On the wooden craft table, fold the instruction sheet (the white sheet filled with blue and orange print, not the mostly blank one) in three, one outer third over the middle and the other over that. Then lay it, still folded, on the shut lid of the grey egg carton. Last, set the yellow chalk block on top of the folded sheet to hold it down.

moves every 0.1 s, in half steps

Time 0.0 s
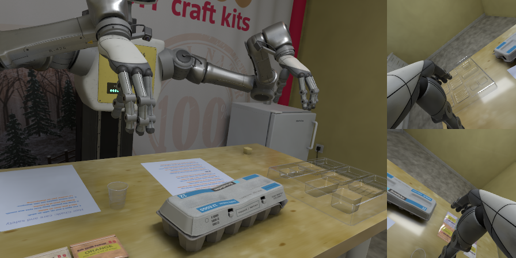C512 R475522375500600500558500418104t509490633i525612635m507613635r489613631e379507388 L578515470500600500442500582104t509510633i525388635m506387635r489387631e578511566

R497498501 L497498501
Rt500498500i500503499m500501500
Rt499491496i500512494m500507496r500503498
Rt498481490i500525485m500513491r500512493
Rt497476486i500524482m500520485r500522485
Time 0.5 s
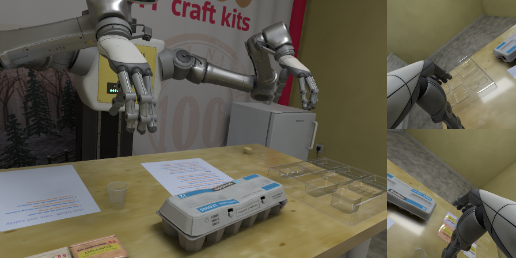C512 R475522375500600500558500418104t507477627i525627628m507622629r489620627e379507388 L578515470500600500442500582104t509510633i525388635m506387635r489387631e578511566

Rt498480486i500521481m500519484r500522483
Rt499488490m500513489r500519483
Rm500511491
Rt500498498
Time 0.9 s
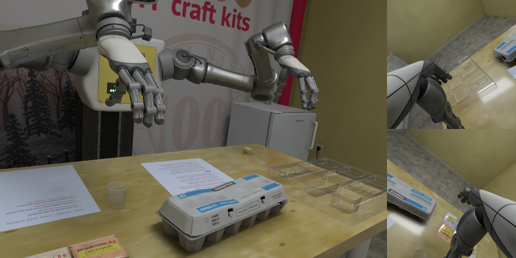C512 R475522375500600500558500418104t506462615i525642612m507640614r488642609e379507388 L578515470500600500442500582104t509510633i525388635m506387635r489387631e578511566

hold
hold
R499500502
Re502500501 Le498498499
hold
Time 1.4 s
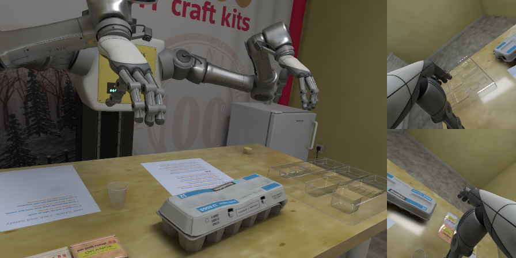C512 R476522375500600500558500418104t506461615i525642612m507643612r488643608e379507389 L578515470500600500442500582104t509510633i525388635m506387635r489387631e577511566

Re496494502 L497500501e496494502
Le497494505
Re496490502 Le495490504
Re495490504 Le495492504
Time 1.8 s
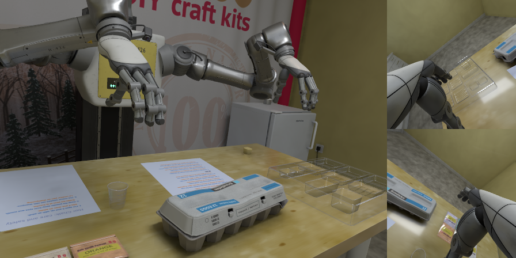C512 R476522375500600500558500419104t506461615i525642612m507643612r488643608e378506389 L578516470500600500442500582104t509510633i525388635m506387635r489387631e577509567

Re495488504 Le495488504
Re495488504 Le494488506
R497500501e494486506 Le494488506
R497500501e494484506 L499498502e491484507
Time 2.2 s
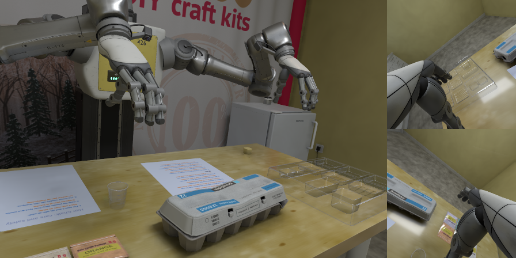C512 R476522375500600500558500419104t506461615i525642612m507643612r488643608e377503390 L578515470500600500442500582104t509510633i525388635m506387635r489387631e576506569

Re493484508 Le490484508
Re496482507 Le490484508
Re495482509 Le491484507
Re495482509 Le491482507
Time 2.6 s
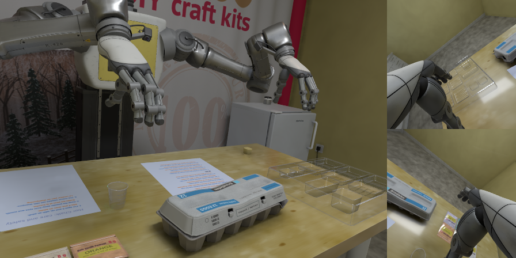C512 R475522375500600500558500419104t506461615i525642612m507643612r488643608e375499391 L578516470500600500442500582104t509510633i525388635m506387635r489387631e574502571

Re495482509 Le490482506
Re497482510 Le490482506
Re497482510 Le490482506
Re497480510 Le490482506
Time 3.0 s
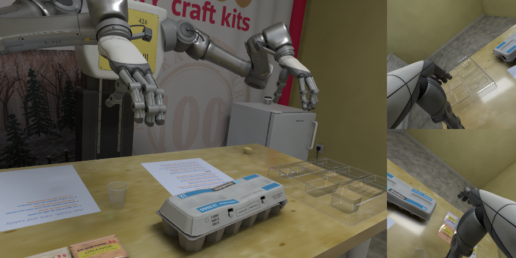C512 R476522375500600500558500419104t506461615i525642612m507643612r488643608e374495393 L578516470500600500442500582104t509510633i525388635m506387635r489387631e572498573

Re497480510 Le488482505
Re497480510 Le488480505
Re497480510 Le488480505
Re498480511 Le488482505
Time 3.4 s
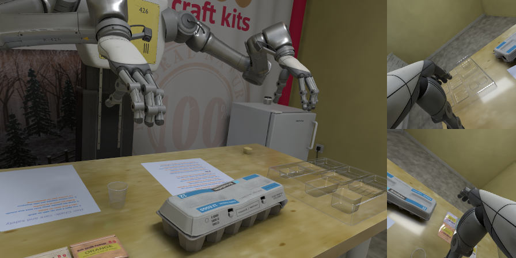C512 R475522375500600500558500419104t506461615i525642612m507643612r488643608e373490395 L578516470500600500442500581104t509510633i525388635m506387635r489387631e569494575

Re498480511 Le487482502
Re498480511 Le487482502
Re498478511 Le487480502
Re499480509 Le489482503
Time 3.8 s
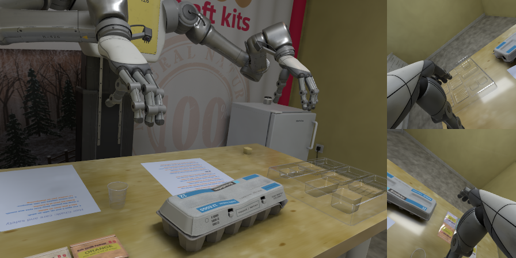C512 R476522375500600500558500419104t506461615i525642612m507643612r488643608e372486397 L578516470500600500442500582104t509510633i525388635m506387635r489387631e567490576

R497498501e500484507 L497496501e490484501
Re501488505 Le493488500
R499496502e501488505 Le494490499
Re501490505 Le494492499
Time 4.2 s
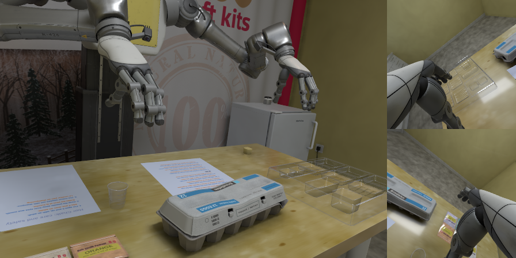C512 R475522375500600500558500419104t506461615i525642612m507643612r488643608e372483399 L578516470500600500442500582104t509510633i525388635m506387635r489387631e565487577

hold
Re501494503 Le497494498
hold
hold
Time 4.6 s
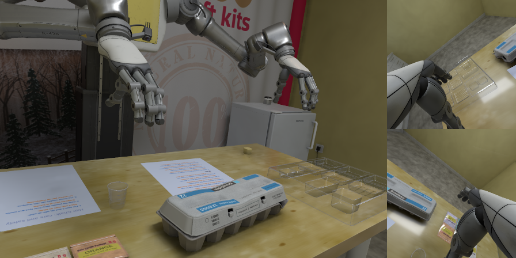C512 R476522375500600500558500419104t506461615i525642612m507643612r488643608e372481399 L578515470500600500442500581104t509510633i525388635m506387635r489387631e564485578

hold
hold
R500498504500498500500 L494498503498500499500
R506508522500486500500 L470512512494502499500t501496501i500504501m500504500r500504500
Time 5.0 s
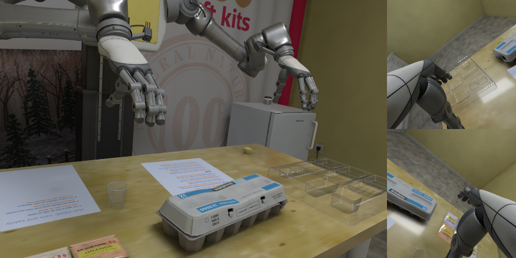C512 R476522376500600500559500419104t506461615i525642612m507643612r488643608e372481399 L578516470500600499442501582104t509510633i525388635m506387635r489387631e564485578

R512520542500470500500 L440528523488504497500t501493501i500507501m500507500r500507500
R517528554500462500500 L425538530484504495500t502490500i500510500m500510500r500510500
R519528555500462500500 L422538531484502495500t502490500i500510500m500511500r500511500
R519530555500462500500 L424540527483502497500t502490500i500510500m500511500r500511500
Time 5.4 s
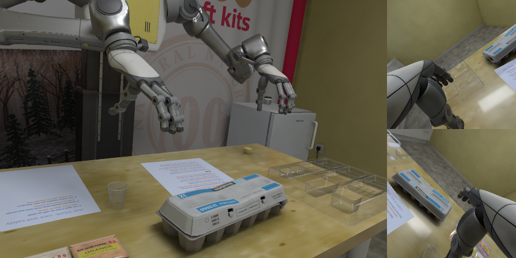C512 R480528386499600500578501437104t506461615i525642612m507643612r489643608e371483400 L563523475503599489444511582082t511498634i525400636m506399635r489399631e554494587

R520528553500462500500 L425542526483504497500t502490500i500510500m500511500r500511500
R520528553501462498500 L424542527484504495500t502490500i500510500m500511500r500511500
R520528553501462498500 L423540529484504495500t502490500i500510500m500511500r500511500
R517530554502462501500 L421540528485504498500t501492500i500504500m500505500r500505500
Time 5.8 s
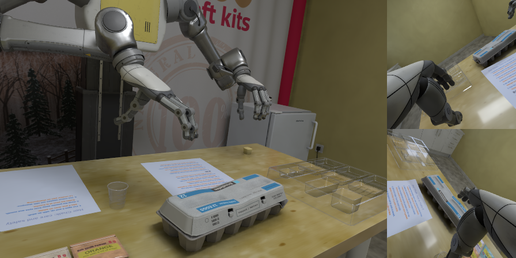C512 R484535397499600499592501460104t506461615i525642612m507643612r489643608e372485401 L548532480505597477447522582057t513486634i525412636m506413635r489413631e538505598

R517528554502462501500 L422538526485502498500t501497500i500504500m500505500r500505500
R520528553500462500500 L420538522486502496500t500497500i500503500
R519530555501464498500e519496495 L419536520486502496500t500498500m500502500
R519528555501464498500e525494494 L418534517488500497500t501488499i500508499m500504499
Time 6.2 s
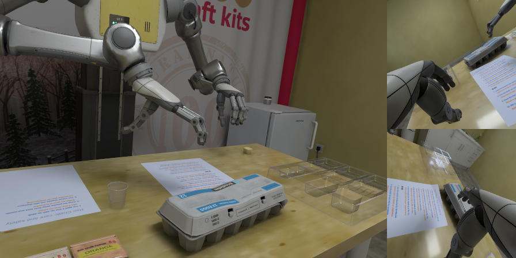C512 R488541408499600499599501486104t506461615i525642612m507643612r489643608e376485401 L532539484507594467448532580050t513482634i525416636m506416635r489416631e517513607

R520528553500462500500e527494493 L418530517487498499500t500499500i500501500m500501500
R520530553502462501500e533498496 L416530516487498499500
R518528552502462501500 L416530516488500500500i500497500
R519526555500462500500 L417530514489500498500m500499500e386502521
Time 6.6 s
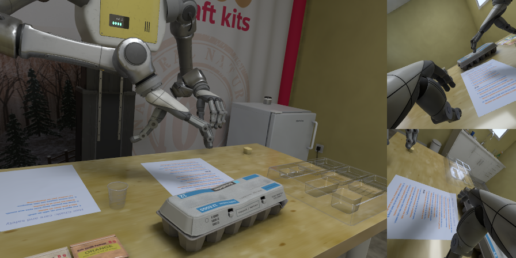C512 R492547419498600499599502514104t506461615i525642612m507643612r489643608e382484400 L516545487509591460448539576048t513481634i525417636m506417635r489416631e492517613

R520528553500462500500 L417530512488500497500e383496517
R520528553500462500500 L416528504488502497500e382492507
R522530554502464501500 L416526497489504498500
R523538560502464501500 L417524488491508499500
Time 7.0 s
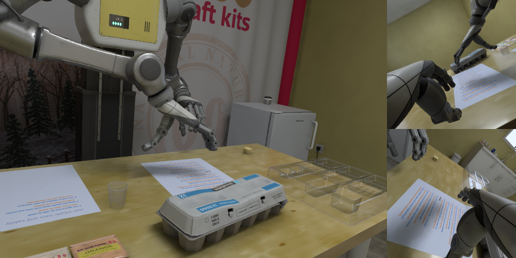C512 R497554430498600499592502539104t506461615i525642612m507643612r489643608e391483399 L499551487510588453450546573049t513482634i525417635m506416635r489416631e468515615

R530548564500468500500 L418522482491508499500
R539562567501480498500 L421520477491510499500
R544568563501492498500 L426520475492510498500
R529548542500498500500 L452512483496508500500
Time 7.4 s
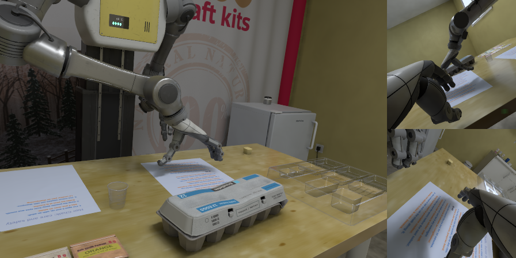C512 R505567442498600499586502551104t506461615i525642612m507643612r489643608e403489404 L483555482509585448455550574049t513482634i525417635m506416635r489416631e448513610

hold
hold
hold
hold
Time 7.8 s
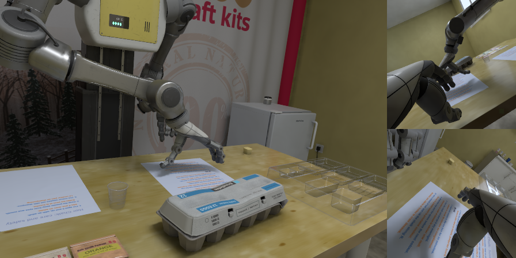C512 R505567443498600499586502551104t506461615i525642612m507643612r489643608e405491406 L482555481507585447456550574049t513482634i525417635m506416635r489416631e446513609

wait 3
R499498502
hold
L499498502
hold
R499506502
R498520499
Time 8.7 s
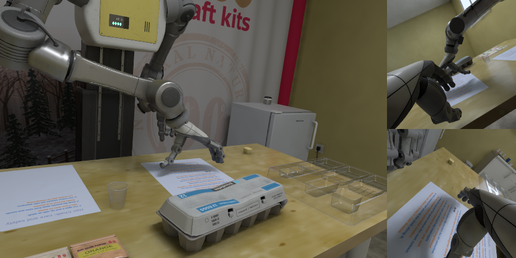C512 R505568443498600499586502551104t506461615i525642612m507643612r489643608e405492406 L482555481507585447455550574049t513482634i525417635m506416635r489416631e446513609

R497530498
R497530498
R497526501
R497524501
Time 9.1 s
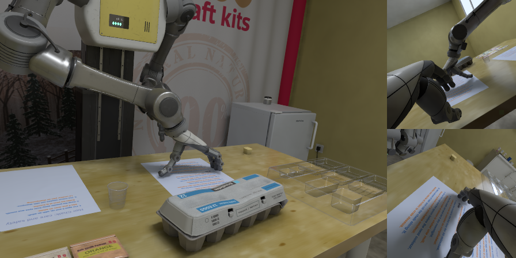C512 R504574443498600499586502551104t506461615i525642612m507643612r489643608e405494408 L482555481507585447455550574049t513482634i525417635m506416635r489416631e446513609

R500518500
hold
hold
hold
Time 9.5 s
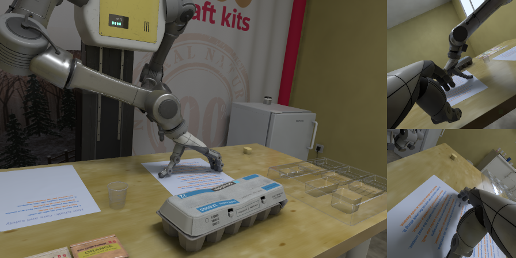C512 R505574443499600498586502551104t506460614i525643612m507643611r489643608e405495408 L482555481507585447456550574049t513482634i525417635m506416635r489416631e446513609

R488508516 L501510498
R478504534502498501500m499499502 L503520495
R471504546i501499500 L501526494
R469504549 L500524493
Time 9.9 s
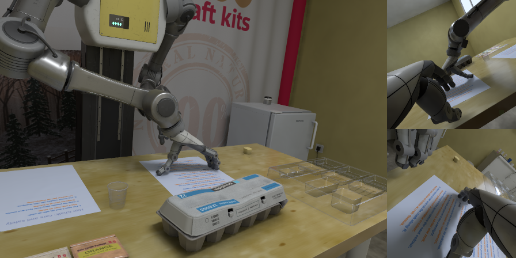C512 R502574447499600499586501551104t506460614i525642612m505643612r489643608e402497409 L483558480507585447455550574049t513482634i525417635m506416635r489416631e444514607

R469504549 L499524495
R471506546 L501522494
R480506530i500501500m502499502 L502514497
R489504515
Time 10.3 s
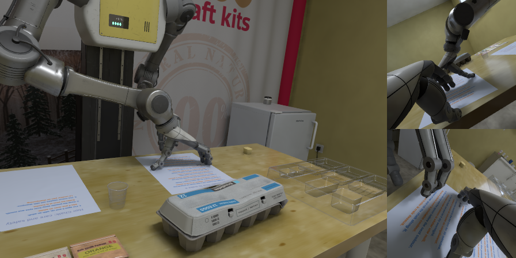C512 R497574455499600499586501551104t506461614i525642612m505643612r489643608e398501412 L483563479507585447456550574049t513482634i525417635m506416635r489416631e441514603

hold
L499500502
Rm502498501
hold
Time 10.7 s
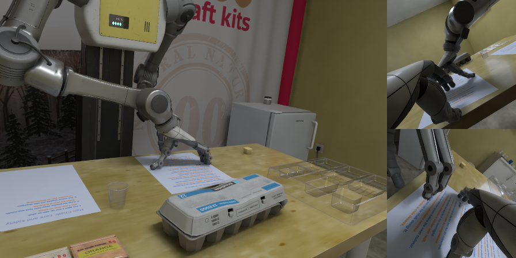C512 R497574456499600499586501551104t506461614i525643612m506643613r489643608e398501412 L483563479507585447456550574049t513482634i525417635m506416635r489416631e441514603

Rt500501501i500497503m501496503r500498502
Rm500497502r500495505
R500504500t500504503i500497502m500498501r500494507
Rt499508506i500495503m500496502r500495505
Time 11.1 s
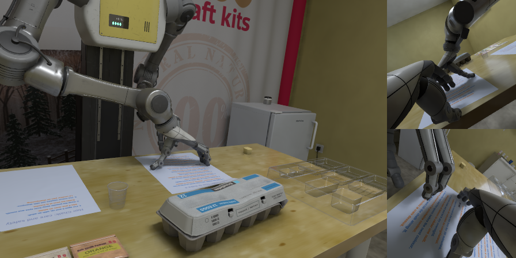C512 R497574456499600499586501551104t506461614i525641613m507643613r489638613e398501412 L482563479507585447455550574049t513482634i525417635m506416635r489416631e441514603

R500502500t499510507i499494503r500497503
Rt499510507m500496502
R497502501t499510507i499494504m500496503r500497502
R497502501t499509506m500496503r500498502
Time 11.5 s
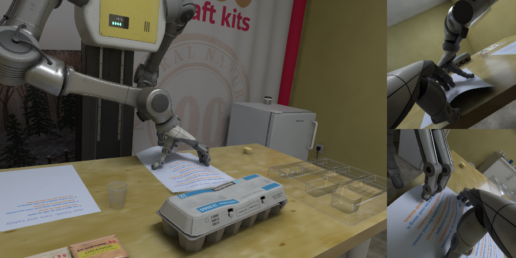C512 R497574456499600499586502551104t506464617i525637616m506639614r488636615e398501412 L483563479507585447455550574049t513482634i525417635m506416635r489416631e441514603

Rt499508506i500495504m500496503r500498502
Rt499507505m500496503r500498502
Rt499505503r500498502
Rt499503502i500498502m500498502
Rt499502501i500499501r500498501
Rt499501501i500500501r500498501 L503500499
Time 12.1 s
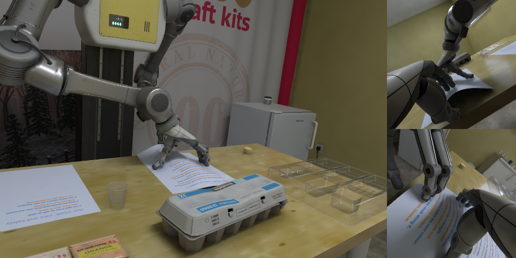C512 R497573456499600499586501551104t506466618i525635618m506638617r488634618e398501412 L483563479507585447455550574049t513482634i525417635m506416635r489416631e441514603

Rt500501500 L508502491
L514504480
Rt500501500r500498502 L515504474e536526486
L516502472e539526486
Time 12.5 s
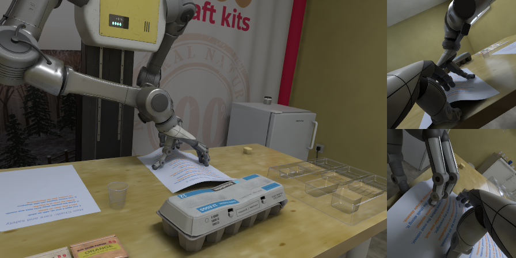C512 R497573456500600499586501552104t506465618i525636618m506638617r489634618e398501412 L485564475507585447456550574049t513482634i525417635m506416635r489416631e445518601

Rm500498502 L516500472e540524484
L517498475e535520483
L511498485e522512490
Rr500497501 Le509506496
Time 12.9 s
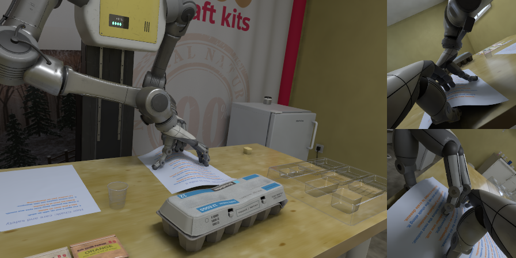C512 R497573456500600499586500551104t506465618i525636618m506638617r489633618e398501412 L488564470507585447455550574049t513482634i525417635m506416635r489416631e452522598

hold
hold
hold
hold
Le504500500
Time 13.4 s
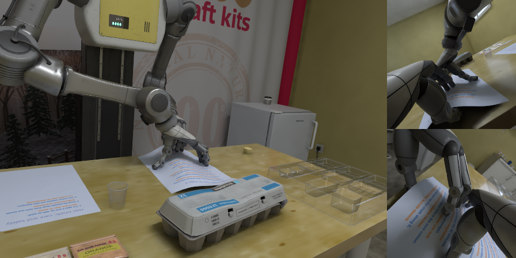C512 R497573456500600499586500552104t506465618i525636618m506638617r489633618e398501412 L488564470507585447455550574049t513482634i525417635m506416635r489416631e452522598

Le520504505
Le542508511
L500500500e562510513
Rt499500500r500499501 L501500503498500499500t500497500i500502500m500502500r500502500e559508514
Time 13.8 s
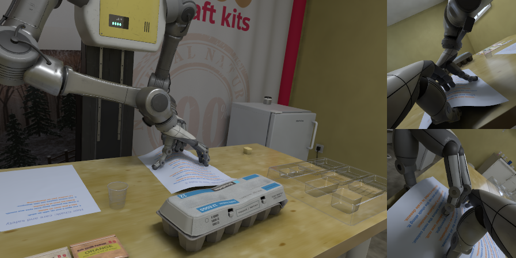C512 R497573456500600499586500552104t506465618i525636618m506638617r489633618e398501412 L488564470507585447455550574049t513482634i525417635m506416635r489416631e459523600

Rt500498499i500502498m500501499r500502498 L499498506497500498500t501494500i500506500m500506500r500506500e526500511
Rt500496498i500505495m500504497r500508493 L497498510493500496500t501491500i500509500m500509500r500509500e495494509
R497508498t500496497i500506494m500505495r500508492 L495498509493500496500t502489500i500511500m500511500r500511500e480492507
Rt500497498i500505495r500508492 L494500510493500496500t502490500i500511500m500511500r500511500e486492508
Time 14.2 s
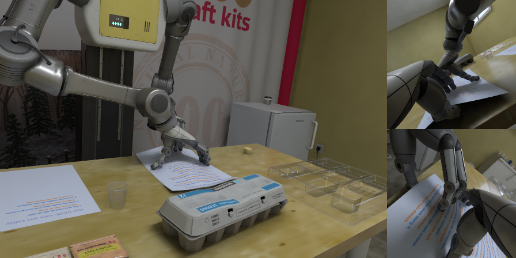C512 R497574456499600499586501551104t506462615i525640614m506641614r489639613e398501412 L488564471510583445456554572032t515474634i525425635m506425635r489425631e461522602

R499504502i500503497m500502497 L494500510493500496500t502490500i500510500m500510500e511496513
R499502502t500499499i500501499 L496502511493502496500t500497500i500505500m500505500r500505500e535498516
R499502502 L497500510492502498500t500498500i500504500m500504500r500504500e553502517
L497498510492500498500i500501500m500501500r500504500e560500516
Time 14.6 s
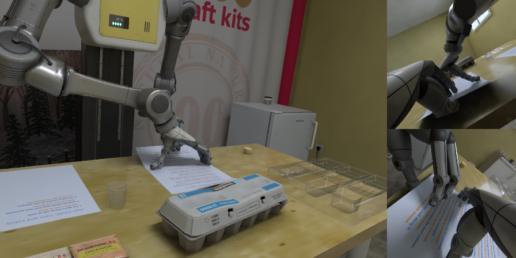C512 R497574456498600499586502551104t506460614i525643611m506643611r489643608e398501412 L487564473512580441458558570016t516466634i525434636m506434635r489433631e466521605

L496498511493500496500t500495499i500504499m500502499r500507500e559500514
Rm500500501 L497498510495500497500t500499500i500501500m500501500r500501500
L497500505497502498500t500499500i500501500r500501500
Lt500495499i499503499m500502500r500502500
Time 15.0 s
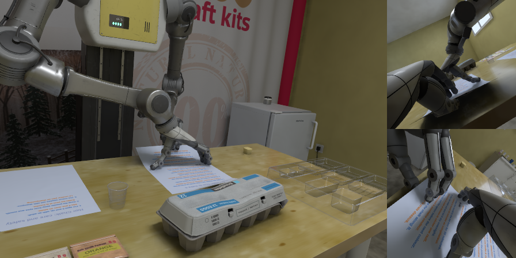C512 R497574456499600499586502551104t506460614i525642611m506643611r489643608e398501412 L486563474513577438459562567012t516464634i525436635m506436635r489437631e475521607

L499500502t500500501i500499500m500499500r500498500
Rm501499501 Lm500499500
hold
Lt500501500
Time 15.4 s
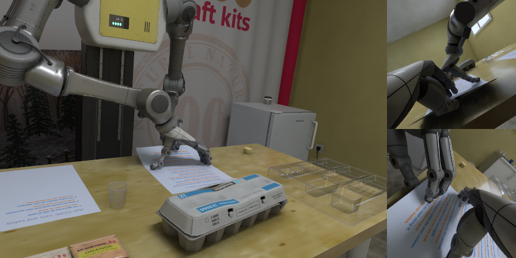C512 R497574456499600499586502551104t506460614i525642611m506643612r489643608e398501412 L486563474513577437460562568012t516463635i525436635m506435635r489435631e475521607

Lt501494500i500503500m500503500r500503500
Lt502491498i500504499m500505498r500506498
Rm500499502 Li500505499m500505498r500506498
Lt501494499i500505499m500506498r500506497
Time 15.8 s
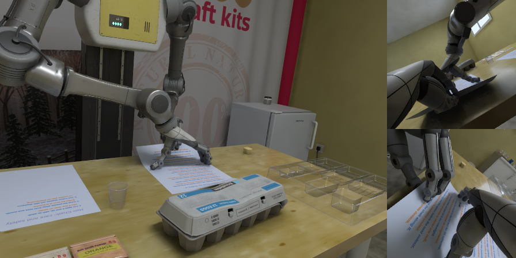C512 R497574456499600499586502551104t506460614i525642611m507643612r489643608e398501412 L486563474513577437460562568000t518456633i525440634m506440634r489441630e475521607

Li500505499r500505498
Li499505499m500505499r500505498
Li499505498m500504498
hold
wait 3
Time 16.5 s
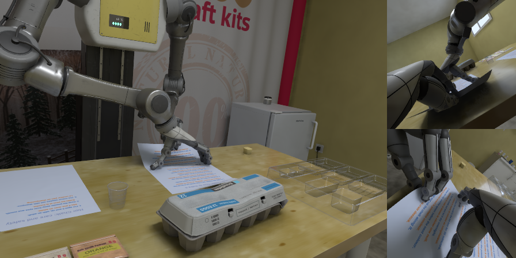C512 R497574456499600499586501551104t506460614i525642611m507643613r489643608e398501412 L486563474513577437460562568000t517456634i525443634m506444632r489446628e475521607

R500466484499502502500
R498434464500504504500
R482434436501512510500t500499500m500500499
R461462419501520514500t500500501
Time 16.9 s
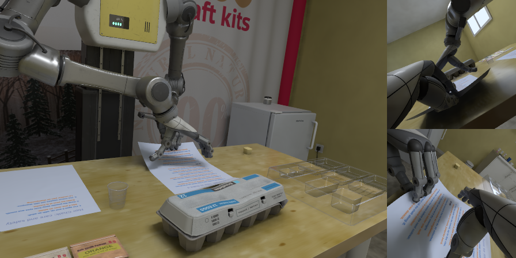C512 R496565449496600499588504548104t506461614i525642611m507642613r489643608e396495406 L486563474513577437460562568000t517456634i525443634m506445632r489446628e475521607

R448482411502524517500t500500499e458452464
R444486409501524519500t500499499
R445488408501524519500
R448494411500524516500
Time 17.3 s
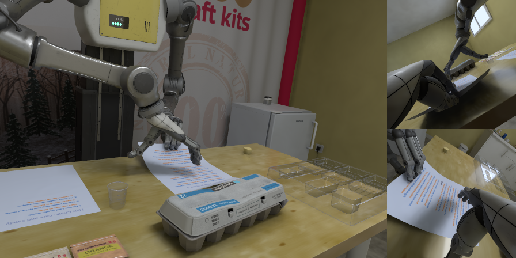C512 R484562430484599502593515533104t506461615i525642611m507642612r489643608e387485400 L486563474513577437460562568000t517456634i525443634m506445632r489446628e475521607

R461518436500518512500
R476540463499510509500
R492546486
R499536497
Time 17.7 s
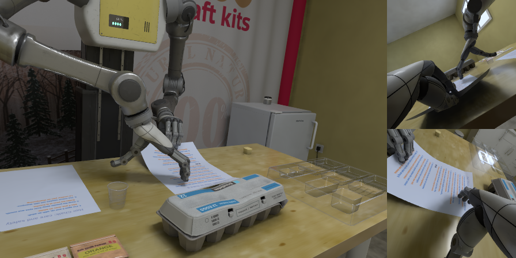C512 R479568420478597504595521524104t506461615i525642611m507642612r489643608e385485400 L486563474513577438460562568000t517456634i525443634m506445632r489446627e475521607

R501520503
hold
Rm500501501
hold
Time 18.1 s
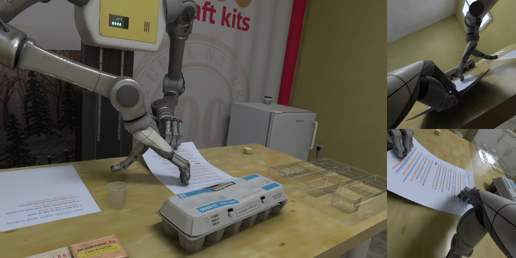C512 R479570420480598504595519524104t506461615i525642611m507642611r489643608e384486401 L486563474513577437460562568000t517456634i525443634m506445632r489446627e475521607

hold
R498504503
Rm499501502 L500498500
L502494497505498503500
R498504503500500504500m500501502 L507488492510498506500e408496483
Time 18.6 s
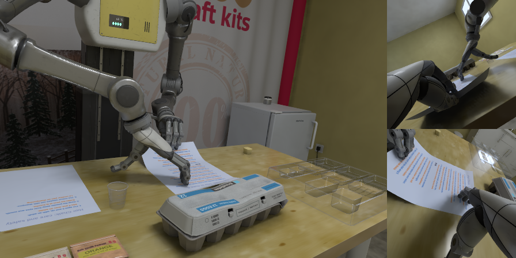C512 R479570420480598504595518524104t506461615i525642611m506642612r489643608e384486401 L487563474512579440459559569000t517456634i525443634m506445632r489446627e472521606

L509482489512498507500e383494474
Rm500501502 L507480488509500508500e403494468
L507482488508500507500e487508483
L510484487512500507500e584520496
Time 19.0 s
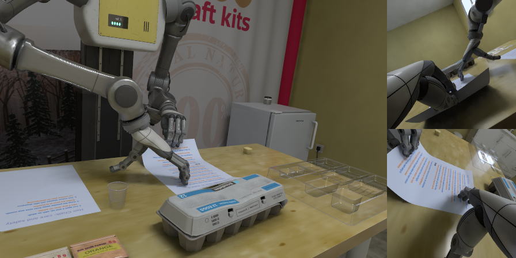C512 R478570420481598504595518524104t506461615i525642611m507645612r489643608e383486401 L488560471508583445456552573000t517456634i525443634m506445632r489446627e457521602

L516480484521498512500e645532485
Rm499498502 L518476481531500518500e644534459
L515478479536500521500e619532440
L509480480536502521500e589528427
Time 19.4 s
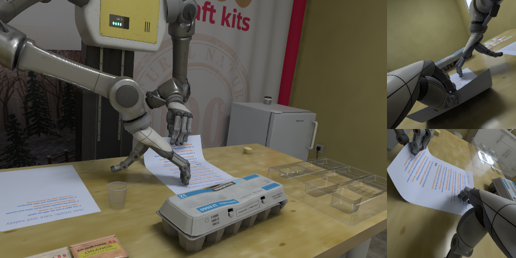C512 R479570420481598504595518524104t506461615i525642611m507644612r489643608e383486401 L491556468497593463450531581000t517457634i525443634m506445632r489446627e484527595

L511482481535500523500e570524420
L511484481535500523500e558522413
L514484480535500523500
Rm499497501 L515486479535500520500
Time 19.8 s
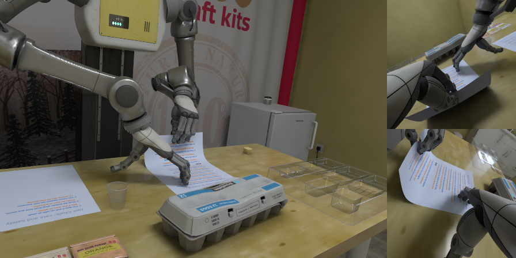C512 R479570420481598504595518524104t506461615i525642611m506644612r489643608e383486401 L493553465481597486448502585000t517457634i525443634m506445632r489446627e496532579

L515490479535500520500
L515492479535500520500
L517494480535500523500
Rm500497503 L516494477534500522500e533496408
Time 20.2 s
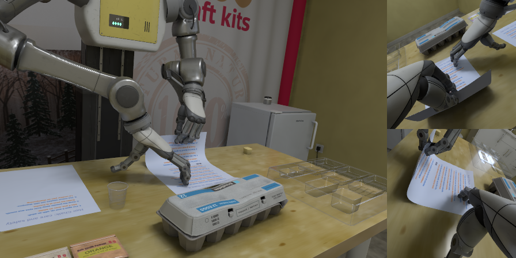C512 R479570420480598504595518524104t506461615i525642611m506644611r489643608e384486401 L495552461466594509450474583000t517457634i525443634m506445632r489446627e502533560

L516496477534500522500e543490411
L516498477535500520500e543486414
Rm500496504 L518500478535500520500e542482420
L517504475535500520500e551474425
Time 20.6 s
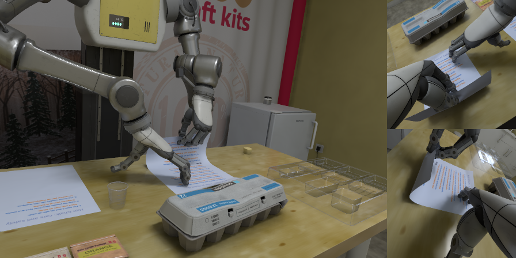C512 R479570420480598504595518524104t506461615i525642611m507644611r489643608e383486401 L498552457453582531456448573000t517457634i525443634m506445632r489446627e510531544

L519510472534500522500e565464432
L523518469532500521500e573458434
Rm499495503 L524524467532498521500e572452436
L523530469532498521500e565450436
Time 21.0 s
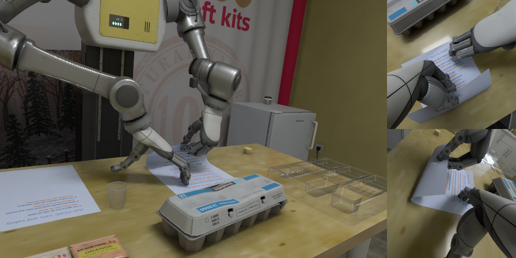C512 R479570420480598504595518524104t506461615i525642611m507644612r489643608e383486401 L501555451441564549466425557000t517457634i525443634m506445632r489446627e524523530

L521542473528498519500e556450440
Rm499495504 L519552476523500516500e543456446
L514550485515500511500e520472461
L506538494507498504500e502488480
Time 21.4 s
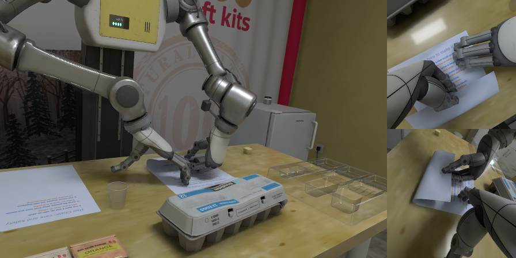C512 R479570420480598504595518524104t506461615i525642611m507643612r489643608e383486401 L504564447435549558475414545000t517457634i525443634m506445632r489446627e532514519

L500520500
hold
hold
R497506501
Rm500494504
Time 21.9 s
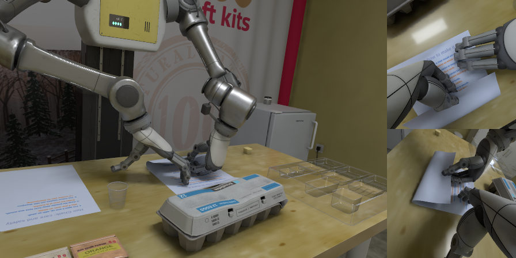C512 R479570421480598504595518524104t506461615i525642611m506643612r489643608e383486401 L504565447435550557474415545000t517457634i525443634m506447631r489446627e532514519

R497496501 L498504503
R496464502
R496430502m500495503
R492414509499496502500m500502498
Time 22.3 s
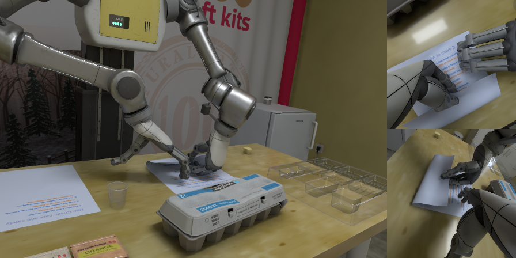C512 R478563421479598504595520524104t506461615i525642612m506638616r489643608e383483399 L504566446435551557473415545000t517457635i525444634m506448631r489446627e532514519

R479426520496490500500m500504497
R454458538492482498500m500504497
R436490553490474497500m500503498
R430516561493472496500
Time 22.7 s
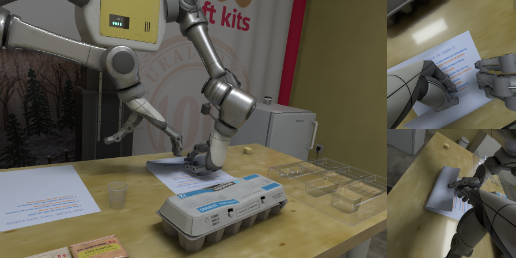C512 R470554427481598496592519534104t506461615i525642612m506642613r489643608e375478397 L504566446435551557473415545000t517457635i525444634m506448631r489446627e532514519

R438532559493474496500e462514513 Lm500499500
R454554552497482498500
R470568540499488502500
R481568528
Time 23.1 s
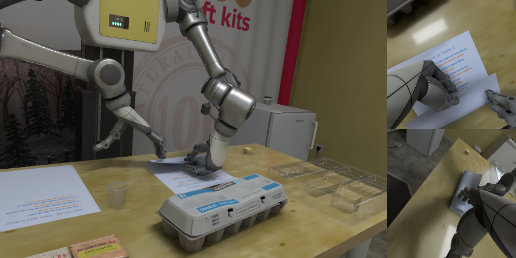C512 R461564437483598491587519546104t506461615i525642612m506643612r489643608e369484401 L504566446435551557473415545000t517457635i525444634m506448631r489446627e532514519

R492544518
R504492509
R522448506501500498500 Lm500499500
R550450518502500497500
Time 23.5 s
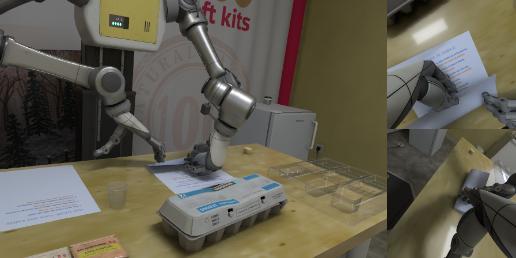C512 R461565439484598491586519547104t506461615i525642611m506643612r489643608e370485402 L504566446435551557473415545000t517457635i525444634m506448631r489446627e532514519

R569482536502500497500
R569514545502500497500
R552532542
R523546532
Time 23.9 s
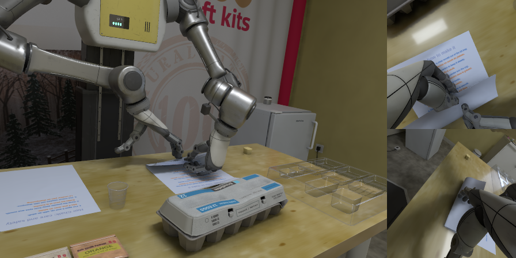C512 R474565446485599493587517547104t506461615i525642611m506643612r489643608e382492404 L504566446435551557473415545000t517457635i525444634m506448631r489446627e532514519

R504538521499500497500
R504492509
R519450507502500497500
R550454518503500495500
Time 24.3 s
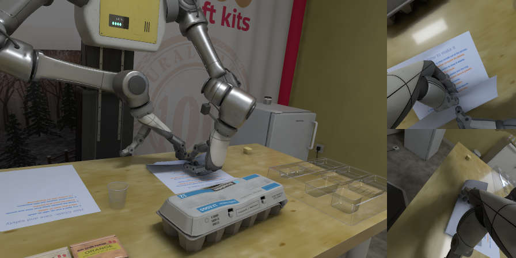C512 R476565449487599493587515547104t506461615i525642611m506643612r489643608e384494405 L504566446435551557473415545000t517457635i525444634m506448631r489446627e532514519

R568488535504500493500
R568516542502500492500
R550534541502500492500
R521548531
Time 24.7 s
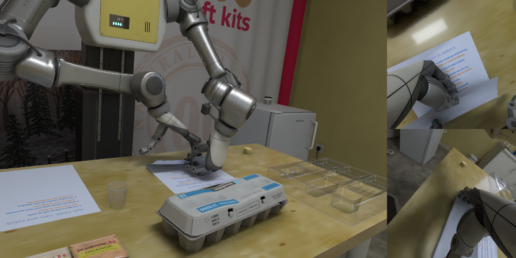C512 R489567456491600495588510547104t506461615i525642611m506643612r489643608e394499410 L504566446435551557473415545000t517457635i525444634m506448631r489446627e532514519

R501548522
R492532509
hold
Rm503500501
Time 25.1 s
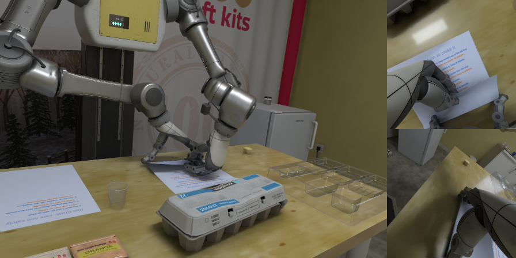C512 R490573459494600496588508547104t506461615i525642611m504643611r489643608e393504414 L504566446436551557473415545000t517457635i525444634m506448631r489446627e532514519

Rm503499502
hold
Rm503499502 L498502503t500503500i500495502m500490505r500492504
Rm504499502 L499498502500500500500t499507499i500490502m500484505r500489504
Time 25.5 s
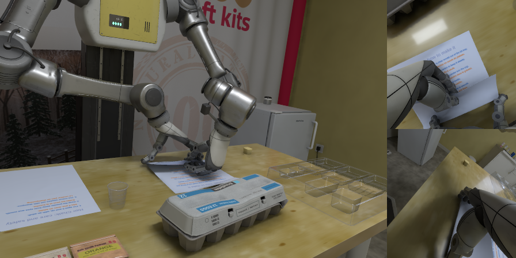C512 R490573459494600496588507547104t506461615i525642611m505643611r489643608e393504414 L504565446436551557473415545000t517458635i524442634m506446633r489442630e532514519

L499492502497500498500t498512499i500485502m500482504r500487503
L502490501495500497500t498512499i500488500m500481502r500489501
Rm503498502 L503488499494500499500t498511500i500490500m500478501r500489500
L503488499494500499500t498510500i500491500m500474500r500487500
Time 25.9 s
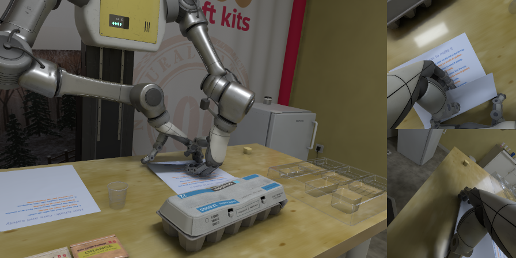C512 R490573459494600496588507547104t506461615i525642611m507644612r489643608e392504414 L504563446437554555472417549028t515472634i524427635m506430634r489428631e533514520

L506488494495500497500m500473500r500488500
L518488473495502493500m500476500r500494500
Rm502497502 L531486451495502488500m500479502r500499500
L537480441494502487500
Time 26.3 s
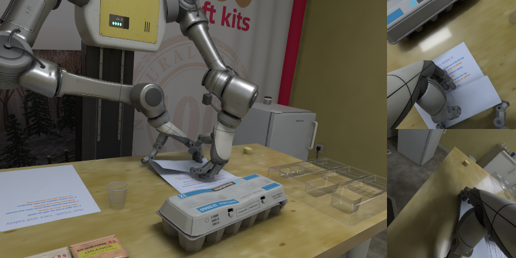C512 R490573459494600496588507547104t506461615i525642611m507644612r489643608e393504414 L509561439440560554467421552045t514478634i524422636m506411634r489420631e534512516

R497494501 L536470442494502490500m500490502
R497458501 L533460447493504491500m500499502
R503426499496500500500m500497502 L529452450495504493500m500513501
R519432483487500490500m498500500 L528448452495504493500m500516500
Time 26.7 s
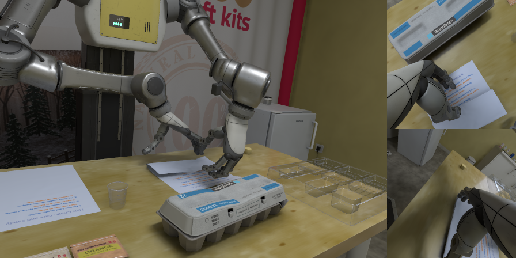C512 R490564458495600494588507547104t506461615i525642612m509641614r489643608e393501411 L516553428445564553464424555046t514478634i524422636m506411636r489421631e536504506

R534460466478500482500m498502499e510488492 L524452456497502494500m500514499
R543484458472500477500 L515470474
R546494457471500474500 L505488491498500499500
R545498455470500473500
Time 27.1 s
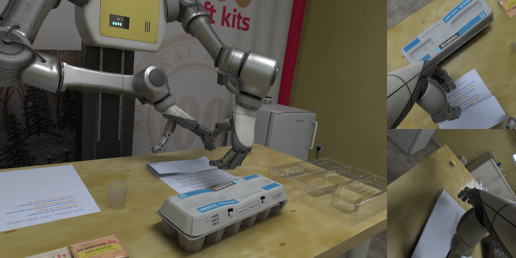C512 R500560449511597476589502546104t506461615i525642612m507643613r489643608e394502412 L519548423447566553463426556040t514478634i524422636m506421635r489421631e537499500

R547502451471498474500
R549518443479498481500
R547528439488500488500
R530522457494500494500
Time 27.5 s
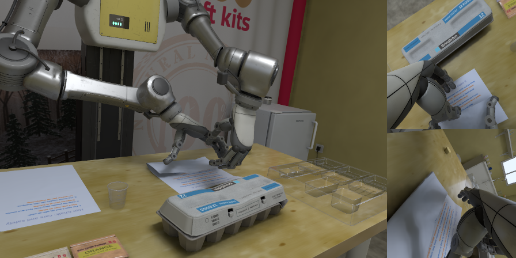C512 R510564437521591464589498546104t506461615i525642612m507643613r489643608e396505415 L519548423447566553463426556040t514478634i524422636m506421635r489421631e537499501

R509508484498500496500
L498498503
hold
hold
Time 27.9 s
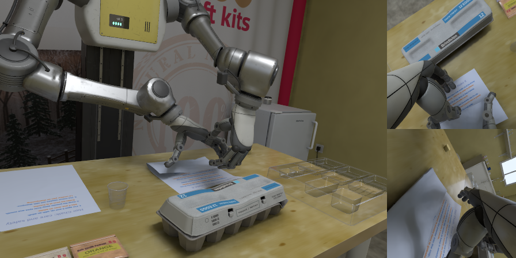C512 R510564436522591464589497546104t506461615i525642612m507643613r489643608e396505415 L519548423447566553463426556040t514478634i524422636m506421635r489421631e537499501

hold
R502500501
hold
hold
R499502502
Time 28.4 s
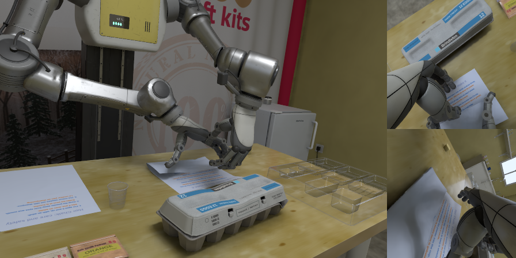C512 R510564436522591464589497546104t506461615i525642612m507643613r489643608e396505416 L519548423447566553463426556040t514478634i524422636m506421635r489421631e537499501

R501518503500498500500
R503534506500494500500
R503538506500494500500
R504534505500494500500
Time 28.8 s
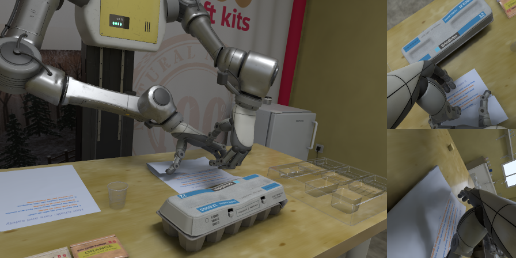C512 R511570436523591465587497549104t506461615i525642612m507643613r489643608e397507417 L519548423447566553463426556040t514478634i524422636m506421635r489421631e537499501

R502528504500496500500
R501522503500496500500
R500512504
R497506505 L498500503
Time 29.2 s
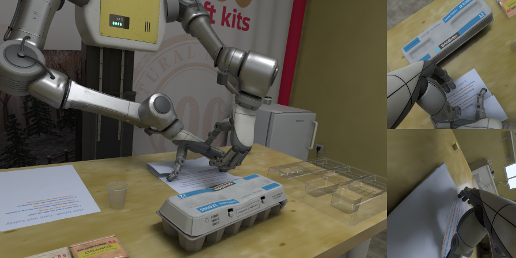C512 R512574437524591465586498551104t506460614i524643611m507643613r489643608e398508418 L519548423447566553463426556040t514478634i524422636m506421635r489421631e537499501

R484506519 L496512519500496500500
R473504535 L491526534500492500500
R464504546 L490536541500492500500
R466504547i502499501 L491542532500494500500
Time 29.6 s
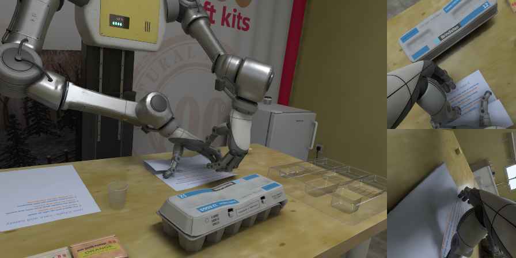C512 R508574442523591465586498552104t506460614i524643611m507643613r489643608e394510420 L517553429445566550461426555040t514478634i524422636m506421635r489421631e537504507

R476504530 L493548519
L495548509
Ri502499501 L496532502
L497512501
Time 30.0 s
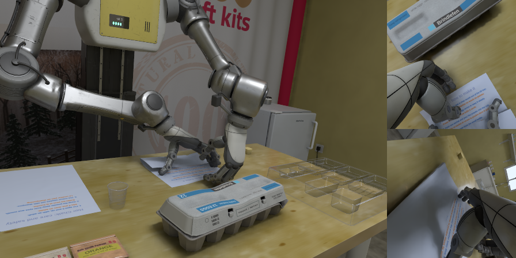C512 R505574446524591465586498552104t506460614i524643611m507643613r489643608e392512422 L516562431444566550460426554040t514478634i524422636m506421635r489421631e535507509

Ri502499501 L499500502
hold
Rt500501501i501498503m500498502r500498502
R499504502i501499501m500499500r500495505
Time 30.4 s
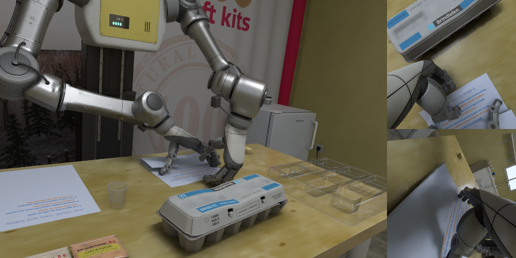C512 R505574446524591465586497551104t506460614i524643612m507642614r489642609e392512422 L516562431444566550460426554040t514478634i524422636m506421635r489421631e535507509

R499502502t499504503i500497502m500498501r500494506
R499502502t499508506i500495503m500497501r500495505
Rt499510507i500494504
R499500502t499510507
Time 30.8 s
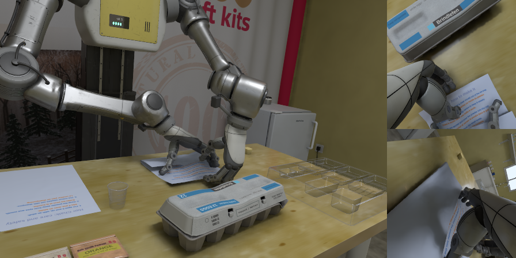C512 R505574446524591465586497551104t506462616i524640613m507639615r489637615e392512422 L516562431444566550460426554040t514478634i524422636m506421635r489421631e535507509

Rt499510507i501494504m500498502r500499501
Rt499509506i501494504m500497502r500498502
R499502502t499508505i501495504
Rt499507505m500498502r500498502
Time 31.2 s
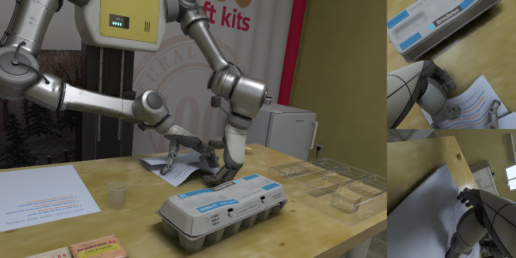C512 R505573446524591465586497551104t506465618i524638615m507636617r489635617e392512422 L516562431444566550460426554040t514478634i524422636m506421635r489421631e535507509

Rt499505503i501497503r500498502
Rt499503502
R498504499500498500500t499502502i501498502r500498501
Rt500502502
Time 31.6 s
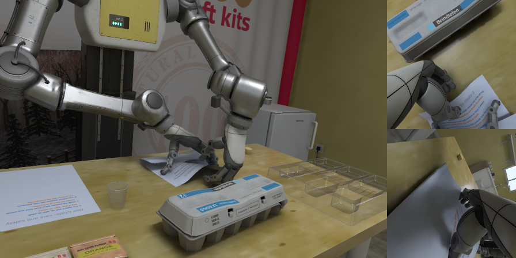C512 R505573446524591465585497552104t506465618i523638616m507635618r489633618e392512422 L516562431444566550460426554040t514478634i524422636m506421635r489421631e535507509

Rt500501501m500501500
Ri501499501 L498498503
Rt500501500 L496500511
L493504519500498500500
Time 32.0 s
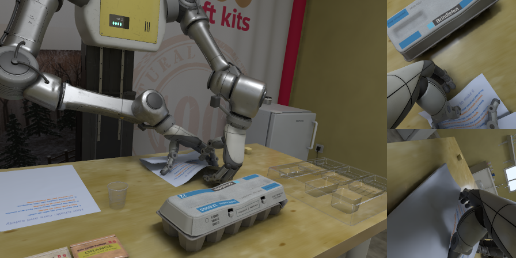C512 R505573446524591465585497552104t506464617i523638616m507636618r489632618e392511422 L516562432444566550460426554040t514478634i524422636m506421635r489421631e535508510

L489504523
L486502524
L484498523
L485500521
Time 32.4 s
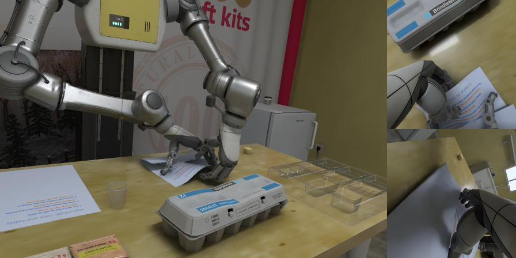C512 R505573446524591465585497552104t506465617i523638616m507636618r489632618e392511422 L513563437444566549460426554040t514478634i524422636m506421635r489421631e534510515

L489498515
hold
hold
L500500500
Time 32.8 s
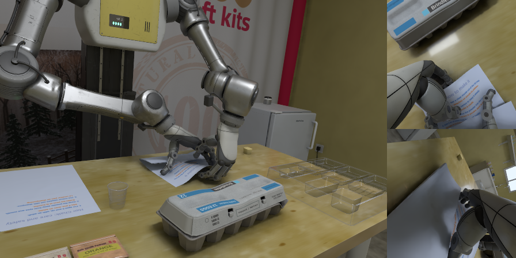C512 R505573446524591465585497552104t506465617i523638616m507636618r489632618e392511422 L512563438444566549460426554040t514478634i524422636m506421635r489421631e534511516

Rt499500500 Li500502500m500502500r500502500
Rt500499500i502500500m500502499r500503498 Lt501496500i500506500m500505500r500505500
Rt500497498i502503497m500504496r500508494 L500498500t501493500i500509500m500508500r500508500
R497506501t500497498i502504496m500506495r500509492 L501498498t502490501i500511500m500510500r500510500
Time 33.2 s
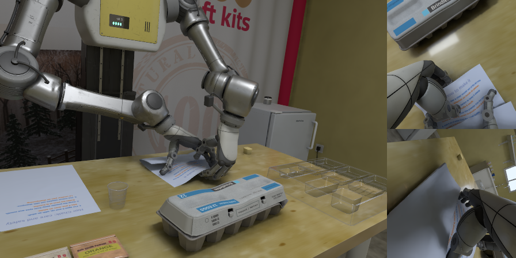C512 R505574446524591465585497552104t506462616i524640614m507639616r489637615e392511422 L512563438444566549460426554029t515473634i525428636m506427635r489427631e534511516

Rt500498498i501504496r500508492 L501498498t502490501i500506500m500507500r500505500
L501498498t501492500i500505500m500505500r500505500
Lt501497500m500504500r500504500
Rt500499499r500501499 L501496498t500499500m500501500r500505500
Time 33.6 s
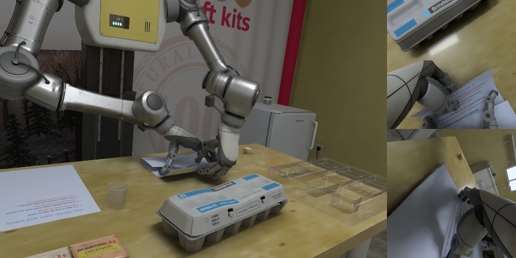C512 R505574446524591465585498552104t506461615i525643611m507642613r489643608e392511422 L513563437444566549460426554014t516465634i525435636m506434635r489434631e534511515

R499502502 Lt500494498i500504498m500502499r500507500
Lt500499500i500501500m501500500r500501500
Ri500499501 Lt500499500m500501500r500499500
Ri501499501
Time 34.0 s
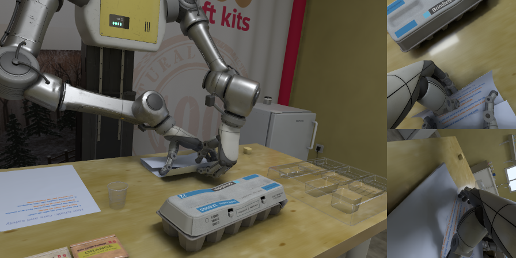C512 R505574446524591465585498552104t506460614i524643611m507642613r489643608e392512422 L513562437444566549460426554012t516463634i525436636m506435635r489435631e534511515

hold
R498502499
hold
Lt501494500i501503500m500504500r500504499
Lt501493499i500506498m500505498r500506498
Lt501493499i500506498m500505498
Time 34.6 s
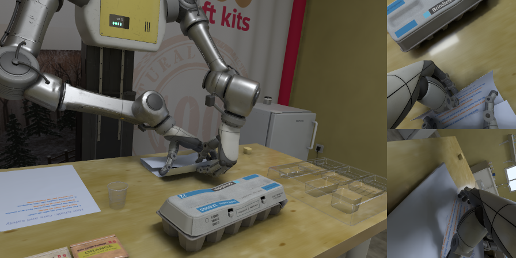C512 R505574446524591465585498552104t506460614i525643611m507642613r489643608e392512422 L513562437444566549460426554002t517458634i525440635m506439634r489439630e534511515

Ri501499501 Lt501494499i499506498m500506498r500506498
Li499504499m500505499r500505498
Li499504499m500505499r500505498
Li499505498m500503498
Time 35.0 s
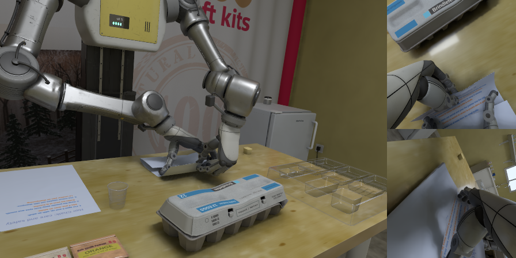C512 R505574446524591465585498552104t506460614i525643611m507643613r489643608e392512422 L513562437444566549460426554000t517456634i524442634m506444633r489446628e534511515

hold
Ri501498502
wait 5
Ri500498501 L498498499
Rt500499500
Rt500499500
Rt500499500
R496496502t500499500
R484460511503504499500t500499500i501498501e492490486
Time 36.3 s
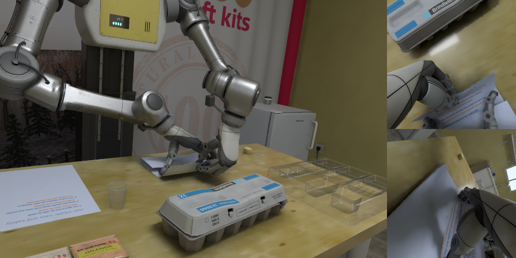C512 R505574446524591465585498552104t506461615i525642612m507643613r489643608e392512422 L513562437444566549460426554000t517457634i524443634m506445632r489446628e534511515

R469426521504508500500t500499499i501499500e480484479
R448434525510518503500i500501499e464496495
R432468525515528506500e447516520
R423492525518534508500e439526534
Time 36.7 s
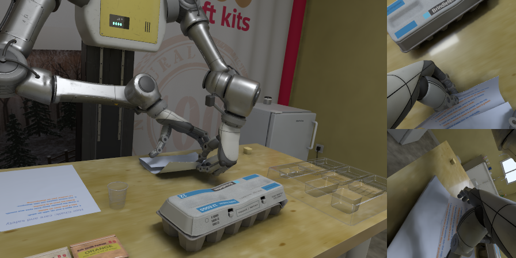C512 R496563451518593469591496542104t506461615i525641612m507643613r489643608e384511421 L513562436444566549460426554000t517457634i524443634m506445632r489446628e534511515

R423496525517536510500i500501500
R425498521517536510500
R423498520517534510500
R422498522517534507500
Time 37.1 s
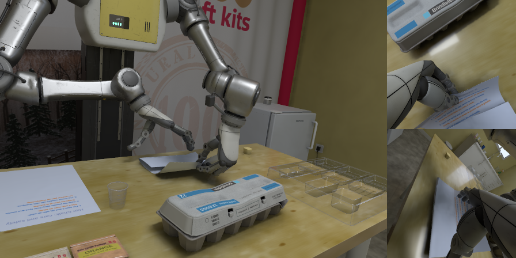C512 R480563455506598479598498518104t506461614i525642612m507643613r489643608e371517430 L513562436444566549460426554000t517457634i524443634m506445632r489446628e534511515

R422498522516534509500
R424500523517534510500
R424498523517534510500
R422500522517534510500
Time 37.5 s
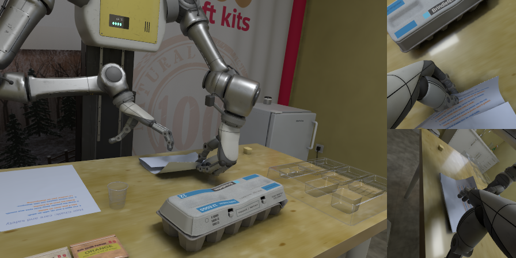C512 R464563460496600491600503494104t506461614i525642612m507643613r489643608e357519440 L513562436444566549460426554000t517457634i524443634m506445632r489446628e534511515

R426504519516534509500e438498543
R442526517512526507500e448498537
R461548512509518505500
R480552507
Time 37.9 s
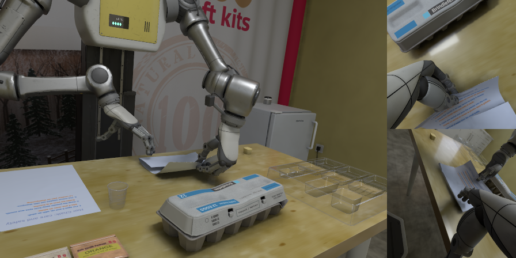C512 R451568464491600502596510475104t506461614i525642612m507643613r489643608e346519449 L513562437444566549460426554000t517457634i524443634m506445632r489446628e534511515

R494540503
R499522502500500500500
hold
hold
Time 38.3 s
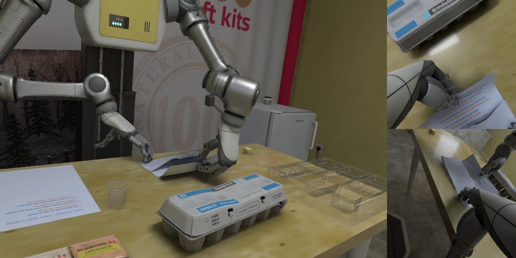C512 R450573464492600502596509474104t506461614i525643612m507644611r489643608e345519451 L513562437444566549460426554000t517457634i524443634m506445632r489446628e534511515

Rm499498502
hold
hold
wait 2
Rm499497503 L495484509487500490500
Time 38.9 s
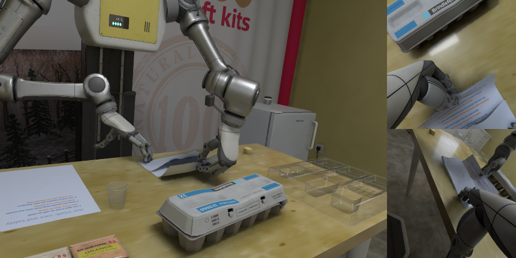C512 R451573464492600502596508474104t506461614i525643612m507644611r489643608e344519451 L513562436444566549460426554000t517457634i524443634m506445632r489446628e534511515

L489466515474500480500
R499504502i499499500 L487456522467500476500
L485458521467500476500
L486466520467500476500
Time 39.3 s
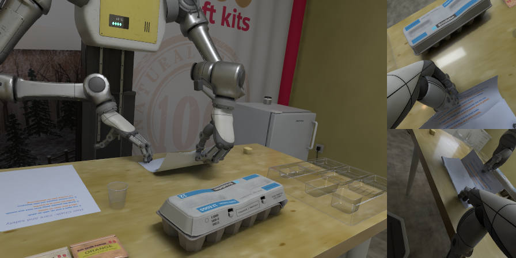C512 R451573464492600502596508474104t506461614i524642612m506644611r489643608e344519451 L511556439455583534450445567000t517457634i524443634m506445632r489446627e536514526

Ri500501500m500497503 L485472521467500476500e505512554
L484476523467500476500
Rm500496503 L483478525469500477500
Rm499496503 L480480526469502477500
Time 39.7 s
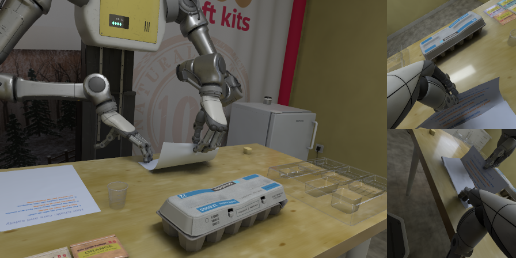C512 R451573464492600502596508474104t506461614i524643612m507643612r489643608e344519451 L509551442470594514443471576000t517457634i524443634m506445632r489446627e536517537

L480482526467500476500
L480484526467500476500
Rm499496504 L480486526467500476500
L481492528467500476500
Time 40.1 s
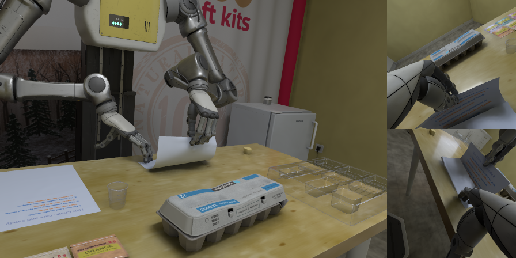C512 R451573464492600502596508474104t506461614i524643612m506643612r489643608e345519451 L506548446486599492440498580000t517457634i524443634m506445632r489446627e533521548

L477496531467500476500e479514564
L477496531467500476500e480512562
L477496531466500475500
Rm500496503 L477498531467500474500
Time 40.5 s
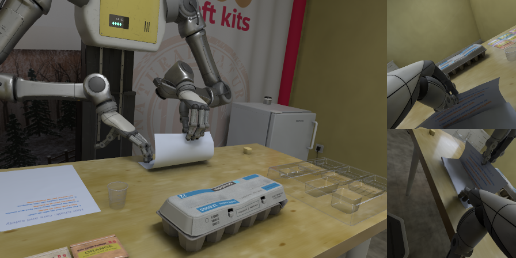C512 R451573464493600502596508474104t506461614i524643612m506643612r489643608e344519451 L502546451503595469442527577000t517457634i524443634m506445632r489446627e528524561

L477500531469500475500
L476506533467500476500e477502559
L474514536467502476500e480498558
L470524540466502475500e480498553
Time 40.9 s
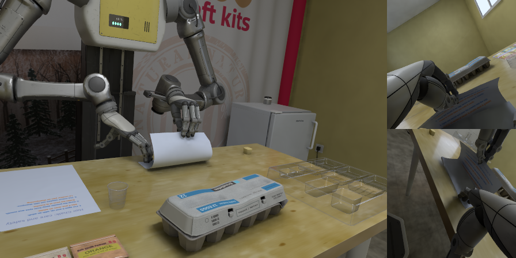C512 R451573464493600502596508474104t506461614i524643612m507643612r489643608e345519451 L498546456519584449449553568000t517457634i524443634m506445632r489446627e523525573

L469532542467500476500e482500543
L468548544469500477500e483500529
L470562540473502479500
L476570533479502485500
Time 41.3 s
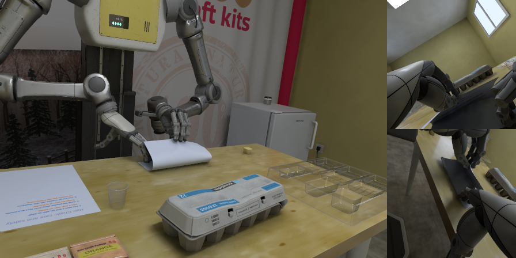C512 R451573464493600502596508474104t506461614i524643612m507643612r489643608e345519451 L492555464531567433459573554000t517457634i524443634m506445632r489446627e519525579

L484570523489502491500
L491556511
L495540504502500501500
Rm499496503 L499522502
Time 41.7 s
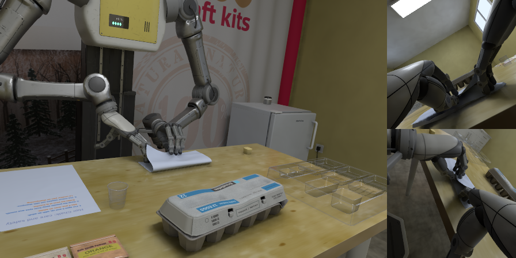C512 R451573464493600502596508474104t506461614i524643612m507643612r489643608e345519451 L490566467533562429463578551000t517457634i524443634m506445632r489446627e516526578

hold
L499500502502500501500
hold
hold
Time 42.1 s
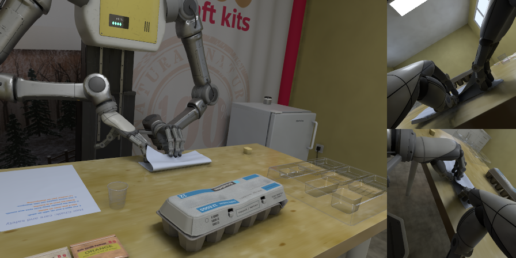C512 R451573464493600502596508474104t506461614i524643612m506643612r489643608e345519451 L490567467533563430462577551000t517457634i524443634m506445632r489446627e516526578

L500502500
R496504502 L500504500
R491496504m500495502
R480488507
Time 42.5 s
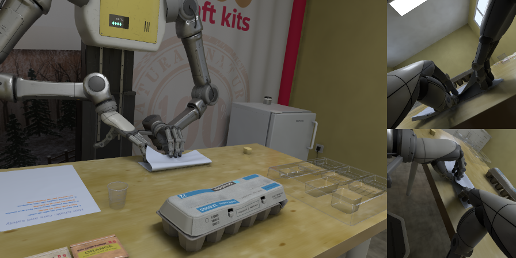C512 R450572464492600502596509474104t506461614i524643612m506641613r489643608e344519451 L490568467533563430462577551000t517456634i524443634m506445632r489446627e516527578

R458476501 L501502503
R439466490m500501500
R435460469501498503500m500504498
R445462452501492503500e450434443
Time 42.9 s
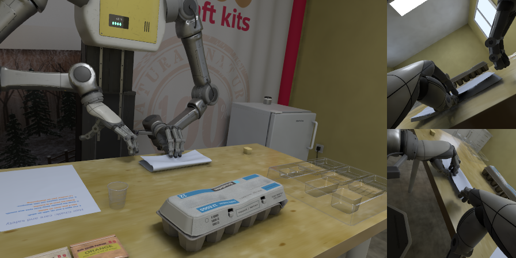C512 R438565460490599503596510475104t506461614i524643612m506641613r489643608e335512449 L490568467533563430462577551000t517456634i524443634m506445632r489446627e516526578

R472468442502482504500e479432413 L500502500
R497476442503470506500e507434400
R512478444503464506500m500501500e528436396
R513480445503464506500
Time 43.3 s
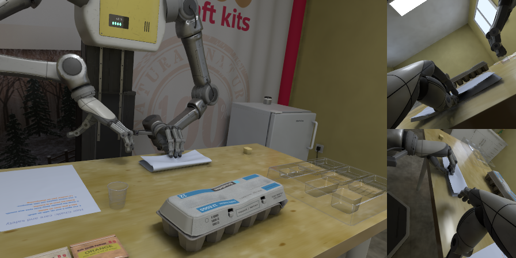C512 R437561450487599502599514493104t506461614i524643612m506642612r489643608e334499430 L490568467533563430462577551000t517456634i524443634m506445632r489446627e516526578

R515482446505464507500
R521482448503464506500
R536488454504464505500
R549494459503464502500
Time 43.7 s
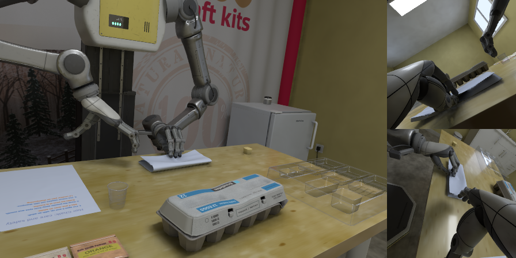C512 R442558438482598500596518522104t506461614i524643612m506643612r489643608e343487413 L490568467533563430462577551000t517456634i524443634m506445632r489446627e516527578

R558498464503464502500
R558498464503464502500
R558500464503464502500
R554498467502468501500
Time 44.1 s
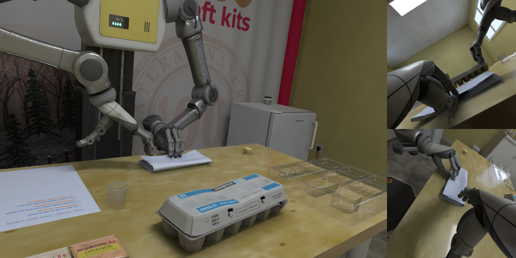C512 R454558430481598497587519546104t506461614i524643612m506643612r489643608e359480402 L490568467533563430462577551000t517456634i524443634m506445632r489446627e516527578

R534498481502480501500
R513498494500492500500
hold
hold
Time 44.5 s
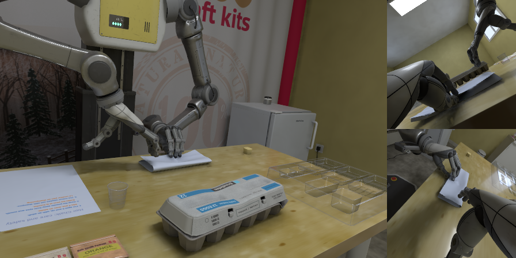C512 R457558428481598496584519552104t506461614i524643612m506643612r489643608e366478399 L490568467533563430462577551000t517456634i524443634m506445632r489446627e516527579

R499498502
hold
R513512510502496501500
R538536522505488503500
R547554523506486506500
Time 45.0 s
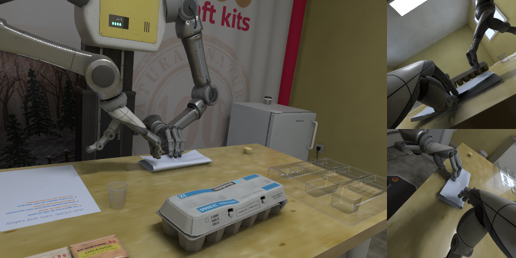C512 R460562430480598497582519555104t506461614i524643612m506643612r489643608e370480399 L490568467533563430462577551000t517456634i524443634m506445632r489446627e516527578

R535560507
R515530502500498500500
R507476511
R520452530499500497500
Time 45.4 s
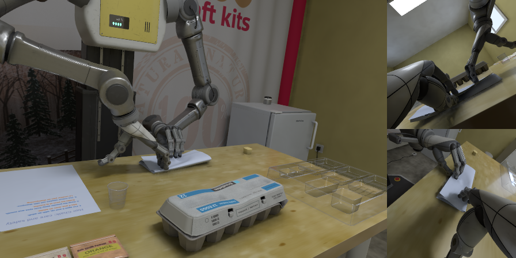C512 R465567432479598498579519558104t506461614i524643612m506643612r489643608e377483399 L490568467533563430462577551000t518456634i524442634m506445632r489446627e516527579

R544468547502502497500
R561496554
R563518546502500497500
R547534530
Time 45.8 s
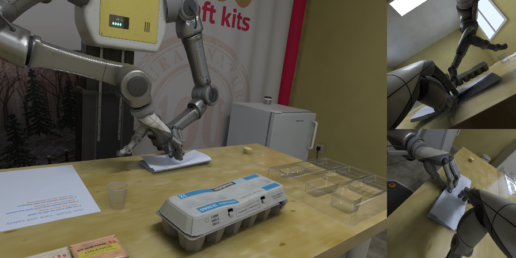C512 R476565441480598499580517558104t506461614i524643612m506643612r489643608e386488401 L490568467533563430462577551000t518456634i524442634m506445632r489446627e516527578

R525544508
R512520503501500498500
R507474511502500497500
R521452531503500495500
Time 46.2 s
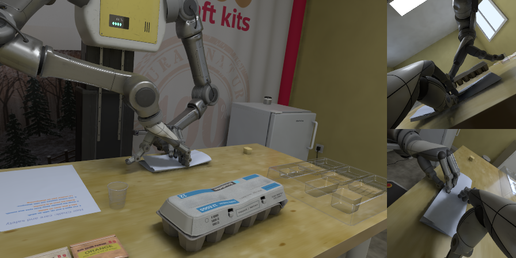C512 R480568443481598500580515558104t506461614i524643612m506643612r489643608e390491403 L490568467533563430462577551000t518456634i524442634m506445632r489446627e516527579

R542468548504502493500
R558500555504502493500
R561522547504502493500
R546536529503500495500
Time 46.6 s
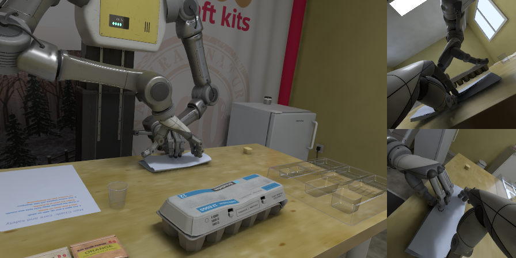C512 R491566453486599503581510558104t506461614i524643612m506643612r489643608e398495407 L490568467533563430462577551000t518456634i524442634m506445632r489446627e516527578

R525544508
R509540496
hold
hold
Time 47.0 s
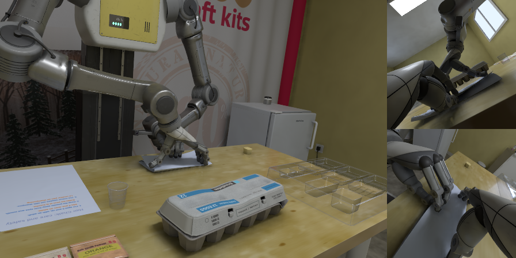C512 R494573453488599504581508558104t506461614i524643612m508643611r489643608e401499410 L490568467533563430462577551000t518456634i524442634m506445632r489446627e516527578

hold
R497504501
R499480495m498499502
R498438483
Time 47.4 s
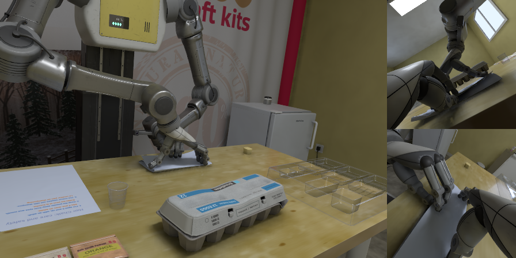C512 R494572453488599504581507558104t506461614i524643612m507643612r489643608e400498410 L490568467533563430462577551000t518456634i524442634m506445632r489446627e516527578

R486410464m499499501
R462414446e463430448
R441430431m501500499
R432440423
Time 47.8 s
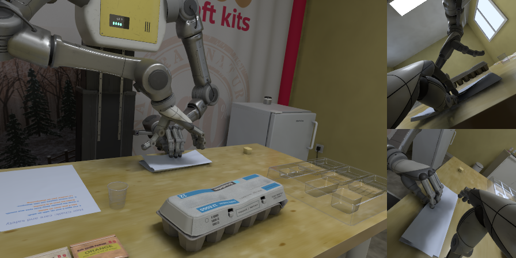C512 R488556443488599503581508558104t506461614i524643612m506642613r489643608e393486401 L490568467533563430462577551000t518456634i524442634m506445632r489446627e516526578

R423448425499504502500
R415452432497510501500
R408456439496516500500 L499494502
R403458443497520498500 L499482502
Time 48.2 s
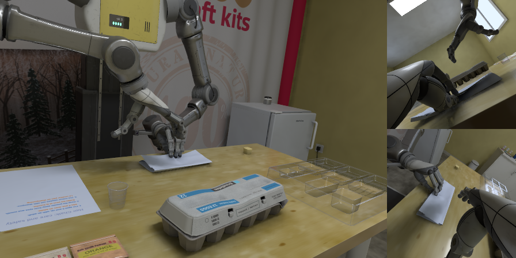C512 R472546429488599502585509553104t506461614i524643612m507642612r489643608e374475396 L490568467533563430462577551000t517456634i524443634m506445632r489446627e516526579

R402460445497524498500 L501464498
R401460447494524499500 L505446496
R402460450494524499500 L507436492e517494503
R400460449494524499500 L508434486e516494496
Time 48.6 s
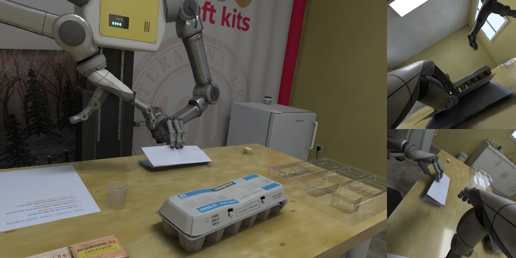C512 R452537417491600500592508537104t506461614i524643612m507642612r489643608e350463399 L491558466533563430462577552000t517456634i524443634m506445632r489446627e518525580

R401462447496524500500 L513436478
R403460448496524500500 L516440468
R424468460496520500500 L519444463
R462484482 L520446461
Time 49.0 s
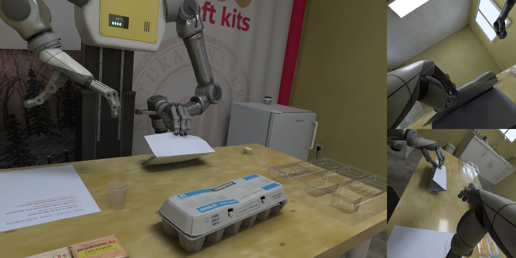C512 R433530407492600498597508522104t506461614i524643612m507642612r489643608e331448406 L494546460533564430462577552000t517456634i524443634m506445632r489446627e520525577

R492496498 L520448461
L522448459e514502464
R502498501 L518458469
hold
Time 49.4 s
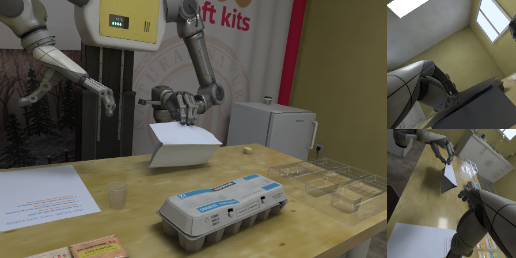C512 R432530406492600498598508521104t506461614i524643612m507642612r489643608e330447407 L498536451533564430462577552000t517456634i524443634m506445632r489446627e523525571

L500494500
hold
hold
hold
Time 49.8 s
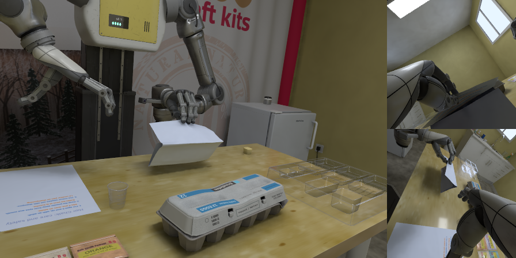C512 R432530406492600498597508521104t506461614i524643612m507642612r489643608e330447407 L498536451533563430462577551000t517456634i524443634m506445632r489446627e522525571

hold
L502500504
hold
hold
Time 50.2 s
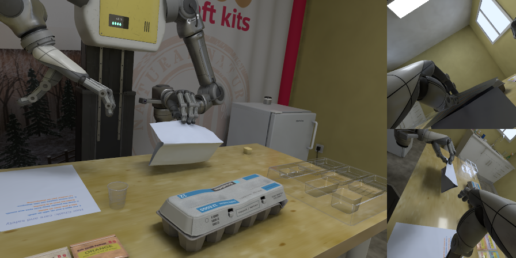C512 R432530406492600498597509521104t506461614i524643612m507642612r489643608e330447407 L498536451533563430462577551000t517456634i524443634m506445632r489446627e523525571

hold
hold
hold
hold
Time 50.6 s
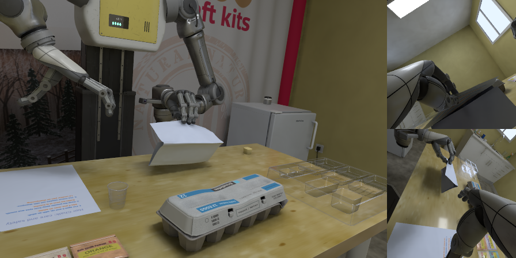C512 R432530406492600498597509521104t506461614i524643612m507642612r489643608e330447407 L498536451533563430462577551000t517456634i524443634m506445632r489446627e523525571

hold
hold
hold
L510494467
L522490432500498500500
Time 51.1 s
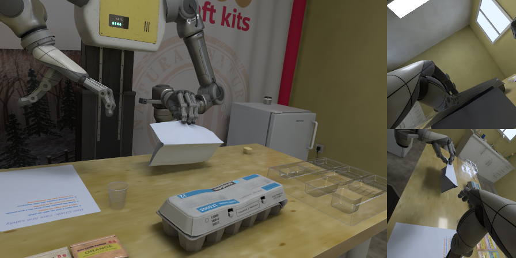C512 R432530406492600498597509521104t506461614i524643612m507642612r489643608e330447407 L499536449533563430462577551000t517456634i524443634m506445632r489446627e523526570

L526486411500496500500e501510419
L524488412500496500500e502506418
L523486414e501502419
L523486416500498500500e500498421
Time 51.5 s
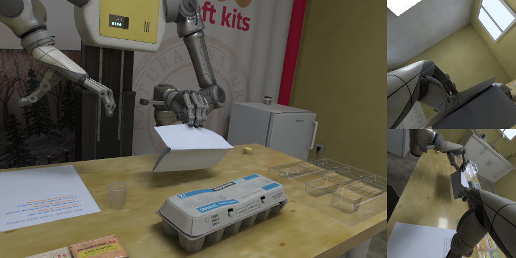C512 R432530406492600498597509521104t506461614i524643612m507642612r489643608e330447407 L504533430535563431461577551000t517456634i524443634m506445632r489446627e522527553

L526486416500496500500e498494420
L524488415e496490419
L524486415500498500500e496488419
L526488416500498500500e497486422
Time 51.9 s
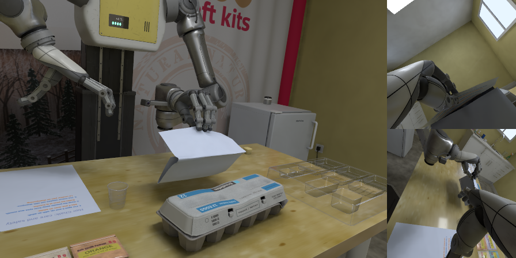C512 R432530406492600498597509521104t506461614i524643612m507642612r489643608e330447407 L509531413536563432460577550000t517456634i524443634m506445632r489446627e522525537

L531498419e500482426
L536512423500498500500e501480431
L543532435e504480442
L546544446e507480453
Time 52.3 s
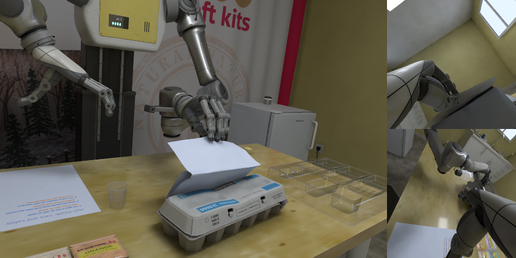C512 R432530406492600498597509521104t506461614i524643612m507642612r489643608e330447407 L516534396537564432459577549000t517456634i524443634m506445632r489446627e522522524

L539550460
L528550472
L518546485499500502500
L510538494
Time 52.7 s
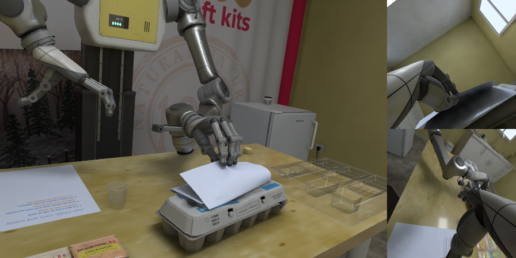C512 R432530406492600498597509521104t506461614i524643612m507642612r489643608e330447407 L522544389537563432459577549000t517456634i524443634m506445632r489446627e522519518

L504534500
L502530501
L502518501
hold
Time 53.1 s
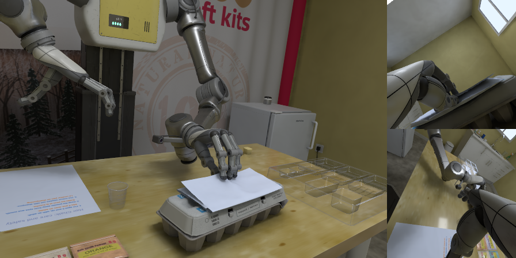C512 R432530406492600498597509521104t506461614i524643612m507642612r489643608e330447407 L523550389537563432458577549000t517456634i524443634m506445632r489446627e521519517

hold
hold
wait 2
L500496504
hold
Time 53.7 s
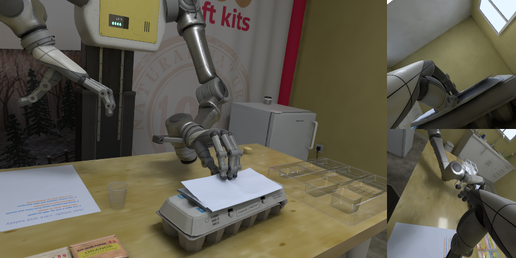C512 R432530406492600498597509521104t506461614i524643612m507642612r489643608e330447407 L523550389537563432458577549000t517456634i524443634m506445632r489446627e521520517

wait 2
L499496502t499507500i501493502m500490504r500490504
L499494502t498512500i501488502m500484505r500486504
L501492503t497517500i500483502m500482504r500484503
Lm500488500r500489501
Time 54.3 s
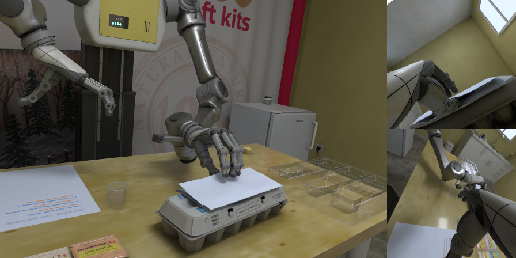C512 R432530406492600498597508521104t506461614i524643612m507642612r489643608e330447407 L523549389537563432458577549019t516466634i525432636m506431636r489433631e521520517

L501494503t499506500i500494500m500495499r500492500
L498494503t499504500m500499499
L494492510t499504501
L486490520
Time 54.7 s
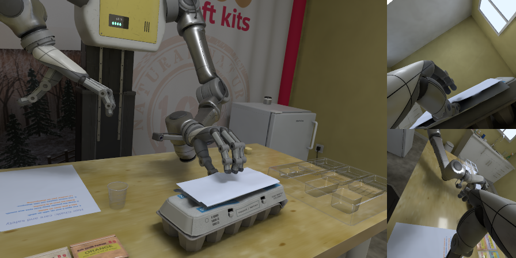C512 R432530406492600498597509521104t506461614i524643612m507642612r489643608e330447407 L523549389537564432458577549030t515472634i525426636m506426635r489426631e521520518

L475490531t500501500
L467488541t500499500
L464486546e498514531
L469484545
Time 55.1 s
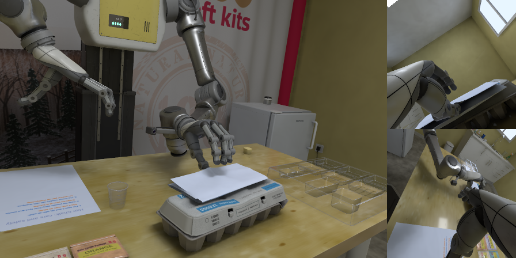C512 R432530406492600498597508521104t506461614i524643612m507642612r489643608e330447407 L516546397537564432458577549031t515473634i525426636m506426635r489425631e520523524

L482490531
hold
hold
L500498500
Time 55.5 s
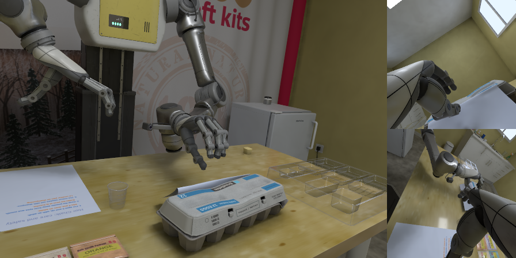C512 R432530406492600498597509521104t506461614i524643612m507642612r489643608e330447407 L514545400537564432458577549031t515473634i525426636m506426635r489425631e520524527

hold
hold
hold
hold
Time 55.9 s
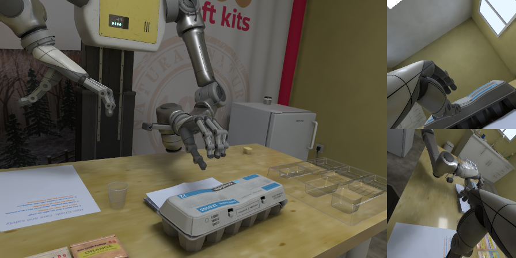C512 R432530406492600498597508521104t506461614i524643612m507642612r489643608e330447407 L514545400537563432458577549031t515473634i525426636m506426635r489425631e520524527

hold
hold
hold
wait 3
R529516482502492504500 L489504510505500503500
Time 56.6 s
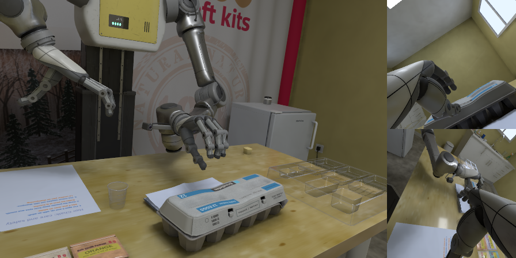C512 R432530406491600498597509521104t506461614i524643612m507642612r489643608e330447407 L514545400537564432458576549031t515473634i525426636m506426635r489425631e520524527

R560534461505482507500 L478512517509498508500
R579544449507478511500 L473516522512496512500
R579544449506478513500 L476518521512496512500
R575540451506478510500 L473516522513498510500
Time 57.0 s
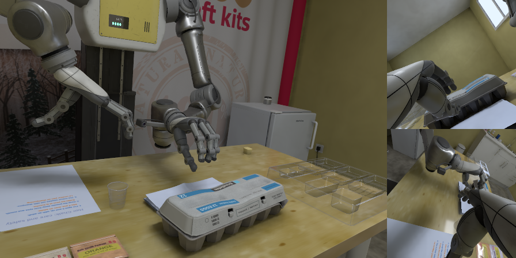C512 R445538397485599501593514534104t506461614i524643612m507642612r489643608e349456397 L509549404534571438453570554031t515473634i525426636m506426635r489425631e515526529

R574540453506478510500 L471516525513498510500
R573540450504478509500e622534474 L472514523512496512500
R574542448504478509500 L476518521512496512500
R571546449504480509500 L479524516510498511500
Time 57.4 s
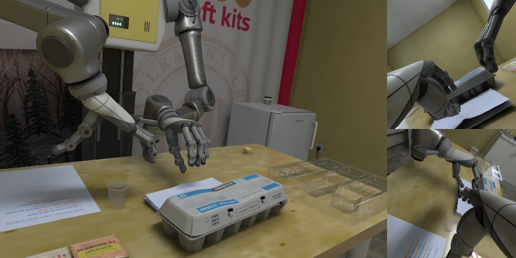C512 R462548385477597503584518551104t506461614i524643612m507642612r489643608e373463392 L503553409528579446446560559031t515473634i525426636m506426635r489425631e510529532

R567554453502484508500 L485528514511498509500
R555564458500490504500 L491528511508500507500e495502497
R540572463499496502500 L494528506506500506500
R525566473 L498526503504500505500
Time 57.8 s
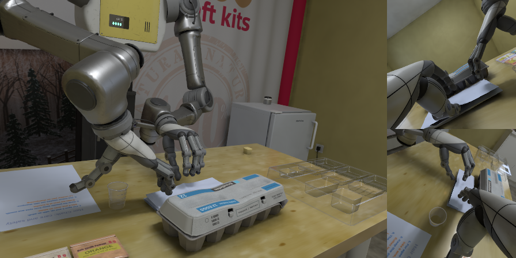C512 R472562376473596504580520557104t506461614i524643612m507642612r489643608e395472394 L501560410525583450443554562031t515473634i525426636m506426635r489425631e508530532

R514554485 L498522503504500505500
R504540493 L500518504504500505500
R501530498 L498518503505500503500
L499510502
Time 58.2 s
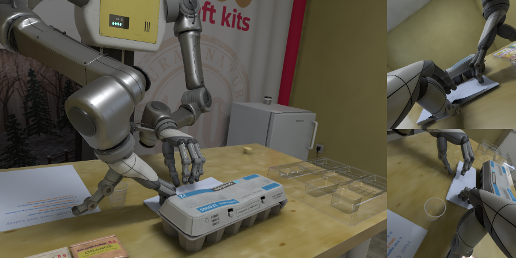C512 R474569375474596504580520557104t506461614i524643612m508642611r489643608e402478397 L501564411523585453441550563031t515473634i525426636m506426635r489425631e507530532

R499504502
Rm498500501
hold
Rm498500502 L502498501
L507498492
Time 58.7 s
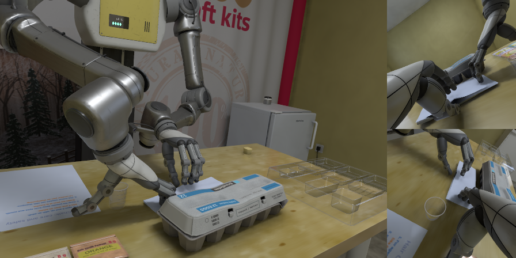C512 R474570375475597504580519557104t506461614i524643612m508643611r489643608e402478398 L501564410523585453441550563031t515473634i525426636m506426635r489425631e506530532

L513498486
Rm497500502 L515500483
L514504487
L514504487
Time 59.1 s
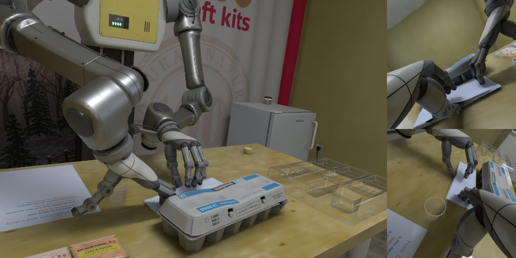C512 R474570375475597504580518557104t506461614i524643612m507643612r489643608e402478398 L503565407523585453441550564031t515473634i525426636m506426635r489425631e507529530

L518502485
L520500482e513490478
L520498482
L513498489t500499500
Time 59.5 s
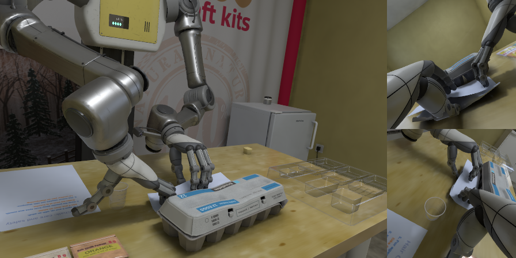C512 R474569375475597504580518557104t506461614i524643612m507643612r489643608e402478398 L507565404523585453441550564031t515473634i525426636m506426635r489425631e509527526

L505498496
Rm497499501
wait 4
L500500500t500499499
hold
Rm498498502
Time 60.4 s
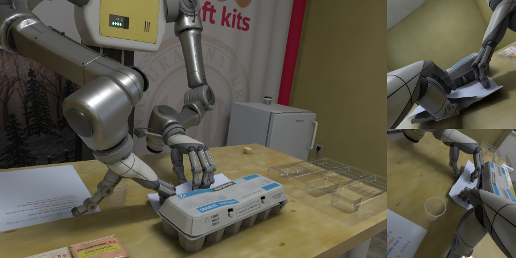C512 R474570375475597504580518557104t506461614i524643612m506643612r489643608e402478398 L507565403523585453441550564030t515473634i525426636m506426635r489425631e509527526

Lt500499500
hold
L496498507t499504500i500496500m500496500r500496500
L489498515t499508500i500492500m500493500r500492500
L481496521t498513500i500490500m500490500r500490500
L475494527t497517500i500489500m500489501r500489500
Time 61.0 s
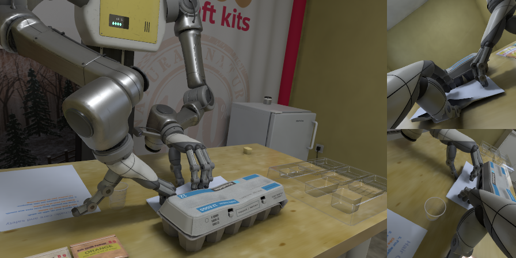C512 R474570375475597504580518557104t506461614i524643612m506643612r489643608e402478398 L505565405523585453442550564043t514478634i525419636m506419635r489418631e508528528

R498504503495502501500 L478486526502500504500t497518499i500489499m500488500r500489500
R498504503491502499500 L483474520508500510500t497520499i500489500m500488500r500489500
R496504502489500498500 L489466515515500514500t497519499i500489500m500489500r500489500
L491466511517500515500t499509500i500489500m500489500r500489500e502496489
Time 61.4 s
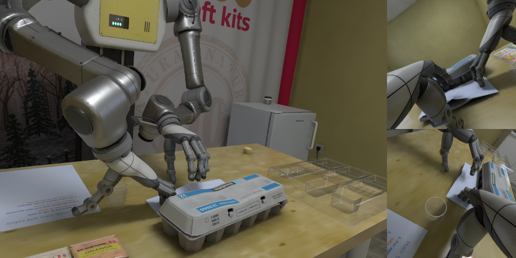C512 R474570375478597500581518556104t506461614i524643612m506643612r489643608e399478397 L501561409518589458439544566079t510500633i525405636m506405635r489405631e506529530

R493504508m498498502 L493474508519502511500t499505501i500489500m500489500r500489500
R487504518e489494496 L498484503520504509500t499504501i500489500m500489500r500489500
R478504526 L501490503521506508500t499506500m500489500r500490500
R474504529m501498502 L502492501522504506500i500494499r500493500
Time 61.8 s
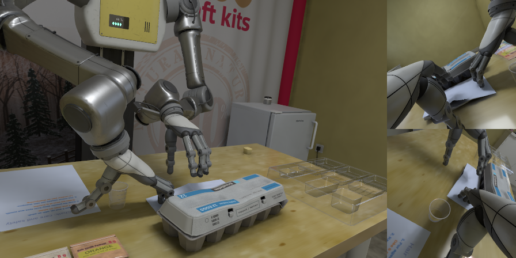C512 R472570377478598499581518556104t506461614i524643612m503644612r489643608e395477396 L500558410510595470438529573101t509508634i525391636m506391636r489391632e508528527

R473504530m502497503 L502494501522504506500
R475504531m503497503 L501494498522506506500
R475504531 L503494499520506505500
R475504531m503496503 L503494499520506505500e517480466
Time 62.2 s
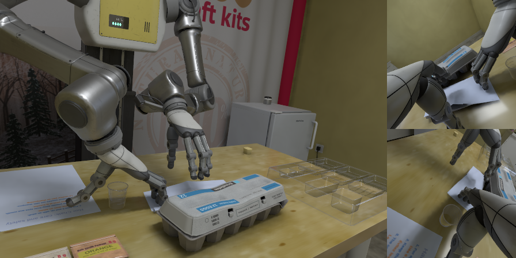C512 R468570383478598499581518556104t506461614i524643612m505644612r489643608e388477396 L500557411505599485440515579104t509510633i525388635m506387636r489387632e509526522

R479504525m503496503 L502494501521504508500e534472462
Rm503495503 L503494499521504508500
L502496501518504506500e520480470
hold
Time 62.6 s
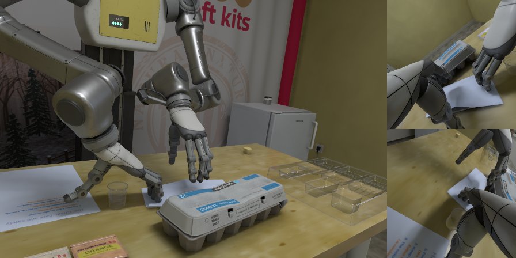C512 R466570385478598499581518556104t506461614i524643612m507643612r489643608e385477396 L500556411500600499442501582104t509510633i525388635m506387636r489387632e514522515

L501496503
Rm501496504
hold
hold
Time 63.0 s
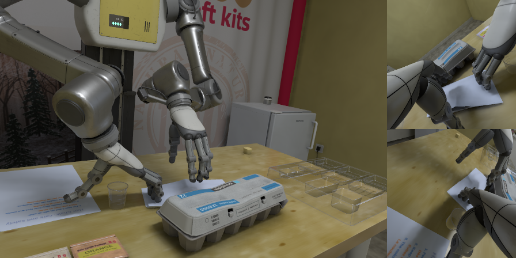C512 R465570385478598499581518556104t506461614i524643612m507643612r489643608e385477396 L500556411500600500443500582104t509510633i525388635m506387636r489387632e514521515

R495470504m501495503 L503508515505514503500
R494438503 L506514529512528507500
R490414501m500499500 L507518539516534509500
R481416505m499503498e471446483 L506518538514534508500
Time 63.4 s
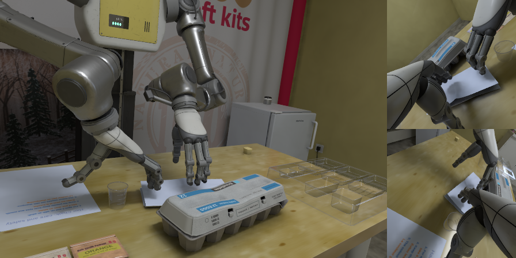C512 R464560385477597499581520556104t506461614i524643612m508639615r489643608e381471394 L501559416497600507456493589104t509510633i525388635m506387636r489387632e519521518

R467422504m499504498 L504524528510526506500
R456428504m499503498 L502530517507516504500
R446434505500504500500 L500532507
R441438510499508497500 L500528504
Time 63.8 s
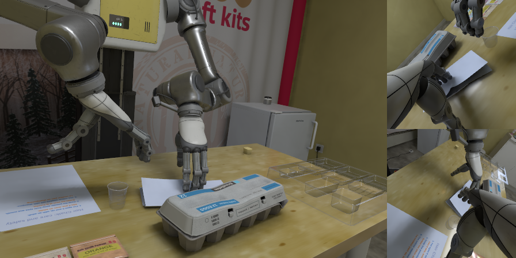C512 R456545386477597498581520555104t506461614i524643612m507642612r489643608e370461392 L501565420496599513468486594104t509510633i525388635m506387636r489387632e523520521

R439446522499516495500 L501516503
R436454530496524491500 L499506506
R435464536495530488500 L493504517
R434466538496530486500 L485504526
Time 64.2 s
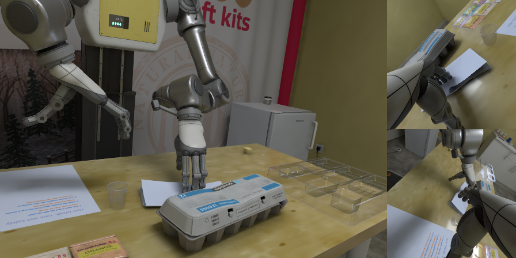C512 R443536391483599498590516541104t506461614i524643612m507643612r489643608e350452396 L501566420496599512468487594104t509510633i525388635m506385635r489387632e522521522

R435466541496530486500 L481502533
R440466539496530486500 L479502536m501504501e499506518
R463478527 L479502536
R487492511499506497500 L483502534m501504501
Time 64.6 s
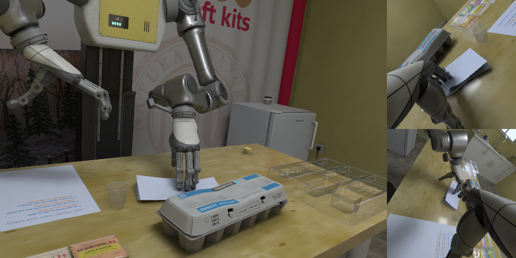C512 R432529398492600498597509524104t506461614i524643612m507643612r489643608e333444405 L496566427496599512468487594104t509510633i525388635m507386635r489387632e522523527

L490492522m500504500
R502500501500500500500 L498480508
L503468490500500500500m500501500
L507462476497500498500m500498500
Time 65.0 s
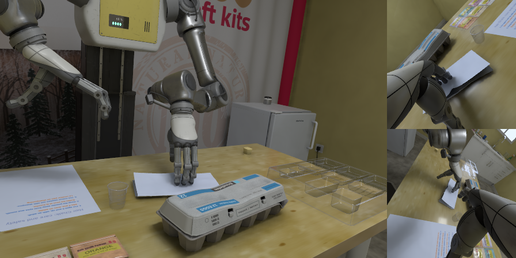C512 R432530397492600498597509523104t506461614i524643612m507643612r489643608e332444405 L495563428496599512468487594104t509510633i525388635m507390635r489387632e522523528

L511476462490500497500
R501500503 L513494454484500495500
L512508451482500494500
L508508454482500494500
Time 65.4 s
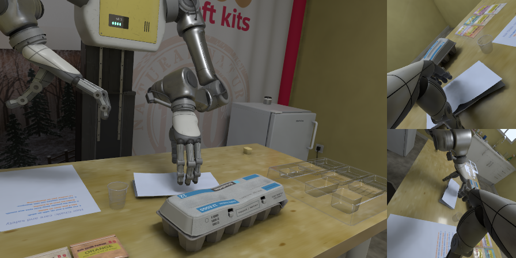C512 R432530397492600498597509524104t506461614i524643612m507643612r489643608e333444405 L498561419499600504468496595104t509510633i525388635m507388635r489387632e521522523

L506504471
L503500490494500499500
hold
L500500504
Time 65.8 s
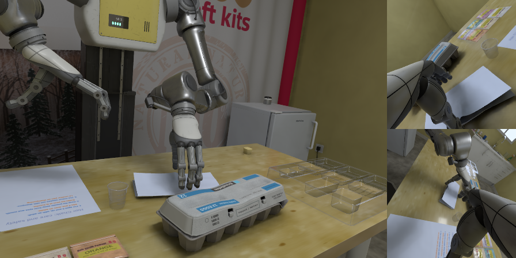C512 R432530397492600498597509524104t506461614i524643612m507643612r489643608e333444405 L499562415500600499468501595104t509510633i525388635m507388635r489387632e520522522

hold
hold
hold
R501496503
hold
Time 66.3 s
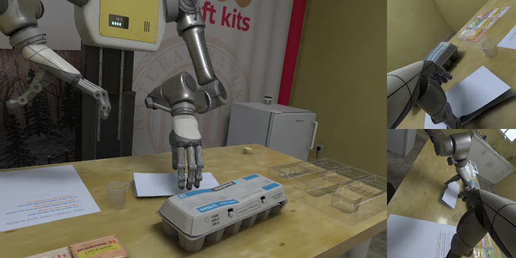C512 R432529397492600498597509524104t506461614i524643612m507643612r489643608e333444405 L498562415500600499468501595104t509510633i525388635m507388635r489387632e520522523

hold
hold
L501508503
L501518503500498500500
L498522503502498501500
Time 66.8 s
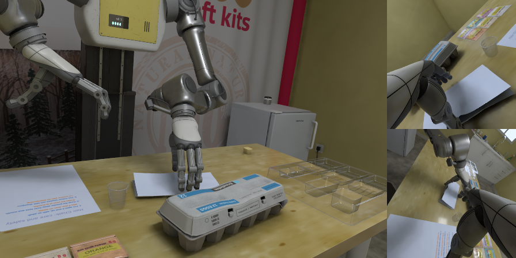C512 R432529397492600498597509524104t506461614i524643612m507643612r489643608e333444405 L499564415500600499467501595104t509510633i525388635m507388635r489387632e520522523

L499520502502498501500e498500496
L499520502e499500495
L501518503500498500500e497500498
L500510504500498500500
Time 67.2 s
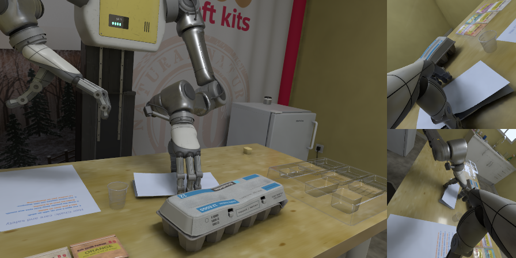C512 R432529397492600498597509524104t506461614i524643612m507643612r489643608e333444405 L498568415500600500466500594104t509510633i525388635m507388635r489387632e519523523

hold
hold
Lm499500500
Lt501496501i500504501m499502501r500501500
Lt501493501i500508501m499506501r500505500
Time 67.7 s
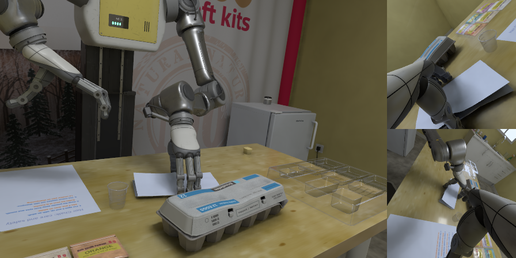C512 R432529397492600498597509524104t506461614i524643612m507643612r489643608e333444405 L498569415500600499466501594103t509508634i525390635m507387635r489388632e519523523

Lm500509500r500508500
Lt501496500m500512500r500510500
Lt501497500i500504500m500505500r500504500
Lt501497500m500505501r500504500
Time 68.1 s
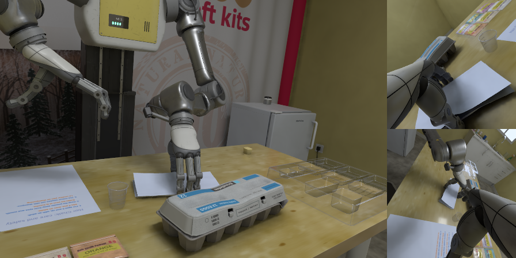C512 R432529397492600498597509524104t506461614i524643612m507643612r489643608e333444405 L498569415500600499466501594090t510502634i525397636m507395635r489397632e519523523

Lt501496500m500505501
Lt500492501i499503501m500504501r500505500
Lt501475500i499513501m500509500
Lt502461497i499522500m500514499r500503500
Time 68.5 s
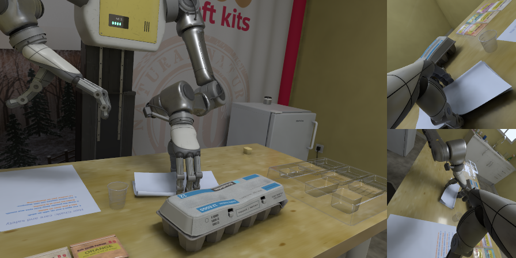C512 R432529398492600498597509524104t506461614i524643612m507643612r489643608e333444405 L498568415500600500466501594074t511492635i525404637m507400635r489401632e519523523

Lt501466496i499519499r500502500
Lt501477496i499515498m500511499r500505500
Lt499492497i500515497m500515499r500508500
Lt498501500i500510498m500513500r500510500
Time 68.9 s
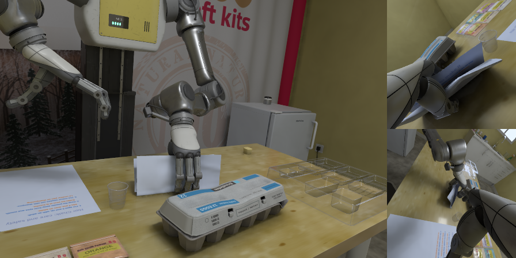C512 R432530397492600498597509524104t506461614i524643612m507643612r489643608e333444405 L498569415500600500466500594026t517463631i524424634m507417634r489408632e519523523

R500498504 Lt496521503i501493501m500501501r500508500
Lt496524503i501483501m500491501r500501500
Lt496524502i501477501m500484501r500495500
Lt496522500i501477499m500486500r500491500
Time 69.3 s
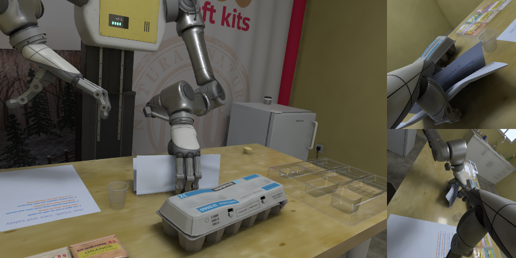C512 R432529398492600498597509524104t506461614i524643612m507643612r489643608e332444405 L498568415500600500466500594061t513485634i525407635m507410635r489409632e519523523

Lt496522498i500485499m500486500r500489500
Lt497520498i500495500m500487500
Lt499507499i499502501m500488500r500495500
Lt500497501
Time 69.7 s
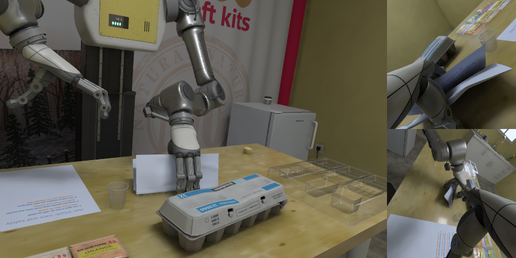C512 R432530398492600498597509524104t506461614i524643612m507643612r489643608e333444405 L498569415500600500466500594091t510505633i525398635m507397634r489400632e519523523

Lt501493501
L501492498500500500500i500501500m500497501
L503480495497500498500m500499501
L502468492494500499500t500499500m500502501
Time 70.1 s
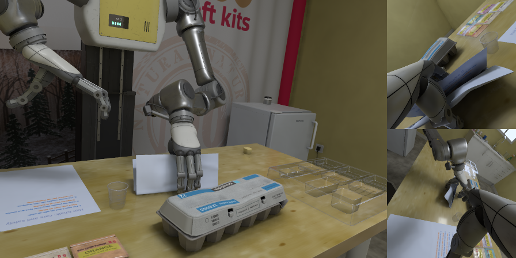C512 R432530397492600498597509524104t506461614i524643612m507643612r489643608e333444405 L499566414501600498466502594086t511499634i525400635m507394635r489400632e519523523

L502464492492500498500m500505500
L504464493490500497500m500505500
L504464493490502497500
L503464495490502497500
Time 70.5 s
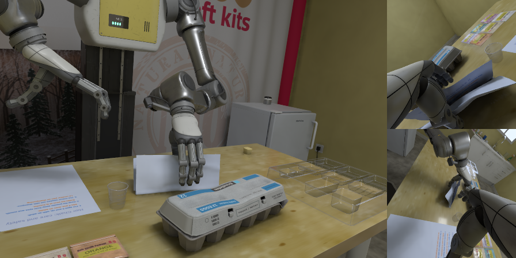C512 R432530398492600498597509524104t506461614i524643612m507643612r489643608e332444405 L499559412503600492467508594083t511498634i525400635m507399635r489400632e520522523

L501466494489502496500
L502474497490502497500
hold
L502496501
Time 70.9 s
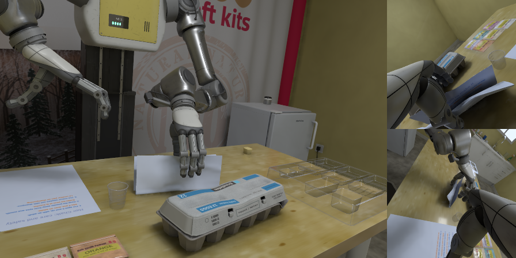C512 R432530398492600498597509524104t506461614i524643612m507643612r489643608e332444405 L500555411505599487468514594083t511498634i525400635m507399635r489399632e520522523

hold
L501498503
hold
hold
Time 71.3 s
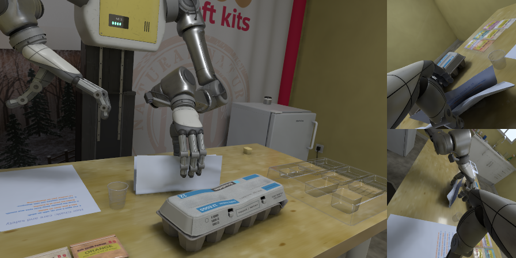C512 R432530398492600498597509524104t506461614i524643612m507643612r489643608e332444405 L500555411505599487468514594083t511498634i525400635m507399635r489399632e521522523

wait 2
Lt501491500i500508500m500507500r500507500
Lt504475500i501518500m500515500r500518500
Lt504474502i505509502m501509503r499513502
Lt504476501i505509502m501509503r499512501
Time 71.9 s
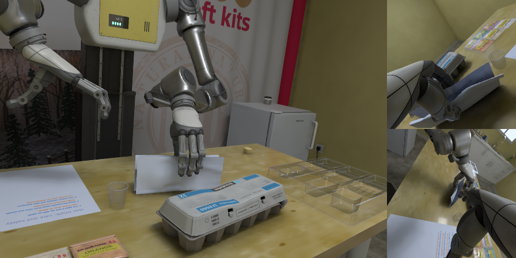C512 R432530398492600498597509524104t506461614i524643612m507643612r489643608e332444405 L500555411505599487468514594048t514476635i528412637m507410637r488414633e521522523

Lt504478499i502508501m501510502r499512501
Lt503483499i499511501m500513500r500513499
Li498512500m500513499r500513499
Li498511499m499513498r501513498
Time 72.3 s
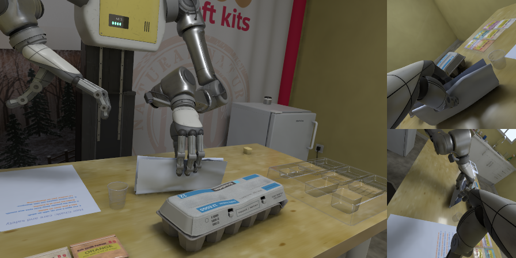C512 R432530398492600498597509524104t506461614i524643612m507643612r489643608e332444405 L500555411505599487468514594016t517457634i528425638m507425638r488429632e521522523

Li498514498m499513498r501512498
Li498513498m499513498r501512498
Li498512498m499512497r500508498
Li498509498
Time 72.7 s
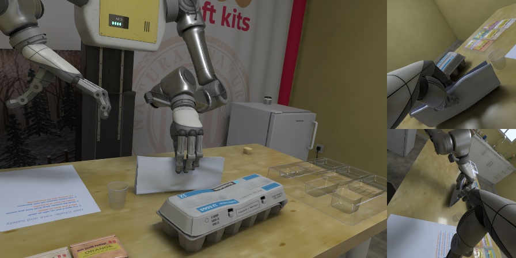C512 R432530398492600498597509524104t506461614i524643612m507643612r489643608e332444405 L500555411505599487468514594000t517456634i525440635m506441635r489442630e521522523

hold
hold
hold
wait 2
R522498483 L502474501490494497500
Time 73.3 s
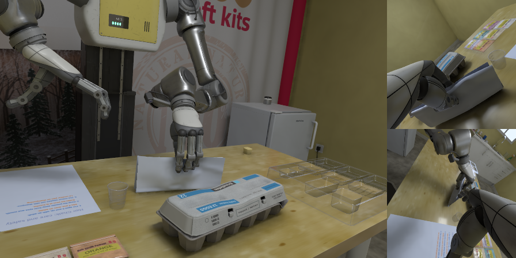C512 R432530398492600498597509524104t506461614i524643612m507643612r489643608e332444405 L500555411505599487468514594000t517458635i525442635m506442634r489443630e521522523

R542500460501500503500 L502452501481488493500
R554500448 L503442499477486491500
R555500449502500504500 L505444499478486490500
R553500450501500503500 L507450495478486490500
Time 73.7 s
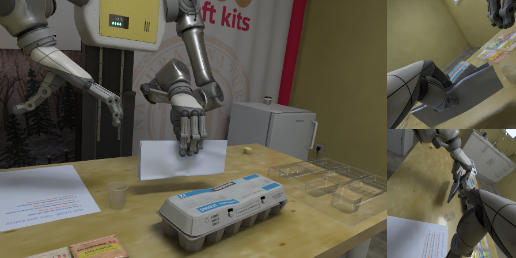C512 R443530387489599500597510524104t506461614i524643612m507643612r489643608e342449399 L501544410513595473460530587000t517458635i525442635m506442634r489443630e518524525

R553500450501500503500 L512460491478486490500e490502497
R553500450 L518472485479486488500e494500494
R554500448500500504500 L526482480478486487500e495500493
R554500448 L528486477478488487500
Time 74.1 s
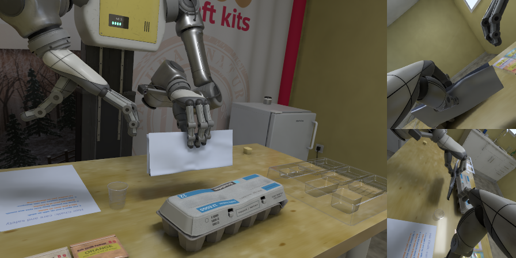C512 R453531376487599500596513524104t506461614i524643612m507643612r489643608e355453394 L505538405524589461455546577000t517458635i525442635m506443634r489443630e516524524

R554500448498500503500 L528488477478488487500
R553500450499500502500 L528486477480488486500
R553500450501500503500 L528488477480486486500
R553498450501500503500 L530490473478486487500
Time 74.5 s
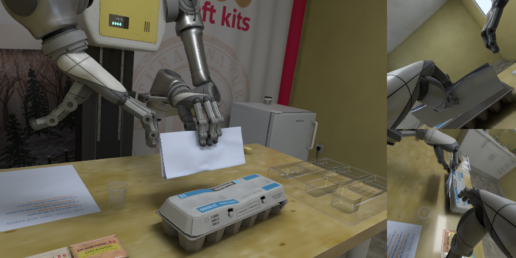C512 R464532365485599502596514524104t506461614i524643612m507643612r489643608e369456391 L512536399536580452454560565000t517458635i525442635m506443634r489443630e514524522

R553500450e586508488 L533496471478488487500
R553500450499500502500 L535506467480490486500
R553500450498500503500 L537514464482490487500
R553500450500500504500 L535518465484492488500
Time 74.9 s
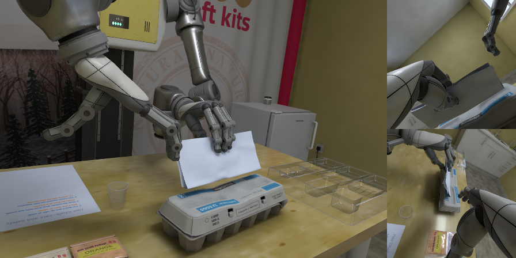C512 R475532354483598502596516525104t506461614i524643612m507643612r489643608e386458389 L519537392547569445455573552000t517458635i525442635m506443634r489443630e513522517

R549500452 L529516471487496490500
R533498471 L516508484492498493500
hold
hold
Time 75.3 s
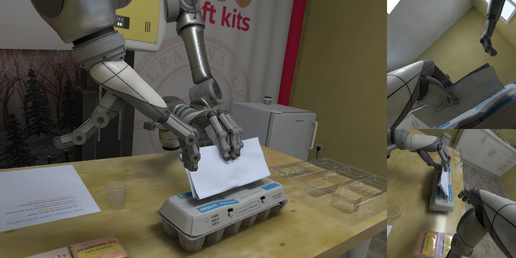C512 R480532348482598503595517525104t506461614i524643612m507643612r489643608e399459390 L522539388551564442458577548000t517458635i525442635m506443634r489443630e514520513

hold
hold
hold
L503498502
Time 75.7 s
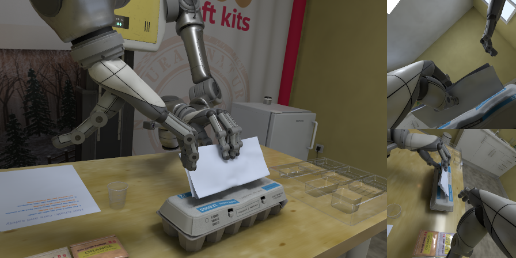C512 R480532348482598502595517525104t506461614i524643612m507643612r489643608e398459390 L522539388551564442458577548000t517458635i525442635m506443634r489443630e514520513

L503498502
hold
hold
hold
L509504493498500503500
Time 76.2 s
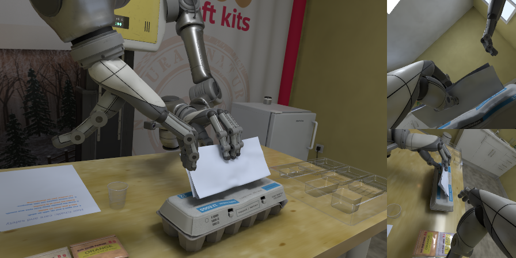C512 R480532348482598502595517525104t506461614i524643612m507643612r489643608e398459390 L523539388550564442458577548000t517458635i525442635m506443634r489443630e514520513

R504498505 L518512485495500504500e508486479
R527504518497500501500 L519520483494500506500
R551512532494500499500 L515524490
R565516543492500498500 L505528499498500503500
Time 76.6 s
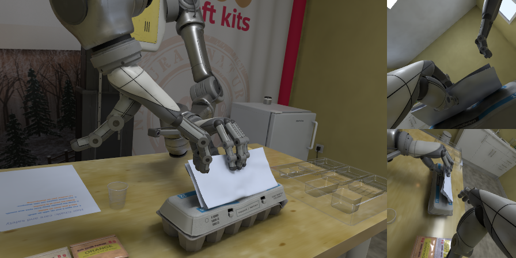C512 R487534352482598500596517524104t506461614i524643612m507643612r489643608e401460391 L526543384548564441455577546000t517458635i525442635m506443634r489443630e515519510

R565514543492500498500e546510508 L497528505
R564516542492500498500 L491532511
R562518541492500498500 L493530512
R560524544 L495518509
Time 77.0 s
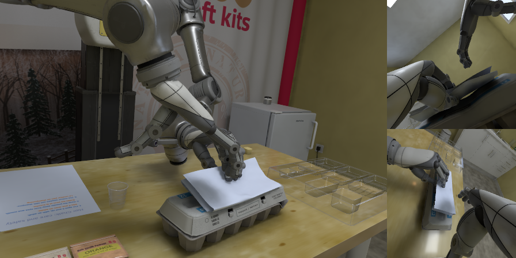C512 R500538359483598495596517523104t506461614i524643612m507643612r489643608e408462393 L525550386548564440455577546000t517458635i524442635m506442634r489443629e513519510

R557528545497500498500
R549534547
R543534546
R526522531
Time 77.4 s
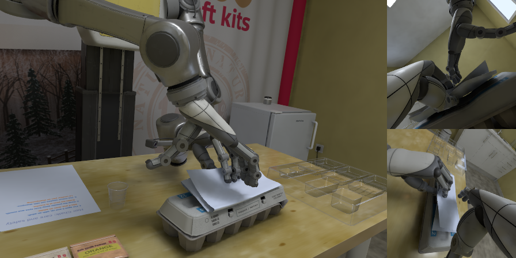C512 R510545368484598494596517523104t506461614i524643612m507643612r489643608e416467396 L524550386548564440455576546000t517458635i524442635m506442634r489443629e513519510

hold
hold
R498498503
hold
hold
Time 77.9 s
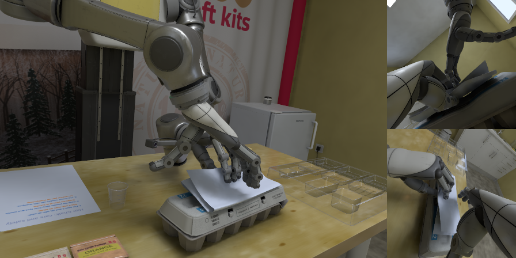C512 R510546368484599494596517523104t506461614i524643612m507643612r489643608e417468397 L524550386548564440455576546000t517458635i524442635m506442634r489443629e513519510

hold
L498496503
hold
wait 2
R498510503
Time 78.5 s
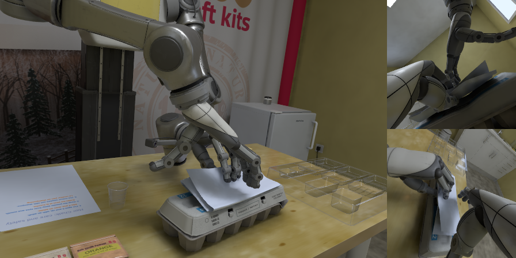C512 R510546368484599494596517523104t506461614i524643612m507643612r489643608e417468397 L524550386548564440455576546000t517458635i524442635m506442634r489443629e513520511

R497522505
R497526505
R497522505e514508508
R497518505
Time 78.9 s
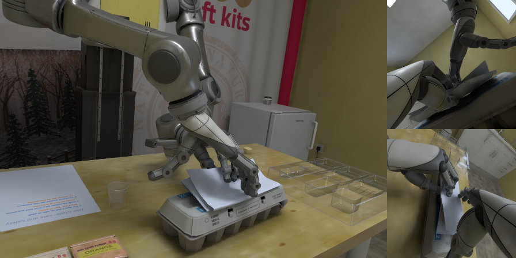C512 R510551369484599495596517523104t506461614i524643612m507643612r489643608e418470398 L524550386548564440455576546000t517458635i524442635m506442634r489443629e513520511

R497516505
R497516505
R498514503
R498508503499500502500
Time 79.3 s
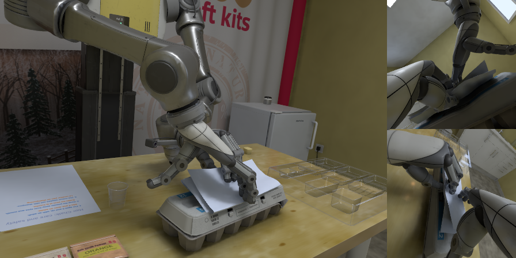C512 R509554369484599494596516523104t506461614i524643612m506643612r489643608e419472399 L524550386548564440455576546000t517458635i525442635m506442634r489443629e513520510

Ri501499500
hold
hold
hold
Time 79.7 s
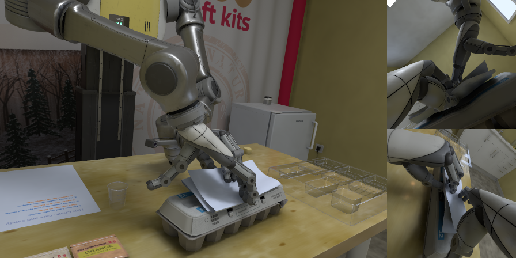C512 R509555369484599494596517523104t506461614i525643611m506643612r489643608e419472399 L524550386548564440455576546000t517458635i525442635m506443634r489443629e513520510

Ri500498502m500499501
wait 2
Rm500499501 L499496502t500502500i500497501m501497502r500496502
L499494502t499506500i500492501m501492502r500492502
L498492503t498511499i500488500m501488501r500489502
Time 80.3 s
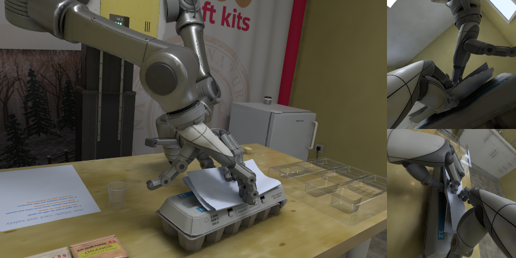C512 R509555369484599494596516523104t506461614i525643611m506643612r489643608e419472399 L524549386548564440455576546007t517461635i524438636m507438636r489438631e513520510

Rm501498501 L496494507t498511499i500489500m500488500r500489500
Ri501498502 L493494512t498511500i500490500m500490500r500489500
L487494518t498510500i500490500m500490500r500489500
Ri501497502 L481492524t498510500i500489500m500490500r500489500
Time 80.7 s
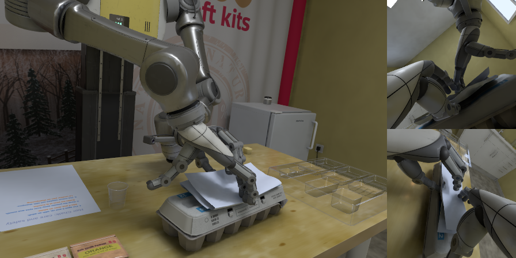C512 R510555369484599494596516523104t506461614i525643612m507643612r489643608e419472399 L522549389548564440455576546033t515474634i524424635m507424635r488424631e512521512

L478492526t498510500m500492500r500491500
L477494528t499506500
Ri500498502 L476494530i500498500
L472492532
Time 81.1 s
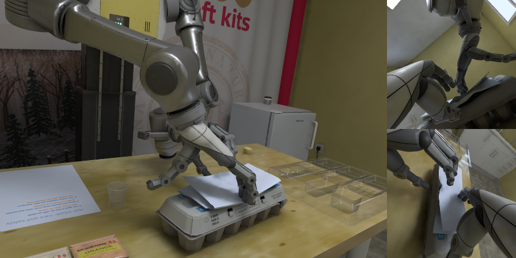C512 R510555369484599494596516523104t506461614i525642612m507642612r489643608e419472399 L517547394548564440454576546047t513481634i525418635m507418635r488417631e511523517

L471492534e497510521
L472490532
Rm500499500 L477490528
L485492517
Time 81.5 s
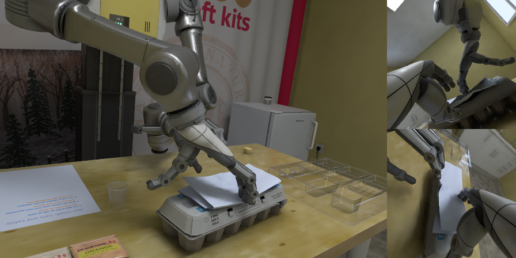C512 R509555369484599494596516523104t506461614i525642612m507642612r489643608e419472399 L512546400548564440455576546048t513481634i525417635m507418635r488417631e510526522

Rm500500501 L495496509
Ri500498501m500500501
hold
hold
hold
Rm500500499 L499498502
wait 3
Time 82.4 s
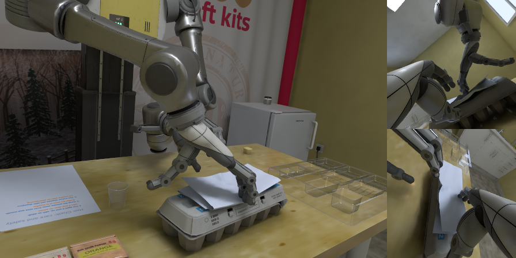C512 R509555369484599494596517523104t506461614i525642612m506643612r489643608e419472399 L512546400548564440455576546048t513481634i525417635m507418635r488417631e510526523

L502498508502500501500t500499500
R497494505 L518496541508502507500t500501500i500499500m500498500r500499500
R497486505m500500501 L536494577516502512500
R500474504 L548494600520504514500t500501500e544508595
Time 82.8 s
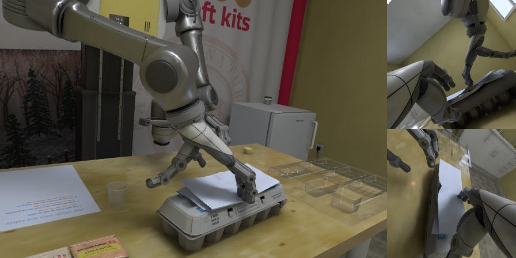C512 R509553369484599494596517523104t506461614i525641613m506643612r489643608e418471399 L516545410544571445451570552049t513482634i525417635m507416636r488416631e513528531

R499462502i500501500 L546494603521504515500e547500595
R490448494i500502499 L547494602521504515500e546494592
R477440484 L545494601521504515500e544490588
R463444476 L545494601521502515500e547482586
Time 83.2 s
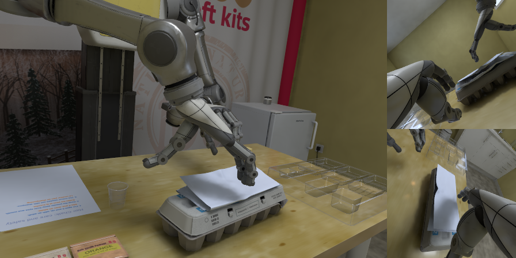C512 R506543367484598494596518523104t506461614i525642612m506643613r489643608e414466396 L526545431533583455446556563050t513482634i525417635m507416636r488416631e522527551

R452456474 L546494599521502515500e548474581
R443466474 L546494599522502513500e550468580
R437476473 L546496599522504513500e553460580
R435482473 L546496599521504515500e554452578
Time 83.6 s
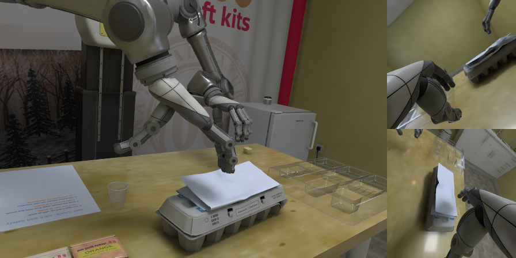C512 R495537361484598494596517523104t506461614i525642612m506643613r489643608e404462392 L535545452523592468443540572050t513482634i525417635m507416636r488416631e532520569

R435482473 L546496599521502515500e554444578
R434482471 L546496599523502516500e554436578
R439482474 L546494599524504514500e553426575
R461488484 L546494599522504513500e553416575
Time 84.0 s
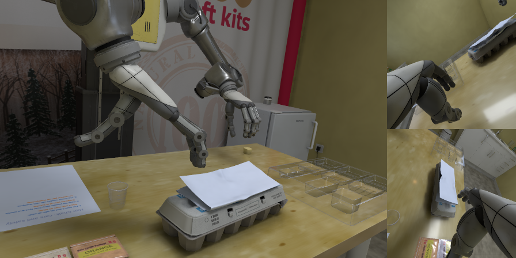C512 R483534355484598494596517523104t506461614i525642612m506643613r489643608e393459390 L544544473512598482442522579050t513482634i525417635m507416636r488416631e543507586

R484494495 L545498601522502513500e549408575
L546504599520502514500e538406573
L545510598516502512500e527406573
L539522599510502506500e507418576
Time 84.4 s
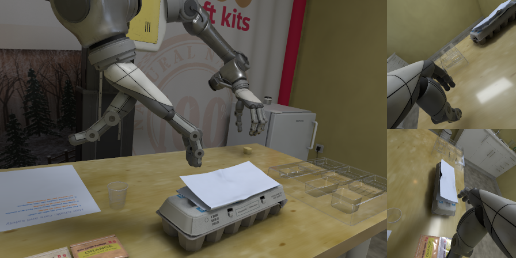C512 R482534355483598494596518523104t506461614i525642612m506643613r489643608e392459390 L553546493503600494442506581050t513482634i525417635m507416636r488416631e551488602

L532530595e488434572
L528534583502500501500
L523530567
R497500501 L512518539
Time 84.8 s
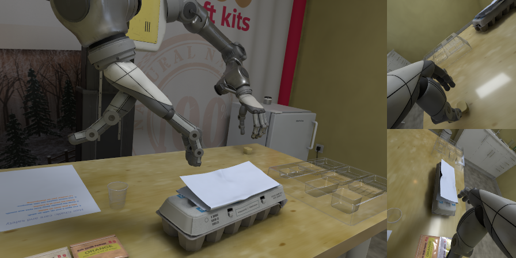C512 R482534355483598494596518523104t506461614i525642612m506643613r489643608e392459390 L558552509502600496442505582050t513482634i525417635m507416636r488416631e547476615

L503506515
L499500502
hold
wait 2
L496498500
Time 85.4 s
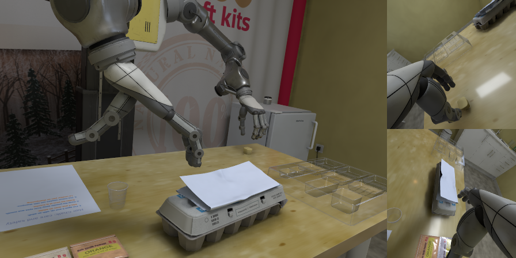C512 R482534355483598494596518523104t506461614i525642612m506643613r489643608e392459390 L559553510502600496442505581050t513482634i525417635m507416636r488416631e547476617

R496498500
hold
hold
hold
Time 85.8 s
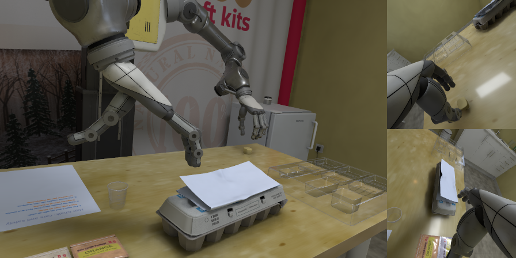C512 R482534355483598494596518523104t506461614i525642612m506643613r489643608e392459390 L558553510502600496442505581050t513482634i525417635m507416636r488416631e547476617

R466488510501502498500 L501524498500502500500
R435480520501506498500 L505548496500504500500
R415476522502508497500 L502556497500504500500
R417474523502508497500 L498546499
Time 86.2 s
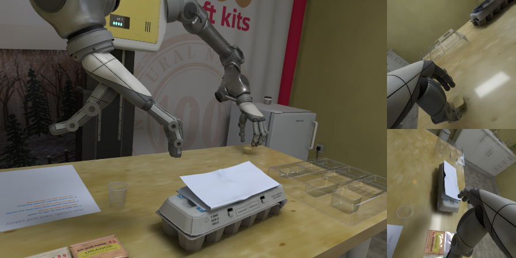C512 R472531358484599495597516520104t506461614i525642612m506643613r489643608e379456389 L559561509502600496444505583050t513482634i525417635m507416636r488416631e545481615

R420474523504508498500 L498540499
R421476524503508499500e420466511 L500532500
R421476523503506499500e422466515 L499518502
R424478523503506499500e427470518
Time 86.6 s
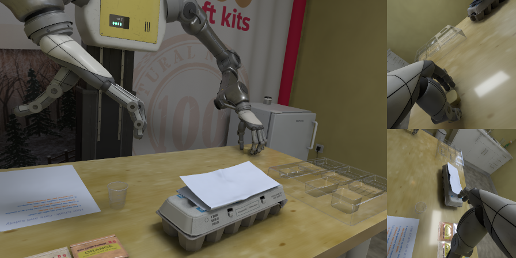C512 R456526363486599496598515515104t506461614i525642612m506643613r489643608e361450392 L559568509502600496444505583050t513482634i525417635m507416636r488416631e542486614

R450484515
R480494507503502499500
R499500502
hold
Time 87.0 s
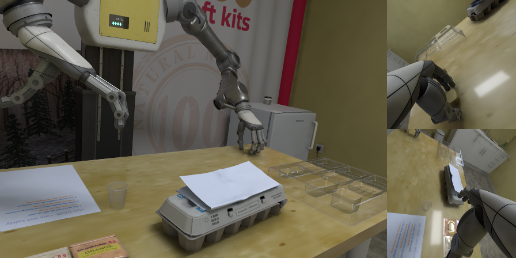C512 R450524364487599498598514513104t506461614i525642612m506643613r489643608e355448394 L559567509502600496444505583050t513482634i525417635m507416636r488416631e542486614

hold
hold
Lt501496500i500503500m500504500r500504500
Lt501495500i500505500m500505500r500505500
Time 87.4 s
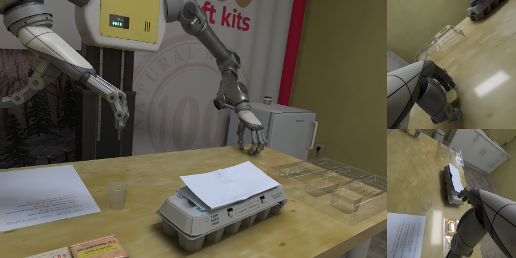C512 R450524364486599498598514513104t506461614i525642612m506643613r489643608e355448394 L559567509502600496444505583049t513482634i525417635m507416636r488416631e542486615

L500500500t501495500m500505500r500505500
Lt501496500i500505500m500505500r500505500
Lt501496500i500505500m500505500r500505500
Lt501496500i500505500m500505500r500505500
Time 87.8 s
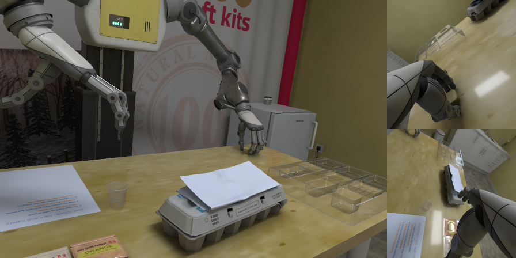C512 R450524364486599498598514513104t506461614i525642612m506643613r489643608e355448394 L559568509502600496444505583036t514476634i525423635m507423636r488423631e542487614

Lt501496500i500505500m500506500r500505500
Lt501496500i500505500m500506500r500505500
Lt501496500i500505500m500506500r500505500
Lt501496500i500505500m500506500r500505500
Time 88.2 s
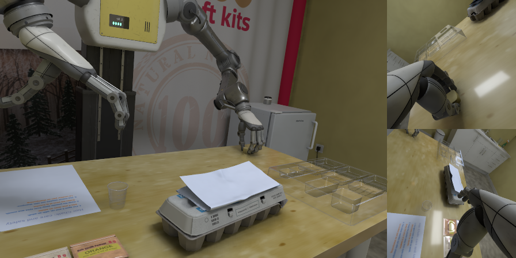C512 R450524364486599498598514513104t506461614i525642612m506643613r489643608e355448394 L559568509502600496444505583025t515471634i525430635m507430636r489429631e542487614

Lt500501500i500505500m500501500r500505500
Lt500501500i500503500r500505500
L499498502t500495499i500502499m500502499r500505500
Lt501488498i500503499m500504499
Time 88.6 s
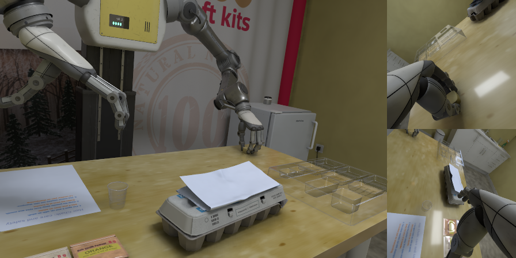C512 R450524364486599498598514513104t506461614i525642612m506643613r489643608e355448394 L559568509502600496444505583024t515472634i525433636m507431636r489436631e542487614

Lt501491498i500501499m500503499
Lt501492498i500503499
Lt501492498m499504498
Lt501493498
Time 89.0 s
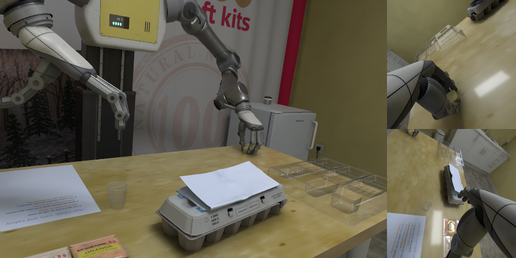C512 R450524364486599498598514513104t506461614i525642612m506643613r489643608e355448394 L559567509502600496444505583022t515470634i525432635m507431636r489437631e542486614

Lt501493499i499504499
hold
hold
L495458488
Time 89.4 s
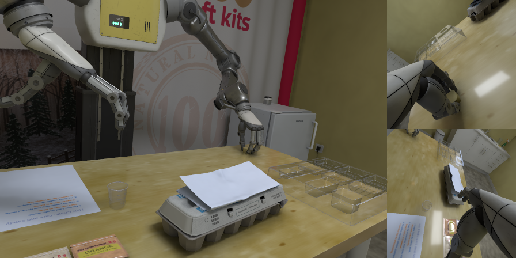C512 R450524364486599498598514513104t506461614i525642612m506643613r489643608e355448394 L559567509502600496444505583022t515470634i525432635m506431635r489437631e542486614

L492420470e541464482
L484412444t501491498e548478461
L476428421t500491498i499504499e544510437
L473442408500500500500t501490498i499505499m500504499e538534420
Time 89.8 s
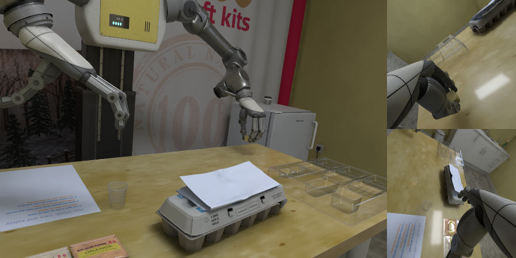C512 R450524364486599498598514513104t506461614i525642612m506643613r489643608e355448394 L556553498502600496444505583022t515470634i525432635m506431635r489437631e550484608

L472448405t501489497i499505498e532542410
L470450404t500489497m500505498e528544401
L470450404t500490497e523544393
L470450404500498500500t500490497e522540388
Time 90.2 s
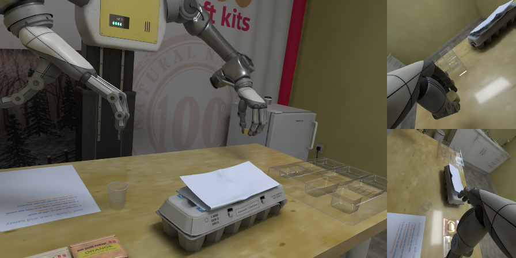C512 R450524364486599498598514513104t506461614i525642612m506643613r489643608e355448394 L551543479502600496444505583021t515469634i524432635m506432635r489437631e555492589

L470452401t500490498e516536382
L471458399t500489498e511530379
L472468398t500489498e503528376
L475480397498498499500t500489497e495526379
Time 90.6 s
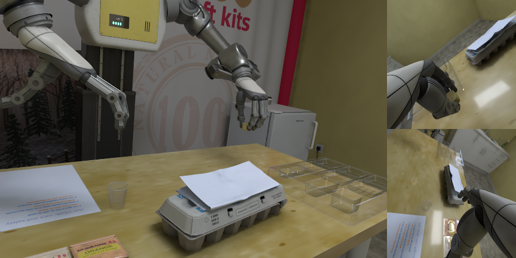C512 R450524364486599498598514513104t506461614i525642612m506643613r489643608e355448394 L546535460502600496443505582021t515470634i524433635m506432635r489437631e558499564

L474490394t500489497e487522379
L475494393498498499500t500489497i500505499e482516380
L474496394500498500500t500490497e477512385
L476496395498496499500t499490497e473506387
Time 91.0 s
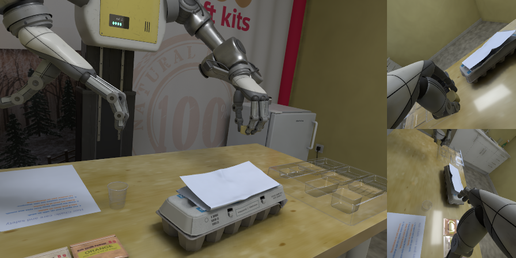C512 R450524364486599498598514513104t506461614i525642612m506643613r489643608e355448394 L540533436503600496442504581021t515469634i525432635m506431635r489437631e554502540

L476496395t499490497e469500391
L477496394t499490498e467494395
L475496393497498501500t499489498e462488394
L477498394497496501500t499489498e460482398
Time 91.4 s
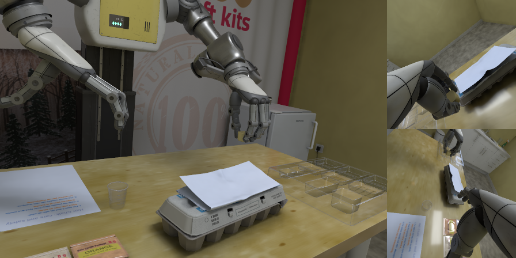C512 R450524364486599498598514513104t506461614i525642612m506643613r489643608e355448394 L535533413503600497440505580021t515470634i525433635m506432635r489437631e548501518

L476498395t499489497
L475504397498498499500t499489497
L471510402t499489497
L473514419t499490497
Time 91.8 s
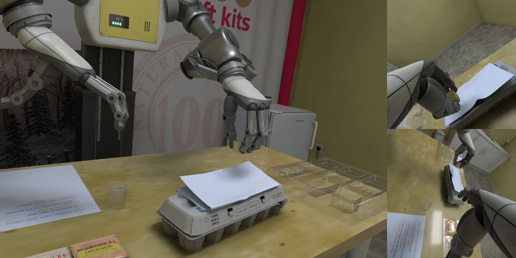C512 R450524364486599498598514513104t506461614i525642612m506643613r489643608e355447394 L529534392503600497439504579021t515469634i525433635m506432635r489437631e538497499

L479516441t499490497
L489510471t499490497
L498504492t499489497
Lt499491498i499504499m501504499
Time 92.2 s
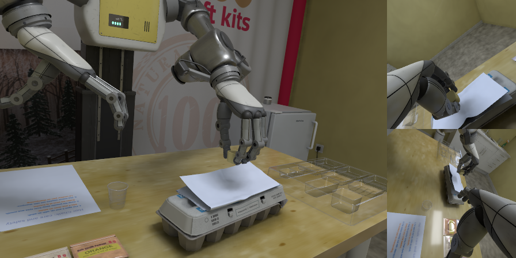C512 R449524364486599498598514513104t506461614i525642612m506643613r489643608e355447394 L526536383503600497439505579021t515469634i525433635m506432635r489437631e532495492

Lt498493498i499503499
Lt498493498
Lt498493498m500504499
L501500505t498493498
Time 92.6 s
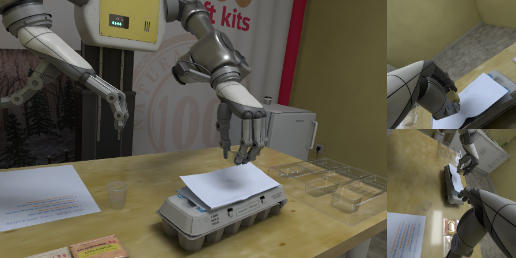C512 R450524364486599498598514513104t506461614i525642612m506643613r489643608e355447394 L526537383503600496439505579022t515470634i525433635m507431636r489437631e532495492

L503500506t498492498
L504498505t498492498
Lt498492498
Lt498492498
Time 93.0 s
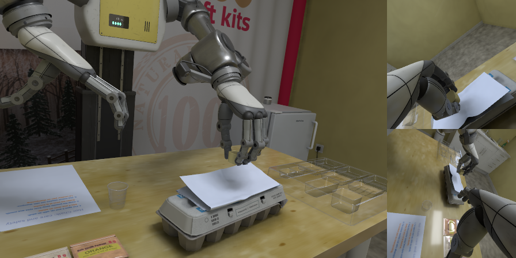C512 R450524364486599498598514513104t506461614i525642612m506643613r489643608e355447394 L527537383503600496439505579022t515470634i524432635m507431636r489437631e532495492

Lt498492498
L500508504t498492498
L500528504t498492498
L500542504t498492498e491508499
L501540503t498492498
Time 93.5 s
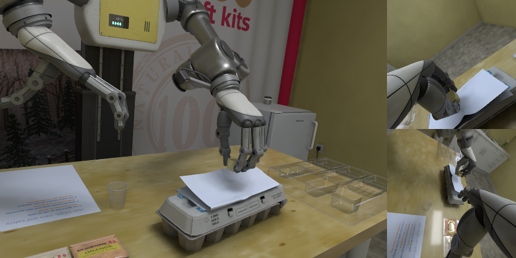C512 R450524364486599498598514513104t506461614i525642612m506643613r489643608e355447394 L527542384503600496439505579022t515470634i524432635m507431636r489437631e531497493

L502532501t498492498
L501528503t498493498
L498524503t498493498
L498520503t498493498
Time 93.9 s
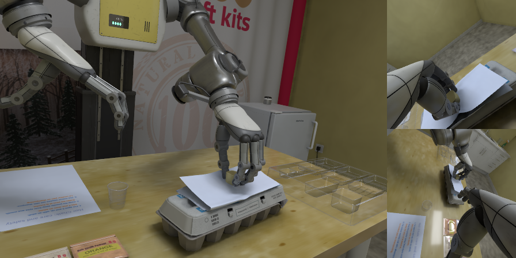C512 R450524364486599498598514513104t506461614i525642612m506643613r489643608e355447394 L527548383503600496439505579022t515470634i524433635m507431636r489437631e530498493

L499514502t501492498i500504499
L501506503
hold
hold
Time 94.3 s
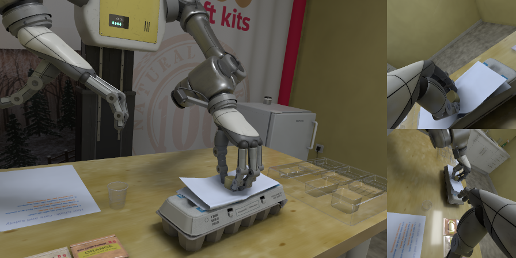C512 R450524364486599498598514513104t506461614i525642612m506643613r489643608e355447394 L527550383503600496439505579022t515470634i525433635m507431636r489437631e529499493

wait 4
L501496503
hold
hold
hold
Lt500494499i499502499m499503499r500499500
Lt499500500i500496500m499497499r500492500
Lt499506500i500490500m500491499r500490500
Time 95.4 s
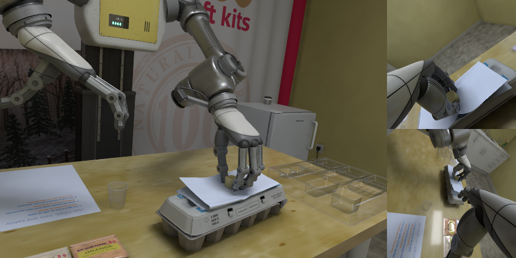C512 R450524364486599498598514513104t506461614i525642612m506643613r489643608e355447394 L527550383503600496439505579024t515470634i525431635m506430635r489433631e529499493

Lt499508501i500488501m500489500r500485500
Lt499508500m500491500r500488500
Li500496500
Lm500499500
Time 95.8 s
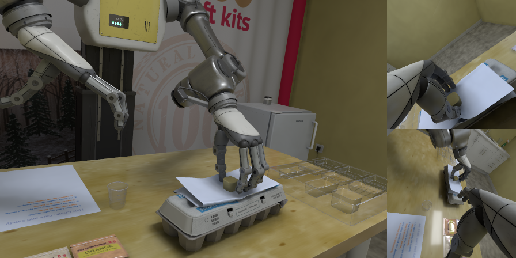C512 R450524364486599498598514513104t506461614i525642612m506643613r489643608e355447394 L527550383503600496439505579042t514478634i525420635m506420635r488420631e529499493

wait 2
L501496503
hold
L501496503
L500476504
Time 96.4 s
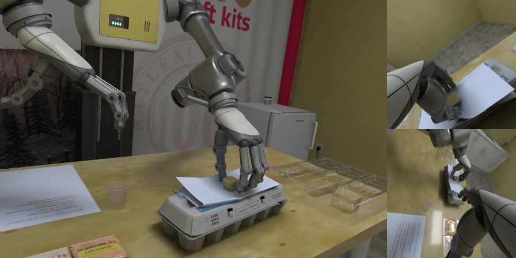C512 R450524364486599498598514513104t506461614i525642612m506643613r489643608e355447394 L527550383503600496439505579042t514479634i525420635m506420635r488419631e529499493

L500440504
L497416517e526478499
L495416536e534484513
L493428559e537496528
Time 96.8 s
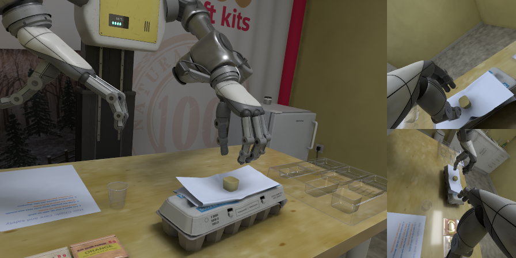C512 R450524364486599498598514513104t506461614i525642612m506643613r489643608e355447394 L526534388503600495439506579043t514479634i525420635m506420635r489419631e534496495

L488444576e532510540
L486456587e530514548
L487460590e527514548
L487460590e524512546
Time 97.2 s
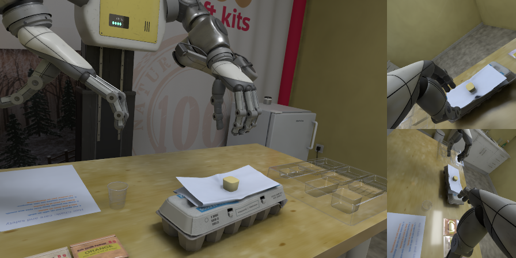C512 R450524364486599498598514513104t506461614i525642612m506643613r489643608e355447394 L523525405503600495439506579043t514479634i525420635m506420635r489419631e541499505

L486460587e521512543
L489468570e514508531
L496484539e508504514
Le503498499
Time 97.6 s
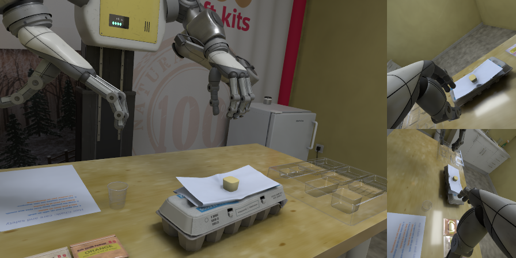C512 R450524364486599498598514513104t506461614i525642612m506643613r489643608e355448394 L522520416503600495439506579043t514479634i525420635m506420635r489419631e544501512

hold
hold
hold
hold
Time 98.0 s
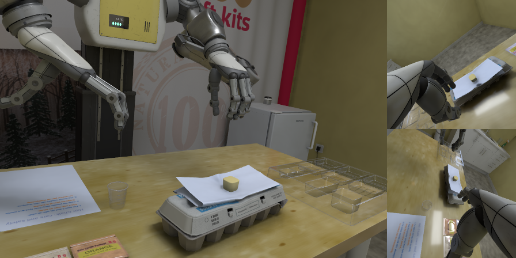C512 R450524364486599498598514513104t506461614i525642612m506643613r489643608e355448394 L522520416503600496439505579043t514479634i525420635m506420635r489419631e544501512

hold
hold
hold
hold
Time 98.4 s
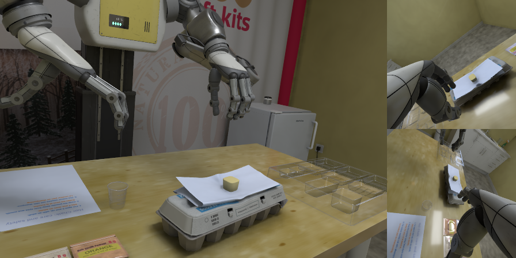C512 R450524364486599498598514513104t506461614i525642612m506643613r489643608e355448394 L522520416503600496439505579043t514479634i525420635m506420635r489419631e544501512

hold
hold
hold
hold
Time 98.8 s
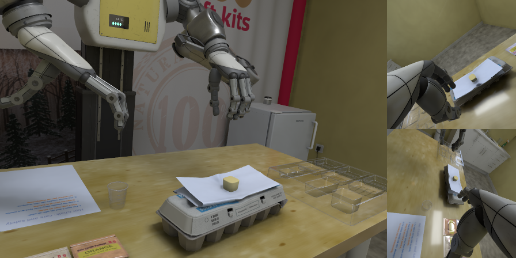C512 R450524364486599498598514513104t506461614i525642612m506643613r489643608e355448394 L522520416503600496439505579043t514479634i525420635m506420635r489419631e544501512

done
